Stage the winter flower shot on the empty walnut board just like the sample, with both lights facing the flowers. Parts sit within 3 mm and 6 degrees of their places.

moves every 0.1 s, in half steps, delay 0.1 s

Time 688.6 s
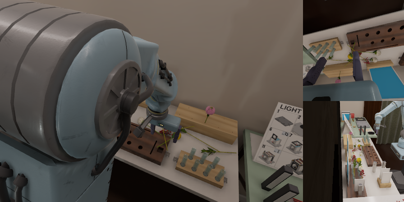C539 R511611342501600501408500539072e484516278

hold
R500494500
R500482500e500482500
R500466500e501464502
R500454500e500456500
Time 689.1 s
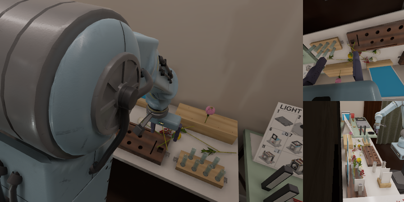C539 R511608342501600501408500539072e484515278

R500448500e498456496
R500452500e498458496
R500460500e500460500
R500460500e500460500
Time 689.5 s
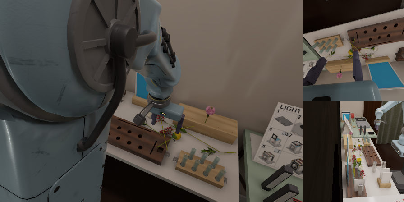C539 R511598342501600501408500539072e484505277

R500462500e501460502
R500474500e504462507
R500490500
hold
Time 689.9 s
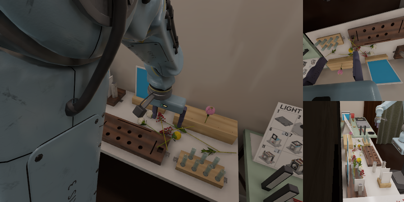C539 R511591342501600501408500539072e484496278

hold
hold
hold
B500501500
B500509500
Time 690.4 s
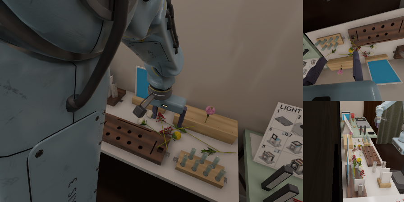C539 R511591342501600501408500539072e484496278

B500522500
B500537500
B500548501
B500555501
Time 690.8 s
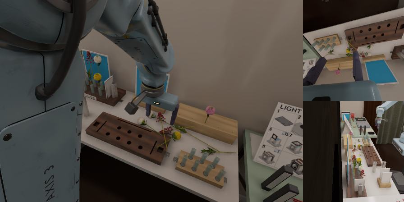C539 R506591344500600501408500539072e476496281

B500556500
B500553500
B500546500
B500535501
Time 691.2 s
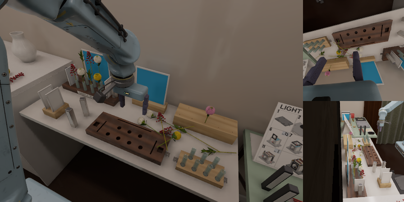C539 R481591355501600501408500539072e454496291

B500521501
hold
hold
R519508497500500500497 B500500500
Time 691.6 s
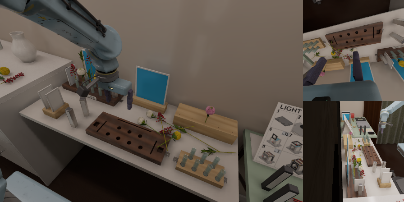C539 R471590359501600501408501539072e444496295

R534520496500500500489
R556532496
R574540491500500500489
R587546489
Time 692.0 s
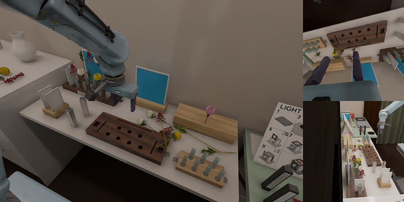C539 R478594358501600500408501539061e448497298

R591548489500500500485
R594550490
R597552488500502500486
R596550489
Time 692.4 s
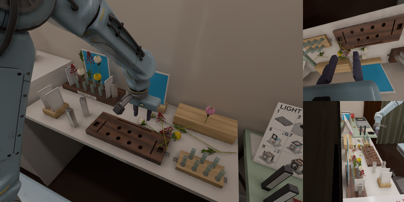C539 R498605356501600500408500539039e460502305

R594548490
R594550490
R593550488
R595552487503500501500
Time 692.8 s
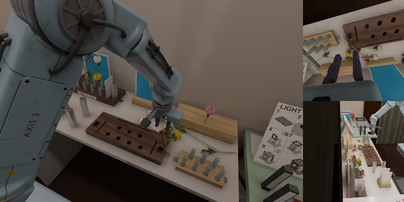C539 R519616353500600500408500539030e475511311

R596550489
R594550490
R590550491
R579554491
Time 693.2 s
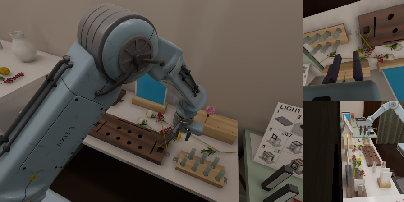C539 R540627350500600500408500539030e490523313

R562556493
R534546496
R512534498
R500518500
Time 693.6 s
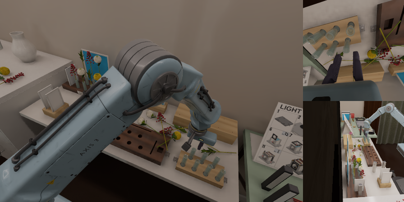C539 R553637349500600500408500539030e501535314

hold
hold
hold
hold
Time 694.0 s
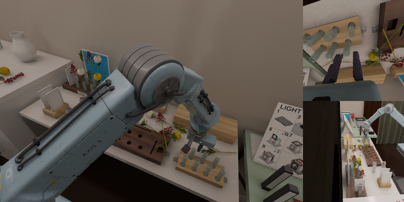C539 R553641349500600500408500539030e502536314

R506518503
R513536504500502500497
R515542503
R511536499
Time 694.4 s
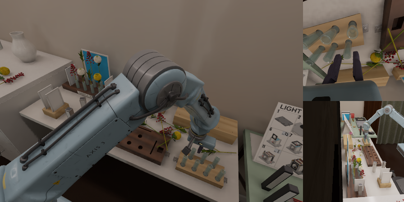C539 R555646349500600500408500540027e504539315

R506522499
hold
hold
R497500499500500500489
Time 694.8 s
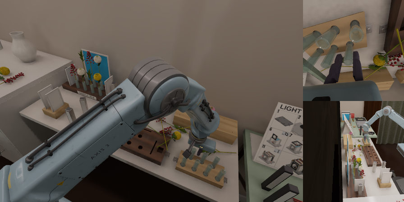C539 R556650349500600500408500540027e506543316

hold
R500500500
R500500500500500500494
R500500500
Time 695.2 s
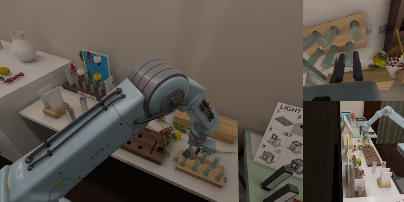C539 R556650349500600500408500540019e506543316

hold
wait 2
R500478500
R496456502
R478442509
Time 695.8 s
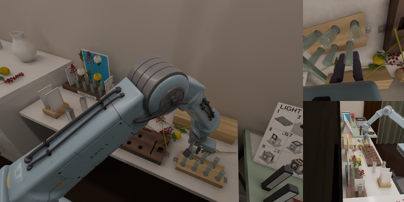C539 R556648349500600500408500540019e506542316

R456446520
R431458531498498501500
R409474538
R400484543
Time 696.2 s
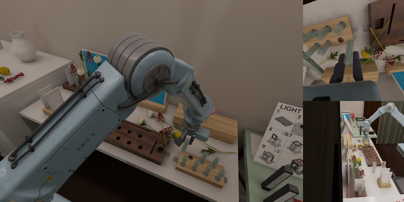C539 R547637353500600500408500540019e497532317

R402488542
R402490542
R400494543
R399496544
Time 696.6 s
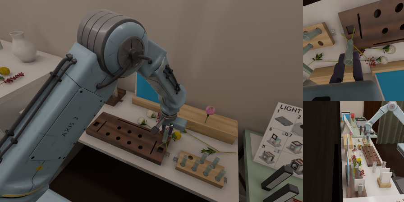C539 R526634362500600500408500539019e485525322

R400500543
R400500543
R400500543
R400498545
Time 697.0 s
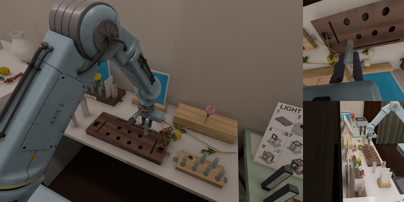C539 R501634373500600500408500539019e472521328

R399500544
R402500542
R406502540
R426518532
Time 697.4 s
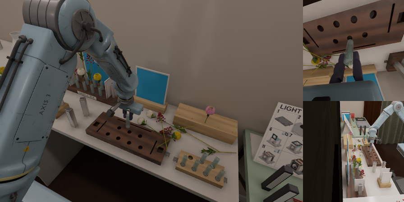C539 R479634383500600501408500539019e459520334

R450534521
R477536512
R493526504
R500514500500500500500
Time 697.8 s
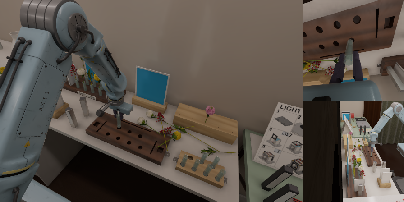C539 R470640387500600500408499539019e453524340

hold
hold
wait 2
R501500502499500498500
R500504504
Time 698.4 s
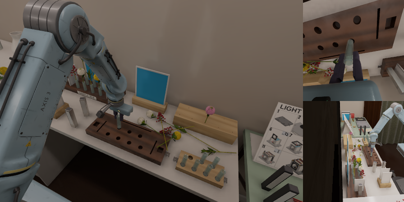C539 R470641387500600500408500539019e454525341

R499508507
R500508504
R501508502
R500510500
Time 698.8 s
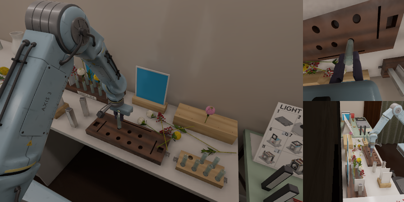C539 R470643388500600500408500539019e453526342

R500510500
R499510498
R499516498
R500500500
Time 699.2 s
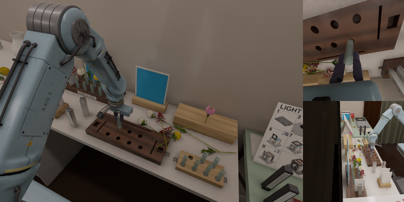C539 R470644388501600500408501539019e453527343

hold
hold
hold
hold
hold
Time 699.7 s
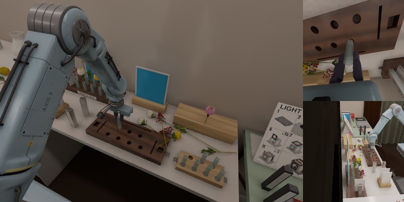C539 R470644388500600500408500539019e453527343

R500500500
R500502500501500497500
R497502499
R495502498
hold
R499500503
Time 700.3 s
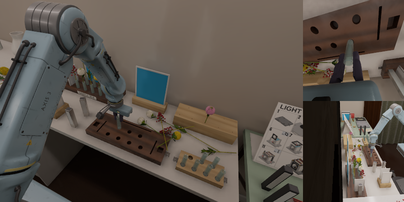C539 R469644388501600500408501539019e452527343

R503500505
R505500504
R507500501
R506500499
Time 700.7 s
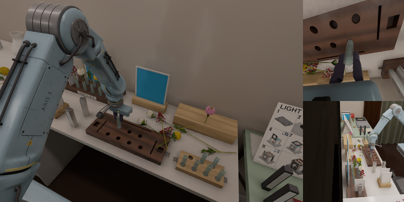C539 R469644389501600500408501539019e452527343

R505500497
R504500495
R501502493
R499502494
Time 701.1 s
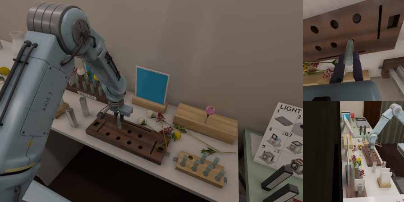C539 R470644388501600501408500539019e453527343

R499502498
R499502503
hold
hold
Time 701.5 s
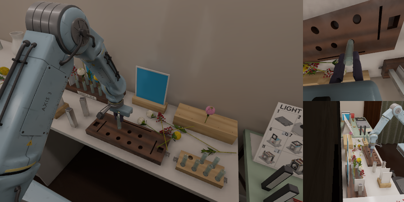C539 R470644388501600500408501539019e453527343

hold
R500502500
R500506500
R500512500
R500512500
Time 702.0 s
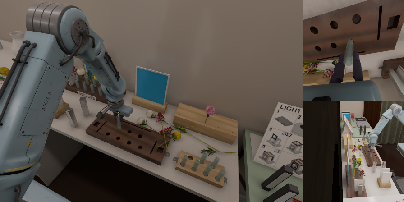C539 R469644388501600500408501539019e453527343

R500510500
R500510500
R500512500
R500512500
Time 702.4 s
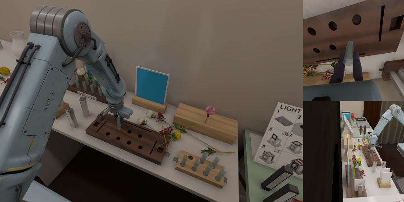C539 R469647388501600500408501539019e453529344

R500512500
R500510500
hold
hold
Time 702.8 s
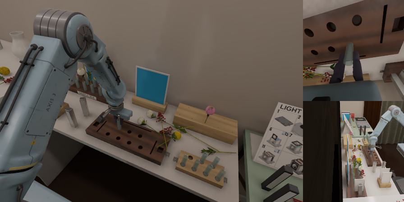C539 R469650388501600500408501539019e453531346

R496500502500500500510
R495500503500500500509
hold
hold
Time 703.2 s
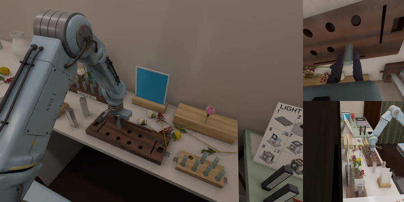C539 R469650388501600500408501539023e453531346

hold
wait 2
R500480500
R502458499
R516444492
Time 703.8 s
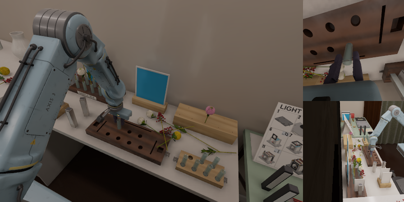C539 R469649388501600500408501539028e453530345

R535444484
R565462473
R586484462
R597496456
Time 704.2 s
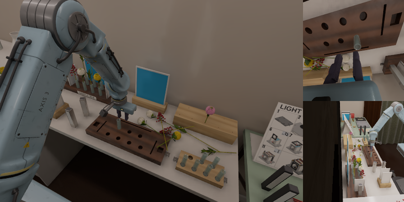C539 R476638385502600500408501539028e456523338

R597496456
R598496458
R600496457
R597496456501500502500
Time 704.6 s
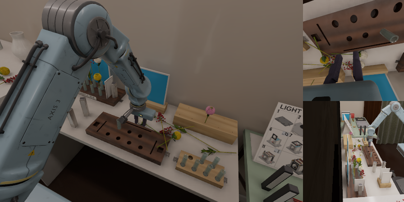C539 R498636375501600500408501539028e469522331

R597496456
R600496457
R600496457
R599496456
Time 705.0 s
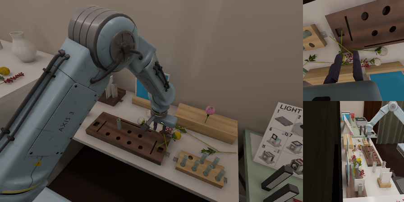C539 R520636366501600500408500539028e482525324

R597498456500498500500
R600496457
R600496457
R599496456
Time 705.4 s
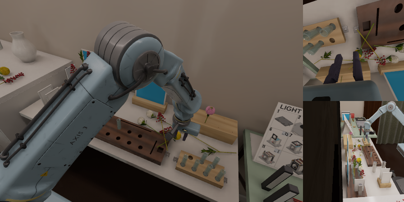C539 R541635356500600500408500538028e494529318

R597498456
R586508462
R570520470
R541528483
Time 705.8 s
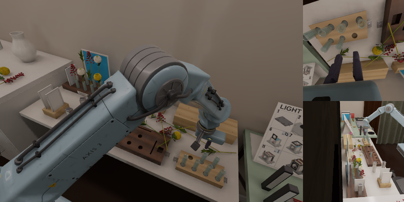C539 R562635346500600500408500538028e504537312

R512528494
R500518500
hold
hold
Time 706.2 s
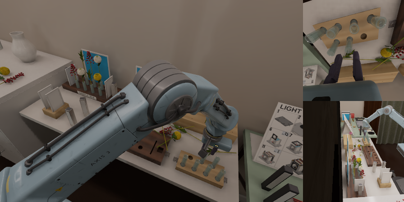C539 R567640344500600500408500538028e509542311

hold
hold
R500522500
R500540500
R504548498
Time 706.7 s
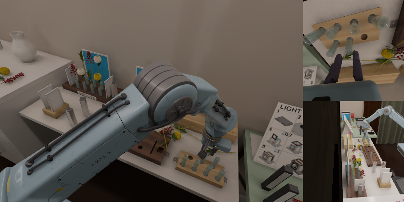C539 R567643344501600500408501538028e509543311

R505540497
R503524496
hold
R500500500
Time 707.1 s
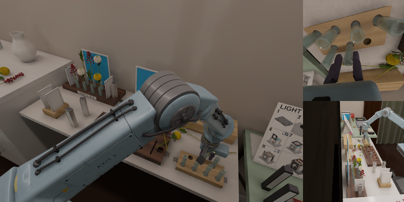C539 R568650344501600500408501538028e512548312

R500500500500500500489
hold
hold
R500500500500500500494
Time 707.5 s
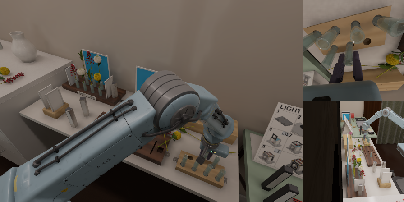C539 R568650344501600500408501538019e512548312

hold
hold
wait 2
R500478500
R496456502
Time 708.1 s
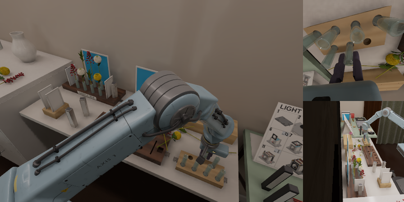C539 R568650344501600500408501538019e512548312

R480446508
R456454519
R431468531
R410484540
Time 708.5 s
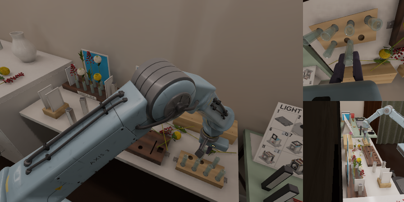C539 R563640346501600500408501538019e507540312

R401494544
R400494545
R401494544
R401494544
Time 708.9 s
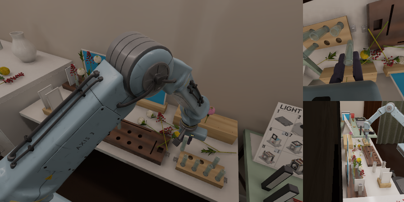C539 R543638355501600500408501538019e495531318

R403494544
R403494544
R401494544
R401494544498500501500
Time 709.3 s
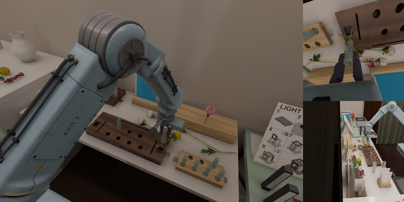C539 R521637365501600501408501538019e483525324

R400494543
R403494544
R405494543
R407498542
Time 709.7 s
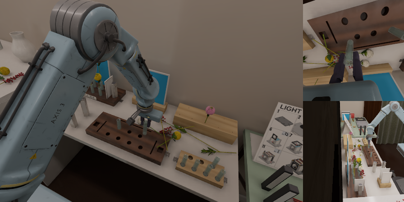C539 R500635375501600500408501538019e470522330

R428514531
R453530522
R479532511
R493526504
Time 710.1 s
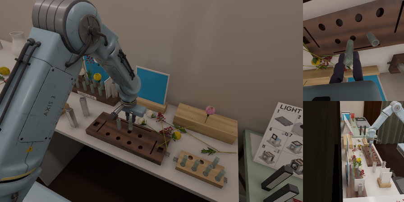C539 R484638382500600500408500538019e461523336

R500514500
hold
hold
hold
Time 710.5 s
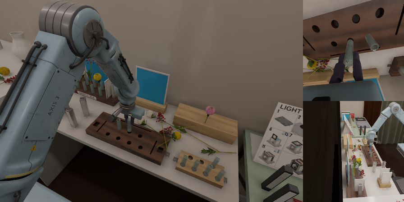C539 R483642382500600500408500538019e462525338

hold
R500500500
R500504500
R499506498
R500506500
R500506500
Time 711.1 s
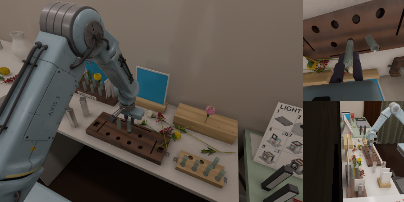C539 R483643382500600500408500538019e462526338

R500508500
R500510500
R500512500
R500512500
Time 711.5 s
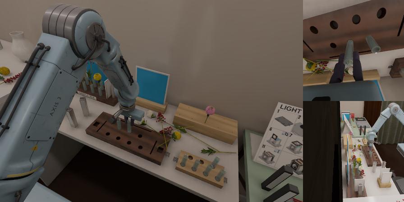C539 R483644382500600500408500538019e462527339

R500512500
R500512500
R500510500
R500510500
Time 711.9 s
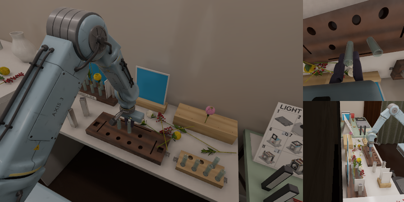C539 R483647382500600500408500538019e463528340

R500510500
R500512500
R500510500
hold
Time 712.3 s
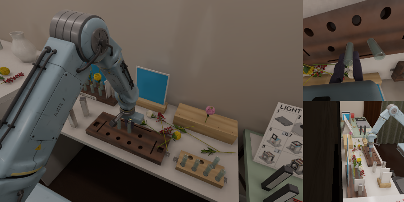C539 R483650382500600500408500538019e464530342

hold
R498500501500500500510
R496500502500500500509
hold
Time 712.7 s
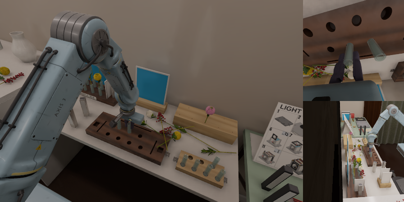C539 R483650382500600500408500538019e464530342

R498500501
hold
hold
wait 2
R500480500
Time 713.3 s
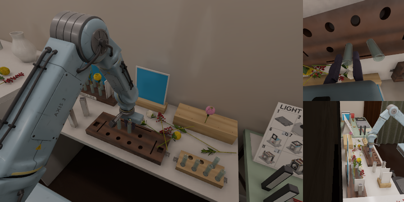C539 R482650382500600500408500538028e463530342

R502460499
R514444493
R533442485
R562460472
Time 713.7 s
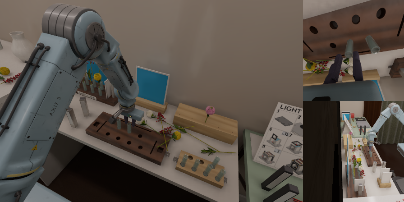C539 R484642382500600500408500538028e462526338

R586484462
R598496458
R597496456
R595496457
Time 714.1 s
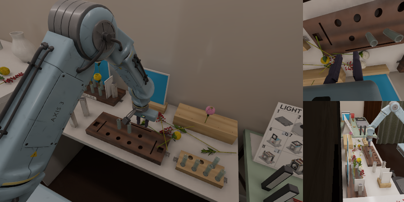C539 R500637374500600500408500538028e471523331

R598496458
R600498457
R597496456
R597496456
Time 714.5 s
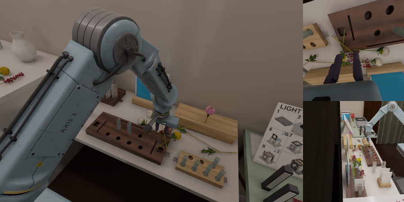C539 R522636365500600500408500538028e483525324

R595496457502500499500
R597498456
R600496457
R598496458
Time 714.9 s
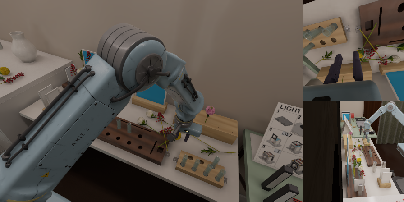C539 R543635355500600500408500538028e495530317

R595496457
R597496456
R593500458
R584510463
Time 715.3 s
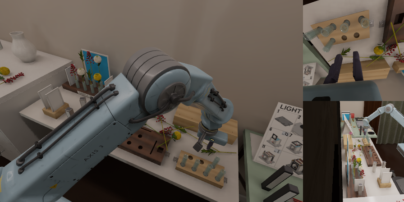C539 R564634346500600500408500538028e506538311

R568520469
R537528485
R513528495
R503516501
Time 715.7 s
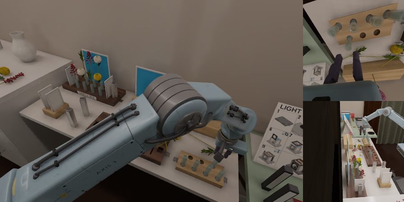C539 R578637339500600500408500538028e514548307

R500506500
hold
hold
hold
R498520501
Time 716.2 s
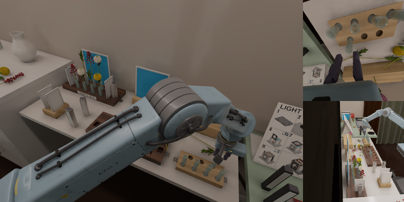C539 R579640339501600500408501538028e515549308

R497538499
R502546499
R505540497
R504526498
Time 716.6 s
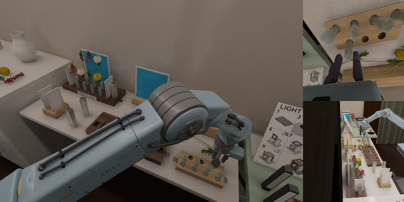C539 R579647339500600500408500538028e516553308

hold
R500500500500502500500
R500498500500502500489
hold
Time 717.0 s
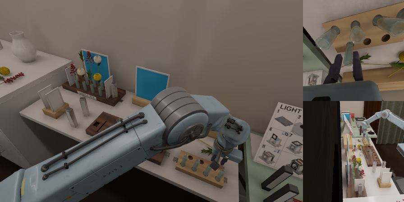C539 R579650339500600500408500539028e517555309

hold
R500500500500500500494
hold
hold
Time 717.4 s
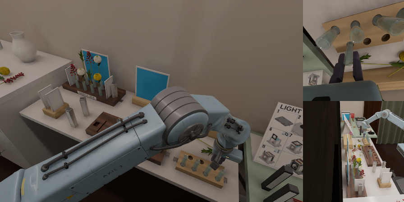C539 R579650339501600500408501539019e517555309

hold
hold
R500480500
R497458499
R481446507
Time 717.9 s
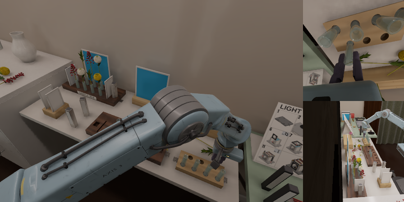C539 R579647339501600500408500539019e517554308

R460452518
R432468533
R412484539
R405492543
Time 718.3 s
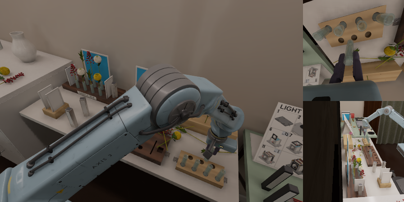C539 R568638344501600500408501539019e510543310

R403494544
R405494543
R403492544
R405492543
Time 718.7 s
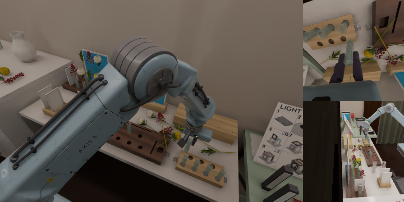C539 R550637352501600500408501539019e499533316

R403494544
R403494544
R403492544
R405494543498498501500
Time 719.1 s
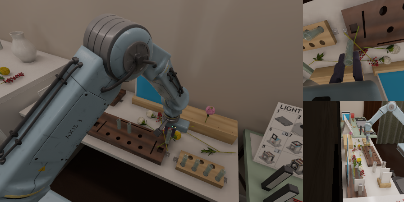C539 R526636363501600501408500539019e487527322

R405494543
R405494543
R410496540
R431514531
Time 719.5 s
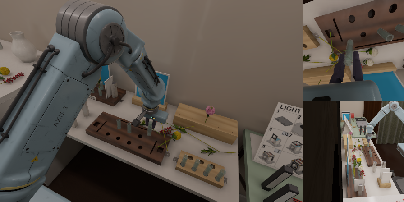C539 R505634372500600500408500539019e475523328

R456532520
R480534508
R495524503
R500514500
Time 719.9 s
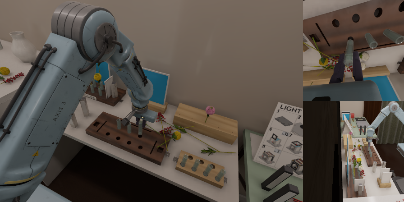C539 R497640376500600500408500538019e470524333

hold
hold
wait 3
R499502498
R499506498
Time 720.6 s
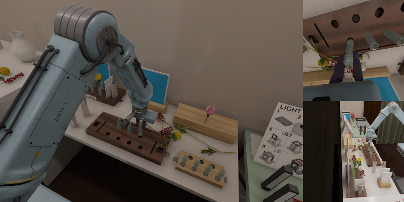C539 R497641376500600500408500538019e471526334

R499508498
R500508500
R500508500
R500510500
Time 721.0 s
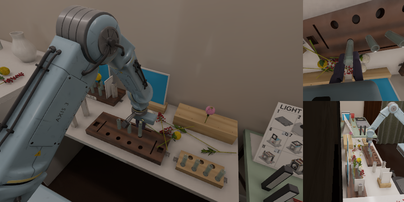C539 R497643376500600500408500538019e471526334

R500510500
R500512500
R500512500
R500512500
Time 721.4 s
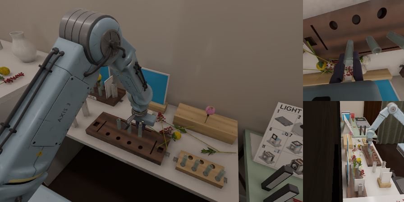C539 R497645376500600500408500538019e472528335

R500510500
R500510500
R500510500
R502512499
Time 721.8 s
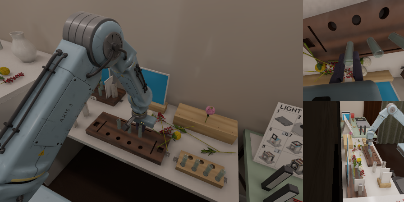C539 R497648376500600500408500538019e472529336

R500510500
R500506500
hold
hold
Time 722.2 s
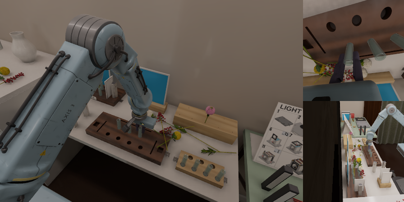C539 R497650376500600500408500538019e473531337

R498500501500500500510
R495500503500500500509
hold
hold
hold
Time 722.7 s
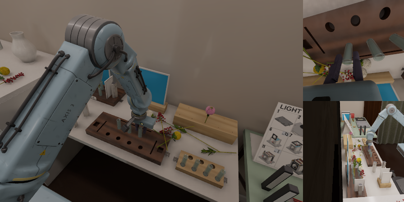C539 R496650376500600500408500538028e473531338

hold
hold
R500480500
R501458497
R514442488
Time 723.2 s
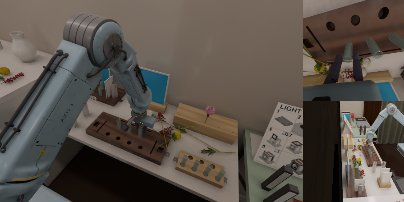C539 R496648376500600500408500538028e472530337

R533442476
R558462459
R576484442
R587496437
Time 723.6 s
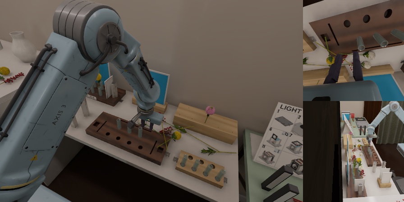C539 R503637371500600500408500538028e473523329

R588496436
R587496437
R587496437
R588496434
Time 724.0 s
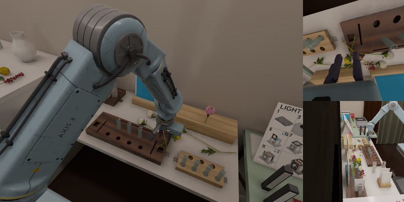C539 R522636357500600500408500538028e484523320

R586496435
R575506445502500499500
R561518457
R536528474
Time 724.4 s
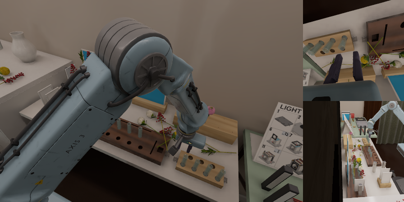C539 R542637342500600500408500538028e495525311

R513528491
R500520500
hold
hold
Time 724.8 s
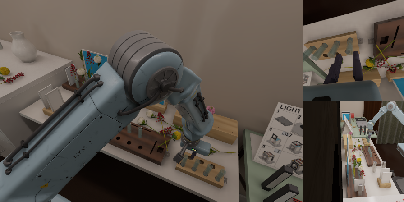C539 R545641340500600500408500538028e499529309

hold
hold
R498516501
R499534503
R502540504
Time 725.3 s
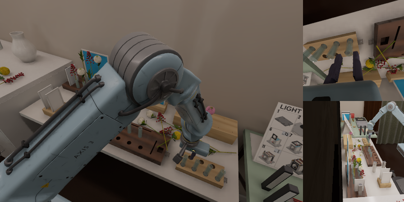C539 R545644340500600500408500538028e500530310

R504534500
R504520498
hold
R500500500
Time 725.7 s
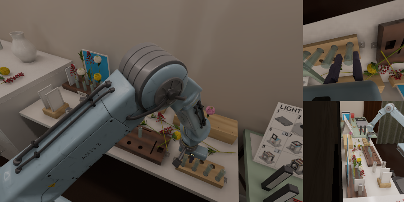C539 R546650340500600500408500538028e503535312

R500500500500500500489
hold
hold
R500500500500500500494
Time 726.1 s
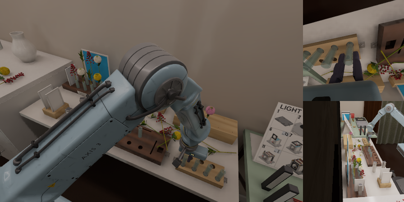C539 R545650340500600500408500538019e503535312

hold
hold
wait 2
R500478500
R496454502
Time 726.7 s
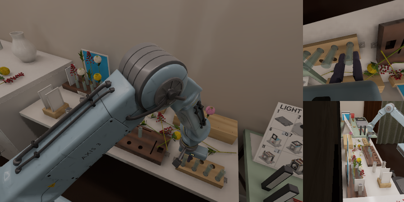C539 R545650340500600500408500538019e503535312

R477444508
R452448520
R426460532
R407474537
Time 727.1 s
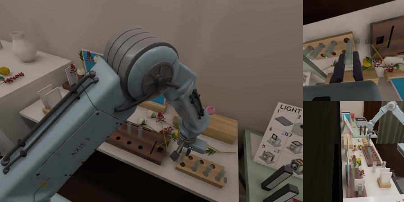C539 R540639342501600500408500538019e496527311

R400484541
R398488542
R399492539498500501500
R397494540
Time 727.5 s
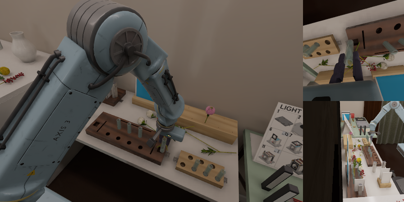C539 R519635351501600501408500538019e483519316

R398498542
R400500541
R398500542
R398500542
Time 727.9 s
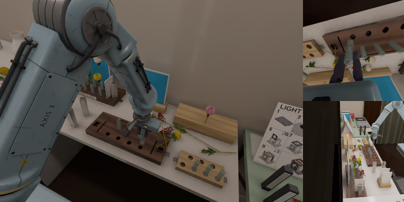C539 R497634360500600500408500539019e470516322

R400500541
R398502542
R398502542
R403504539
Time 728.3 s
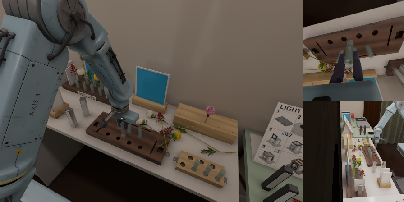C539 R475634369500600500408500538019e456515328

R424518531500500500500
R448532522
R474536511
R493528504500500500500
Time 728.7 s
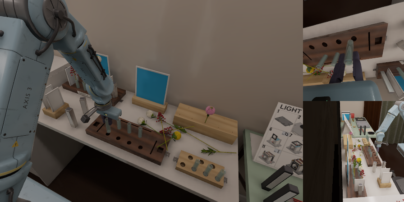C539 R458638376500600500408500539019e446517335

R500516500
hold
hold
hold
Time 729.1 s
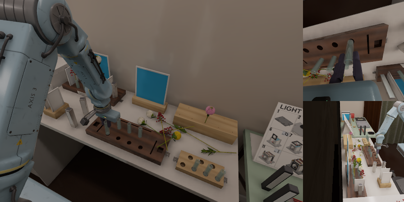C539 R457642377500600500408500539019e446520338

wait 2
R499504503
R500506504
R499506503
R500506500
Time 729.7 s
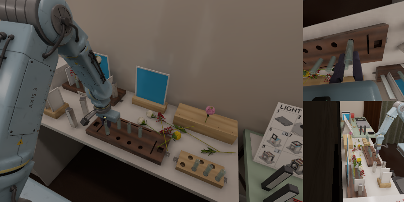C539 R456643378500600500408500539019e446521338

R500508500
R500510500
R500512500
R500512500
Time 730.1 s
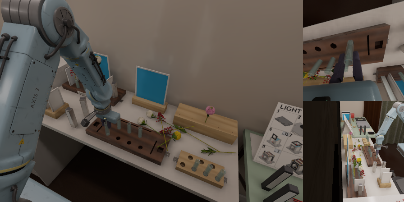C539 R456645378500600500408500538019e446522340

R500512500
R500510500
R500510500
R500510500
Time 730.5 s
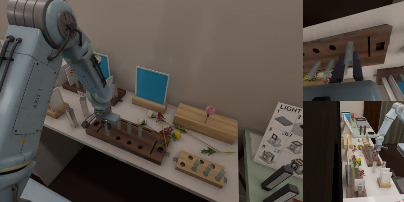C539 R456647378500600500408500539019e447524341

R500512500
R500510500
R500506500
hold
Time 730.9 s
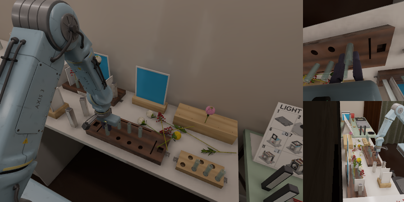C539 R456650378500600500408500539019e447525343

hold
R498500501500500500510
R496500502500500500509
R496500502
hold
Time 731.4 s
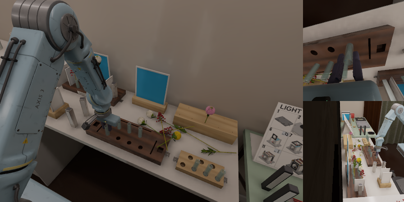C539 R456650378500600500408500539026e447525343

hold
hold
hold
R500480500
R502458499
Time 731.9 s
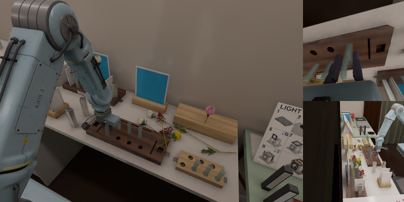C539 R456649378500600500408500539028e447525343

R516444492
R537444485
R568462474
R589484463
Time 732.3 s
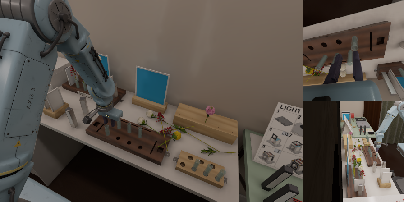C539 R461638376500600500408500539028e448518335

R600496459
R602496458
R598496458
R600496459500500500503
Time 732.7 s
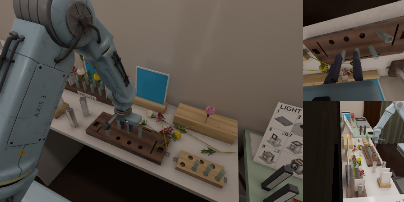C539 R483636366500600500408500539028e461516329

R600498459
R602498458
R600496459
R600496459
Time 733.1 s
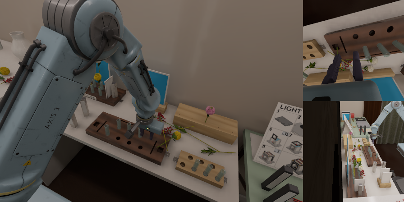C539 R505636357500600500408500538031e474518322

R600498459
R600496459
R602496458502500499500
R600498457
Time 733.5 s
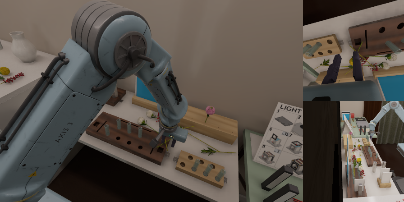C539 R524635349500600500408500539031e486521315

R600496459
R597498461
R587508464
R570520470
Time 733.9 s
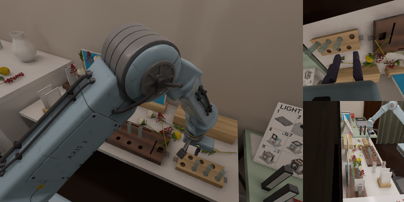C539 R549635339500600500408500538031e498526307

R541528483
R515530494
R501518502
hold
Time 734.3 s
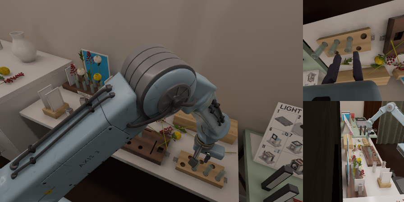C539 R556640336500600500408500538031e505533306

hold
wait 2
R499520498
R501538497500500500496
R504546498
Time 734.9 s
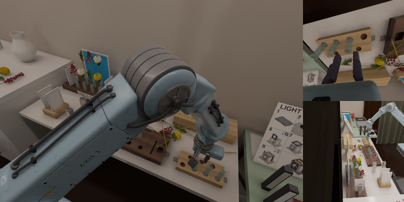C539 R556642336501600500408501538031e505534306

R505538497
R504522498
R502508499
hold
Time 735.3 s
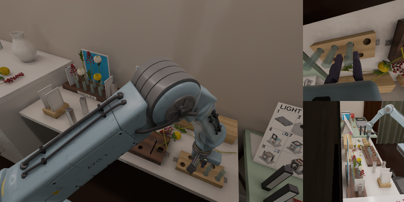C539 R557650335500600500408500538027e508539307

R500500500500500500490
hold
hold
hold
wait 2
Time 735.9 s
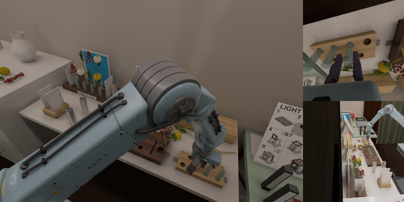C539 R557650335500600500408500538027e508539307

hold
R500500500500500500494
hold
hold
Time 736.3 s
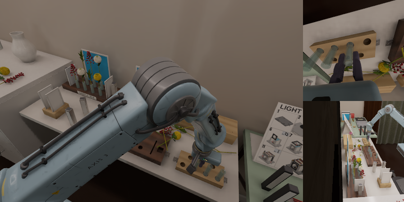C539 R557650335500600500408500538019e508539307

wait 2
R500478500
R496456502
R478444509
R456448519
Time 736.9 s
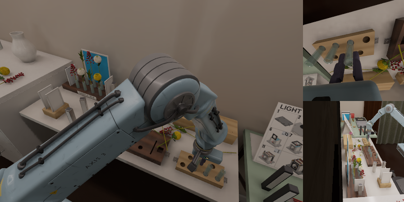C539 R557645335501600500408501538019e507536306

R428458531
R408474536
R401484540
R400488541
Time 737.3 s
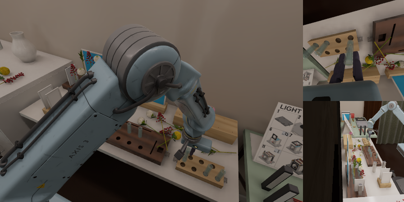C539 R542636341501600500408501539019e496526309

R398492542
R400494543
R400496543
R400500541
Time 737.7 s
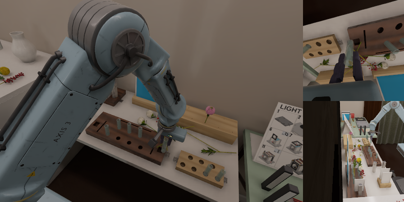C539 R521634351501600500408500538019e484519315

R400500541498500501500
R400500541
R398500542
R400500541
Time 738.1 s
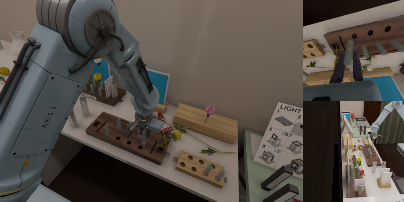C539 R499634360500600500408500539019e471516322

R402500542
R404504541
R424518531
R452534520
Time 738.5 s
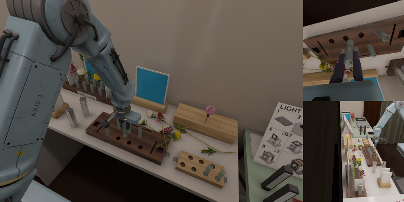C539 R479634368500600500408500539019e458515328

R478536509
R493528504
R500514500
hold
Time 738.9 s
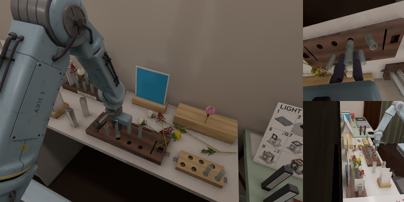C539 R470641372500600500408500538019e455519334

hold
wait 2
R500502500
R502504499
R502506499
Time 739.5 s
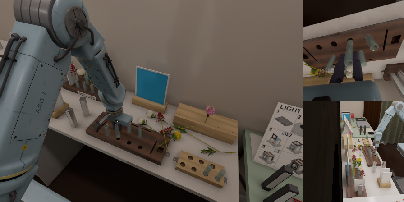C539 R470642372500600500408500538019e456520335

R499506498
R500508500
R500510500
R500512500
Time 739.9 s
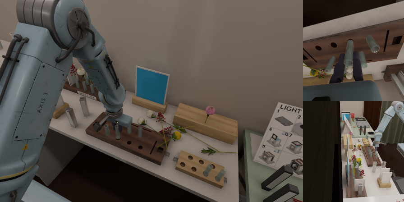C539 R470643372500600500408500538019e456521335

R500510500
R500510500
R500510500
R500512500
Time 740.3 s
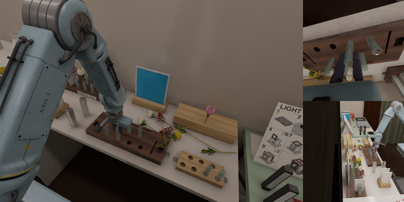C539 R470646372500600500408500538019e457522337

R500512500
R500512500
R500510500
R500510500
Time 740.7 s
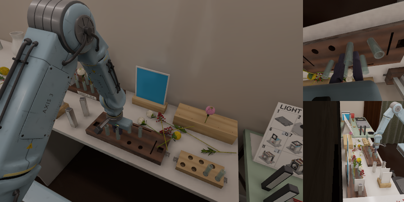C539 R470649372500600500408500538019e457524338

R502508499
hold
R500500500
hold
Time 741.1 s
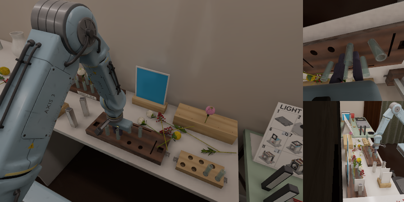C539 R470650372500600500408500538019e458525339

R500500500500500500510
R498500501500500500509
R496500502
R496500502
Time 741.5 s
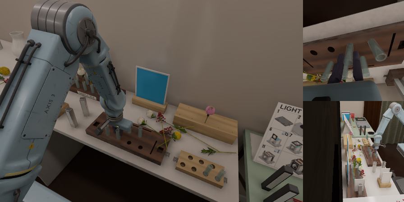C539 R470650372500600500408500538026e458525339

hold
hold
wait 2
R500482500
R502460499
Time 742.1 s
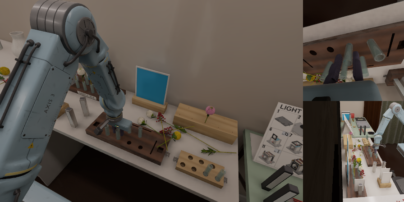C539 R470650372500600500408500538028e457525340

R514444493
R534442487
R563462474
R587482464
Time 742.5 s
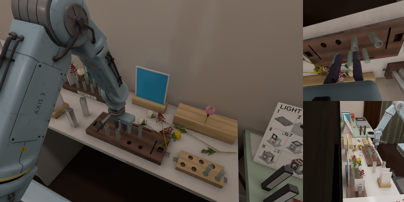C539 R475638370500600500408500538028e457518332

R599494460
R599496460
R599496460
R599496460
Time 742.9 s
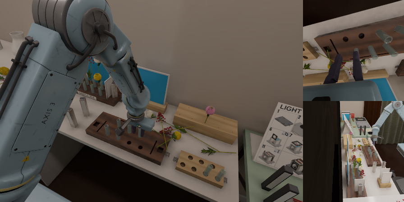C539 R496637361500600500408500538028e469517325

R598498458
R600498457
R600496459
R599496460502500499500
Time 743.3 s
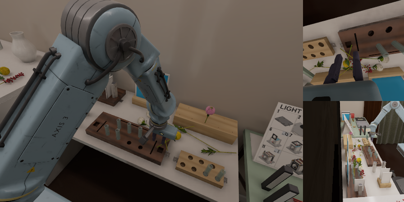C539 R515636353500600500408500538028e482519317

R599496460
R599496460
R599496460
R599496460
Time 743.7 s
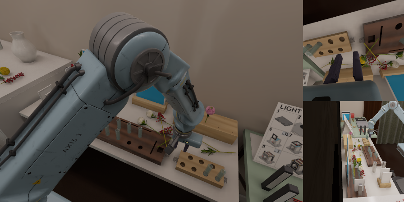C539 R540635343500600500408500538028e493524310

R598496458
R596498459
R585508465
R569520473
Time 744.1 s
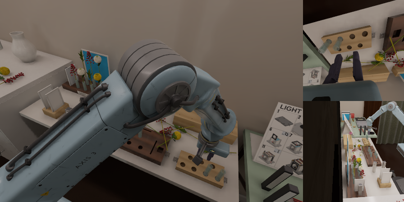C539 R561634333500600500408500538028e504531304

R539528484
R513528495
R502518499
hold
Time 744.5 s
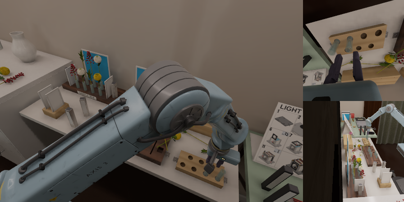C539 R568640331500600500408500538028e510538302

hold
hold
hold
R500520500
R500540500
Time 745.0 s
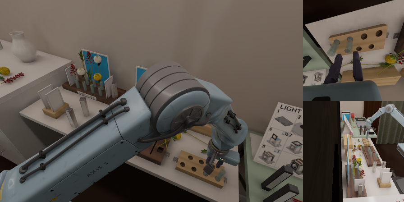C539 R568640330500600500408501538028e510538302

R502548499
R503540496
R503524496
R502508499
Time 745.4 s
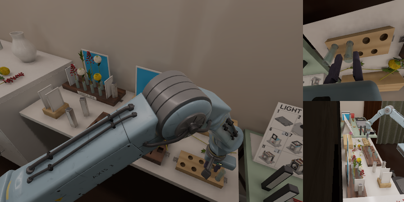C539 R568649330500600500408501538028e513544303

hold
R500500500500500500489
R500500500
hold
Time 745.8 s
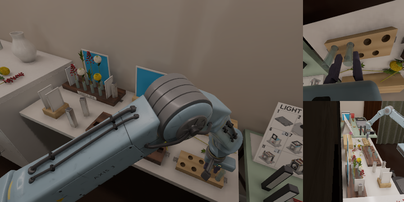C539 R569650330501600500408501538028e514544303

hold
R500500500500500500494
hold
hold
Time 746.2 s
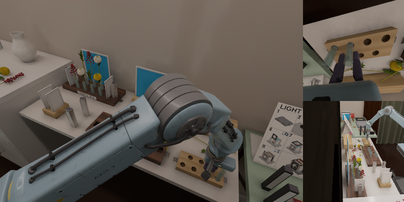C539 R569650330500600500408501538019e514544303

hold
R500478500
R496456502
R480446508
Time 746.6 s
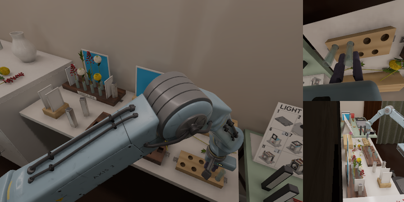C539 R569649330500600500408500538019e513543303

R457452518
R430468530
R411486537
R402494542
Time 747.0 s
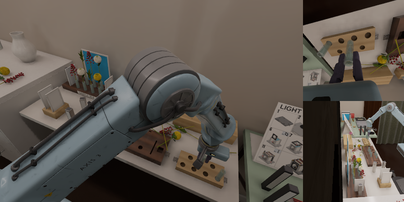C539 R560639334501600500408501538019e506534304

R402494542
R400494541
R401494540
R402494542
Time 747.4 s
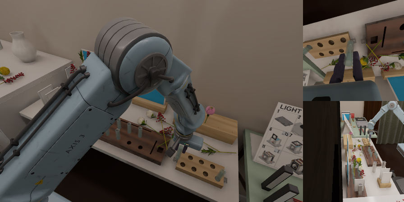C539 R536637344501600500408501538019e495525310

R404494541
R404494541
R403494539
R401494540
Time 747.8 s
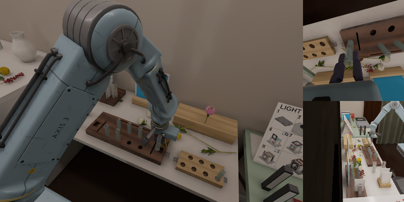C539 R517636352501600500408500538019e483520317

R402494542
R404494541498500501500
R408498539
R427514529
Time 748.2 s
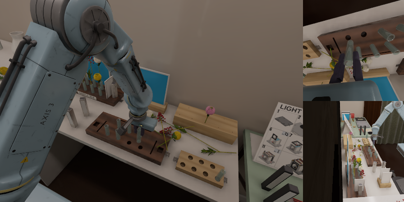C539 R493635362500600500408500539019e470516323

R456530519
R479534511
R493526504
R499514498
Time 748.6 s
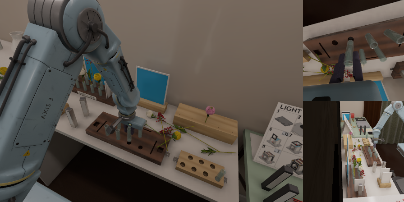C539 R484641366500600500408500539019e464519329

hold
R500500500
hold
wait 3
R499504498
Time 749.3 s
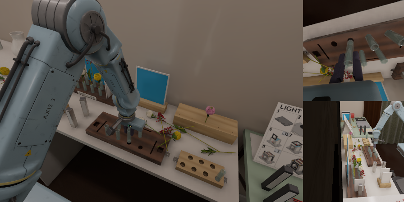C539 R484642366500600500408500539019e465520330

R498508496
R499508498
R500508500
R500510500
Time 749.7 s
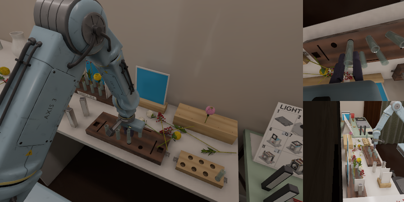C539 R484643365500600500408500539019e465520331

R500510500
R500510500
R500510500
R500512500
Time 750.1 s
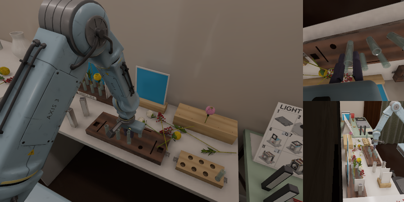C539 R484646365500600500408500538019e466522332

R500512500
R500512500
R500510500
R500510500
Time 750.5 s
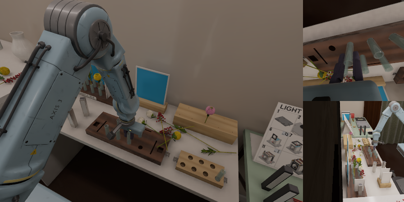C539 R484648365500600500408500538019e467524334

R501510502
R501508502
R500504500
hold
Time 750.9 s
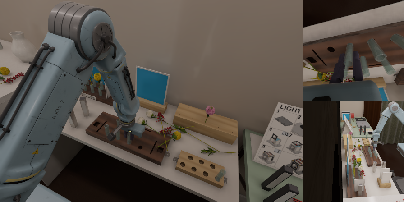C539 R484650366500600500408500538019e468525335

hold
R496500502500500500510
R494500501500500500509
hold
R500500500
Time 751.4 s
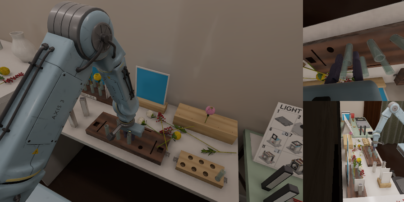C539 R483650366500600500408500538028e467525335

hold
hold
hold
hold
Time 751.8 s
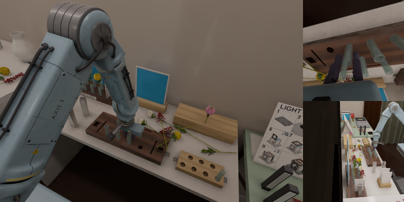C539 R483650366500600500408500538028e467525335

R500482500
R502460499
R512444494
R531442486
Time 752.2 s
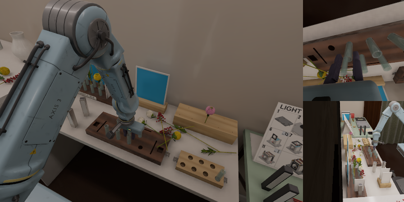C539 R484646366500600500408500539028e466522333

R561462475
R586482466
R597494461
R597496461
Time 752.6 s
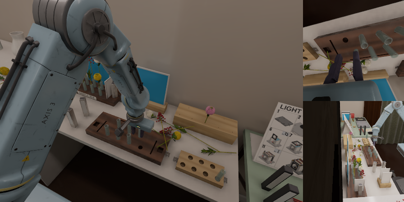C539 R496637361500600500408500539028e471518324

R596498459
R596498459
R597496461
R597496461502500499500
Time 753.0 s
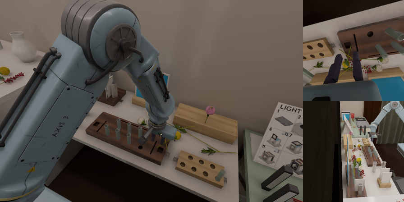C539 R517637351500600500408500538028e483520317

R597496461
R598496458
R598496458
R599496460
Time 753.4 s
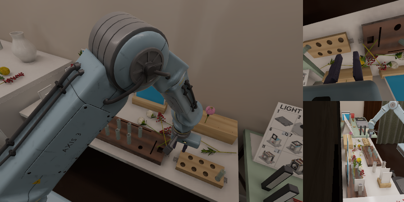C539 R538636343500600500408500538028e494524309

R599496460
R599496460
R596496459
R594498460
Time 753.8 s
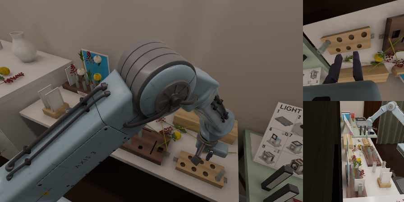C539 R560635334500600500408500538028e505532303

R584508466
R567520472
R537528485
R515530494
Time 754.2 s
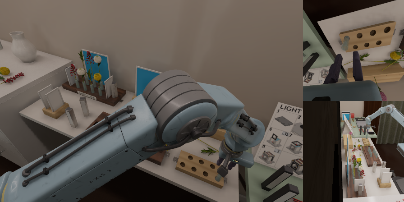C539 R578636326500600500408500538028e514542299

R501518502
hold
R500500500
hold
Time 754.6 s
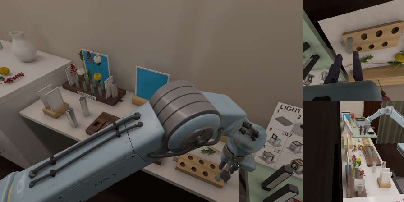C539 R580640325500600500408500538028e516545299

hold
hold
R498520501
R498538501
R502546499
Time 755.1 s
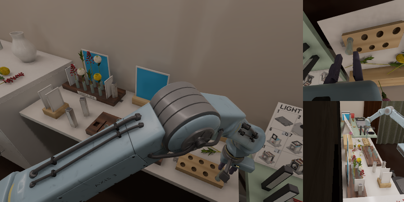C539 R579642325501600500408501538028e516546299

R505538497
R504524498
hold
hold
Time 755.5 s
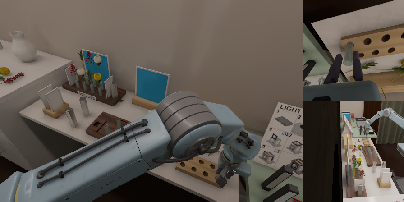C539 R580650325500600500408500538028e519551300

R500500500500500500489
hold
hold
hold
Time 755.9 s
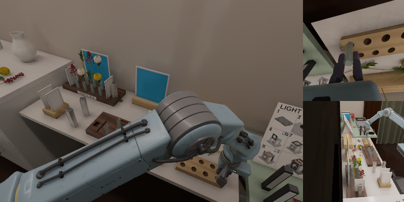C539 R580650325500600500408500538019e519551300

R499500498500500500494
hold
R500500500
hold
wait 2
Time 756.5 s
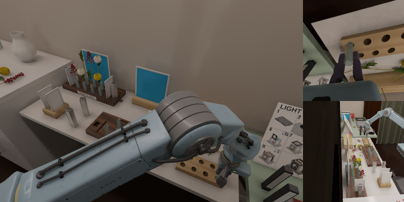C539 R580650325500600500408500538019e519551300

R500478500
R496458502
R481446507
R461452516
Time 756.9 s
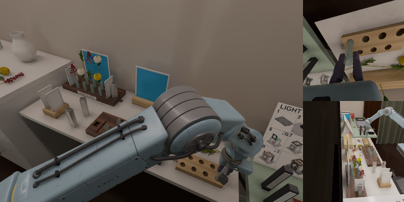C539 R579644325501600500408501538019e517548299

R433466528
R413484536
R404494541
R402494542
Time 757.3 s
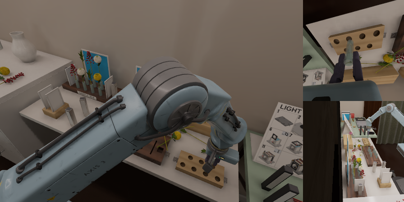C539 R564638332501600500408501538019e509536302

R404494541
R403494539
R403494539
R404492541
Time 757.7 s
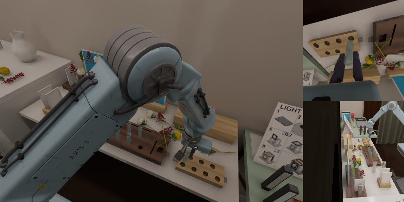C539 R545637340501600500408501538019e498527308

R404494541
R404494541
R403494539
R406494540
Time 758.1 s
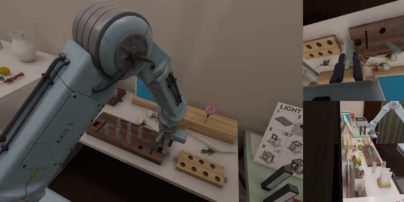C539 R524636349501600500408500539019e487521314

R406494540
R409498538
R431514527498500501500
R459530517
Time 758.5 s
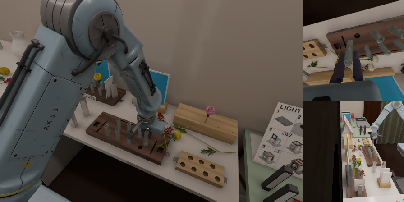C539 R502635358501600500408500538019e475517320

R481534507
R492526502
R500514500
hold
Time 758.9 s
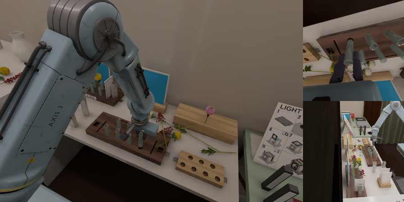C539 R498641360500600500408500538019e473520325

hold
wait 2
R500502500
R499504498
R499506498
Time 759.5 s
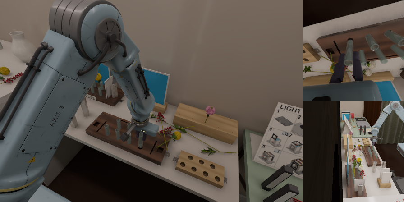C539 R498642360500600500408500538019e474520326

R500506500
R500508500
R500510500
R500512500
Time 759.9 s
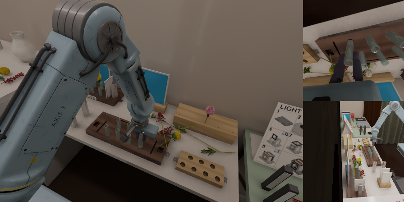C539 R498644359500600500408500538019e474521326

R502512499
R500510500
R500510500
R500512500
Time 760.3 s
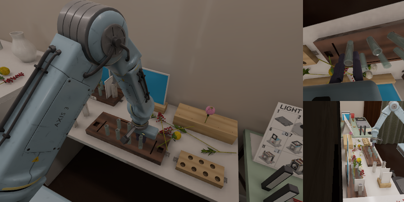C539 R498646359500600500408500538019e475523327

R500512500
R500510500
R500510500
R500512500
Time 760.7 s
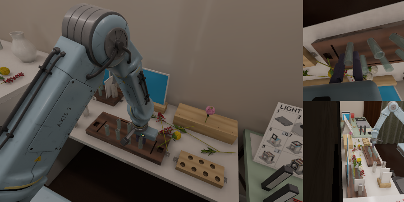C539 R498648359500600500408500538019e476525329

R500510500
hold
hold
R498500501500500500510
R496500502500500500509
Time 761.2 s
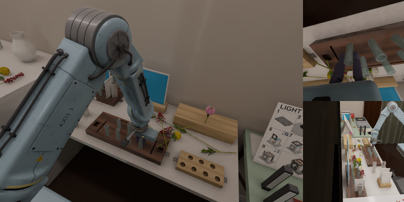C539 R498650359500600500408500538019e477526330

R496500502
hold
hold
hold
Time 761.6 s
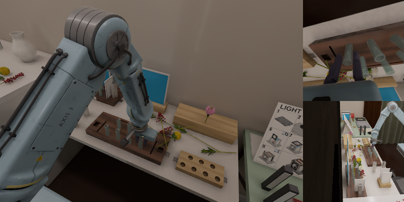C539 R498650360500600500408500538028e477526330

hold
R500480500
R500460500500502500500
R498454501499510498500
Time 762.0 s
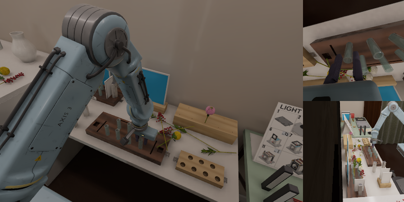C539 R498649360500600500408500538028e476525329

R500460504499520498497
R499470512499530498500
R499480516498536496497
R498490522498536496500
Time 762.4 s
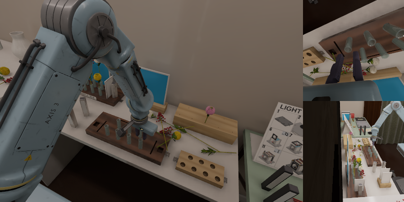C539 R497639361502600499416502554024e471519327

R497496524498536496500
R499500523498536496500
R497502524498538496497
R498502522499538494500
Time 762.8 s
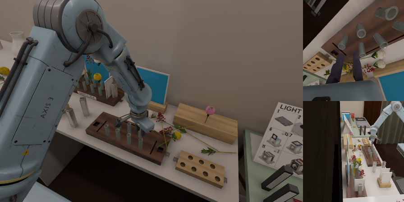C539 R497638366504600498432504573024e465520331

R500502522499538494500
R498502522500536496500
R499504521500536496497
R499502521500536496500
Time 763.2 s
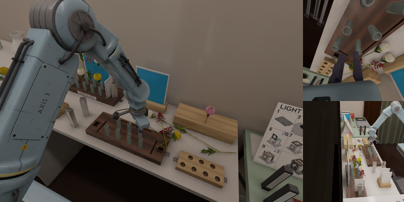C539 R496639371506600496455507589021e459523337

R498502522500536496500
R498502522500536496500
R498502519500536496500
R498502519501538493500
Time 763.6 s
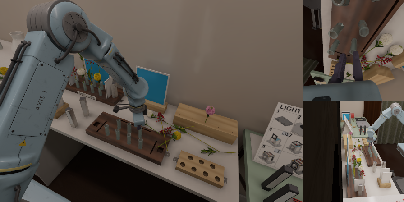C539 R496639375508599494481508598018e453526342

R498504519501536493497
R498502522502536495500
R498502519502536495500
R498502519503536494500
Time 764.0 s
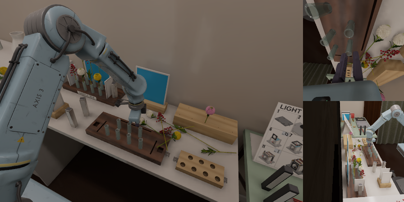C539 R496639380511599492513506599015e448530346

R498502519503536494500
R499502521501536493500
R499502521501536493500
R498504519503536494500
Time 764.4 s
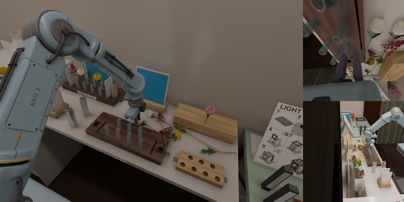C539 R495640385514599490540503591015e442534351

R498502519503536494500
R499502521503536492500
R498502522503536492500
R498502522503536494500
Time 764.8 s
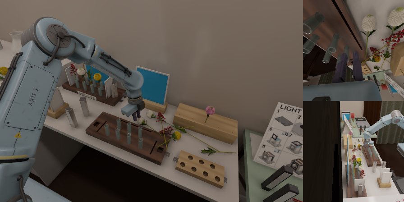C539 R495640389516598489564498577015e437539355

R499502521505536493500
R499504521504534491500
R498508519504536491500
R498516514505536493500
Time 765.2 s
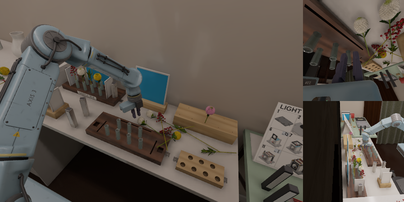C539 R495641393518597487580492559015e432545358

R502520508505536493500
R504524503504536491500
R502526499504534491500
R503526496505532493500
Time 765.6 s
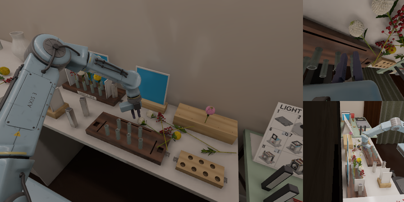C539 R495645395521597485594485532015e428552362

R506524495505530493500
R506524495503522494500
R504520495503514496500
R504512498502508499500
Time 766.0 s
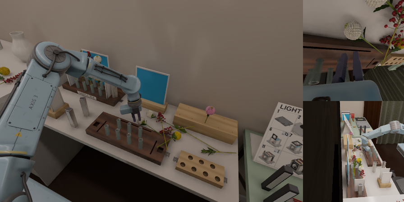C539 R496651394523596485597479512015e426559364

hold
hold
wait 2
R519496502
R540492504
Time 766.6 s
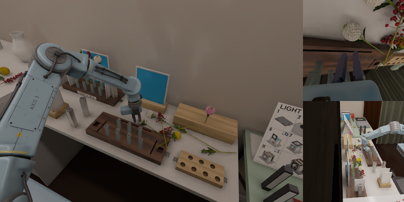C539 R496652394522596485597479510015e426560365

R559490505
R566490506
R573488505
R571488506
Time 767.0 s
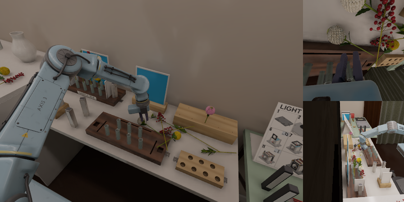C539 R507650395522596484597479510015e435561365

R558496504
R542504503
R521504501
hold
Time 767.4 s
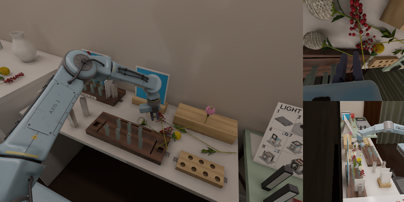C539 R519649396522596484597479510015e446565365

R500500500
hold
hold
hold
R515508499
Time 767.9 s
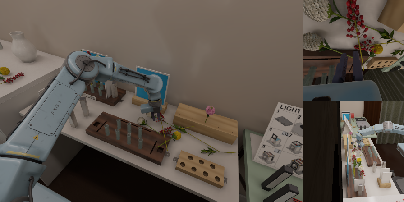C539 R521649396522596484597479510015e447565365

R529516496
R536528495
R530532493500500500497
R520536494
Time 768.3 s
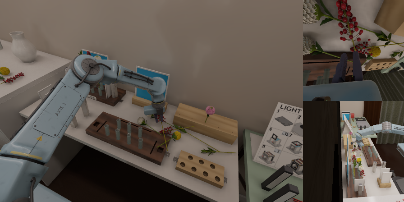C539 R525651395522596484597479510015e451568365

R508532494
R500522496
hold
hold
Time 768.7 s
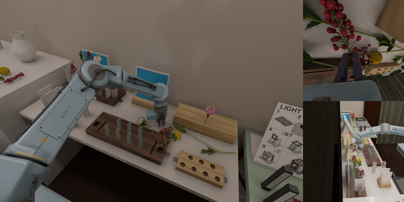C539 R529659394522596484597479510012e454573366

hold
R500500500500500500488
hold
hold
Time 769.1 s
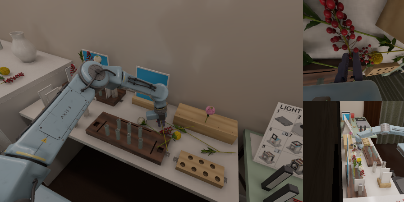C539 R529659394522596484597479510009e454573366

hold
hold
hold
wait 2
R500500500500500500505
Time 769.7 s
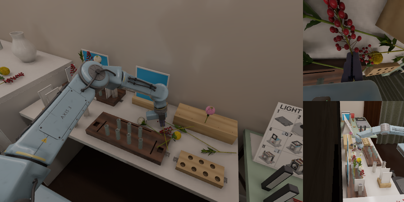C539 R529659394522596484597479510001e454573366

hold
hold
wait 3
R498478501
R498456501504498503500
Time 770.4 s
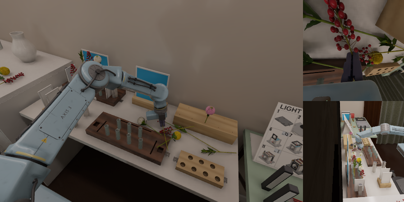C539 R529659394522596484597479510002e454573366

R495442503514496506500
R490440503523494513500
R483436502529492517500
R479436499532490517500
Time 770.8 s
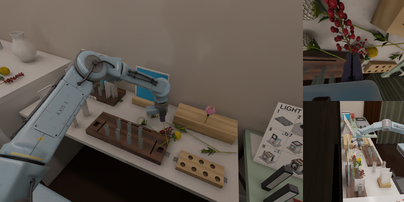C539 R527648394518598494598483511002e455560362

R477440499533490516500
R479442499534490518500
R479442499534490518500
R479444499533492516500
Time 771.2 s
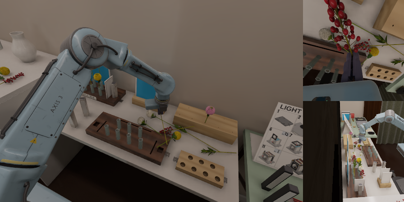C539 R523635394505598519598492515002e460541351

R478446500533492516500
R477446499533490516500
R476448497535490516500
R472450494535490516500e525462449
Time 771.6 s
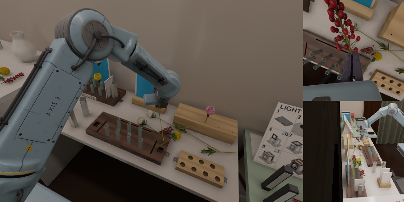C539 R518623394491590543598500521002e467528338

R469452493536492517500
R468454494535492516500
R466454491535492516500
R462456488535492516500
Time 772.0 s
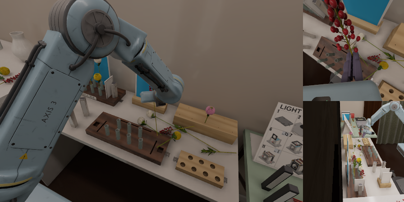C539 R511612392478574564596504528002e472520326

R460458487535492516500
R457460486534492514500
R453462484534492514500
R452462482537492515500
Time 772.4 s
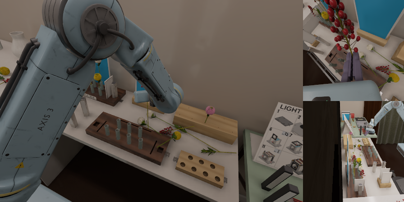C539 R502603390467552579593506535002e475515318

R450460481537492515500
R449462479534492514500
R451480480532494513500
R460500484528496510500
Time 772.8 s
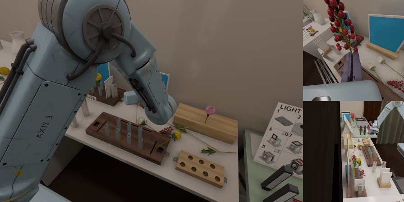C539 R491595385458526587591506542002e478514312

R478516493517496507500
R494520497508498503500
R499516498
R500506500
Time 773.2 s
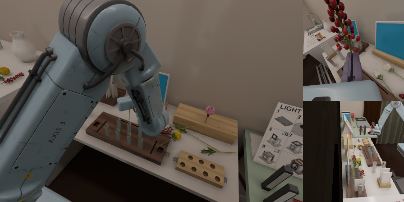C539 R486597383455511589589504545002e484518312

hold
hold
hold
R502510499
R504520500499500498500
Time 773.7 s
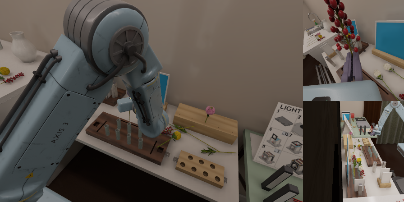C539 R486597383455511589589504545002e485518312

R504522500
R502524499
R500538500
R501550502
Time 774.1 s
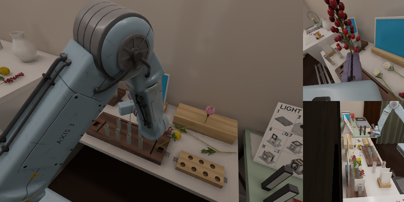C539 R487601383455511589589504545002e488521314

R501556502
R502556499
R502550499
R500538500
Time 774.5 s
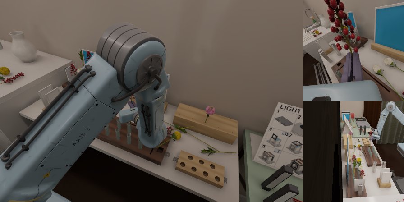C539 R487614383455511589589504545002e494530318

R500524500
R500512500
hold
hold
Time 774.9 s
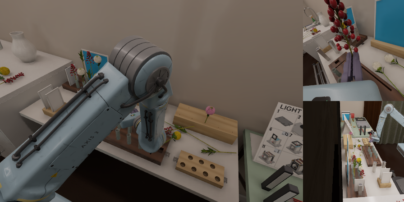C539 R487620383455511589589504545002e497535320

R500500500
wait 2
R499502498500500500507
R496506497
R496508497
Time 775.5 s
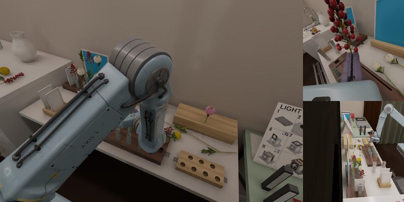C539 R487620383455512589589504545002e497535320

R497506499
R500506500
R500506500
R500506500
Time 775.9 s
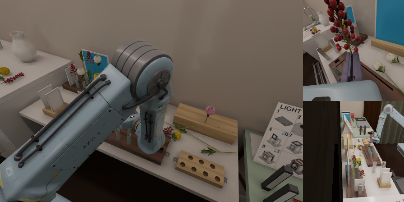C539 R486621383455511589589504545002e498537321

R500506500
R500506500
R500500500
hold
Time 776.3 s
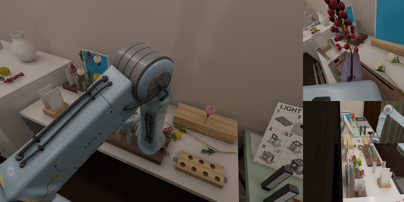C539 R486622383455511589589504545002e499537321

hold
hold
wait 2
R500500500500500500510
R500500500500500500507
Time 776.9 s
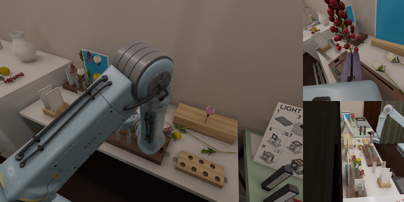C539 R486622383455512589589504545002e498537321

hold
hold
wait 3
R501500502
R503500501
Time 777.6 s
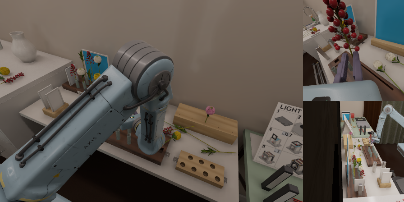C539 R486622383455512589589504545013e498537321

R503500501
R504500503500500500504
R504500503
R505502502
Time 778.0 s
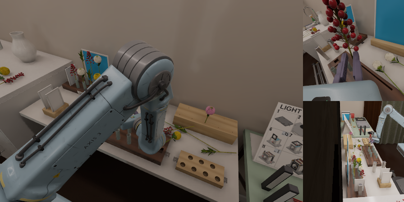C539 R487622383455512589589504545016e499537321

hold
R504500503
R504498503
R504500503500500500503
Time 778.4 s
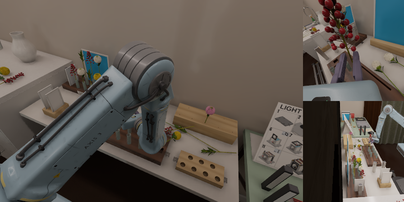C539 R488622384455512589589504545017e499538321

R505500502
R505500502
hold
hold
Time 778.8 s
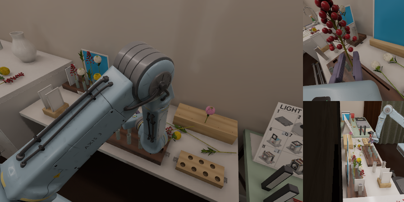C539 R489622384455512589589504545020e499538321

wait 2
R510500481
R522502459498500501500
R528502454487498505500
R527506461473496509500
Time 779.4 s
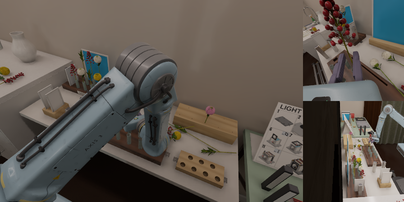C539 R491622380455512589589504545020e501538318

R529510469465496511500
R535512473464498512497
R538512478464500512500
R536512483465500511500
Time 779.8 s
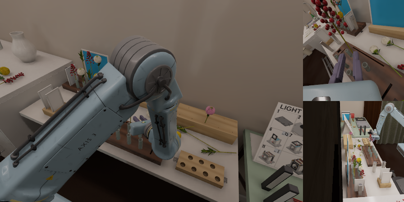C539 R497624373452526584588519544020e498533317

R536512483463502510500
R534512482462504509500
R532510483463504508500
R534512482463504508500
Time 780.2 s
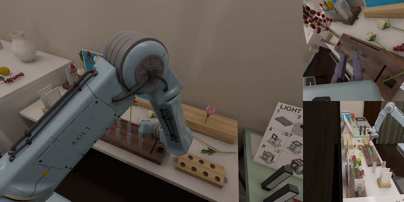C539 R506627368450546573585540534017e494531320

R534512482462506509500
R532512483463508508500
R533512485463510506500
R534510482462510504497
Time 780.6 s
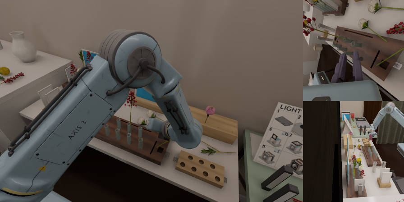C539 R512629365449560562584551519017e491532324

R532510483463510503497
R532510483463512503500
R532510483464512501500
R532510483463512499500
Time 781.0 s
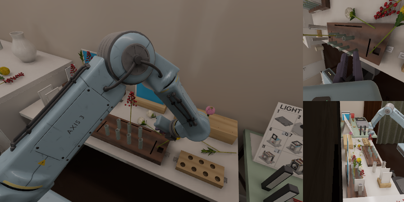C539 R520631361452575545583556494014e489534329

R534510482463514499500
R534510482465514498500
R533510481465514498500
R535510480464516496500
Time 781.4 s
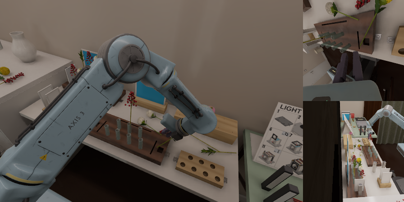C539 R528633357456586528581551472014e487539334

R536510482465516493500
R536508482467516492500
R537508481469516492500
R539510480468516490500
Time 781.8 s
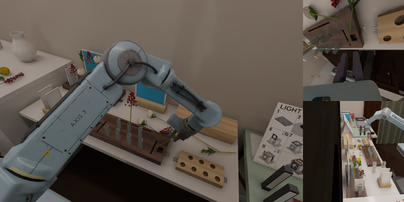C539 R535635353462592510578537450014e486545340

R539510480468516490500
R538512478467516488500
R534520478470516486500
R525526478473516487500
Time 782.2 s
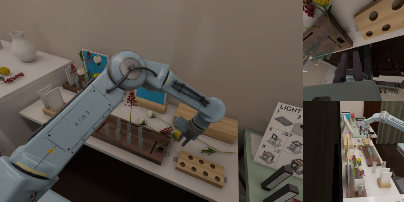C539 R543636349469595493574520435014e486554345

R511528483479512490500
R502528490487506493500
R497516495
hold
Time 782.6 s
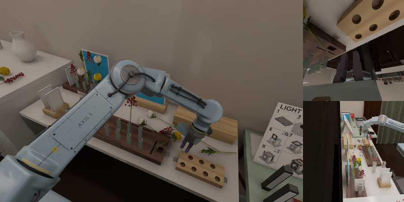C539 R547643345476595478567500426014e485562349

R500500500500500500500
hold
hold
hold
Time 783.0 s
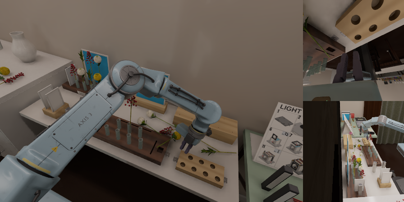C539 R547643344476595478567500426014e485562349

R484504513
R467508528
R455512539
R449514545
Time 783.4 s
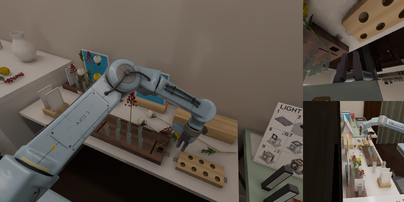C539 R542644348476595478567500426014e482562351

R446514548
R448514547
R457516534
R467518524
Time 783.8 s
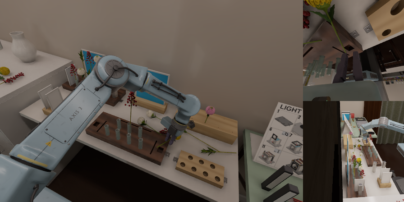C539 R532647357476595478567500426014e473562357

R483512511
R495504503
hold
hold
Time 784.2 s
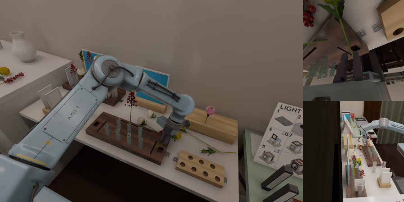C539 R528650360476595478567500426014e469563358

hold
R496512497
R492526497
R490530498
R490526498
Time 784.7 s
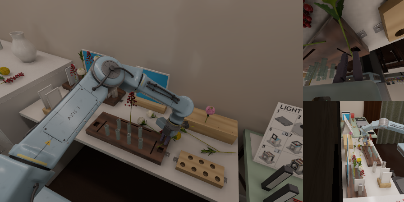C539 R527652360476595478567500426014e469565359

R492518497
hold
hold
R500500500500500500486
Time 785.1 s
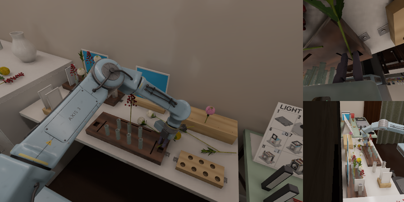C539 R526656360476595478567500426014e468567360

hold
hold
hold
hold
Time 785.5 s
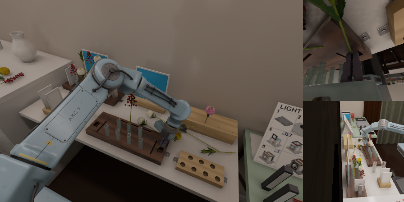C539 R526656360476595478567500426002e468567360

hold
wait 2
R500500500500500500505
hold
hold
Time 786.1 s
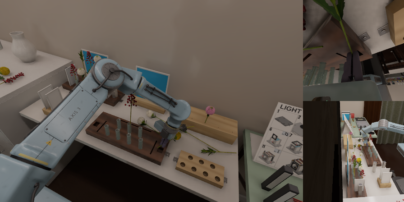C539 R526656360476595478567500426001e468567360

hold
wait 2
R510484497
R519464493
R518444495503492501500
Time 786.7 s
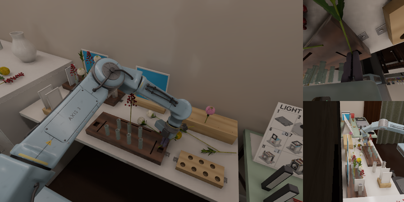C539 R527654359476595478567500426002e469566359

R509430504505484502500
R490416521510476502500
R475406531511470503500
R467402537511466503500
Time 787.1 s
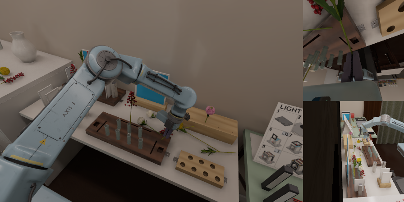C539 R527638362478596480577504436002e468555356

R467404540511466503500
R468408539511466503500
R468408539512464501500
R468414539512464501500
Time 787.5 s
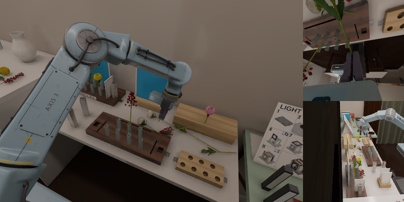C539 R521619369480596482589510456002e460540350

R464418543510464502500
R460430548510464502500
R451444553510464502500
R443460555510464502500
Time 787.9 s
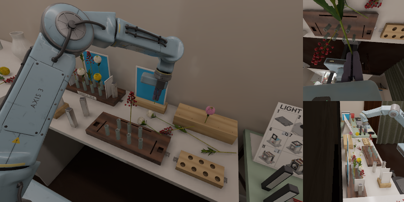C539 R511600380485598486598513486002e454530345

R437474560510464502500
R436492558509464500500
R434504559509464500500
R434520555509464500500
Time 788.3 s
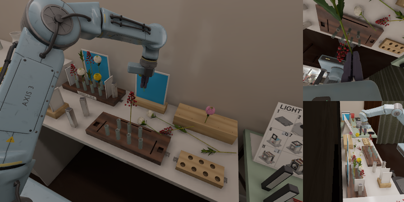C539 R498596393488599488598514515002e447526344

R438536550509464500500
R444552545509464500500
R453564536508464498500
R459578526508462498500e475524522
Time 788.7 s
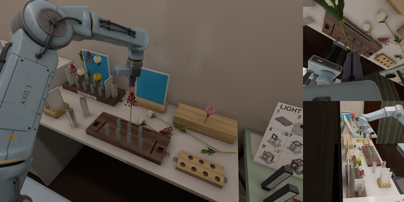C539 R485605403491599492590512542002e441529347

R464584521508462498500
R469590518506464499500
R472590519505464497500
R468594521507464496500
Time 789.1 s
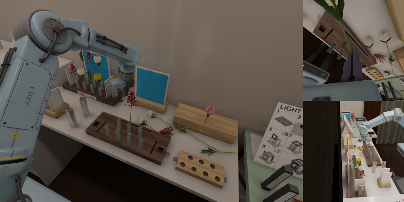C539 R478621407494600494577508563002e437535352

R466596522507464496500
R468596526505464497500
R469596527505466497500
R474594523505470497500
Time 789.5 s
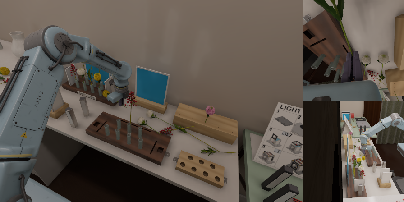C539 R470645413498600497554503584002e435544358

R480584517504474498500
R489564510502482499500
R496546505502490499500
R500522500
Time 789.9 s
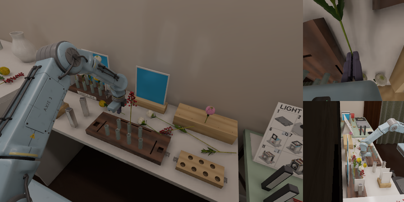C539 R467661417500600499539501592002e435556363

hold
hold
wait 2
R500504500
R500510500
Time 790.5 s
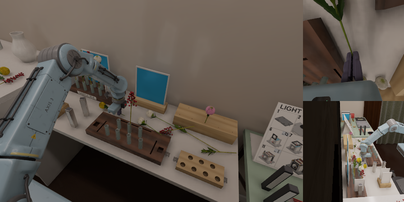C539 R467663417501600500539500592002e436558364

R500514500
R500514500
hold
R500502500500500500510
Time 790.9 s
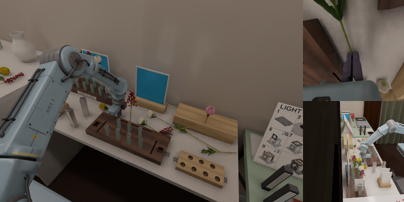C539 R467666417500600500539500592002e436560365

hold
hold
hold
hold
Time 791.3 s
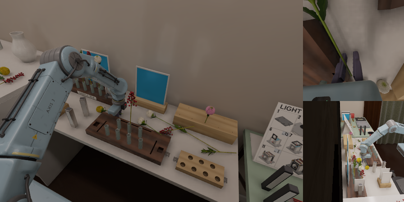C539 R467666417500600500539500592016e436560365

hold
hold
R500500500500500500509
hold
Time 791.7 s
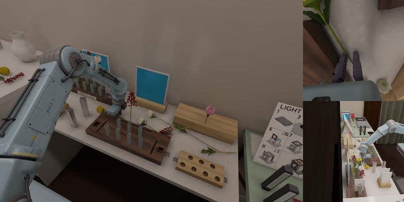C539 R467666417500600500539500592016e436560365

hold
hold
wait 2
R501500506500494500500
R500500513500488500495
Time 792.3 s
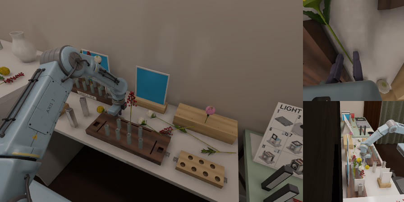C539 R467666417500600500539500592025e436560365

R501502520500482500500
R500500522500478500493
R503500523500478500500
R502500521500482500500
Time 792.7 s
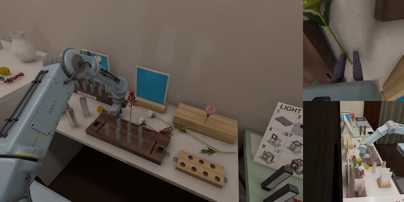C539 R467666420501600499527500596017e437562365

R499500516500486500500
R498500510500490500500
hold
R501500497500498500500
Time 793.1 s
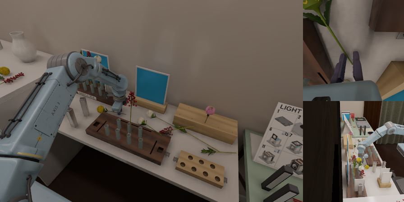C539 R467666424501600499516501599017e439565366

hold
hold
hold
R500482496
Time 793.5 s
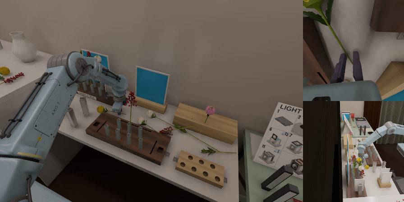C539 R467666424501600499515501599017e439564366

R496460493500498500504
R487444489500488500500
R474440484500478500507
R454446477501470502500
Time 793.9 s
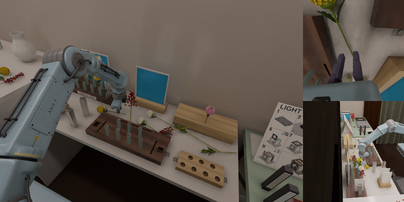C539 R466658422501600499511501599021e438558364

R441460470500464500504
R439470469500462500500
R439472473500462500504
R443472473500464500500
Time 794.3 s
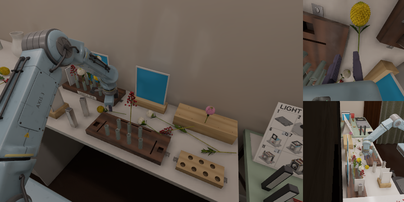C539 R454649416501600500486500599030e432545358

R444472475498464501504
R446472474498462501500
R446474474500462500500
R446474474500464500500
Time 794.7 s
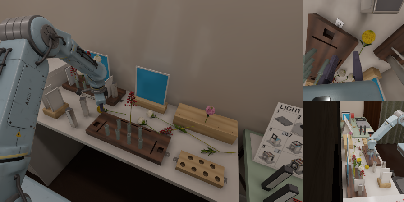C539 R442643411500600500458501591038e427536353

R447474476500464500500
R444474475500462500500
R446474474500462500500
R443472473499464503500
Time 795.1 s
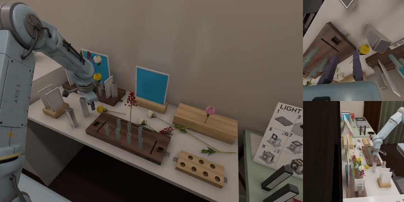C539 R430637405501600500435501576038e423529347

R443472473498464501500
R440472470500462500500
R437472470500464500500
R442482471500468500500
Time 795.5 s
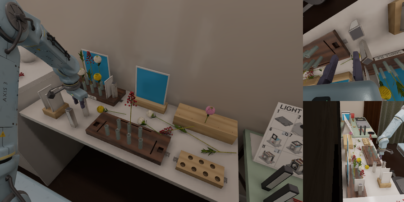C539 R417631399500600500416500554038e419523341

R450496477500472500500
R468514485500480500500
R488524495498490501500
R497520499
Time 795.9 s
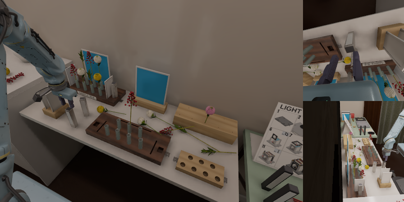C539 R407630394501600500407501536038e415520338

hold
hold
hold
hold
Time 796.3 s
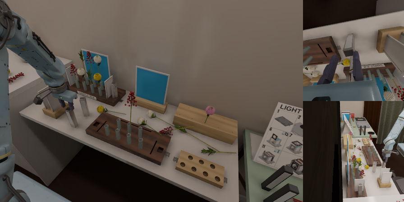C539 R406632394500600499406500534038e415522339

R500512504502498499500
R497526508
R497536508
R500534504501500502497
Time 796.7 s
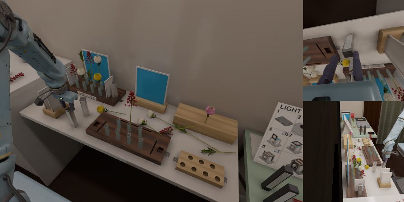C539 R406635395501600500406501534038e414523341

R504530500
R506522499
R503512501
R500504500
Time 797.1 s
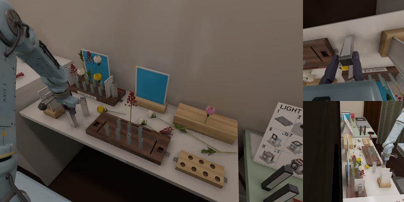C539 R407641395500600500406500533035e415527344

hold
R500500500500500500488
R500500500
hold
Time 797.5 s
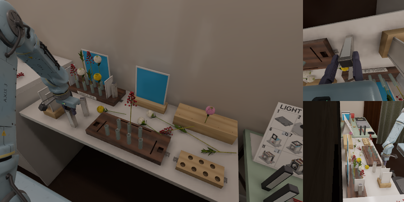C539 R407642395500600500406500533035e415527345

hold
R500500500500500500492
hold
hold
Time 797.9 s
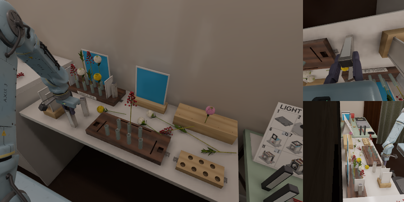C539 R407642395500600500406500533027e415527345

hold
R500482500500502500500
R504462495500504500500
R517444480500512500500
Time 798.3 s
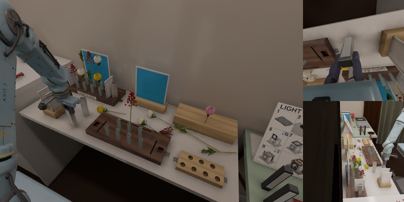C539 R407639395500600500406500535027e415527344

R533436465500520500500
R548434448500526500500
R556436439499528498500
R562440436499530498500
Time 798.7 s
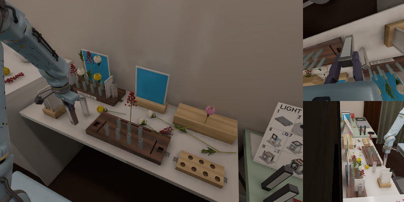C539 R413628388500600501411499546027e418516334

R567444438500532500500
R575452441498536501500
R583458443498538501500
R589470454499536498500
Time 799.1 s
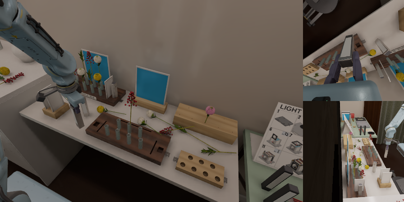C539 R430614373500600500428500570027e424505319

R593480458499536498500
R598490463500536500500
R598494467500538500500
R598498472499538498500
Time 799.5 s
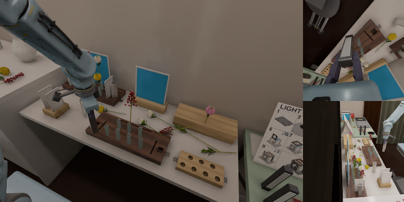C539 R448611365500600501447500585027e432500311

R596500473499536498500
R601502473500536500500
R602502474500538500500
R603506481500538500500
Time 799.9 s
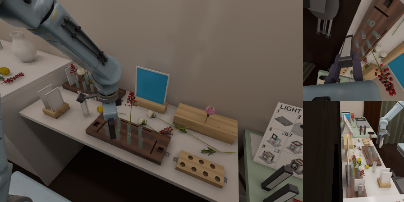C539 R473611358500600500476500597027e439501311

R601510486500536500500
R605518493500536500500
R604524500500536500500
R602528510499534498500
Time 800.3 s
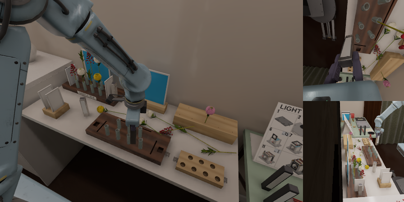C539 R493613355500600500501500600027e449505316

R602532515499532498500
R600534518500530500500
R592536517500528500500
R571544515500524500500
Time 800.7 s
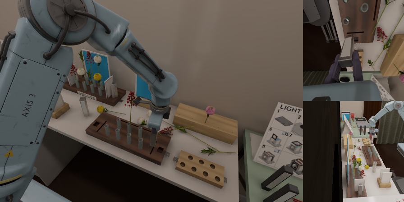C539 R517621358500600500528500596027e462515327

R543550509500518500500
R520542503
R505528502
R498512501
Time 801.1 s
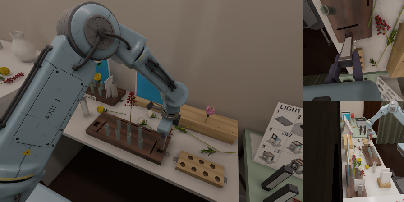C539 R526630360500600500538500593027e471525333

R497504499500502500500
hold
hold
R500498500
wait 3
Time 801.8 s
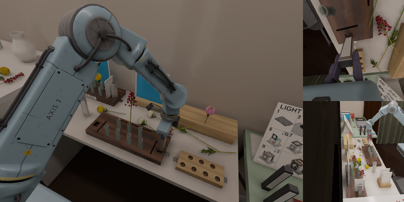C539 R526631359500600500539500592027e471526334

R499500498
R496504497
R495506496
R498506496
R500506500
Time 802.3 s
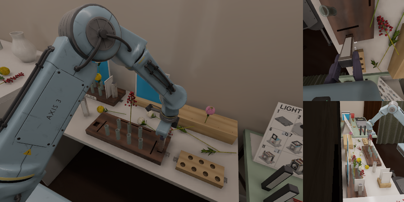C539 R525632359500600500539500592027e471526334

R500510500
R500512500
R500510500
R500510500
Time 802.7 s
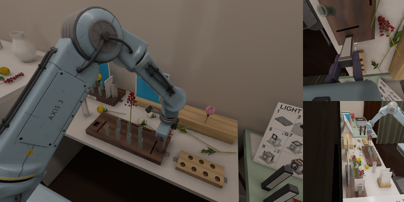C539 R525635359500600500539500592027e472527334

R500510500
R500510500
R500510500
R500512500
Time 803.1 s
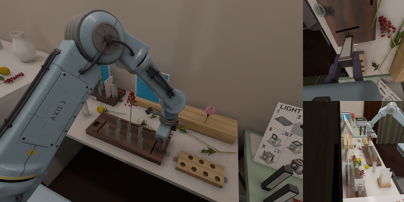C539 R525637359500600500539500592027e473528335

R500510500
hold
hold
hold
R501500502500500500510
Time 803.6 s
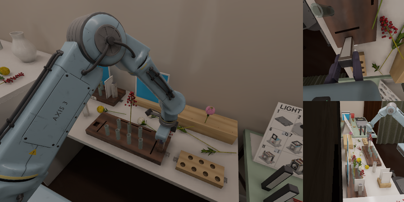C539 R525639359500600500538500592027e474529336

R502500504500500500509
R502500504
hold
hold
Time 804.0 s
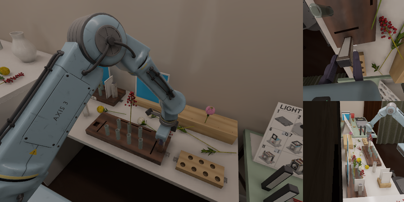C539 R526639359500600500539500592036e474529336

hold
hold
hold
R500480500
R498458501500498500500
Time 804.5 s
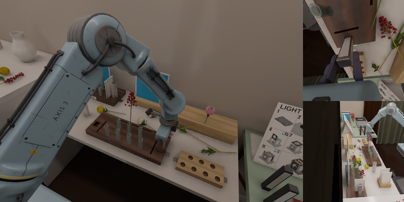C539 R526638359500600499539501592036e474529336

R488436499500490500500
R472426499500482500500
R446426496500474500500
R424434492500466500500
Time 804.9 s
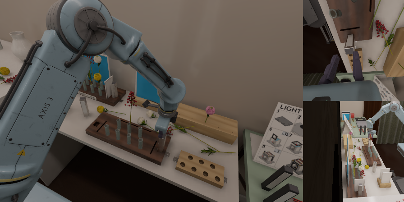C539 R521624359500600500530500596036e468521331

R415442492500462500500
R416444494500462500500
R417450500500462500500
R415458506500462500500
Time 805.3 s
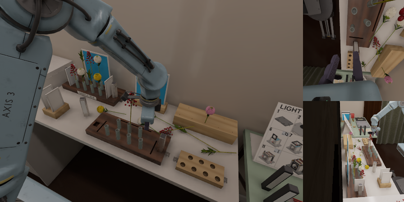C539 R503611358500600500502500600036e455509321

R418466511498464501500
R418472516498464501503
R419480522500462500503
R422488527500462500500
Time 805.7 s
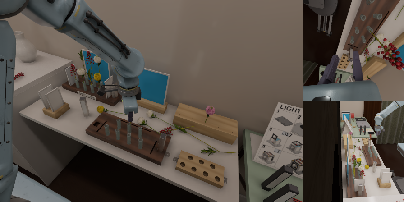C539 R485604361500600500474500596039e445502312

R424494531500462500500
R423498533501462502500
R424498535501464502500
R426498536498464501500
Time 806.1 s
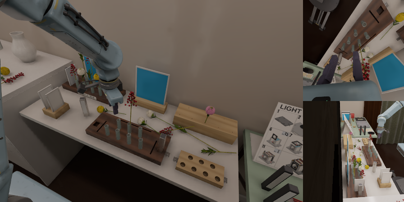C539 R468603368500600500447500585039e440501311

R425500537498462501500
R426502536500462500500
R429506537500464500500
R427510542501464502500
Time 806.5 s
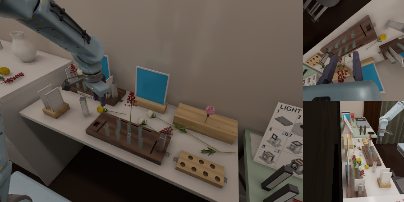C539 R452603376501600499426501567039e435502313

R427516547501462502500
R433520548500462500500
R436526554500462500500
R440534558501464502500
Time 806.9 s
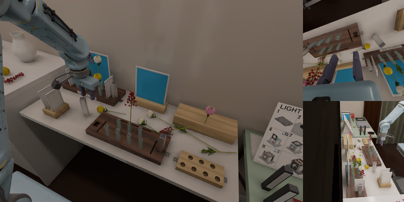C539 R438606385500600499411501546039e431505321

R444542561501464502500
R448548565503464501500
R448554570503462501500e478556566
R450556569500464500500
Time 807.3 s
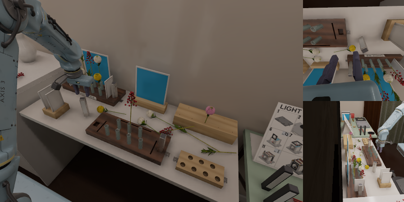C539 R424616400500600500401500516039e428515333

R457558561500468500500
R469560548501474502500
R483550527501482502500
R494536510502492499500
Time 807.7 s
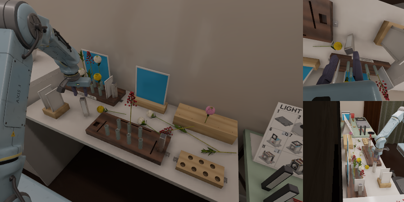C539 R416627411500600499400500495039e424528346

R500518500502498499500
hold
hold
hold
hold
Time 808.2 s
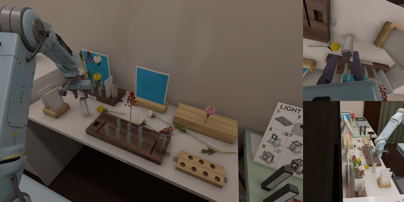C539 R415632412500600500400500491039e423531349

R501514506500494500500
R503526510500490500497
R504536512500490500500
R505536509500490500496
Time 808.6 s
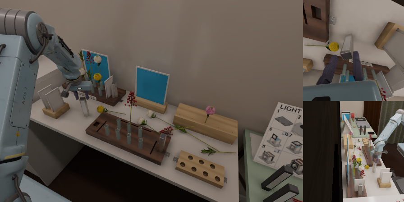C539 R416636414500600500401500487037e424533351

R505532506500494500500
R506524503
R503512501
R502504499
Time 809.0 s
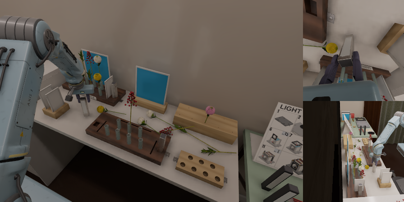C539 R417642415500600500401500483035e425538354

hold
R500500500500500500488
hold
hold
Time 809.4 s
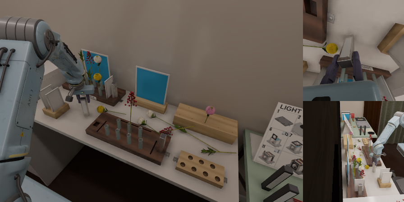C539 R417643415500600500401500483029e425538354

hold
R500500500500500500492
hold
hold
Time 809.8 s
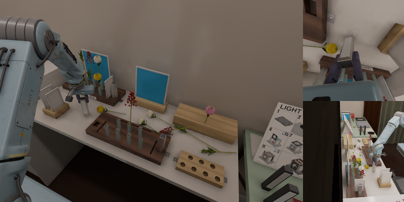C539 R417643415500600500401500483027e425538354

hold
R502482499500496500500
R503464496500490500500
R511456487500480500500
R521460476500470500500
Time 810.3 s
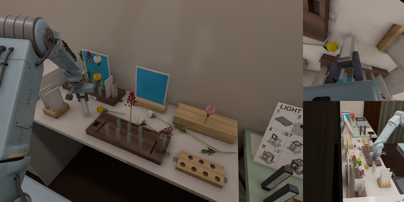C539 R417640415500600500402500481027e425536353

R529470465501466502500
R533478460500464500500
R533484460500462500500
R532486461500460500500
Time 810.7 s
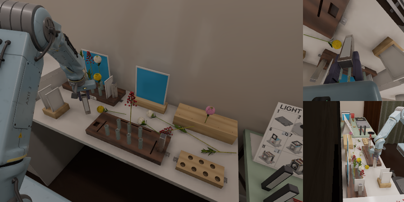C539 R423632408500600500410500456027e432528347

R532486461500460500500
R532484461500462500500
R532484461500462500500
R532484458498462501500
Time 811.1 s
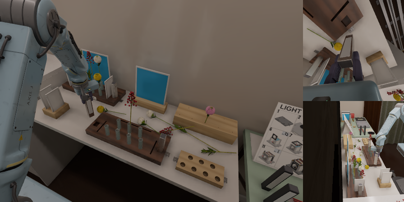C539 R429630400501600500425500434027e439522341

R534484457498462501500
R535488459500462500500
R527506466500466500500
R520522474500474500500
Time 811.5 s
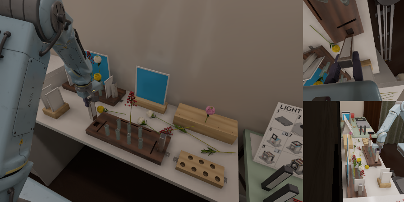C539 R437626390500600500449500414027e446516334

R511528487500484500500
R504524495
R500516500
R500506500
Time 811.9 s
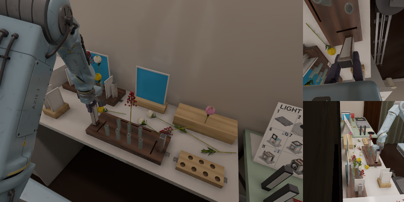C539 R440631387500600500462500408027e448518335

hold
hold
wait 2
R498500505
R496502509
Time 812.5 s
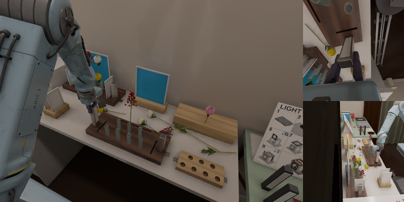C539 R440632387500600500461500408027e448518335

R497504511
R497504511
R498504505
R498506501
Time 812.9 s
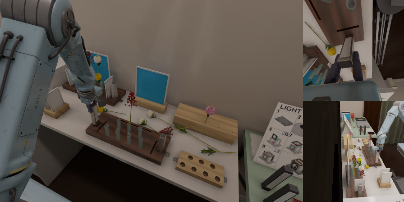C539 R439633389500600499461500408027e448519337

R500508500
R500510500
R500510500
R500510500
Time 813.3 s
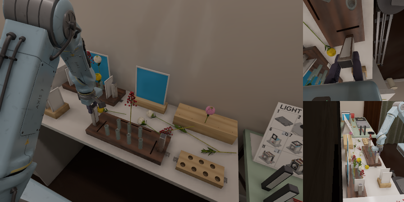C539 R439635389500600499461500408027e448520338

R500510500
R500512500
R500512500
R500510500
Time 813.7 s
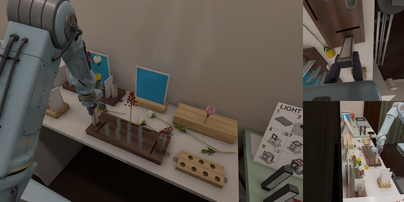C539 R439637389501600500461500408027e448522340

R500510500
R500508500
hold
hold
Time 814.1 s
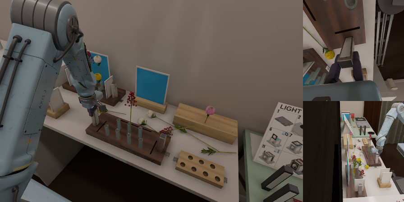C539 R439640389500600499461500408027e448523341

hold
R499500498500500500510
R498500496500500500509
R498500496
hold
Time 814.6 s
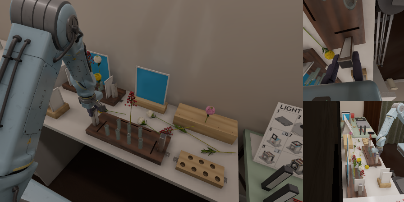C539 R439640389500600499461500408033e448523341

hold
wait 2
R502478499
R500456500500502500497
R491444505500510500500
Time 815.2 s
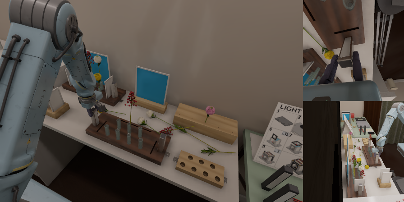C539 R439639388501600499461500408036e448522340

R477444512500522500494
R461460520500530500500
R448478525500536500496
R442490528500538500500
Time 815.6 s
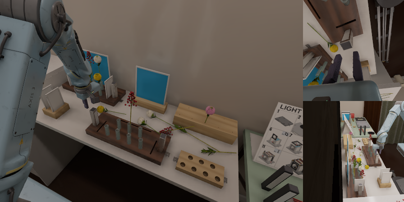C539 R435627390500600500451500413029e444517335

R444492527500540500497
R448492525500538500500
R450494526499538498496
R450492526499538498500
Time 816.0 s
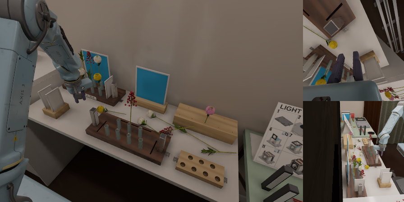C539 R422625397500600500426500433022e435518338

R452492525500538500497
R454494524500538500500
R451494523500538500500
R451492523500538500500
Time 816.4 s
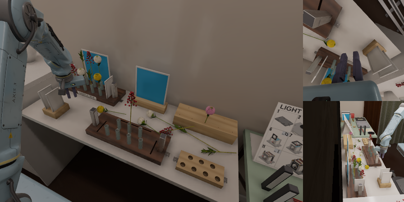C539 R411623402500600500410500457015e426521340

R452492525500538500500
R452494525500538500500
R452494525500538500500
R449492524500540500500
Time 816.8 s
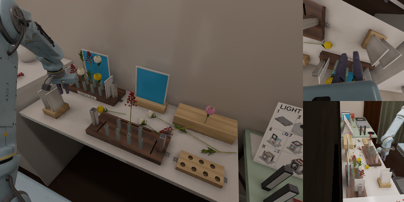C539 R402622407500600500402500481015e418524342

R448492525500538500500
R447492528500538500500
R445494529500538500500
R449504527500534500500
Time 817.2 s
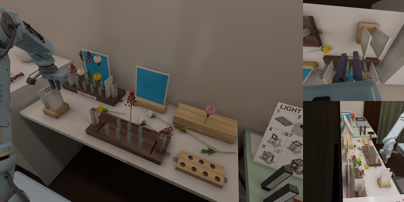C539 R389620413500600500401500515015e409529344

R455516521500530500500
R473526514500522500500
R491528505500512500500
R500518500
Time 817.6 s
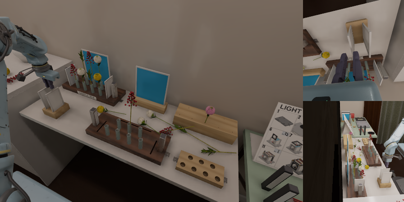C539 R380622418500600500407500536015e401536347

hold
hold
hold
hold
R504514503
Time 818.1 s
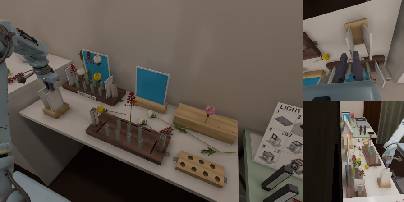C539 R380625418500600500408500538015e401537348

R505530506502498499497
R507534505
R507528501
R506516499
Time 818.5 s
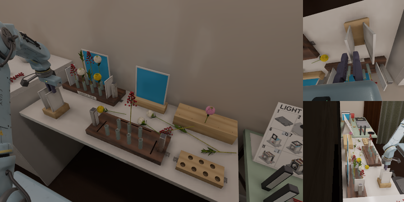C539 R381630418500600500407500537012e401539350

hold
hold
R499500498500500500493
hold
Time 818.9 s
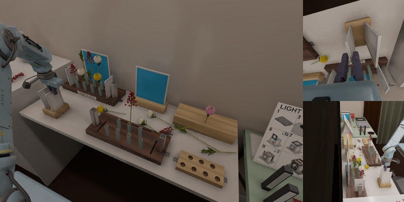C539 R381632418500600500407500537012e401540350

hold
R500500500500500500497
hold
hold
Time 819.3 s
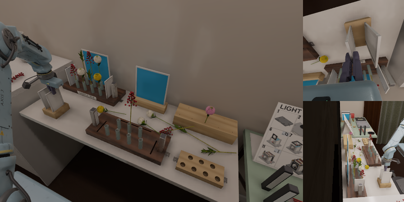C539 R381632418500600500407500537004e401540350

hold
hold
R500480500
R500456500
R506430499
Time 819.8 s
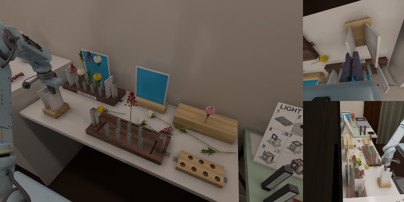C539 R381630418500600500407500538004e401539350

R513418495
R534414487
R554416479497500499500
R568422471496500500500
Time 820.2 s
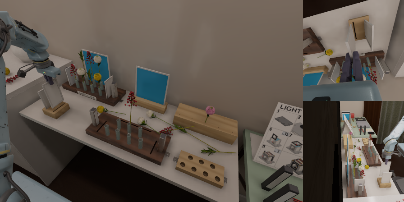C539 R385614417500600501407500538004e405530344

R572430469
R577440467498500501500
R587452464498500501500
R595470462496500502500
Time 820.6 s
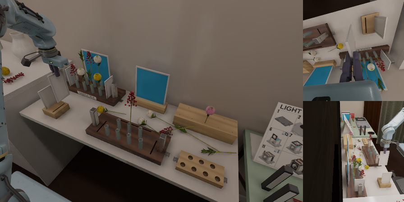C539 R401598410500600499407500538004e414518336

R599486460
R597496461
R596498459497500499500
R600500459496502500500
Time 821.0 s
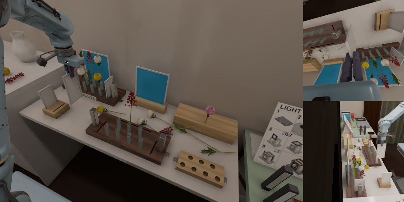C539 R422594402499600497407500538004e425511328

R597506461
R585528465498500501500
R568556471498500501500
R541582483
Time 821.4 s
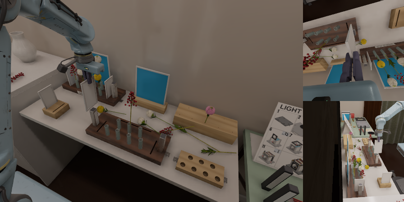C539 R443597393498600495408500538004e433507324

R515596494498500501500
R500588500
R500574500
R501550497499500498500
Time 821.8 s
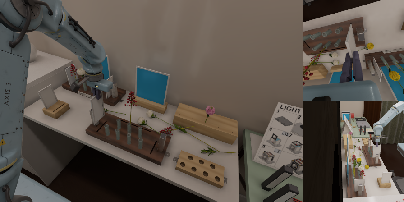C539 R448615391497600494408500538004e437513331

R499532498
R498516501
hold
R500498500
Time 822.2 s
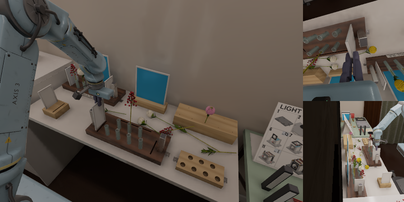C539 R448624390498600493408501538004e437517336

hold
hold
hold
R502502499
R504506498
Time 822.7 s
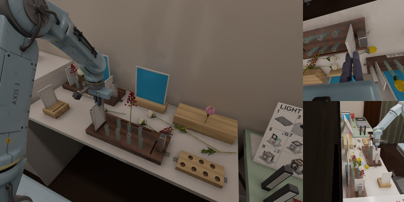C539 R448623390498600494408501538004e437516335

R504510500
R501512502
R501510502
R502506504
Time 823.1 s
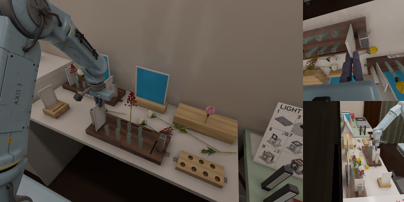C539 R449626391498600494408501538004e437517336

R503504505
R502506504501502502500
R500506500503502501500
R498506496504500498500
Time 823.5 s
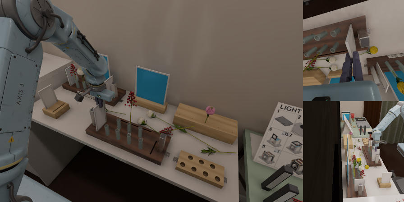C539 R449627391498600494408500539004e438518337

R497508495505500497500
R497510495505500497500
R500508496504500498500
R498508496504500498500
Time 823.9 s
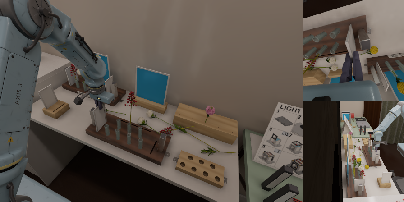C539 R449628390499600497408500539004e437518337

R497510495504500498500
R497510495504500498500
R498510496
R499510498
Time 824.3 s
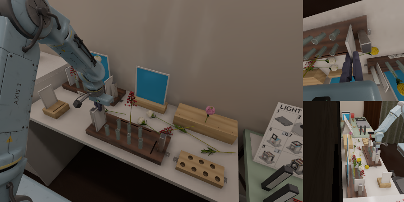C539 R448630389501600500408501539004e437518337

R499510498
R499508498
hold
R500500500500500500500
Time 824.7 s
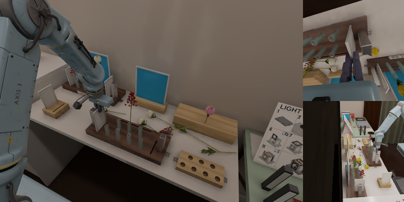C539 R448632389501600500408501539004e437518338

hold
hold
hold
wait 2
R498500501500500500505
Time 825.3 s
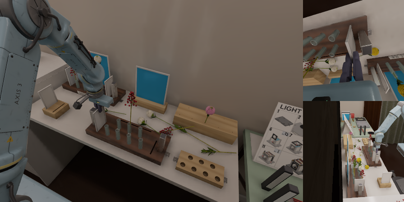C539 R448632389501600500408501539004e437518337

R496500502500500500503
hold
hold
R500494500
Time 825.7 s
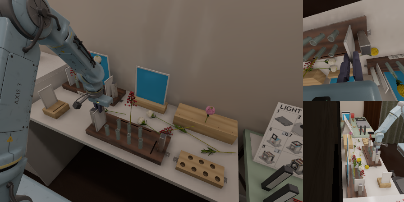C539 R447632389501600500408501539008e436518338

R500490500
R500486500
R502488499
R502488499
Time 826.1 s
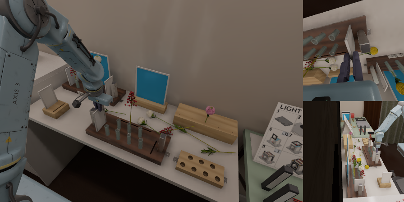C539 R447630389501600501408501539008e436517336

R500486500
R498486501
R500488500
hold
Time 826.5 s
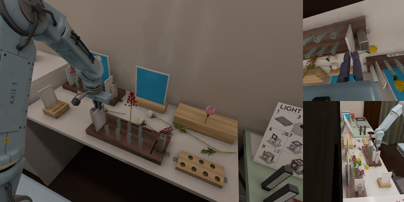C539 R447627389501600501408501539008e436516335

R500498500
hold
hold
R493480504
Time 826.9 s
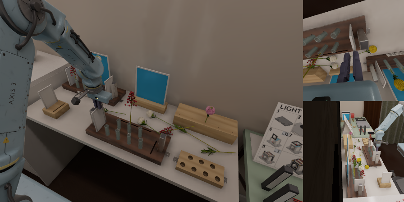C539 R447626389501600500408501539008e436515334

R479462511500500500505
R450468521
R424484532
R410496540
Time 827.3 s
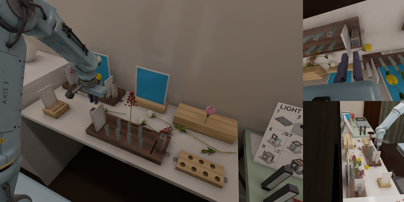C539 R440620392501600501408500539013e433514332

R408498539
R408498539
R408498539498498501503
R410498540
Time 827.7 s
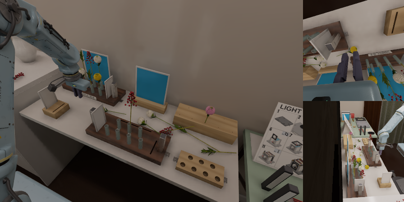C539 R420620401501600500408501539013e422517336

R408498541
R408498539
R408498539
R408498541501500502500
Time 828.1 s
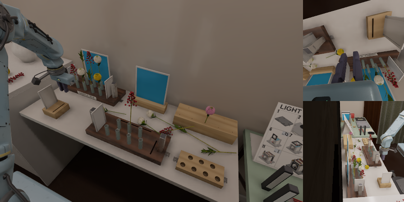C539 R399619410501600500408501538016e412524341

R408498541
R407498542
R410500540
R425512534
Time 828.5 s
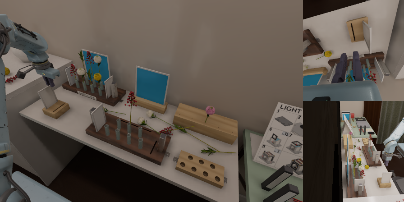C539 R379618419500600500408500538016e402534346

R443524525
R467530515
R489528506
R500516500
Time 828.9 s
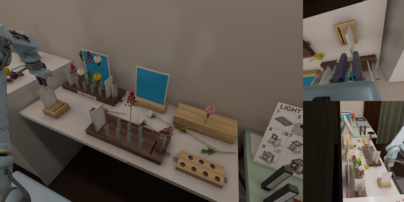C539 R369623424500600500408500538016e395545351

hold
hold
hold
hold
R502514499
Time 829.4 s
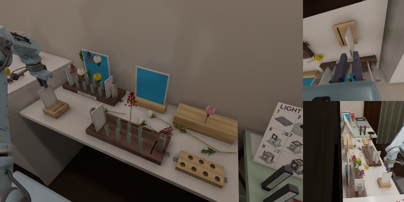C539 R369625423500600500408500538016e394546351

R504528498500500500497
R506532499
R506524499
R504514498
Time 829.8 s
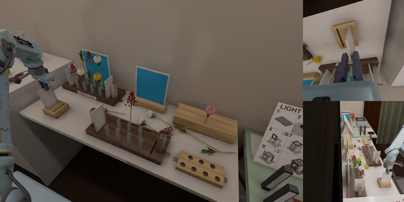C539 R370630423500600500408500538013e394547352

hold
hold
R500500500501500497493
hold
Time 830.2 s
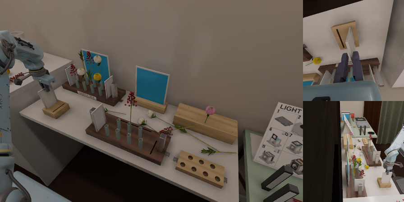C539 R370631423500600500408500538013e395548352

R500500500500500500500
hold
R500500500500500500497
R500500500
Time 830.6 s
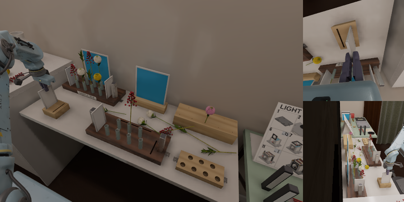C539 R370631423501600500408500538004e394548352

hold
hold
R500478500
R500454500
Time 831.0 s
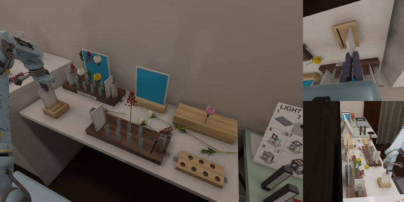C539 R370631423501600500408501538004e394548352

R506430495
R513420486
R533418467498500501500
R548424448
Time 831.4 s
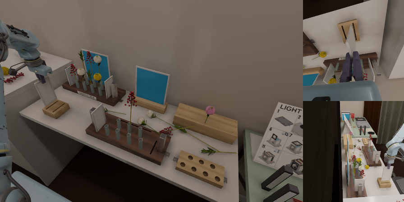C539 R372615421501600500408500538004e396540348

R556428439
R556430439
R558430438
R561430439
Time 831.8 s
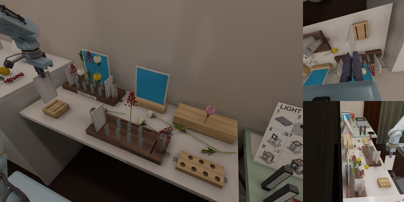C539 R383602410500600500408500538004e404522336

R565436439497500499500
R571442441
R579452443498500501500
R584462445498500501500
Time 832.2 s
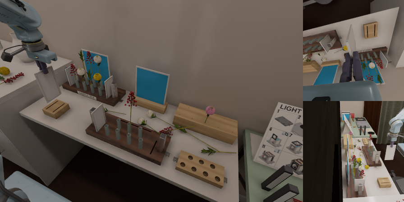C539 R399586395500600499408500539004e413508322

R592474448
R597484452497500499500
R599492456
R600496457498500501500
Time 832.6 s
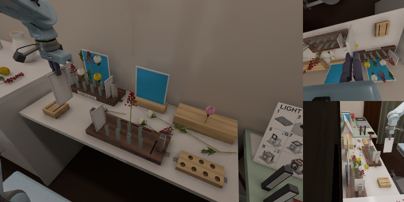C539 R419581384500600498408500539004e423500310

R602498458498500501500
R602500458
R600502459497500499500
R600500459
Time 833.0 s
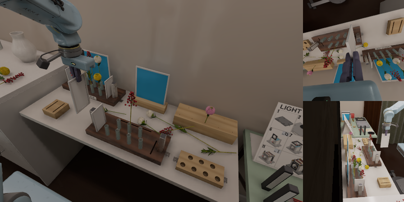C539 R441581374499600497408500539004e430497303

R601504461498500501500
R601510464
R602518470
R602528474
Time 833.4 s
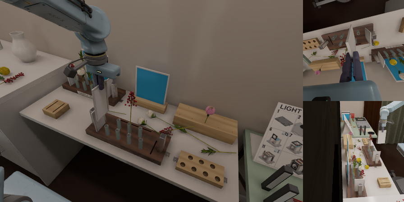C539 R464582366498600496408500539004e436496300

R600538480498500501500
R595548487e533520546
R594556494
R588562500
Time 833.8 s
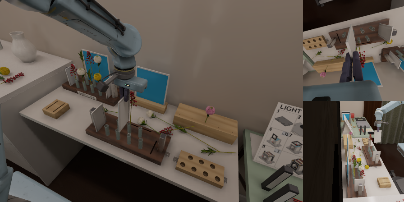C539 R485592362498600495408500538004e443499306

R588566500
R587568502
R585568503497500499500
R578566502
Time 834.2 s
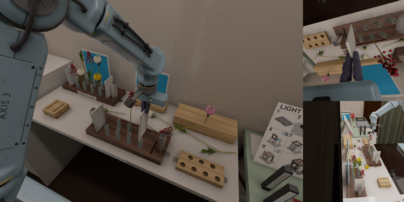C539 R504606362498600494408500538004e455507318

R560566503500500500500
R537562501
R516548501
R503530501
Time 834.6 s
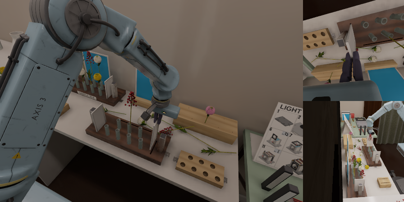C539 R516620362498600493408500538004e466517326

R497514499
R500504500
hold
hold
hold
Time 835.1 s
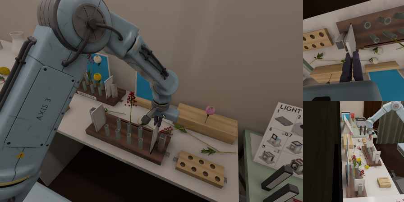C539 R516623362498600494408501538004e468519328

R499500498
R500504496
R501506493
R503508492
R502510495
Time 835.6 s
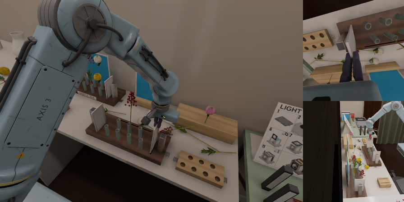C539 R516624361498600494408501538004e468518328

R502510499
R502508504
R503504505
R501504506500502500500
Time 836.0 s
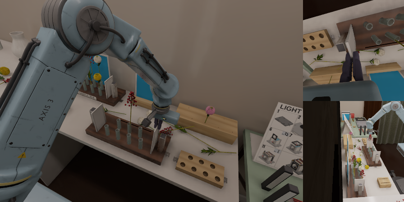C539 R516626361498600494408501538004e469519328

R499506503501502497500
R497508499503500496500
R498508496505500497500
R497508495505500497500
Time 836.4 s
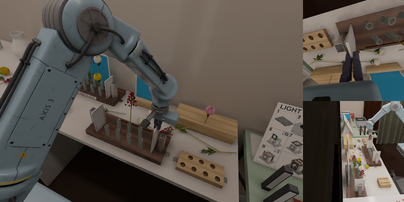C539 R516627361499600495408502539004e469520329

R497508495504500498500
R497510495504500498500
R499510494504500498500
R497508495504500498500
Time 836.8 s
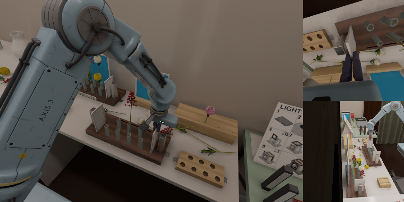C539 R516629360501600498408502539004e469519328

R498510496
R498510496
R499510498
R499508498
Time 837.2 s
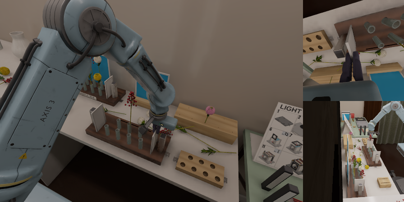C539 R515631359502600499408502539004e470519327

R500508500501500502500
R500500500500500500500
hold
hold
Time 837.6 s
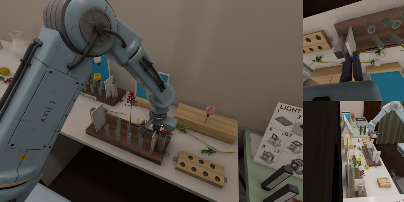C539 R515631359502600500408502539004e470519327

hold
hold
hold
R500500500500500500505
R498500501500500500503
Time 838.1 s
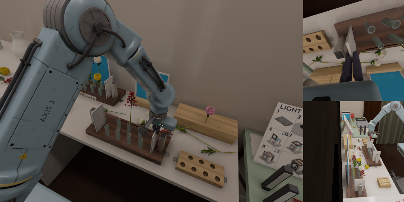C539 R515631359502600500408502539004e470519327

hold
hold
R500494500
R500490500
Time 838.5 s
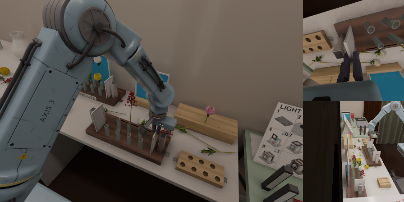C539 R515631359502600500408502539008e470519327

R500486500
R500486500
R500486500
R500488500
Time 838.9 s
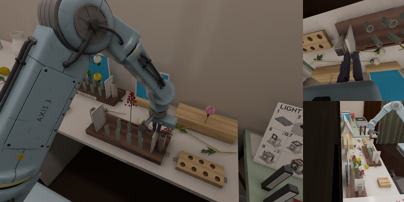C539 R515628359502600500408502539008e469518326

R498488501
R498488501
R500492500
hold
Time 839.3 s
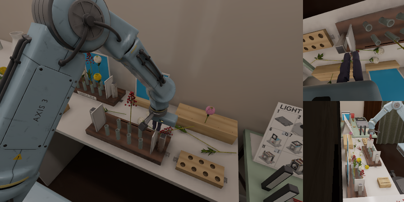C539 R515626359502600500408502539008e468517325

hold
hold
R503486501501508502500
R509474500503518501505
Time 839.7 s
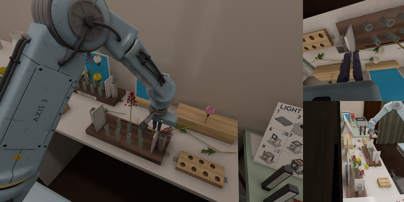C539 R515625359502600500408502540008e468516325

R523480497503528501500
R534498496503534501500
R538510496503536501500
R538514496504536500500
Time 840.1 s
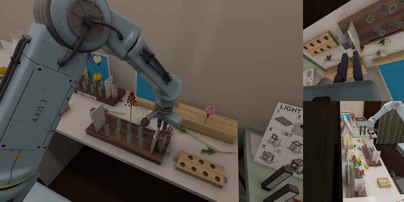C539 R520622359501600502419500559013e469516324

R536516495505536502500
R535516498504536503500
R532514497503536501500
R532514497503536501500
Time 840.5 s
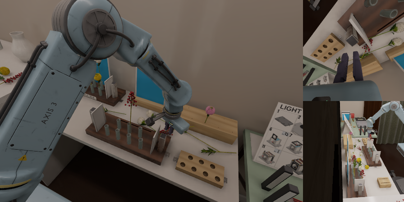C539 R527625358501600505435497576013e473520326

R532514497504536503500
R531516495504536503503
R528518497504536503503
R526520498504536503500
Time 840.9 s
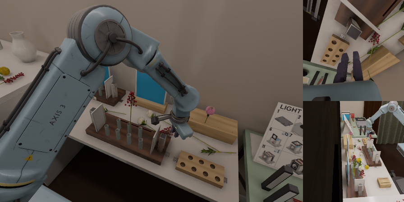C539 R535629357501600507462494592015e477524328

R528520497504536503500
R526522498505536504500
R524524499505536504500
R524526499502534504500
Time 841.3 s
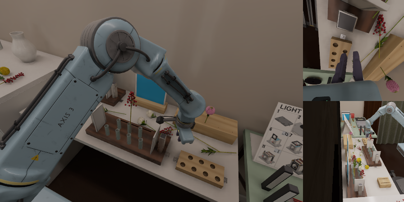C539 R541634357500599510489490599016e481529331

R521526498502536504500
R521528498505536504500
R521530496505536504500
R521532496503536505500
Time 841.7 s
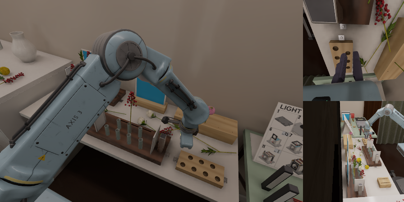C539 R546640356500599513516487598016e485535333

R518534500503536505500
R518536500503536505500
R514540502503534505500
R511540503503530505500e511536517
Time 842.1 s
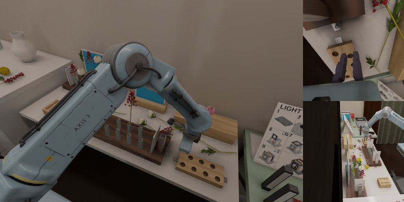C539 R550647356500599515543487589016e489542335

R506534503504522503500
R502528504503514501500
R501516502501506502500
hold
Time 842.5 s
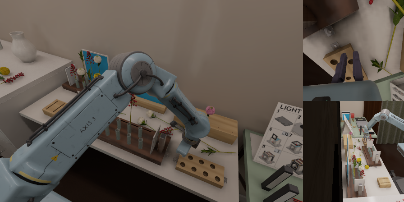C539 R551654357500599517555486582016e491548338

R500498500500500500500
hold
hold
hold
R511498517
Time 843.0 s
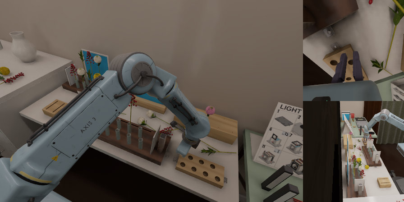C539 R551654357500599517556486582016e492549338

R525498535
R534498548
R537496553
R540494556
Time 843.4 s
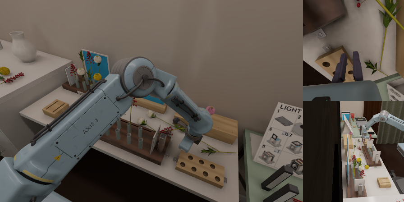C539 R554654362500599516556486582016e493554340

R540496556
R533502546
R524508533
R513506516
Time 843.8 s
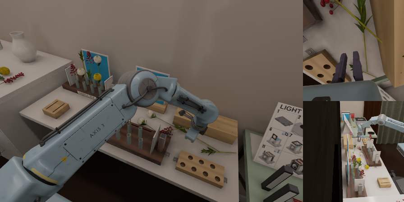C539 R563653375500599516556487582016e496564342

R505502504
hold
hold
hold
hold
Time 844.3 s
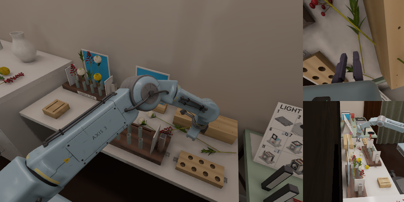C539 R565654377500599517556486582016e497567342

R506510512
R514520527
R516530530
R513534525500500500497
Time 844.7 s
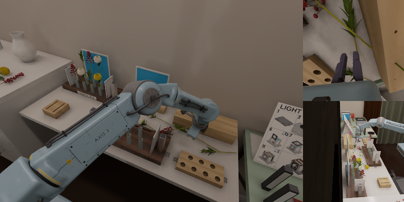C539 R566656380500599516555486582016e498571342

R506538515
R500536504
R498520501
R500508500
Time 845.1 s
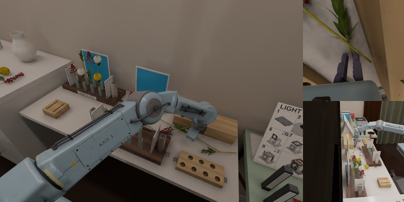C539 R568664383500599516555487582013e501581342

hold
hold
R500498500500502500487
hold
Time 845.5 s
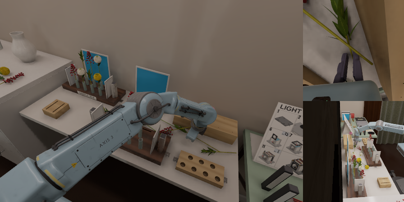C539 R568665383500599516556486582013e501581342

R500500500500500500500
hold
hold
hold
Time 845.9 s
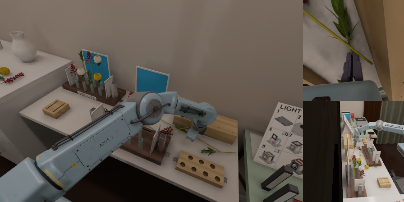C539 R568665383500599516556486582002e501581342

hold
hold
R500500500500500500505
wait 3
R498496501497500495500
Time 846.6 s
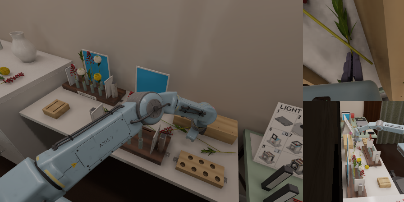C539 R568665383500599516556486582002e501581342

R500492500493500490500
R506488495492500488500
R519488484492500488500
R532490474
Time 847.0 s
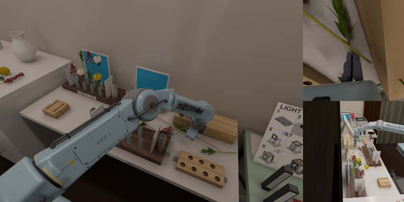C539 R568663383504599513555486582002e498579344

R541496470
R545498465
R544496464
R541488465
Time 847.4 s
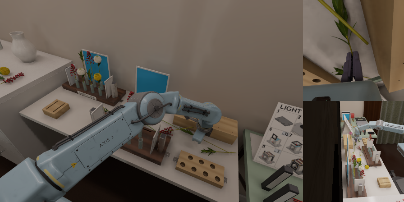C539 R575662378508599510555487583002e503581341

R536480465
R524476472
R510476479
R492478477504502503500
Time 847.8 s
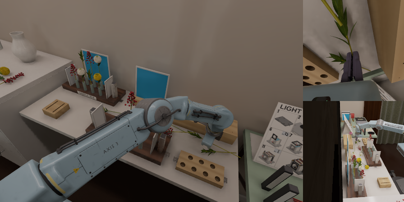C539 R584658369508599511555487583002e508581335

R474480468506502508500
R458472454509502513500e486426494
R445462443512504519500e485414483
R436456434516504521500
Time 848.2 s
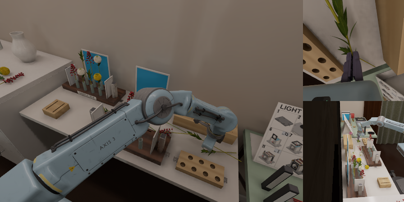C539 R579653362503599515556486581002e506569334

R429454433519504524500
R421450439521504527500
R414448448522504529500
R407448460524506528500
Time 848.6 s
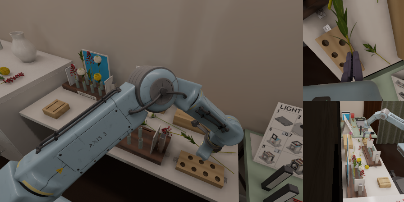C539 R564643348488595528562485577002e504548325

R401448475525506527500
R399450492526506529500
R401452504526506529500
R402454510527506526500
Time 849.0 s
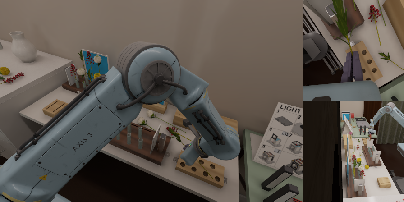C539 R546634342473586544568484572002e500532314

R400456516527506526500
R403456517527508526500
R404456518527508526500
R405454516529510526500
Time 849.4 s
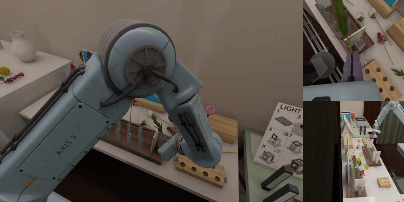C539 R521623345460566564575484564002e495523306

R403454517529510526500
R405454516529512526500
R405454518528512524500
R405454516527514522500
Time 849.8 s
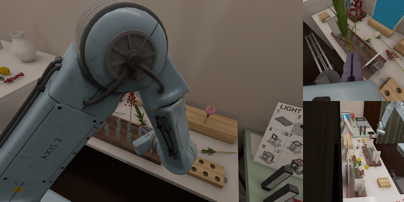C539 R500613349456543579583487554002e491517301

R404454518525516523500
R409452534525518523500
R421454552523520522500
R447460575519522519500
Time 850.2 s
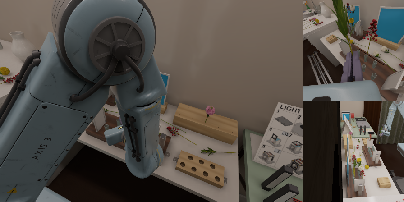C539 R479603354461519590591492541002e486513300

R472466593518522518500
R495472604515522517500
R509480604512524514500
R512498588507522510500
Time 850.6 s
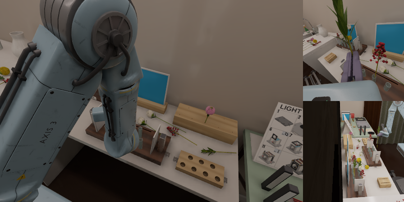C539 R472595373475502597597500525002e480514310

R510516567504518507500
R509526536503512505500
R505526513501506502500
R501516502
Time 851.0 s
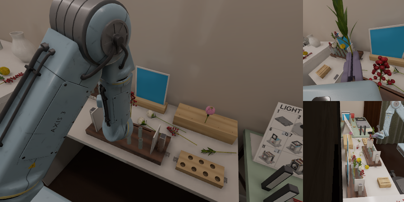C539 R474596387487497599599505513002e478519320

R500506500
hold
hold
hold
R496508502501500497500
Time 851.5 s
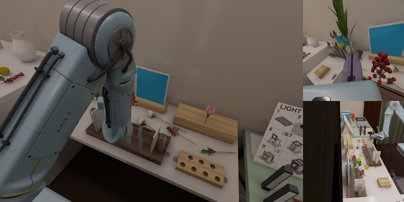C539 R474599388489497599599505512002e479521322

R494518505500500496500
R496524505
R498526501
R500536500
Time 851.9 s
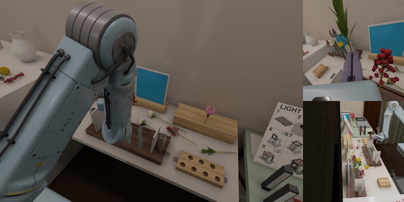C539 R473602388488497599599503512002e481524324

R501550502
R503558501
R502558499
R502548499
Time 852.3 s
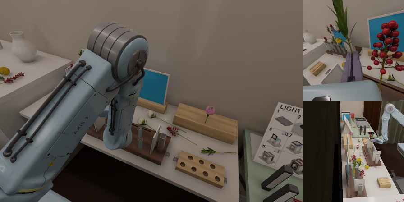C539 R473613389488497599599503512002e487533330

R502538499
R500522500
R500512500
hold
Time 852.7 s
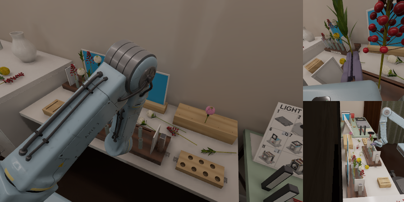C539 R473621388488497599599503512002e491542333

R500502500
hold
hold
R500502500500500500507
R501506497
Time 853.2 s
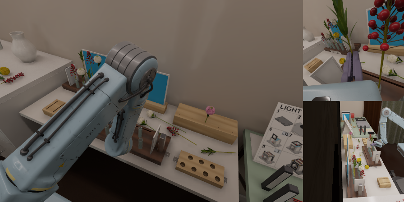C539 R473622388488497599599503512002e492543333

R501510497
R500508500
R500506500
R500506500
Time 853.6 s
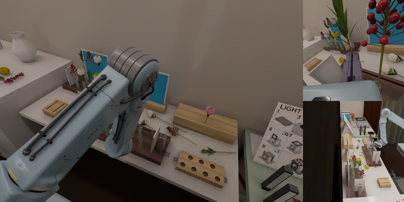C539 R473623388488497599599503512002e493544334

R500506500
R500506500
R500506500
R500500500
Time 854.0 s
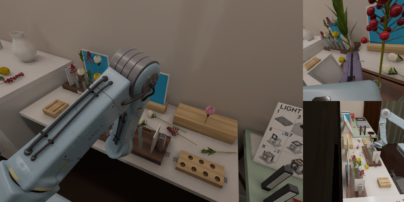C539 R473624388488497599599503512002e493546334

hold
hold
hold
hold
hold
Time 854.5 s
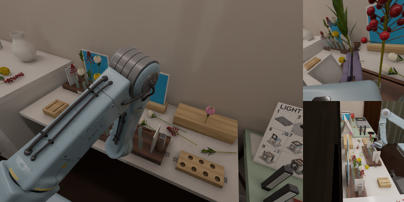C539 R473624388488497599599503512002e493546334

R500500500500500500510
R500500500500500500507
hold
hold
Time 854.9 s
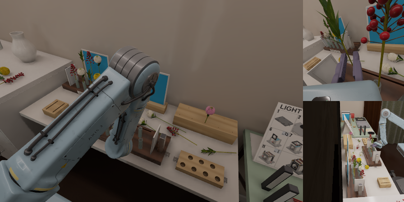C539 R473624388488497599599503512014e493546334

hold
hold
hold
R502500499
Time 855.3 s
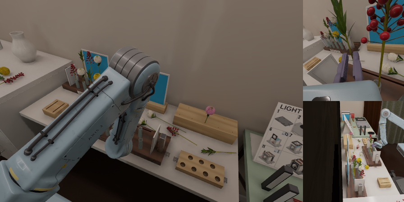C539 R473624388488497599599503512013e493546334

R503500501
R503500501
R503500501500500500504
R504500500
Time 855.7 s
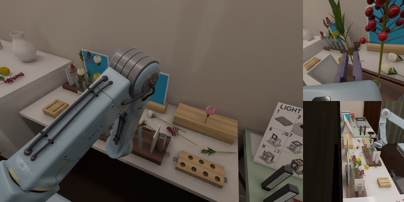C539 R474624388488497599599503512013e493546334

R504500500
R504500500
R504500500
R505500502
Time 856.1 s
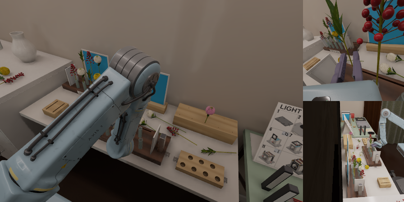C539 R475624388488497599599503512017e494545334

R504500503500500500503
R504500500
R506500499
hold
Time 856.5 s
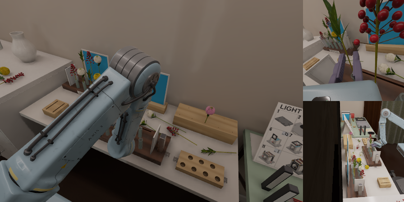C539 R476624388488497599599503512020e494545333

hold
hold
R502500481
R505502461500502500497
R512502449493506499500
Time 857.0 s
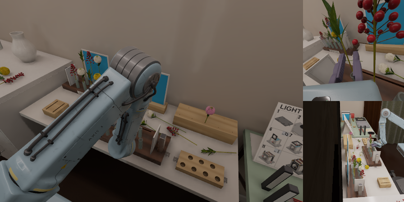C539 R476624387488497599599503512020e495545333

R519506450486510498496
R530508453480516497500
R541512461478520496500
R542516476478518496500
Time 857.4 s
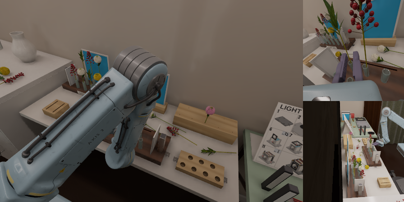C539 R479625377494504600600503506015e497542328

R539516493480516497500
R528514510486512498500
R513508520491506500500
R504504516
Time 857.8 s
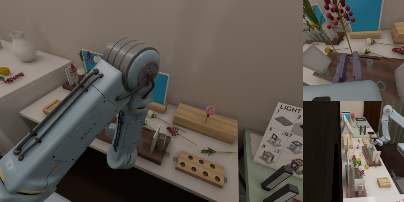C539 R489629374508520598600500492014e492537329

hold
R500500500500502500500
hold
hold
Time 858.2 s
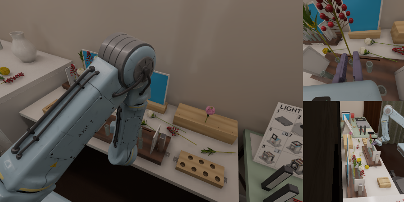C539 R489629376509522597600500491014e490537330

hold
R481502503
R460502505
R442502510
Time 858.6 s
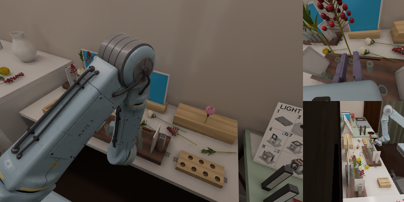C539 R488629376510522597600500490014e489537331

R436502511
R432502513
R432502513
R445502515
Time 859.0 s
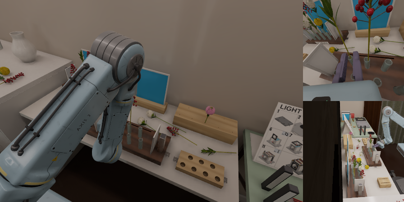C539 R474630378510522597600500490014e483539338

R464504517
R483502511
R495500503
hold
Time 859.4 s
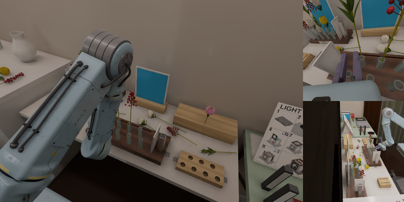C539 R466630382510522597600500490014e477540342

hold
hold
R514502511499498498500
R527502522500498496500
R529504530500500496500
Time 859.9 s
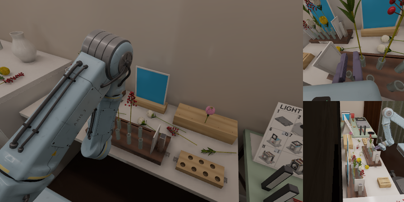C539 R466630382509522597600500491015e477540342

R523506535498500496497
R512508536
R501506533
R497504520
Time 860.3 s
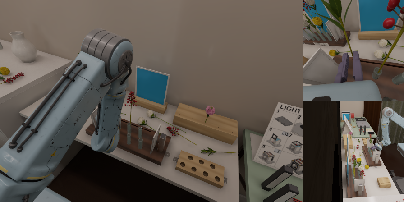C539 R472632390509522597600497491011e477539342

R499502507
hold
hold
R498500501500500500488
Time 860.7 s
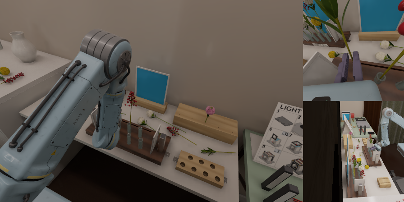C539 R471632392509522597600497491011e476540343

hold
R500500500
hold
hold
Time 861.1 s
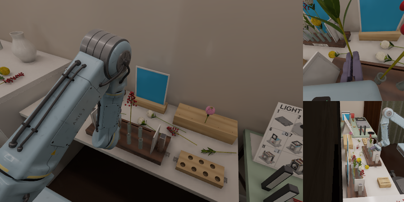C539 R471632392509522597600497491002e476540343

hold
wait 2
R500500500500500500505
hold
hold
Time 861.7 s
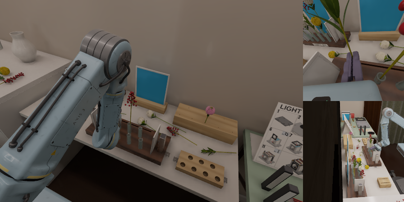C539 R471632392509522597600497491001e476540343

hold
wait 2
R501492497505500502500e511500494
R503484494509500504500e516502492
R505486488513500504500e520510494
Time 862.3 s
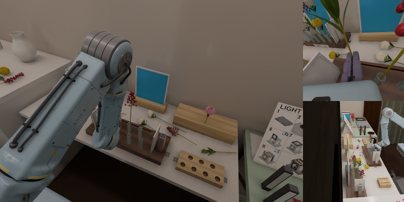C539 R471631392509520598600498491002e477540342

R507492487515500503500
R506498490513500504500
R504498491509500504500
hold
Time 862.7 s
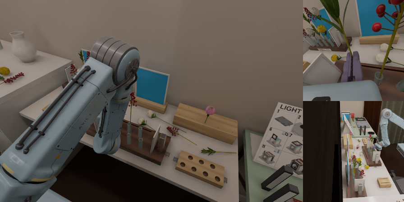C539 R473629390509511599600502491002e481543342

hold
hold
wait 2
R501502502502500499507
R501506502
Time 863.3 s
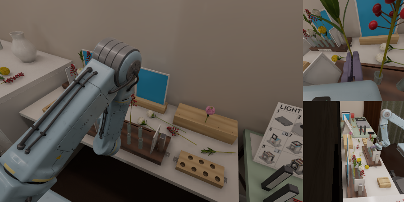C539 R473629389509510599600503491002e482544342

R501508502
R499508503
R498506501
R500506500
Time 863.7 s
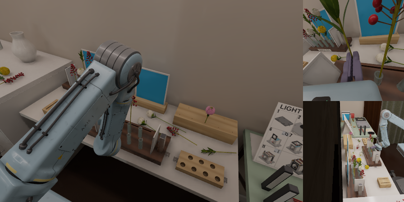C539 R473631390509509599600503491002e483546343

R502506499
R502506499
R500500500
hold
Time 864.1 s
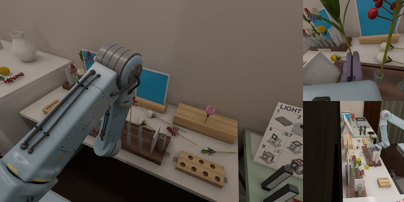C539 R473632389509509599600503491002e483547343

hold
hold
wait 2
R500500500500500500510
R500500500500500500507
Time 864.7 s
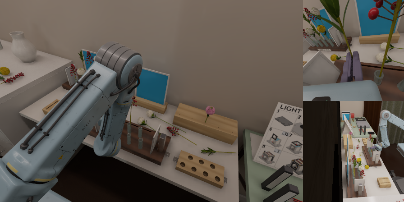C539 R473632389509509599600503491002e483547343

hold
hold
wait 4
R503500501
R504500500
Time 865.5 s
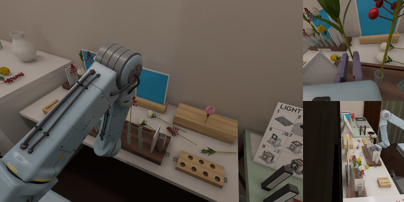C539 R473632389509509599600503491013e483547343

hold
R502500499
R502500499500500500504
R504500500
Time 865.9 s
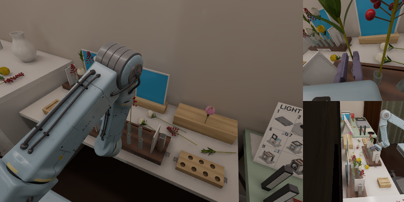C539 R474632389509509599600503491013e483547343

hold
R504500500
hold
R504500500
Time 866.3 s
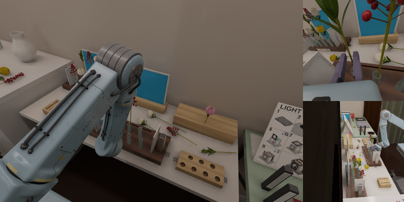C539 R474631389509509599600503491017e484546342

R506500499
hold
hold
hold
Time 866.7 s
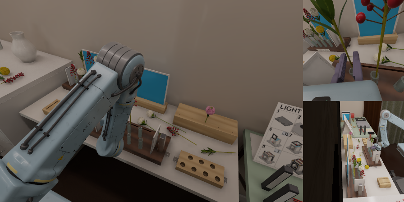C539 R475631389509509599600503491017e484546342

R497500481
R495500460501500502500
R493492447506492508500
R489482445510484515500
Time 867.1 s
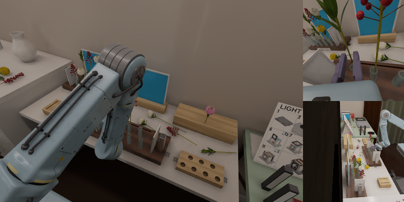C539 R475631385509509599600503491017e486547341

R486468447515478519500
R482456453516472521500
R482452457516470521500
R482450460515470519500
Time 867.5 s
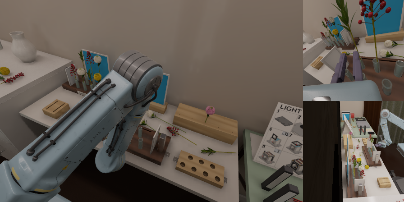C539 R472627375496501600599515504017e496547332

R481452463513470520500
R481454463512468519500
R483456464511466517500
R483456464511466517500
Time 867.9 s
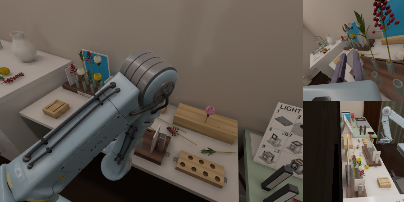C539 R468615365471488595591529531017e502542321

R484458465508466516500
R487456466507464514500
R492456468506464512500
R500456470504462512497
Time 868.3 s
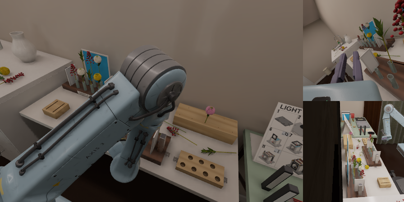C539 R464605357450478584575537555017e503536313

R512460480503462510497
R522466491502462508500
R532474501500462504500
R536484508499462503500
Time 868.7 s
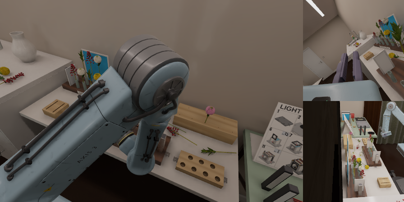C539 R467597352430472566554541574014e502530307

R537492515498462501500
R536498517496464497500
R534502518497464495500
R535506520495464494500
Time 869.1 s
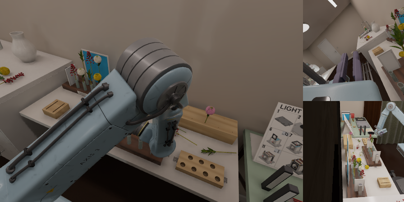C539 R475594355414473544531543585014e503532307

R536508522493466490500
R533510521493466486500
R532514522491468482500
R530518523491472482500
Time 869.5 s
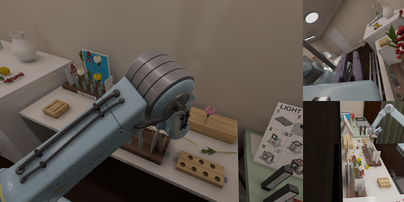C539 R482596359404482520510546588014e506538310

R516512514494482489500
R505504504498494496500
R500500500
hold
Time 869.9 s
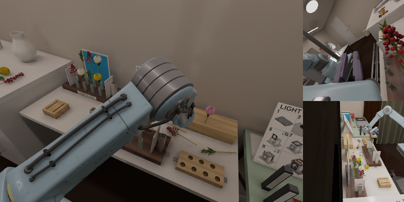C539 R487598362401491507502549587014e507542313

R503502501499500498500
R512512510496490488500
R522522520492478480500
R525530527489476474500
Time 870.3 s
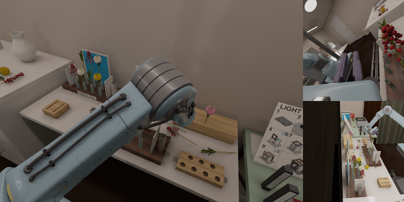C539 R488599363400495504501550586014e507543314

R525532526487478471500
R522534525488482468500
R521538527488484468500
R519542528488486468500
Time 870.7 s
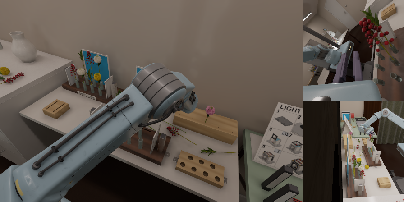C539 R493605368401513489498557582014e506549322

R519544528489490465500
R518544527490492463500
R518542527490494463500
R517544529490498463500
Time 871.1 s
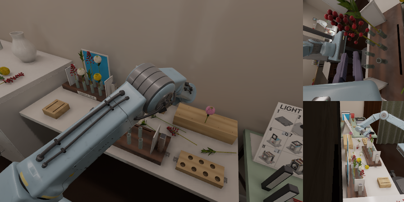C539 R498616375411539476508565576014e502554330

R518546531491500464500
R521546532491502462500
R521546532491504462500
R521546532492504463500
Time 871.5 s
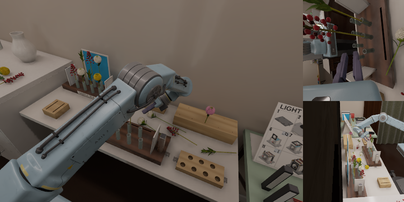C539 R502625382425560472526566571014e496557339

R522548534492506463500
R524550537494510463500
R522552538495510464500
R517554529496510466500
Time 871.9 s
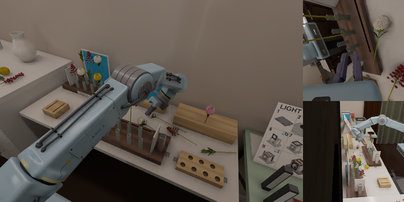C539 R507636389443577471547559565014e490562346

R508556520497510468500
R499544507499508476500
R495534498500506487500
R496516497
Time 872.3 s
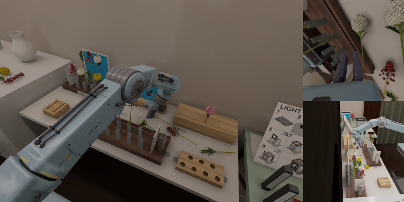C539 R509646394458587473562549561014e485565351

R499504498499500498500
hold
hold
hold
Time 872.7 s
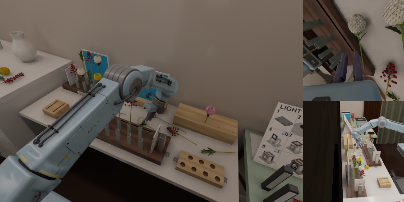C539 R509649393461588473565547559014e484565351

R506516503
R513532507
R512542505
R502542499
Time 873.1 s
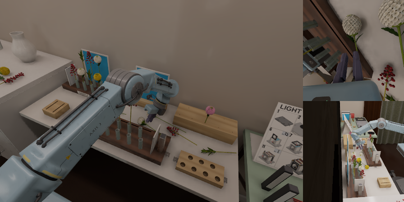C539 R510652394461588473565547559014e485569352

R491536491
R486526489
R489514492
R495506496
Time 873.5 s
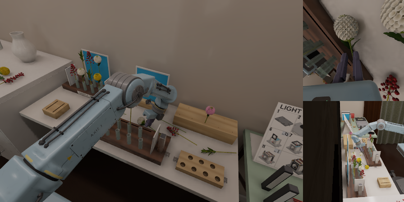C539 R508660393461588473565547559014e485572353

hold
hold
R500502500500500500486
hold
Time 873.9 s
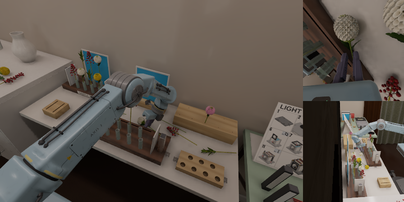C539 R508661392461588473565547559014e485572353

hold
hold
hold
hold
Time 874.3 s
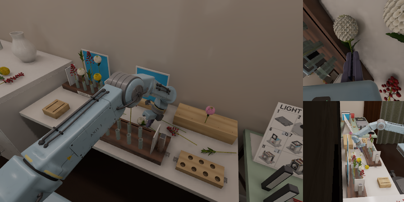C539 R508661392461588473565547559002e485572353

R500500500
hold
R500500500500502500505
hold
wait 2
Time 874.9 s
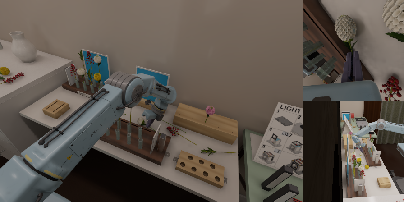C539 R508661392461588473566547559002e485572353

R502478504
R503454510503500501500
R503432514511504503500
R503418514521510505500
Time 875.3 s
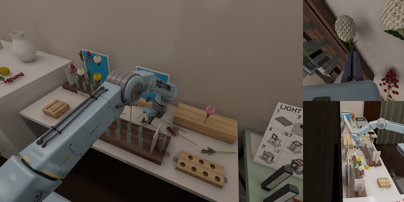C539 R509656393461588474566547559002e485569352

R501404511527514509500
R497398508531516511500
R499400507532516510500
R499402507532516510500
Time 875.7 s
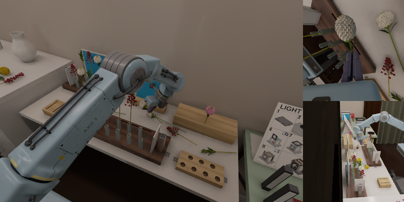C539 R509636396454589494569539561002e486552344

R497408508532516510500
R497410508532518510500e507434440
R501410506532518510500
R501412506532516510500
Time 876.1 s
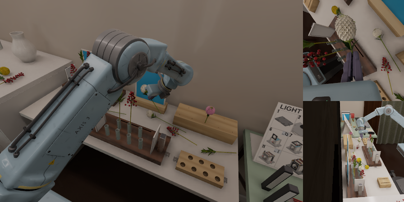C539 R508613398449582525575528559002e487536332

R499414507532516510500
R498416505534516509500
R490418498534518509500
R481422490532518510500
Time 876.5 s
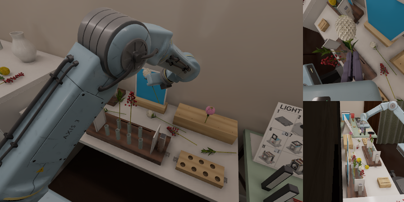C539 R508595399448569551581519556002e486524320

R467434476532516510500
R456450467532516510500
R447468458532516510500
R442484453532516510500
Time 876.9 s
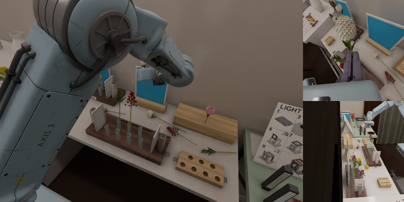C539 R500582393452550572586512549002e481513306

R441498452534518509500
R441512452532518510500
R446528456531516508500
R451542458532516510500
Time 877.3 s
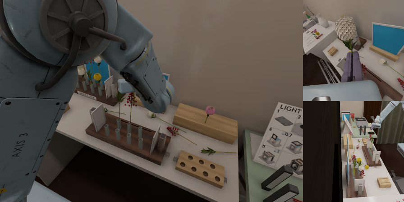C539 R487582383460527588591508540002e476506296

R458556463534518509500
R466568468533518508500
R473574474531516507500e598592541
R475576474529514508500e595612557
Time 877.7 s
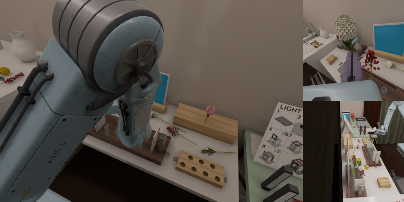C539 R479593376469505595595506530002e489515298

R479574482526514507500e592624551
R486570487523514506500
R494556492515508503500
R498538496507504501500
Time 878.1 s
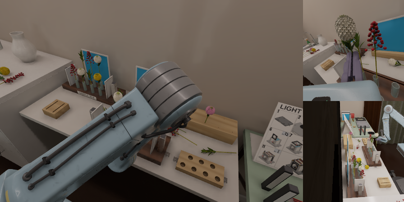C539 R474611371481483597598507520002e510542308

R497520499
R500508500
R500502500
hold
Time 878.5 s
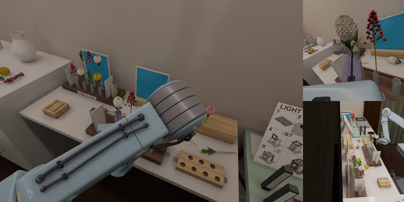C539 R474615371482481596598506519002e515551308

hold
R496508502501500497500
R493518504503500496500
R496522505
R499524503
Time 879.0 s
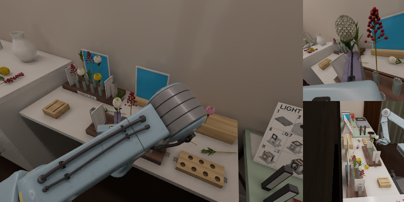C539 R473617371482480596598504519002e516554309

R502536499
R502552499
R503558501
R500558500
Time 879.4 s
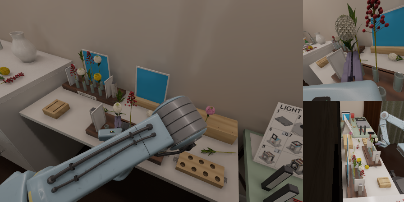C539 R473624371482480596598504520002e520564310

R502548499
R502538499
R500524500
R500514500
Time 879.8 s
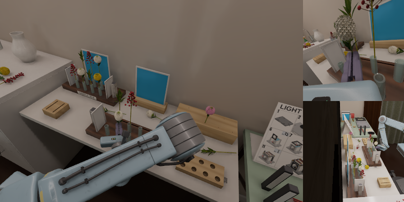C539 R473635371481480596598504520002e522575311

hold
hold
hold
R500502500500500500507
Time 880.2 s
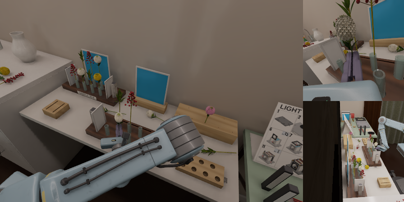C539 R473638371481480596598504520002e523577311

R497506499
R497510499
R497510499
R500508500
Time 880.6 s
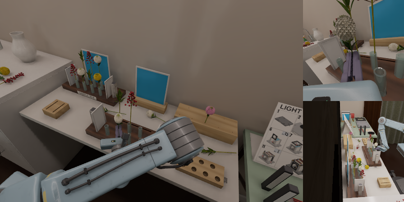C539 R473639371481480596598504520002e523579311

R500506500
R500504500
R500500500
hold
hold
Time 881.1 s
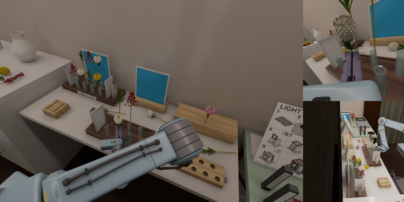C539 R473640371481480596598504520002e523580311

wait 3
R500500500500500500510
R500500500500500500507
hold
hold
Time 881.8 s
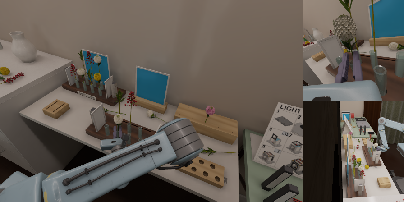C539 R473640371481480596598504520013e523580311

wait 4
R502500499
R503500501
R503500501
hold
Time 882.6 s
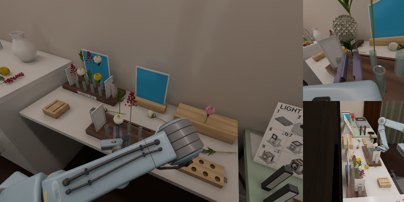C539 R473640371481480596598504520013e523580311

R503500501
hold
R503500501500500500504
hold
R502500499
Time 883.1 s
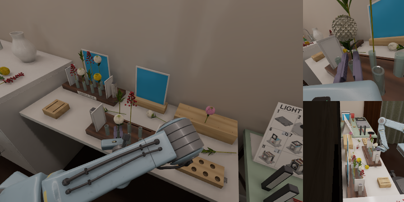C539 R474640371481480596598504520013e523579311

R504500500
R505500502
hold
hold
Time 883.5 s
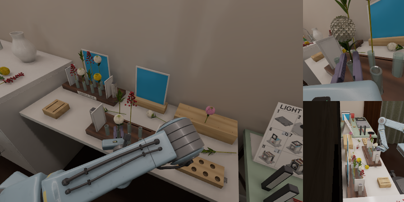C539 R475640371481480596598504520017e523579311

R505500479
R510498459499500498500
R518482448491500491500
R522462450482502482500
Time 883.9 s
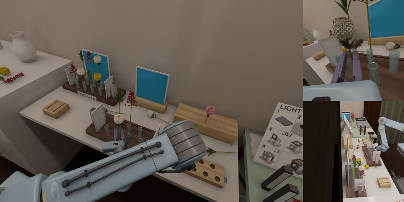C539 R476640367481481596598504520017e525579307

R524440467477502478500e476368463
R527428486475500477500e460350453
R535432502472498476500e440346459
R543442514471498474500e422354480
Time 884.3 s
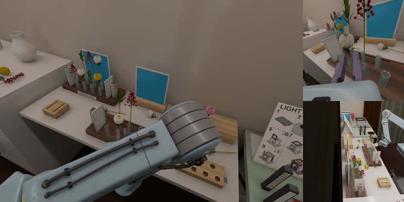C539 R481630360481496598598494519017e520553299

R551462530470498473500e414382508
R556482543471496474500e420416528
R557496549472494476500e433444535
R555502550471494474497e443462534
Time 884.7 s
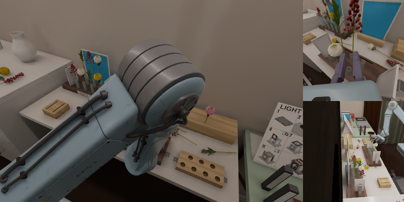C539 R490619364481521596595479524017e503527299

R553508549471492474500
R553510549471492474500
R553514549472492476500
R551518550470490477500
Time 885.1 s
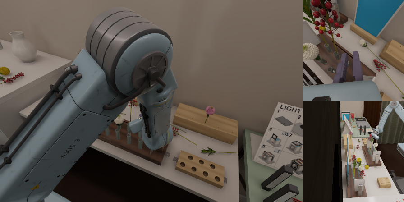C539 R504620376482547586587467536014e493521307

R550522548470488477500
R548526549471488479500
R546532550469488480500
R544534549469486480500
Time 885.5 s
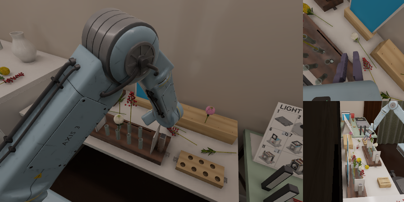C539 R514624386485565574579463549014e489524316

R542538550470484482500
R543544552468484483500
R544548554469484484500
R545550556469484484500
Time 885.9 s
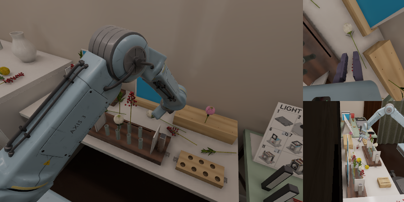C539 R525633398489584553565466568014e485535332

R544554554472484485500
R537556550474484489500
R524550533480488492500
R507542519490494494500
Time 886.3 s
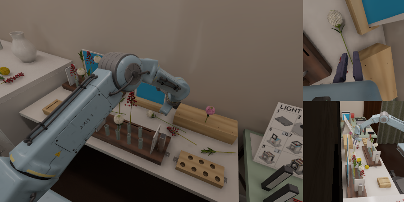C539 R534644410493594532553476582014e484556348

R500524509496498497500
hold
hold
hold
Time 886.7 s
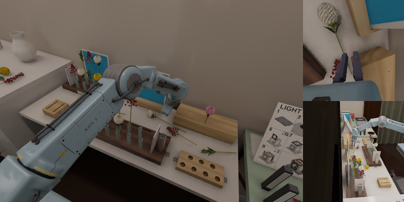C539 R535650413494596527550479584014e484564351

hold
hold
R492504484
R483508468
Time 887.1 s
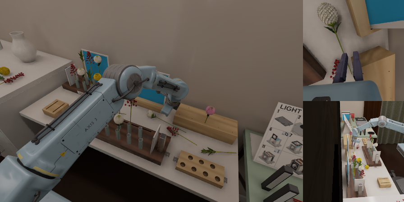C539 R535650412494596527550479584014e484564351

R476510454
R474512450
R479514459
R486516473
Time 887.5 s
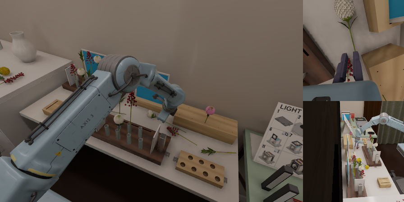C539 R531652404494596528550479584014e482555348

R493512486
hold
hold
hold
hold
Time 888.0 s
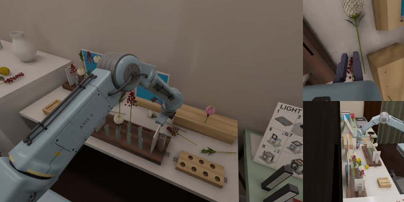C539 R529654400494596527550479584014e482553347

R506508515
R510516528
R512528532
R508532529
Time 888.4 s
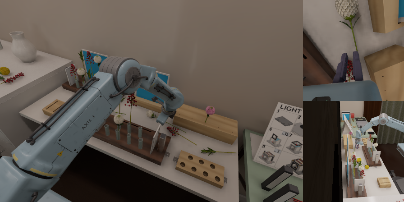C539 R530656403494596527550479584014e483557349

R503534519
R498532510
R496522502
R498508501
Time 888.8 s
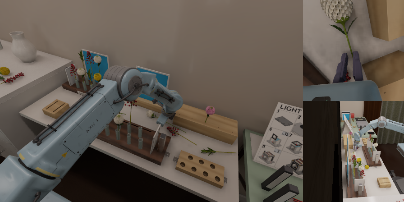C539 R531664407494596527550479584014e484565351

hold
R500500500500500500486
hold
hold
hold
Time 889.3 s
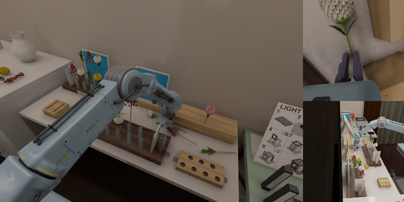C539 R531664407494596527550479584011e484566351

hold
hold
hold
hold
R500500500500500500505
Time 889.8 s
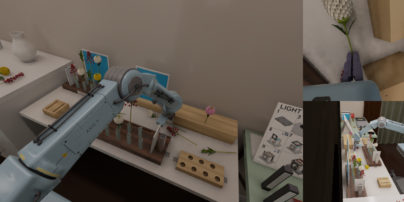C539 R531664407494596527550479584001e484566351

hold
hold
hold
R500480500
R500456500503502501500
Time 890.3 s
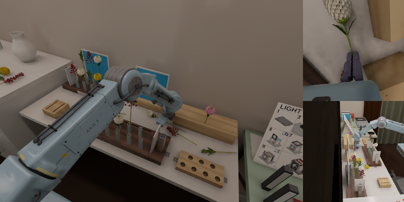C539 R531664407494596527550479584001e484566351

R497436499512510501500
R495430498519516502500
R493424495522520504500
R489422492526524507500
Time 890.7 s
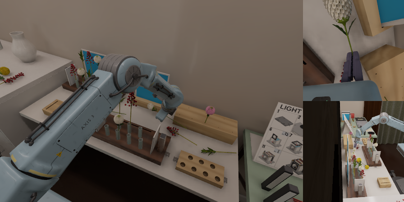C539 R530650407496593537557471577001e483555348

R489426492529524508500
R489430492530522509500
R491430491530522509500e513442442
R491432491529522512500e513448442
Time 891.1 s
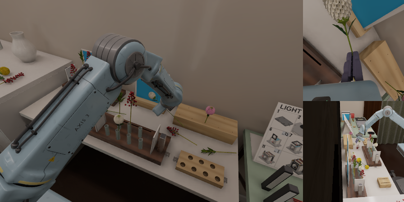C539 R528634405499582557571461558001e485538336

R490434494529520512500
R492436493529520512500
R491434491530520514500
R492434493531518516500
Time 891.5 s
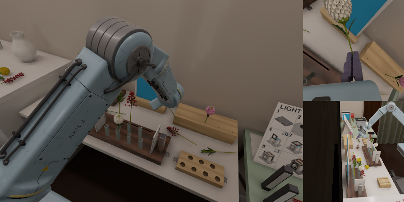C539 R526620403503568573583457537001e488528323

R492438493531516516500
R491438491531516516500
R489436488532516517500
R486440482532514517500
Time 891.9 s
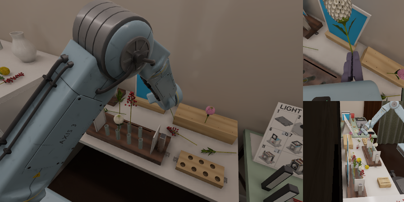C539 R523606401506550586591462516001e487521314

R477450474532512517500
R470462464532512517500
R464476458532510519500
R462488452531508520500
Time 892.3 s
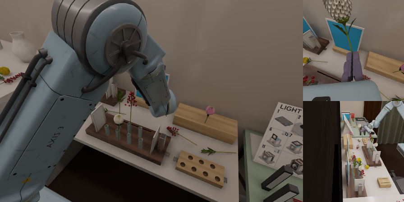C539 R518596395509529595596473499001e484516308

R461496450531506520500
R457500448532506519500
R456506446532504519500
R455510444531504520500e551534485
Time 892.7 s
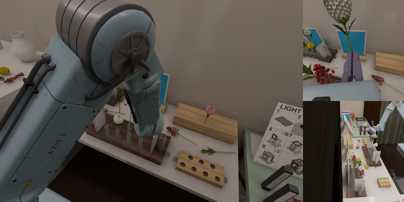C539 R510595385511511599599487491001e487516304

R465522455528502519500e563550492
R474534466525500514500
R485536485515500508500
R495528496507500505500
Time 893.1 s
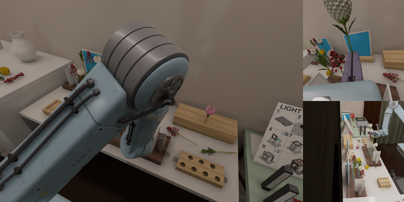C539 R502600375513490599599503487001e499525302

R497516499
hold
R500500500
hold
hold
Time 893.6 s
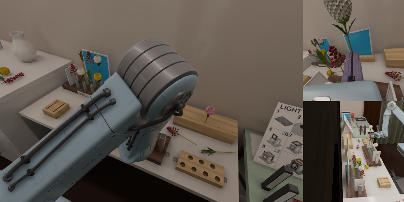C539 R502603374513489598599505487001e504531303

hold
R496508502501500497500
R494516505500500496500
R496522505
R498524501
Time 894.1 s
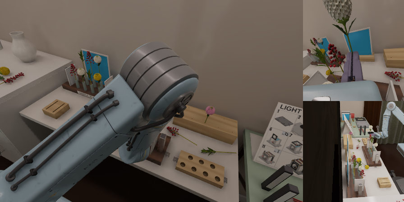C539 R501605375513488598599503487001e505533304

R502536499
R502550499
R500558500
R502558499
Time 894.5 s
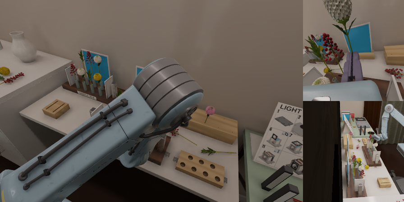C539 R501611375513488599599503488001e510541306

R502550499
R502538499
R500522500
R500512500
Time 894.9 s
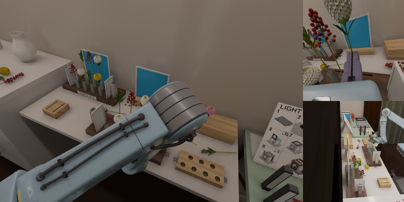C539 R501624375513488599599503488001e516553308

R500506500
hold
hold
hold
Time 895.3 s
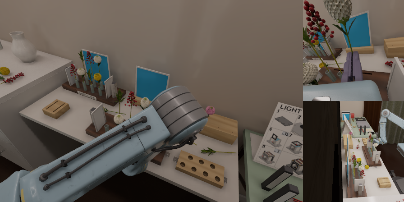C539 R501625375513488599599503488001e517554309

R500502500500500500507
R497506499
R496510500
R497508499
R499506498
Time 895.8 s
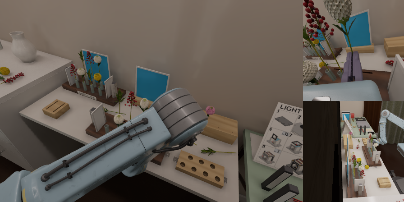C539 R500627375513488599599503488001e517556309

R500506500
R500506500e506510495
R500506500
R502506499
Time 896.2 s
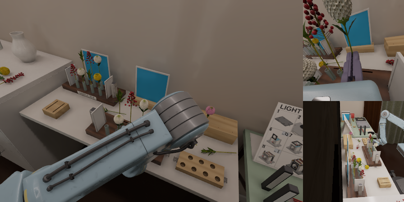C539 R500628375513488599599503488002e518558308

R500500500
hold
hold
hold
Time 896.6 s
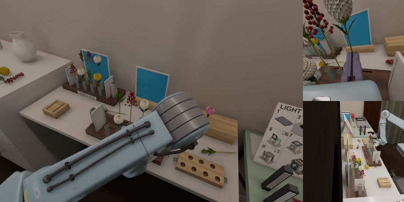C539 R500628375513488599599503488002e518558308

hold
hold
R501500502500500500510
R501500502500500500507
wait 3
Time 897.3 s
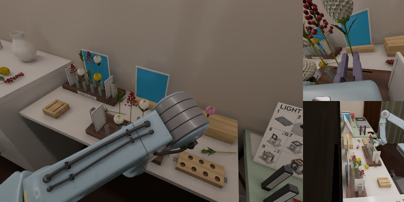C539 R500628375513489599599503488013e518558308

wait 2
R502500499
hold
R504500498
R504500500500500500504
R504500500
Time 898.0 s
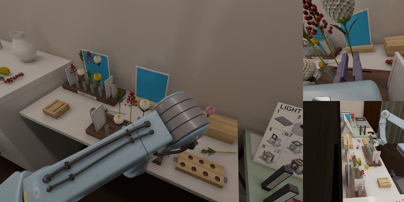C539 R501628375512489599599503488013e518558308

hold
R502500499
R504500500
R504500500
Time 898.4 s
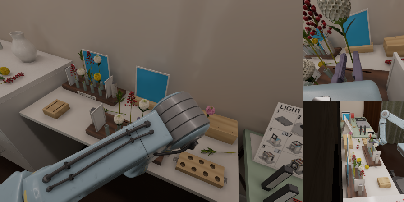C539 R502628375512489599599503488017e518557308

R504500500500500500503
R506500499
hold
R502500499
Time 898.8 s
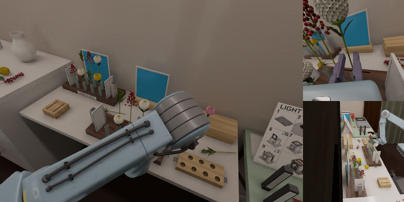C539 R503628375513488599599503488020e518557308

hold
hold
hold
hold
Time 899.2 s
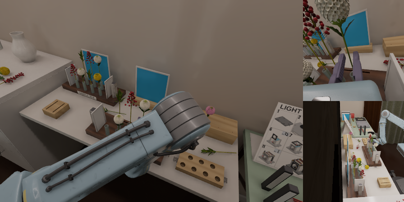C539 R503628375512488599599503488020e518557307

R497500477
R496500457497500499500
R500496453488502495500
R505494461478504489500
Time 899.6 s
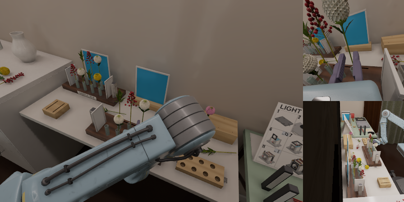C539 R503628368513490599599502487020e520557304

R513486477471502483500
R522480491466502482497
R527478500466502482500
R528480501467500484500
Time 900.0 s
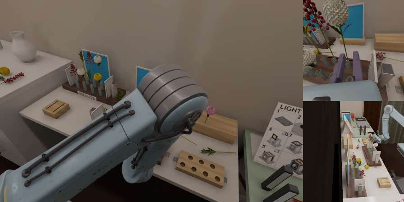C539 R506625364515511598598486487017e511541305

R528484501467498484500
R528486501467498484500
R530490502467496484500
R532494501465494484500
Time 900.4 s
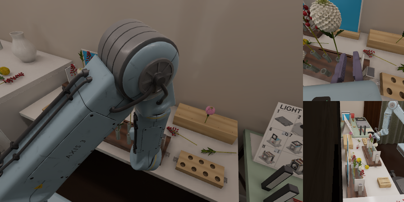C539 R512621364516530594596473492017e497525307

R532498501465494484500
R532502501466494486497
R532504501466492486497
R531506500466490486497
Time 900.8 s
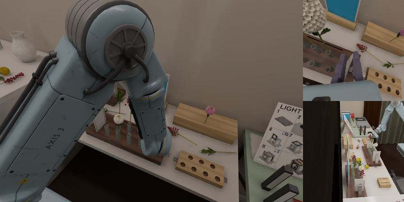C539 R520621365517554583592461507014e487517308

R530506500467488488500
R531506500465488489500
R531504500465488489500
R531504500466488491500
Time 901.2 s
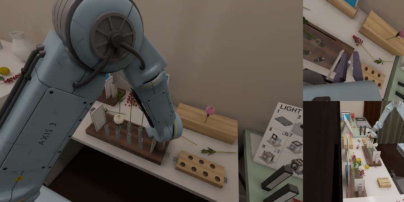C539 R526622365516570570587457523014e483515309

R531506500469486492500
R531506500469486492500e487510532
R528514497467486492500e479516551
R523524497466484495500e480526562
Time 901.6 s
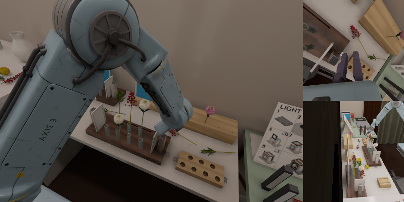C539 R534623364515585550580459544014e481516312

R515534494467484497500
R506540495467484497500
R501542497469484496500
R501542497471484497500
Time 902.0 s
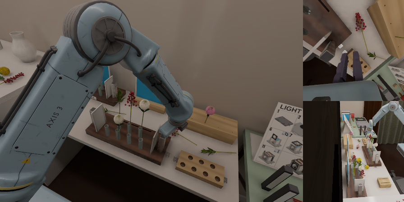C539 R537630363513595530572471563014e477522325

R502536499479488499500
R503528501487494500500
R503518501493498499500
hold
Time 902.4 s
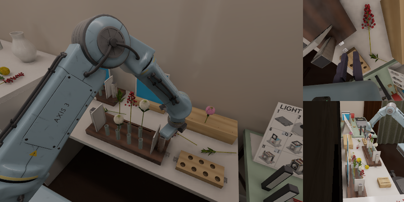C539 R537637363512598517567479571014e476530335

hold
hold
hold
R511506512
R525512526
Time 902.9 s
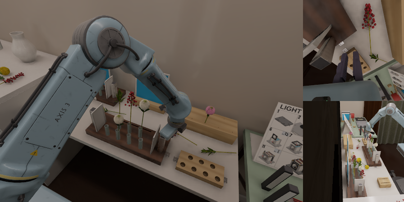C539 R537637364512598517567479571014e476531336

R536518535
R542518541
R544520545
R545520547
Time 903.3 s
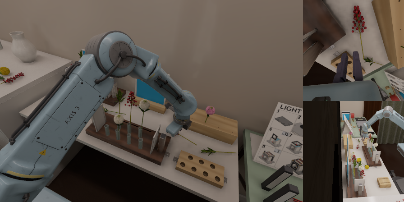C539 R545641372512598516567480572014e479539340

R546520546
R544522542
R534522532
R523520522
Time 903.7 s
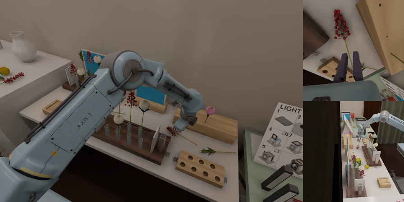C539 R555646381512598516567480572014e485551344

R512512514
hold
hold
hold
hold
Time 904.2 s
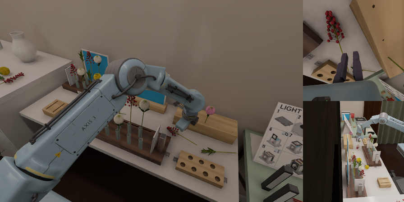C539 R557648384512598517567479572014e487556346

R488514490
R476528481
R475540477
R479544482
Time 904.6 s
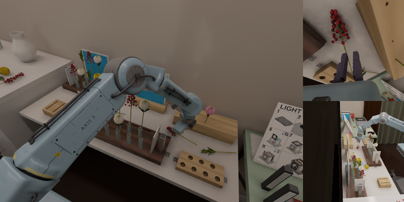C539 R554651382512598517567479572014e486555345

R488546490
R496540497
R500526500
hold
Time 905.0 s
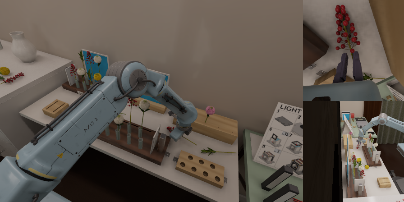C539 R552661379512598517567479572014e488558346

hold
R500500500501500502486
hold
hold
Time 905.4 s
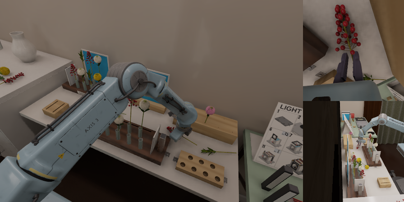C539 R552662379512598517567480571009e488559346

hold
hold
hold
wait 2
R500500500500500500505
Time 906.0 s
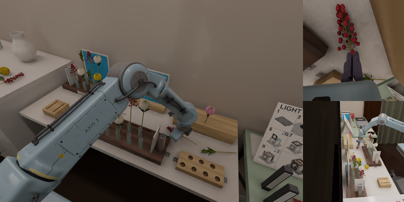C539 R552661379512598517567480571001e488559346

hold
hold
hold
R500478500
R497454499499500503500
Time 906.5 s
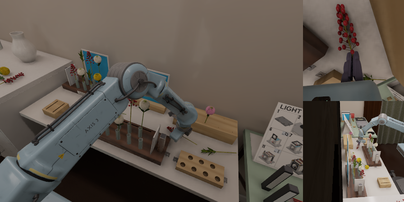C539 R552661379512598517567480571002e488559346

R489430497502498512500
R478420491503496523500
R467410484505494531500
R453404479508494537500
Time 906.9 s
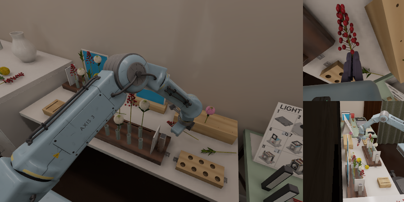C539 R549648378503598518568485572002e487550342

R452404477511494539500
R455408478513494538500
R456410480515494537500
R457410482517494536500
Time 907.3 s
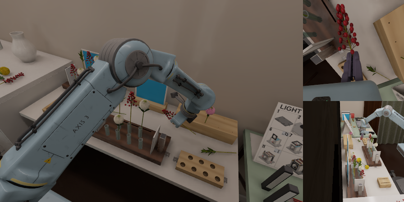C539 R541630374480595524567496574002e489537331

R459416483518496536500
R461418482520498535500
R461418482522498534500
R460418484522500534500
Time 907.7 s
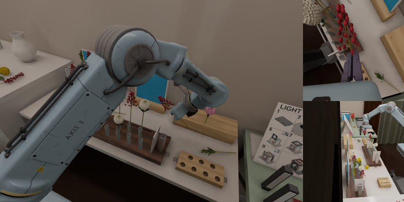C539 R531610370453581536565504576002e491529320

R457422486524502533500
R451426485527502531500
R445434486526504529500
R439442487525506527500
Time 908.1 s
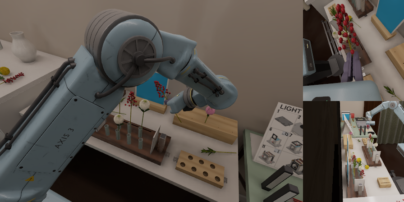C539 R522595367438563547564506576002e490521310

R431452489527508526500
R426462491529512526500
R424472492528514524500
R422480493527514522500
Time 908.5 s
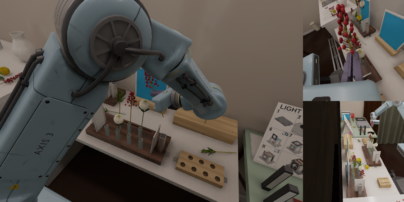C539 R508583364431538561567504574002e485513302

R421488496527518522500
R420496499526520520500
R420504501525522518500
R422512507524524517500
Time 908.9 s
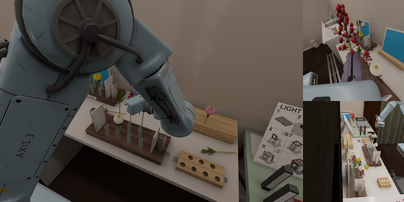C539 R489579363437509577577501563002e480509298

R428528513521526514500
R434544521518528513500e525534548
R442558528516532514500
R452568534514534511500
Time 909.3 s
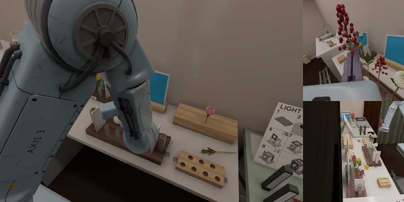C539 R473585366453489588588501547002e482512304

R461576538511534508500
R464580539508534507500e555616589
R472580533503530505500e546620580
R482574523499526503500e543614557
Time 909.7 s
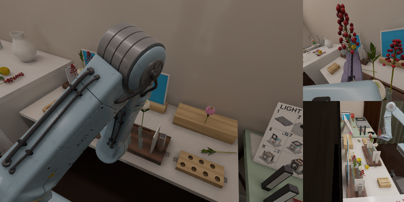C539 R464599373475479594596504526002e495533321

R492556511501518502500e537588533
R497538504500508500500e523558515
R500516500
R499504498
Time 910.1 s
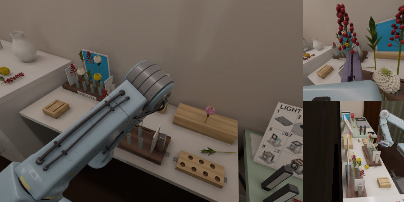C539 R461614377492478597599506510002e502553330

hold
R500500500
hold
hold
R495508507501500497500
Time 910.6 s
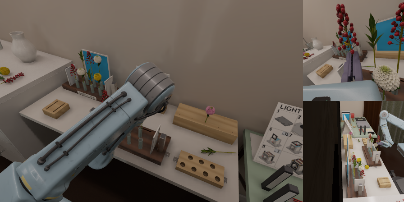C539 R460614377492478597599506510002e503553330

R491518514
R495522512501500497500
R499524503
R500538500
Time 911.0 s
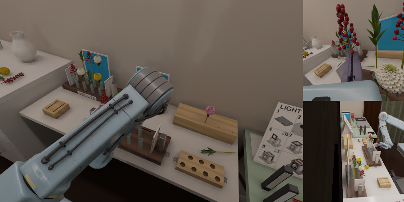C539 R459618379491477597599504510002e503557332

R500550500
R502556499
R502558499
R501550502
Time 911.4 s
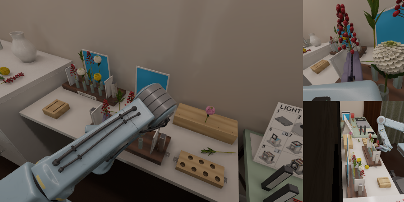C539 R459629379491477597599504510002e507570333

R501538502
R502522499
R499512498
R500506500
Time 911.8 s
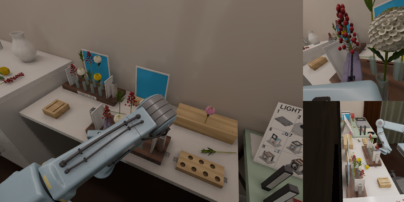C539 R460636379491477597599504510002e509579333

hold
hold
hold
R500502500500500500507
R497506499
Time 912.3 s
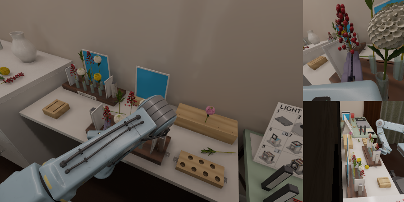C539 R460637379491477597599504510002e509580333

R497510499
R498510501
R500506500
R500506500
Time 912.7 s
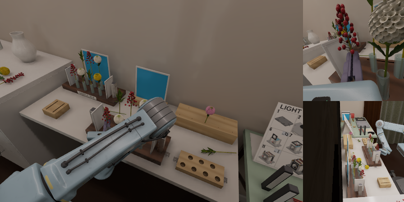C539 R459638379491477597599504510002e509582333

R500506500
R500506500
R500504500
R500506500
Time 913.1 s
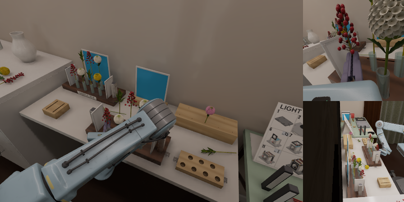C539 R459640379491477597599504510002e509583333

R500500500
hold
hold
hold
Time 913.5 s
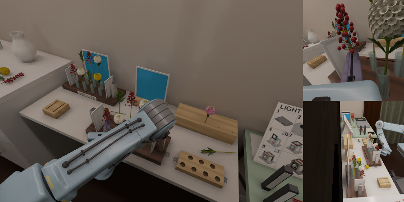C539 R459640379491477597599504510002e510584333

hold
hold
R500500500500500500510
R500500500500500500507
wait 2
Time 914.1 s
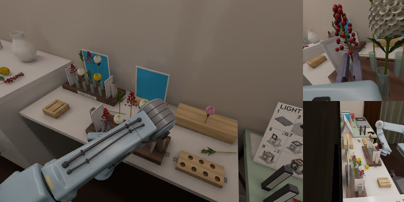C539 R459640379491477597599504510013e510583333

hold
hold
hold
hold
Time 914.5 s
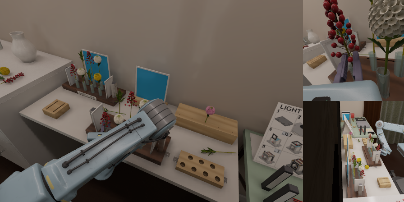C539 R459640379491477597599504510013e510583333

R503500501
hold
R503500501
hold
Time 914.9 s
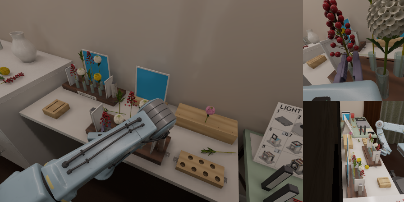C539 R460640379491477597599504510013e510583333

R503500501
hold
R502500499500500500504
R502500499
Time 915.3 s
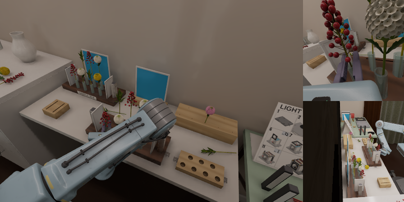C539 R460640379491477597599504510013e509583333

R504500500
R507500501
hold
hold
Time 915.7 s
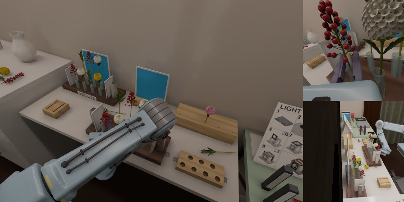C539 R461640379491477597599504510017e510582333

hold
R496500493501502497500
R492500488500502496496
R492498488
R494500492
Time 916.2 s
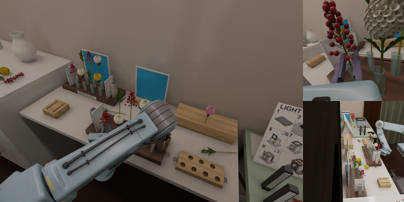C539 R460640378491477597600502509016e511584332

R497500495
hold
hold
R500502500500500500487
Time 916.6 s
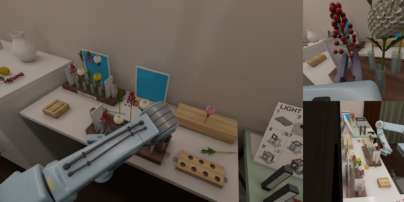C539 R459639377491478597600502509013e511584331

hold
R500500500
hold
hold
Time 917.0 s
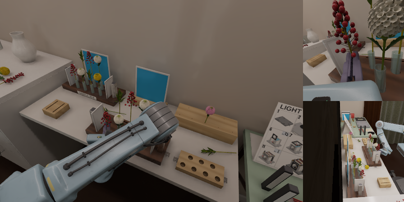C539 R459639377491477597600502509002e511585331

hold
hold
hold
R500500500500500500505
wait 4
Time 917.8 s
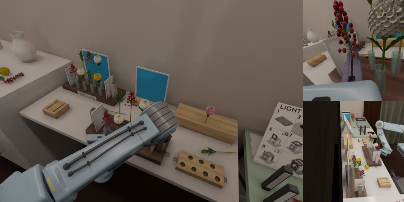C539 R459639377491478597600502509001e511585331

hold
hold
R499492503498500501500
R499484503494500501500
R497486506488498502500
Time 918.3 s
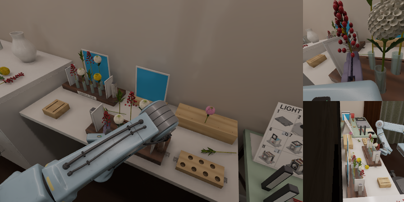C539 R459638377491479597600502509002e511583332

R497494508485498501500
R498500510488500502500
R500506504492500502500
hold
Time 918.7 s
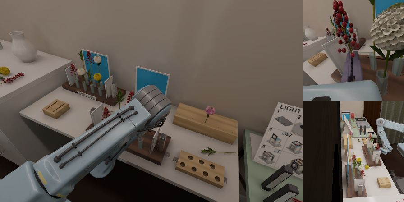C539 R459637379491488599599504510002e505574336

R500502500498500501500
hold
hold
hold
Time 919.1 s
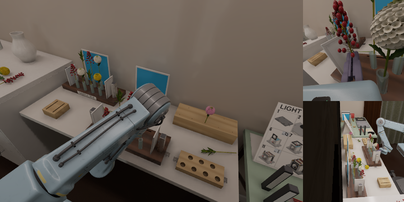C539 R459638379491489599599505510002e504573337

R500502500500500500507
R500504500
R500506500
R500506500
R500506500
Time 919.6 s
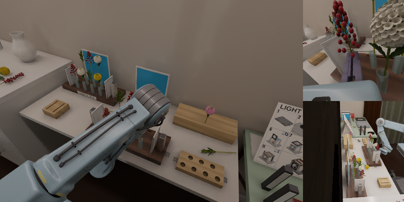C539 R459639379491489599599505510002e504574337

R500506500
R500506500
R500506500
R500500500
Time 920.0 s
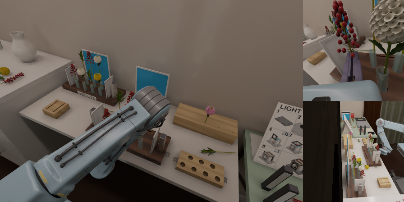C539 R459640379491489599599505510002e504575337

hold
hold
hold
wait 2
R500500500500500500510
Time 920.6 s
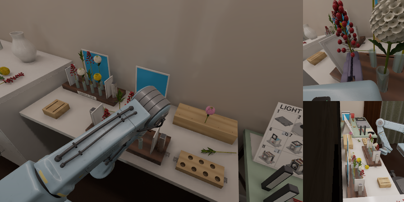C539 R459640379491489599599505510002e504575337

R500500500500500500507
hold
hold
hold
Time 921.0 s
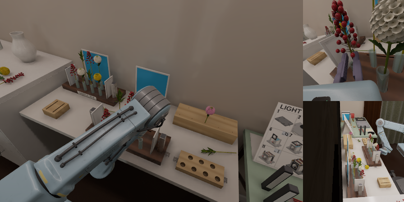C539 R459640379491489599599505510013e504575337

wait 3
R503500501
hold
R502500499
R502500499
R503500501
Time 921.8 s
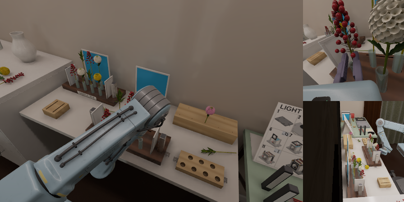C539 R459640379491489599599505510013e504575337

R503500501
R503500501500500500504
hold
R503500501
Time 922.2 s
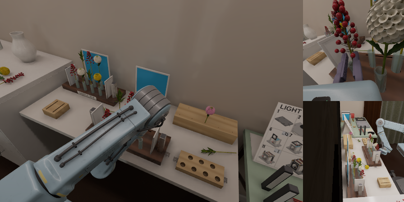C539 R460640379491489599599505510016e504575337

R504500500
R504500500
R503500501
hold
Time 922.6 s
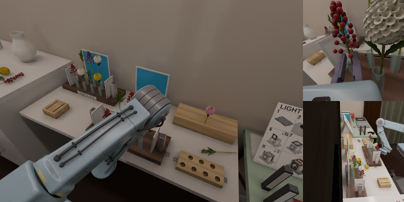C539 R461640379491489599599505510017e505574337

hold
R501500479
R502500456
R504500435501498497500
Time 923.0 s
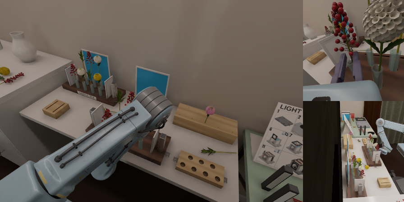C539 R461640377491489599599505510017e506575336

R509498421502492490500
R527494421500484482500
R544492425499478476500
R554490434498476474500
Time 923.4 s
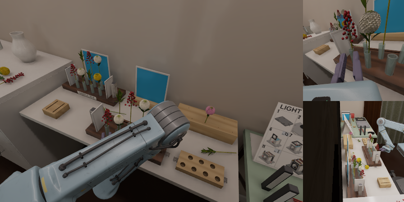C539 R464639361484490598599498516017e516577323

R559492440497476472500
R560492446494476471500
R558494452490476472500
R559496458488478472500
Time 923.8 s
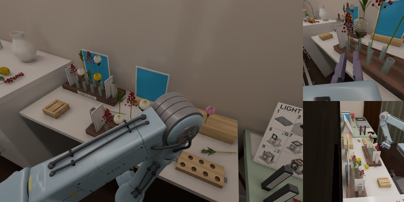C539 R477637346464500593591477535017e518562313

R562498463488478472500
R564500467487478471500e475452499
R562502472485480472500
R565504478483482473500
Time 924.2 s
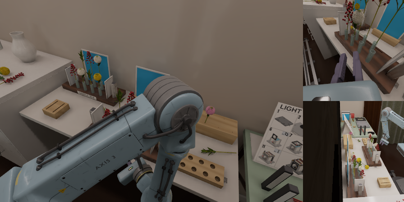C539 R491637338451518585577464552017e513549310

R566504479483482473500
R565506482482484473500
R564506485481486472497
R566506484481486472500
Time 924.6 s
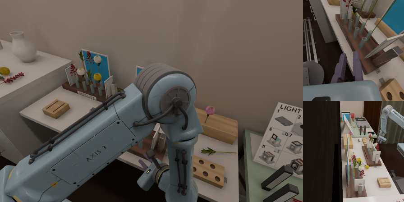C539 R503638334446536576563458565017e509543312

R566506484481486472500
R566508484481488472500e482496523
R566506484481488472500
R566506484479488473500
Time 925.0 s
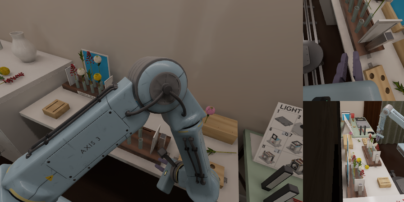C539 R518639330449558563546457577014e505540316

R568506483478490471500
R569508485478492471500
R570508486480492470500
R573508489480492470500
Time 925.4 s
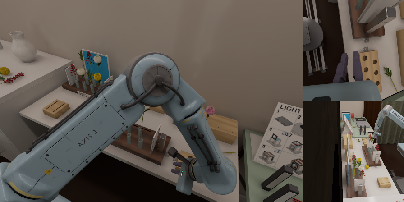C539 R535640326460579547529462588014e502541320

R572508492478492471500e492520531
R574508495480492470500e492524533
R574510500480494470500
R577512501480494470500
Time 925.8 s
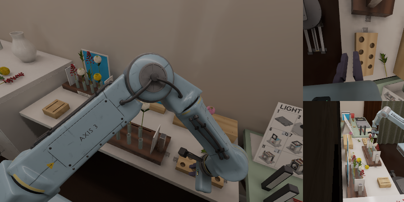C539 R551641324477592532516471594014e501544326

R579512504480494470500
R582512507481494467500
R582512511481496467500
R584514515482496469500
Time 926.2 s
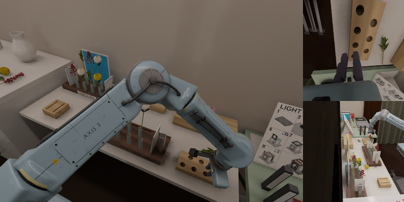C539 R569643326499599517506484598014e500552331

R587516516482494469500e507562526
R583522513484494470500
R572528512486496473500
R550532506490498480500
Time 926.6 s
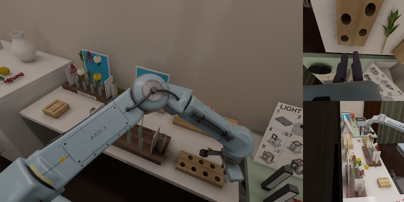C539 R587647329520598504499496600014e502564336

R526534502494500489500
R509522500
R502510499499500498500
R499502498
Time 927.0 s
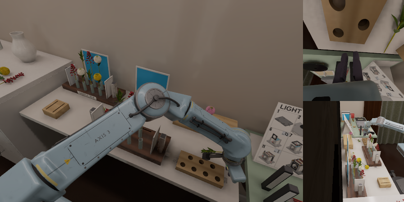C539 R592652330527596501498500600014e504572337

hold
hold
hold
R501502520
R501502540
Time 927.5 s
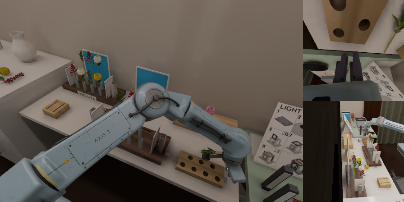C539 R592652330527596500498500600014e503572337

R501502558500498500500
R503500566
R502500569500498500500
R504502568500496500500e492530511
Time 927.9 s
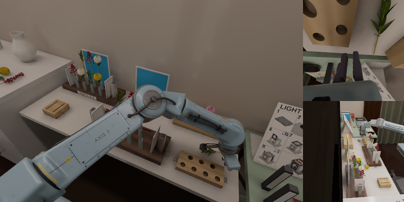C539 R593652343527596501497500600014e502575340

R504506556e497530506
R504512538e504530503
R503508519
hold
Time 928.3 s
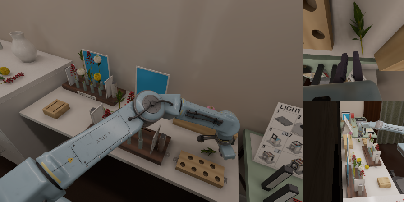C539 R593654354527596501496500600014e502582341

hold
R500500500
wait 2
R503510514
R508520528
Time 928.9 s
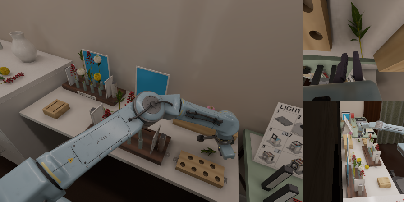C539 R593654354527596501496500600014e502583342

R511532530
R513536525
R513538511
R510532502
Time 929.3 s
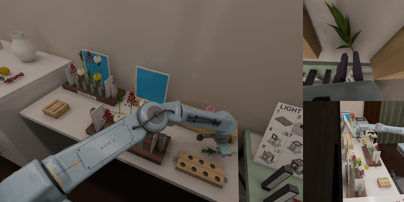C539 R596661360527596501496500600014e505591339

R507520496
hold
R500502500
R500500500502500499486
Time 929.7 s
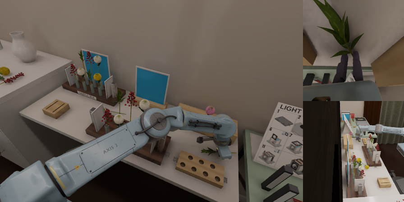C539 R597665360527596501496500600014e507595337

R500500500
hold
hold
hold
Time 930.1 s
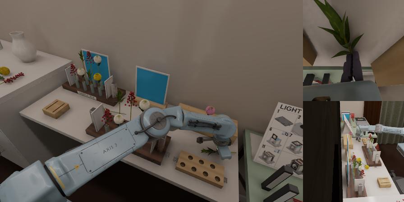C539 R597665360527596502496499600002e507595337

hold
hold
hold
R500500500500500500505
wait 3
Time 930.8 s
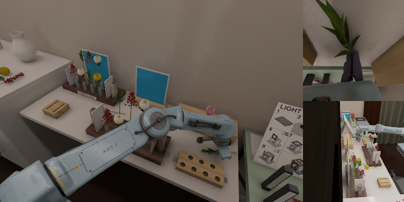C539 R597665360527596502496499600002e507595337

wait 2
R500480500
R497456499
R489436497506506503500
R478426493515512508500
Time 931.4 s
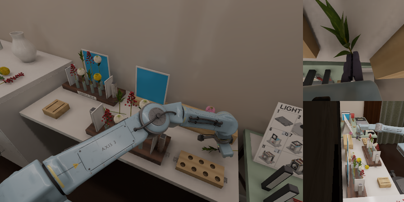C539 R596659360527596503496498600002e506591338

R464416487522516511500e465408516
R448412482524518512500
R443416482525520514500
R445416481526520516500
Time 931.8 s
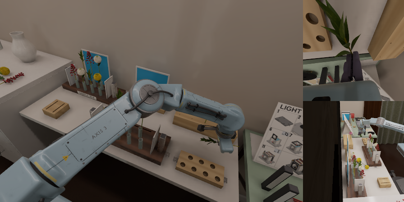C539 R587640356521596516510482598002e500572341

R450420481525520518500
R450420481524520519500
R451422483524520521500e476426476
R451424483524520521500e475430474
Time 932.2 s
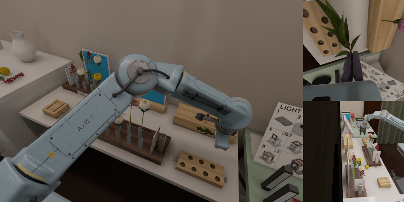C539 R576623352512594532528466590002e493551338

R448430482523518522500e476434472
R443434485524518524500
R435442488522518525500
R429448489520518526500
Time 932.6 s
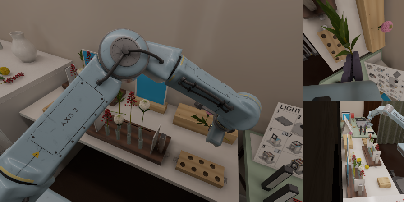C539 R564608349503588547546457577002e487536332

R424460492520518526500
R419468495521516527500
R418478498519514528500
R415486501517514529500e465466484
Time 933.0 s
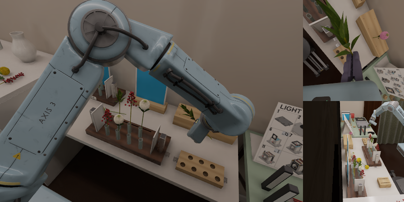C539 R547600347494579561564457563002e479524326

R413492502517514529500
R411496503517514529500
R411496501517514532500
R410498504515512533500
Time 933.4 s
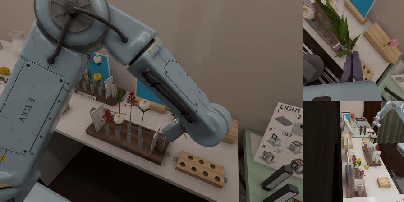C539 R528598348485568572579464550002e472516322

R407502512515510533500
R408508518515510533500
R412518530515508533500e486502512
R415526540515508533500e491514527
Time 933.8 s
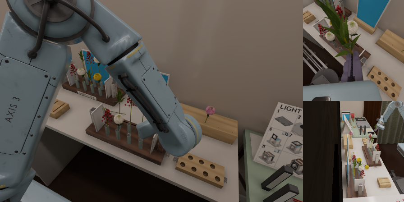C539 R508599351476554581590480540002e466511319

R417534552513506534500e498524539
R423540556512506532500
R444548545509504527500
R463550528508502520500
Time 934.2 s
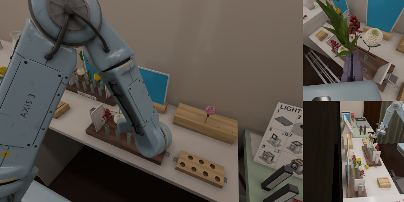C539 R491607362469540586594499534002e465516326

R482542514504502512500
R496528505502500504500
R500514500501500502500
hold
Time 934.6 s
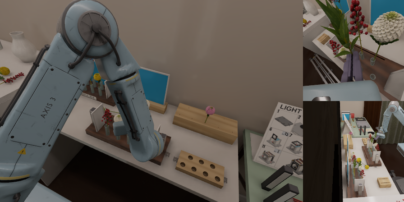C539 R487615365467535588594505534002e470524333

hold
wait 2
R498510501499500498500
R497518504500500496500
R497522504
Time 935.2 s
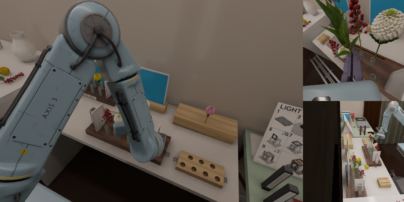C539 R487616365467535588594505533002e471525334

R500524500
R502538499
R503552501
R501558502
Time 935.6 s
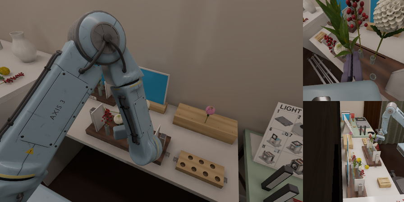C539 R487622365468535588594504533002e474530337

R502556499
R502548499
R500536500
R500524500
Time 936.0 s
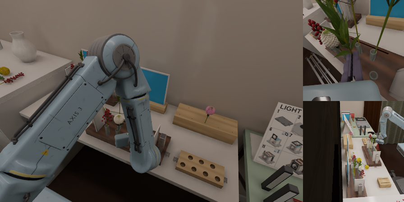C539 R487634365467535588594504533002e481541341

R500514500
hold
hold
hold
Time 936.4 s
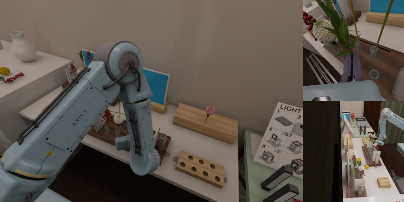C539 R487638365467535588594504533002e483544342

R500502500500500500507
R500508500
R500512500
R500510500
R500506500
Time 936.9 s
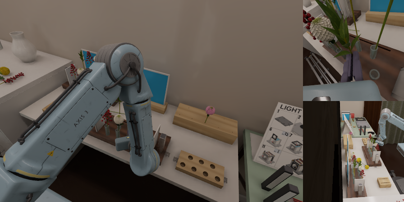C539 R487639365467535588594504533002e483546342

R500506500
R500506500
R500500500
hold
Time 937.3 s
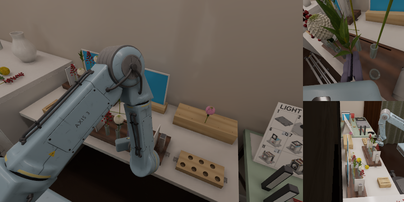C539 R487640365467535588594504533002e484547343

hold
hold
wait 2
R500500500500500500510
R499500498500500500507
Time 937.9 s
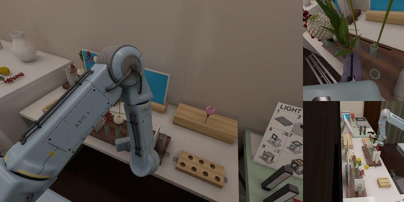C539 R487640365467535588594504533002e484547343

hold
R500500500
hold
hold
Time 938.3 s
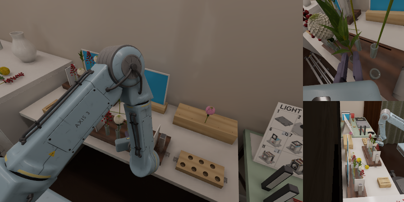C539 R487640365467535588594504533013e484547343

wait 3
R503500501
hold
R503500501
R503500501500500500504
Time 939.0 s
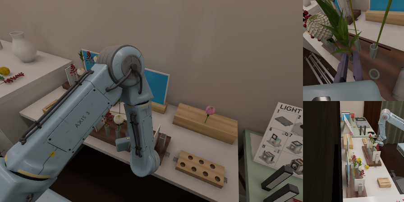C539 R487640365467535588594504533013e484547343

hold
hold
R503500501
hold
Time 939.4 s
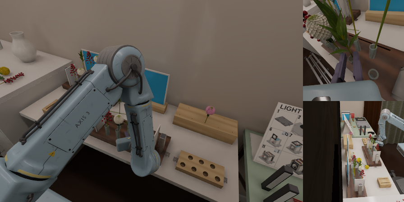C539 R488640366467535588594504533017e484547342

R504500503
R505500502
hold
hold
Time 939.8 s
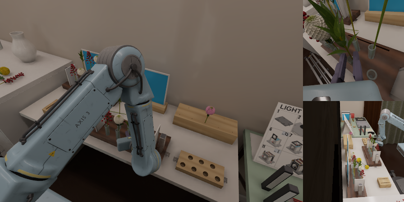C539 R488640366467535588594504533017e484547342

hold
R507500483
R513498464500498500500
R512486444498492501500
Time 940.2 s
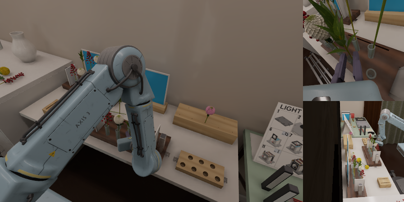C539 R489640365467535588594504533017e485547342

R501472432496486500500
R481448433493478499500
R464428440491472500500
R453420441490470498500
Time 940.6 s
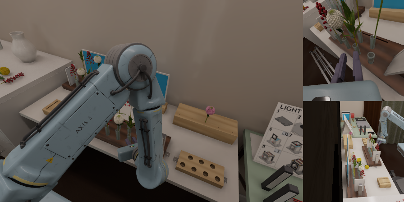C539 R490636353461537584592505540017e490539332

R452418442489468497500
R445418454487468496500e422412459
R439422473486466494500e405416464
R431434506485466492500e392428475
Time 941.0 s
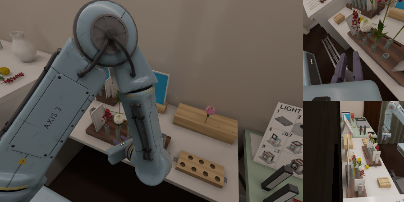C539 R479617339443545569579508561017e478520322

R430452539484468490500e389448490
R434474564483468489500
R445492576485470488500
R452500581485470485500
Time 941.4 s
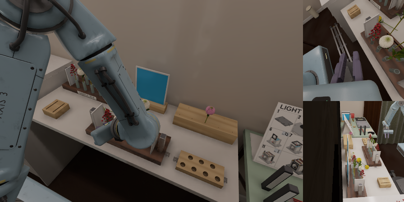C539 R464606346433557547563511577017e455508320

R452504581485472483497
R452504581485472481500
R456506584486474478500
R461508586488476477500
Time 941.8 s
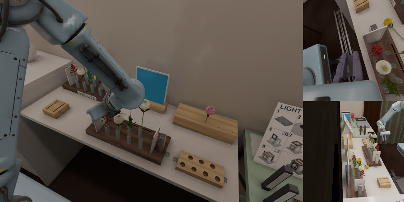C539 R454606364433570524546514588014e440509326

R466514587490476476500e441534547
R475520590491476473500
R481528593491476473500
R494538593492480472500
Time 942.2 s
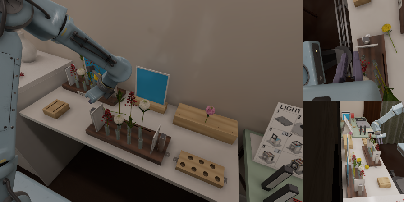C539 R447609383445583506532515594014e428517336

R506546594496480471500
R516552591499480471500
R524556589500482473500
R527558587501484472500
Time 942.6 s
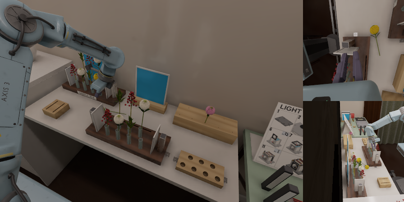C539 R447618403464593494519513597014e422531349

R528560585504486473500
R525560575504488478500
R524562560503490480500e499580537
R515552533504494487500
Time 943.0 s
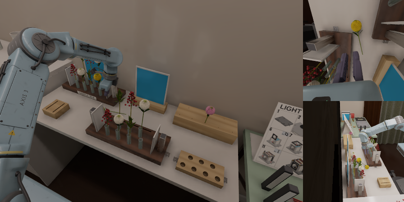C539 R452631422483598492510510599014e422550361

R506540511503496492500
R504520500
hold
R502500499
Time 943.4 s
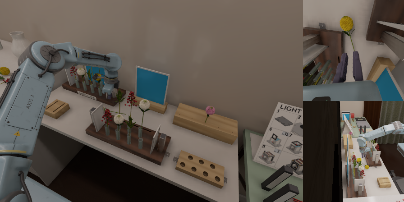C539 R453639426490599493507508599014e421558364

hold
hold
hold
R500520496
R499542494
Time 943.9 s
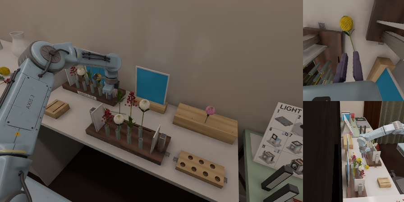C539 R454639426490599493507508599014e421558364

R497562490
R497566490
R497560490
R496548493
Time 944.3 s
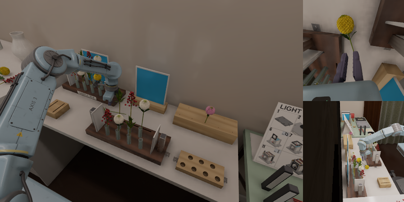C539 R453651424490599493507508599014e421564366

R498526496
hold
R500500500
hold
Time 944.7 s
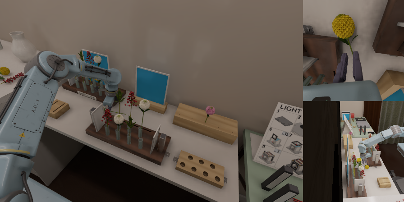C539 R453658423490599493507507599014e420567367

hold
hold
R499514498500498500500
R497528495502496499500
R496532493
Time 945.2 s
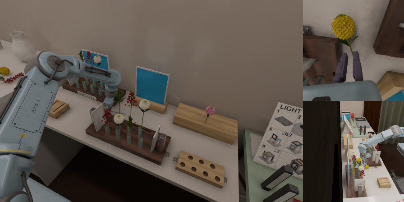C539 R453660423490599493506507600014e420568367

R496524493500498500500
R497516495
R499508498
hold
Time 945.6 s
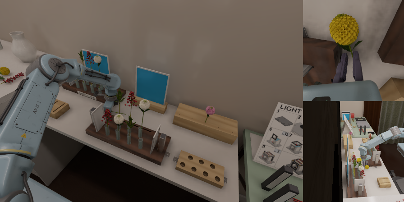C539 R452665422491599493505507600014e420570367

R500500500500500500486
hold
hold
hold
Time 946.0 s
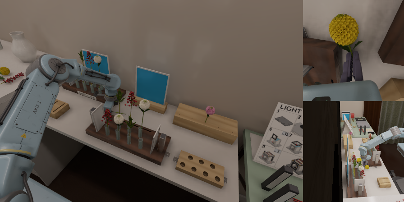C539 R452665422491599493505507600002e420570367

hold
hold
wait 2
R500500500500500500505
hold
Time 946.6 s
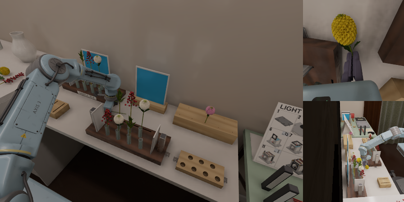C539 R452665422491599493505507600001e420570367

hold
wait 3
R500478500
R500454500503502501500e491470491
R500430500507508501500
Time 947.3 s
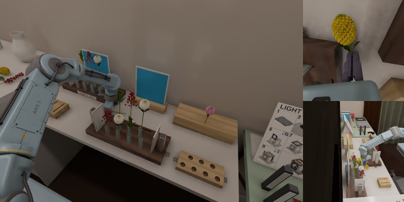C539 R452663422491599493505507600002e420569367

R502416499512514501500
R505400497517518502500
R507392496520522503500
R505392497522524502500
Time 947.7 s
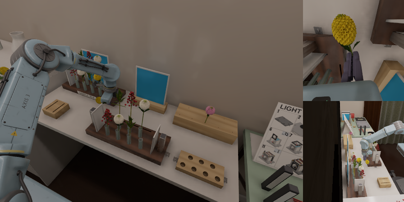C539 R453645422489599503514498599002e417554362

R505390497522524504500e487418453
R507388496523524506500e490422451
R507388496524526508500e495424446
R507388496525526509500e498428445
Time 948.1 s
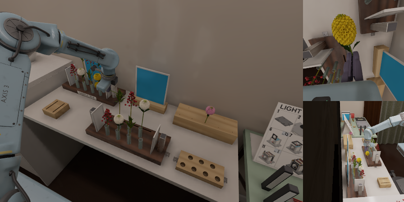C539 R454624421488597520530484594002e415536351

R505390497524526512500e500434444
R507392496524526512500e501438441
R512396492525526514500e503442440
R519404481525524514500
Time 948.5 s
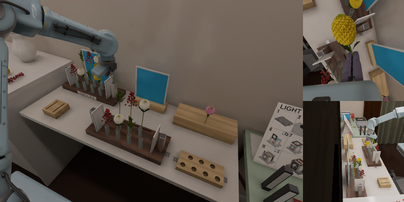C539 R455597420487590543552470580002e415521339

R528410467526524516500
R540428452524522517500
R549446438525522518500
R556466430525522518500
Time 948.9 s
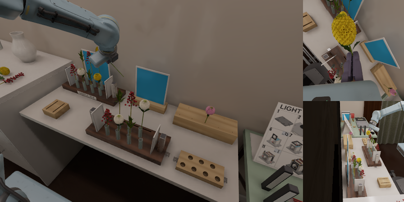C539 R462577413486578561569463562002e418508324

R561482426525520518500
R561492426524518521500e542474451
R561494423525518523500e541482461
R562494420525518523500
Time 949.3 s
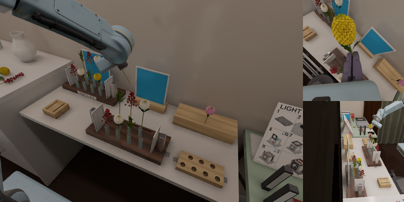C539 R474573397487563577583464543002e428500311

R562496420525516523500
R563506422524516524500
R563518422525514526500
R553542432524512524500
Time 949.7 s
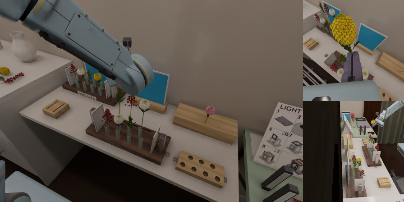C539 R488572379488544589593473526001e438498305

R547562442524510524500
R536582457524510524500
R527594470524508524500
R520600478524508524500
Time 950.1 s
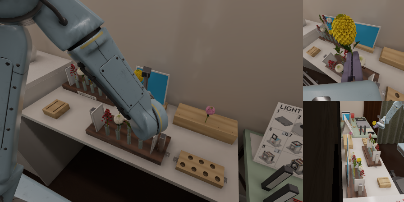C539 R497582367489528595598485516001e455506316

R518600479523506522500
R512590485519504519500
R507576492515504515500
R503556496509502509500
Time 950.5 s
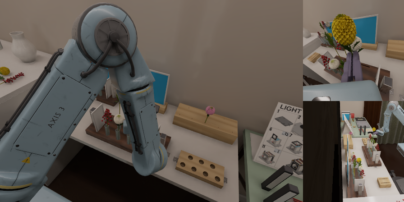C539 R502607362491508599600502509001e483526326

R501538497505500504500
R499518498
hold
hold
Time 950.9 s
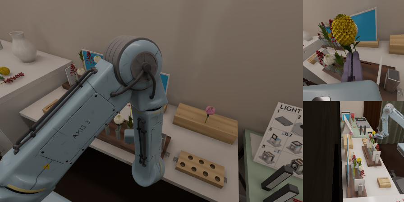C539 R502616361491503600599506508001e493535326

hold
hold
R495506496501500497500
R494512492
R496518493499500498500
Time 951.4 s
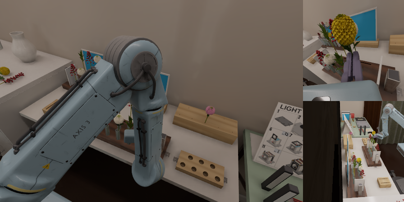C539 R502616361491503600600505509001e493536326

R498524496
R500538500
R502550499
R502556499e532558510
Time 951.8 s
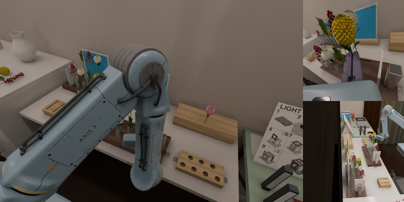C539 R501620360491503600600504509001e497541326

R500556500e527558513
R500550500
R502538499
R502524499
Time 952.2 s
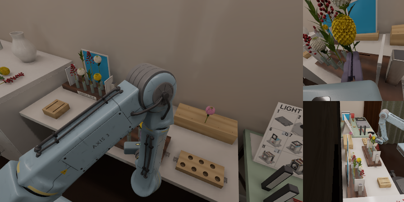C539 R501633360491503600600504509001e504553328

R500512500
R500504500
hold
hold
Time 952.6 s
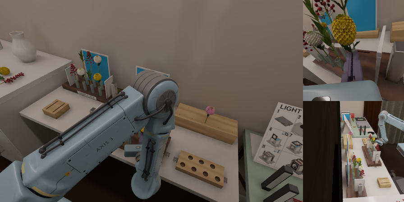C539 R501637360491503600600504509001e505556328

R498502501500500500507
R498508501
R498512501
R498510501
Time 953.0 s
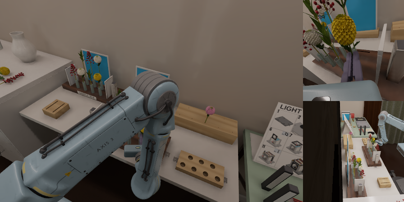C539 R501638360491503600600504509002e506557328

R500508500
R500506500
R500506500
R500506500
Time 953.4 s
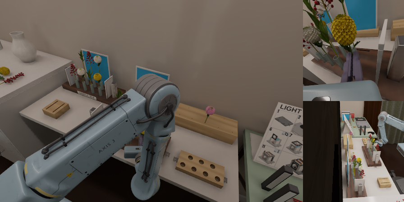C539 R501640360491503600600504509002e507559328

R500500500
hold
hold
hold
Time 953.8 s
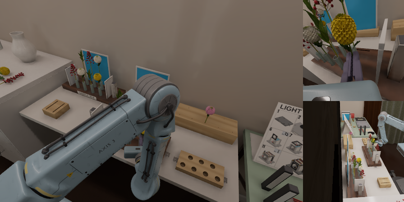C539 R501640360491503600600504509002e507559328

hold
hold
R500500500500500500510
R500500500500500500507
hold
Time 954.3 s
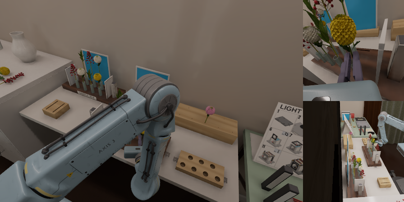C539 R501640360491503600600504509012e507559328

hold
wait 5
R503500501
hold
R503500501
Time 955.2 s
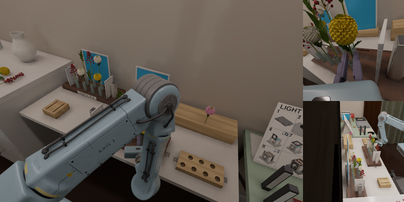C539 R501640360491503600600504509013e507559328

hold
R502500499
R502500499500500500504
R503500501
R503500501
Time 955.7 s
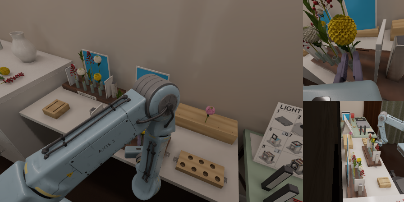C539 R502640360491503600600504509015e507559328

R504500500
R506500499
R504500500
hold
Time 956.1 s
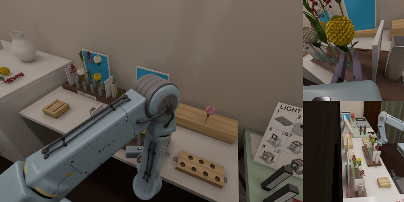C539 R503640360491503600600504509017e507559328

hold
R502500478
R504498455
R500480439503492501500
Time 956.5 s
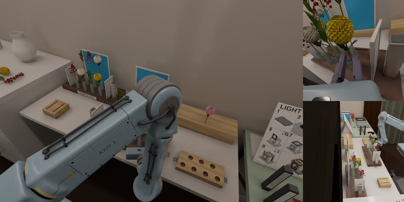C539 R503640357491504600600504509017e508559327

R493458438504482500504
R482432444506476499500
R475410452506472499504
R472402456504468498500
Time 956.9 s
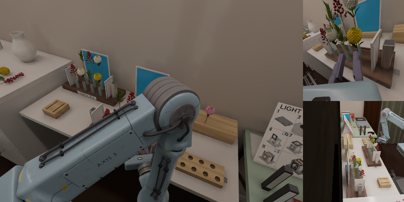C539 R501629344478500598598504522023e513552313

R472400456503466496500
R471400457502464495500e447404458
R472400458499462494505e437406461
R474400471496462493500e425408464
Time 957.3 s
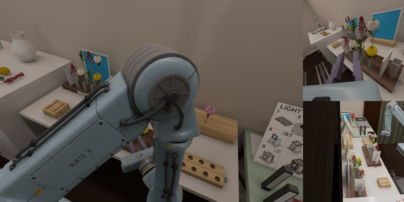C539 R496610336458500591591501542023e504531303

R480400488494464489503e418416473
R491418525494464488500e423440499
R503442562492466484503
R513470586491468482500
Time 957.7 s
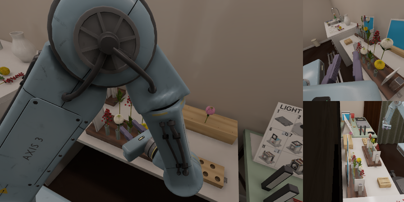C539 R492589336433509574574497567033e488513298

R517488593492470480500
R520502595490474476500
R521506597489478474500
R521508597488480472500
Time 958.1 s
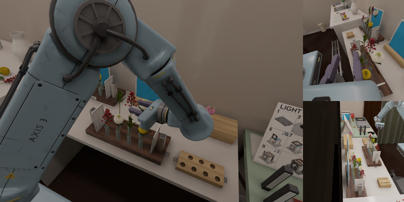C539 R495586353423524558559493581034e481514309

R523508596489482470500
R526508597490488467500
R528508598491490464500
R531510599492494463500e478538566
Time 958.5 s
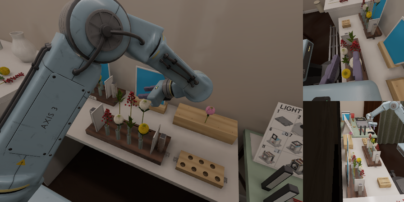C539 R501587376425549543544488589034e477519322

R533512602495498464500
R536512603495500464500
R540512603497502463500
R544514603501506463500
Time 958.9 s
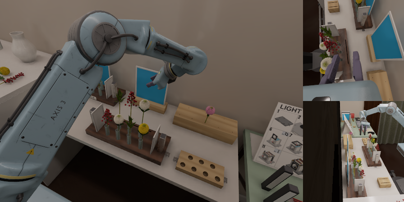C539 R509589399440570538537482591034e474529335

R544514603505508466500
R545514600505510470500
R544514594506510472500
R538520586508510476500
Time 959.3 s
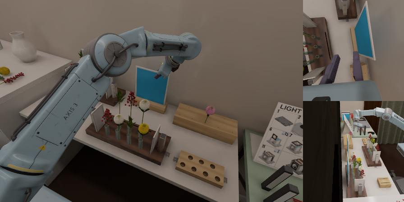C539 R518591421460581542536471589034e475542345

R530526579508510480500
R517530559506506486500
R504530534504504491500
R500520513
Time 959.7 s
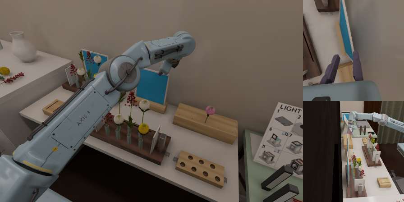C539 R522596435472584547535463586034e481558351

hold
hold
R499500498
hold
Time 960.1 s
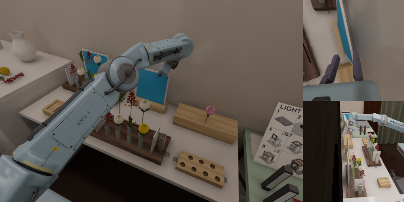C539 R522598436474584548536462585034e480559351

hold
hold
R500518509500500500493
R498534519500500500483
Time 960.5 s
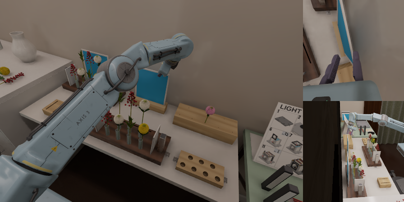C539 R522599436474584548536462585034e480559352

R496542518
R491536509
R493520504500498500500
hold
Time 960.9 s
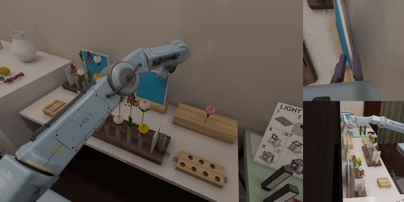C539 R521607439474584548536462585017e480564353

R502502499
R499498498500500500489
R498500501
hold
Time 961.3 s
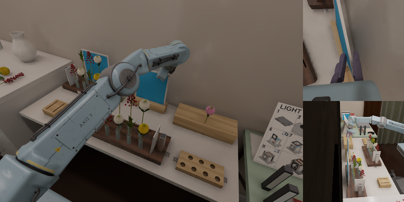C539 R521607439474584548535462586014e481565353

hold
hold
hold
hold
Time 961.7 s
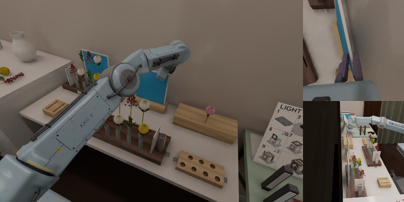C539 R520607439473584547535463586011e481565353

R502500504
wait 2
R502494504
R503488505505500497500
R502480504
R501474502
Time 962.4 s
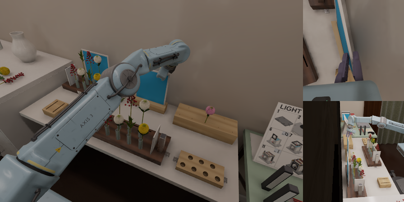C539 R520606439474584547535463586011e481565353

R500474500
R498476496502500499500
R496478493500500500500
R494480489496500502500
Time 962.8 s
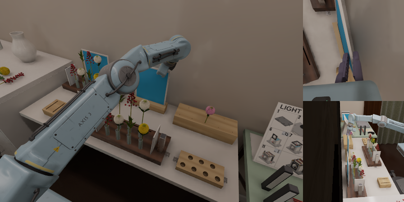C539 R520601438474584547535463586010e480562353

R494486485493500504500
R494492480490500503500
R492494475487500505500
R488496472486500507500
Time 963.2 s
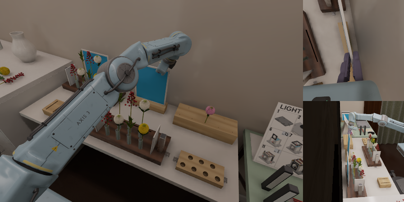C539 R518598434472587541536471588007e480560352

R490498472486500507497
R489498474485500506500
R493494483490500503500
R499492494
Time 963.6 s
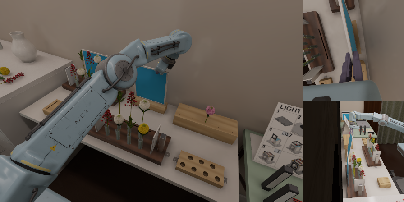C539 R516597428467589531537482591004e479558352

R499492498
hold
hold
hold
R493494481498500501500e472470503
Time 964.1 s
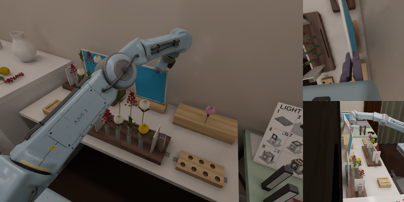C539 R516596428467589531538483591004e479557352

R483486459497500504500e449438497
R473482440496500505500
R470488425494500505500
R467492416492500506500
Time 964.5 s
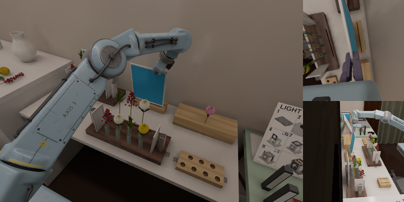C539 R513594420465589529538485591004e470546351

R463490407490500507500
R463490402488500508500
R465492401488500508500
R472506420490498507500
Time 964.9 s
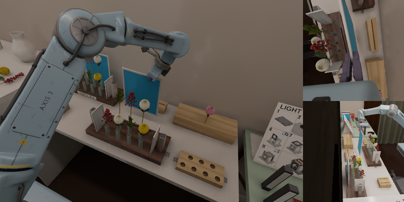C539 R505592400461589524539493592004e460529343

R481526447494498505500e485486492
R491536473495500503500e491504505
R495530491
R501518497498500501500
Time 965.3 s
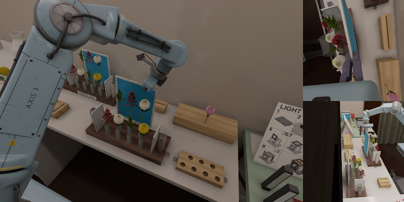C539 R501595388457588520539498592004e456524340

hold
hold
hold
hold
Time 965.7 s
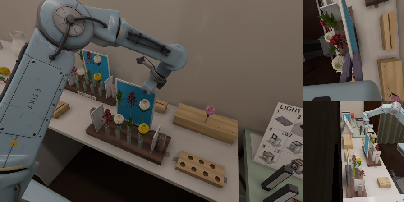C539 R501598388457588519539499592004e456525340

R498500501
R496500500
R494500501
R498504501
R500510500
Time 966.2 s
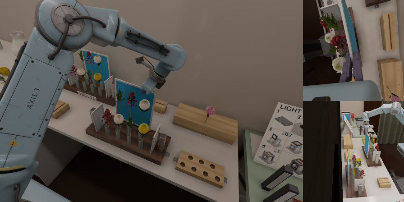C539 R500598388457588519539499592004e455525340

R500512500
R502508499
R505504497
R511504494
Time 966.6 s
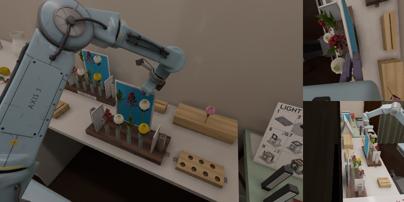C539 R500601388457588519539499592004e456526341

R512502496
R510502497
R504502498
R498506501498500496500
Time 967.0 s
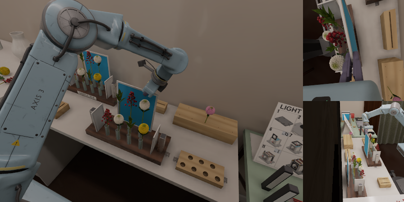C539 R502601387457588519539499592004e457526341

R494506501499500494500
R492508502499500494500
R492508502497500495500
R495508503
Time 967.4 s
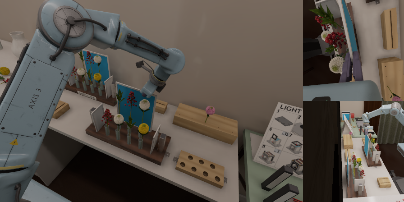C539 R501602387459589519539499592004e455526342

R495508503498500496500
R493508504
R493508504498500496500
R495510503
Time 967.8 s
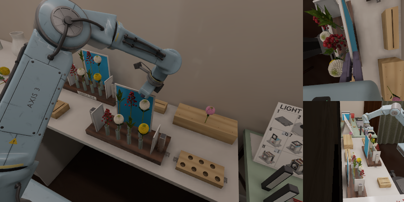C539 R499604388462591517539499592004e454527343

R494510501
R494510501
R496508502
R496506502
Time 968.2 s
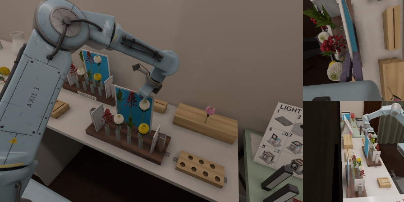C539 R499606388463591517539499592004e452527344

hold
R500500500
R498500501
hold
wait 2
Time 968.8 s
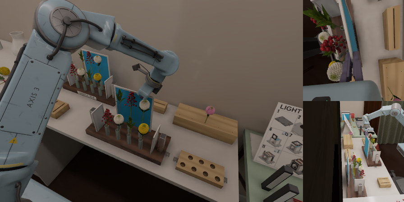C539 R499606388463591517539499592004e452527344

hold
R497500504501500502505
R498500505501500502503
hold
hold
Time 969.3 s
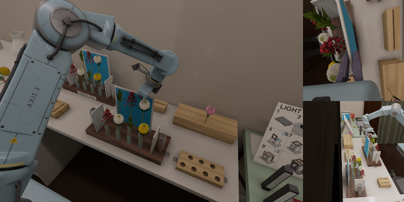C539 R498606389462591517539499592009e452527344

R502494499
R500488500
R500486500
R500486500
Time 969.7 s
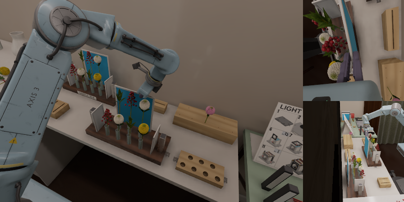C539 R498605389462591517539499592008e452527343

R500484500
R500484500
R500484500
R500486500
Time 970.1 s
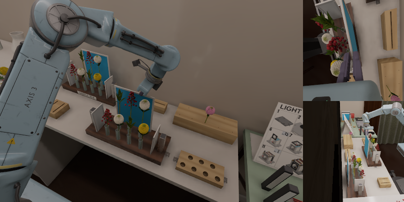C539 R498601389462591517539499592008e452526342

hold
R500498500
hold
hold
R500480500
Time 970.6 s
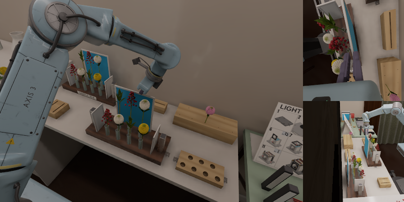C539 R498600389462591517539499592008e452525341

R501458497500500500509
R502440486
R501436468500500500527
R501456436
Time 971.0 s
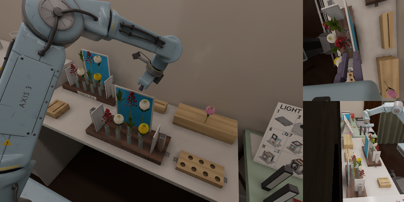C539 R498594388462591517539499592012e452521338

R501480407500500500525
R501492394e488456446
R502494391e489460445
R501496394e496462444
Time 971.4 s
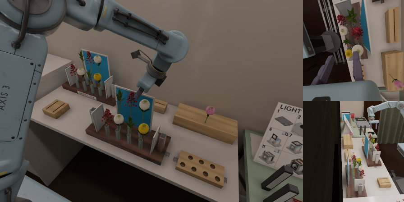C539 R499586373462591517539499592048e450511327

R502496395e497464443
R502496409
R502498425
R501500450
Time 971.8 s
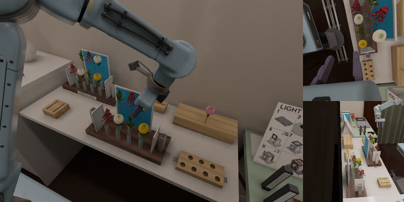C539 R499585348462591518539499592049e449504314

R500498469
R501498484
hold
hold
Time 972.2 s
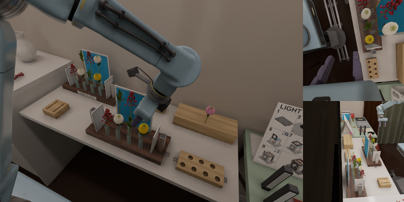C539 R499584339462591517539499592049e449501310

hold
hold
hold
hold
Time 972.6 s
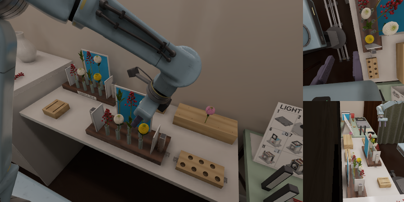C539 R499584339462591517539499592049e449501310

hold
hold
hold
hold
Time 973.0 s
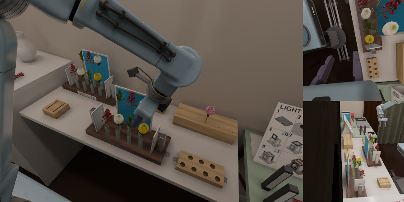C539 R499584340462591517539499592049e449501310

done
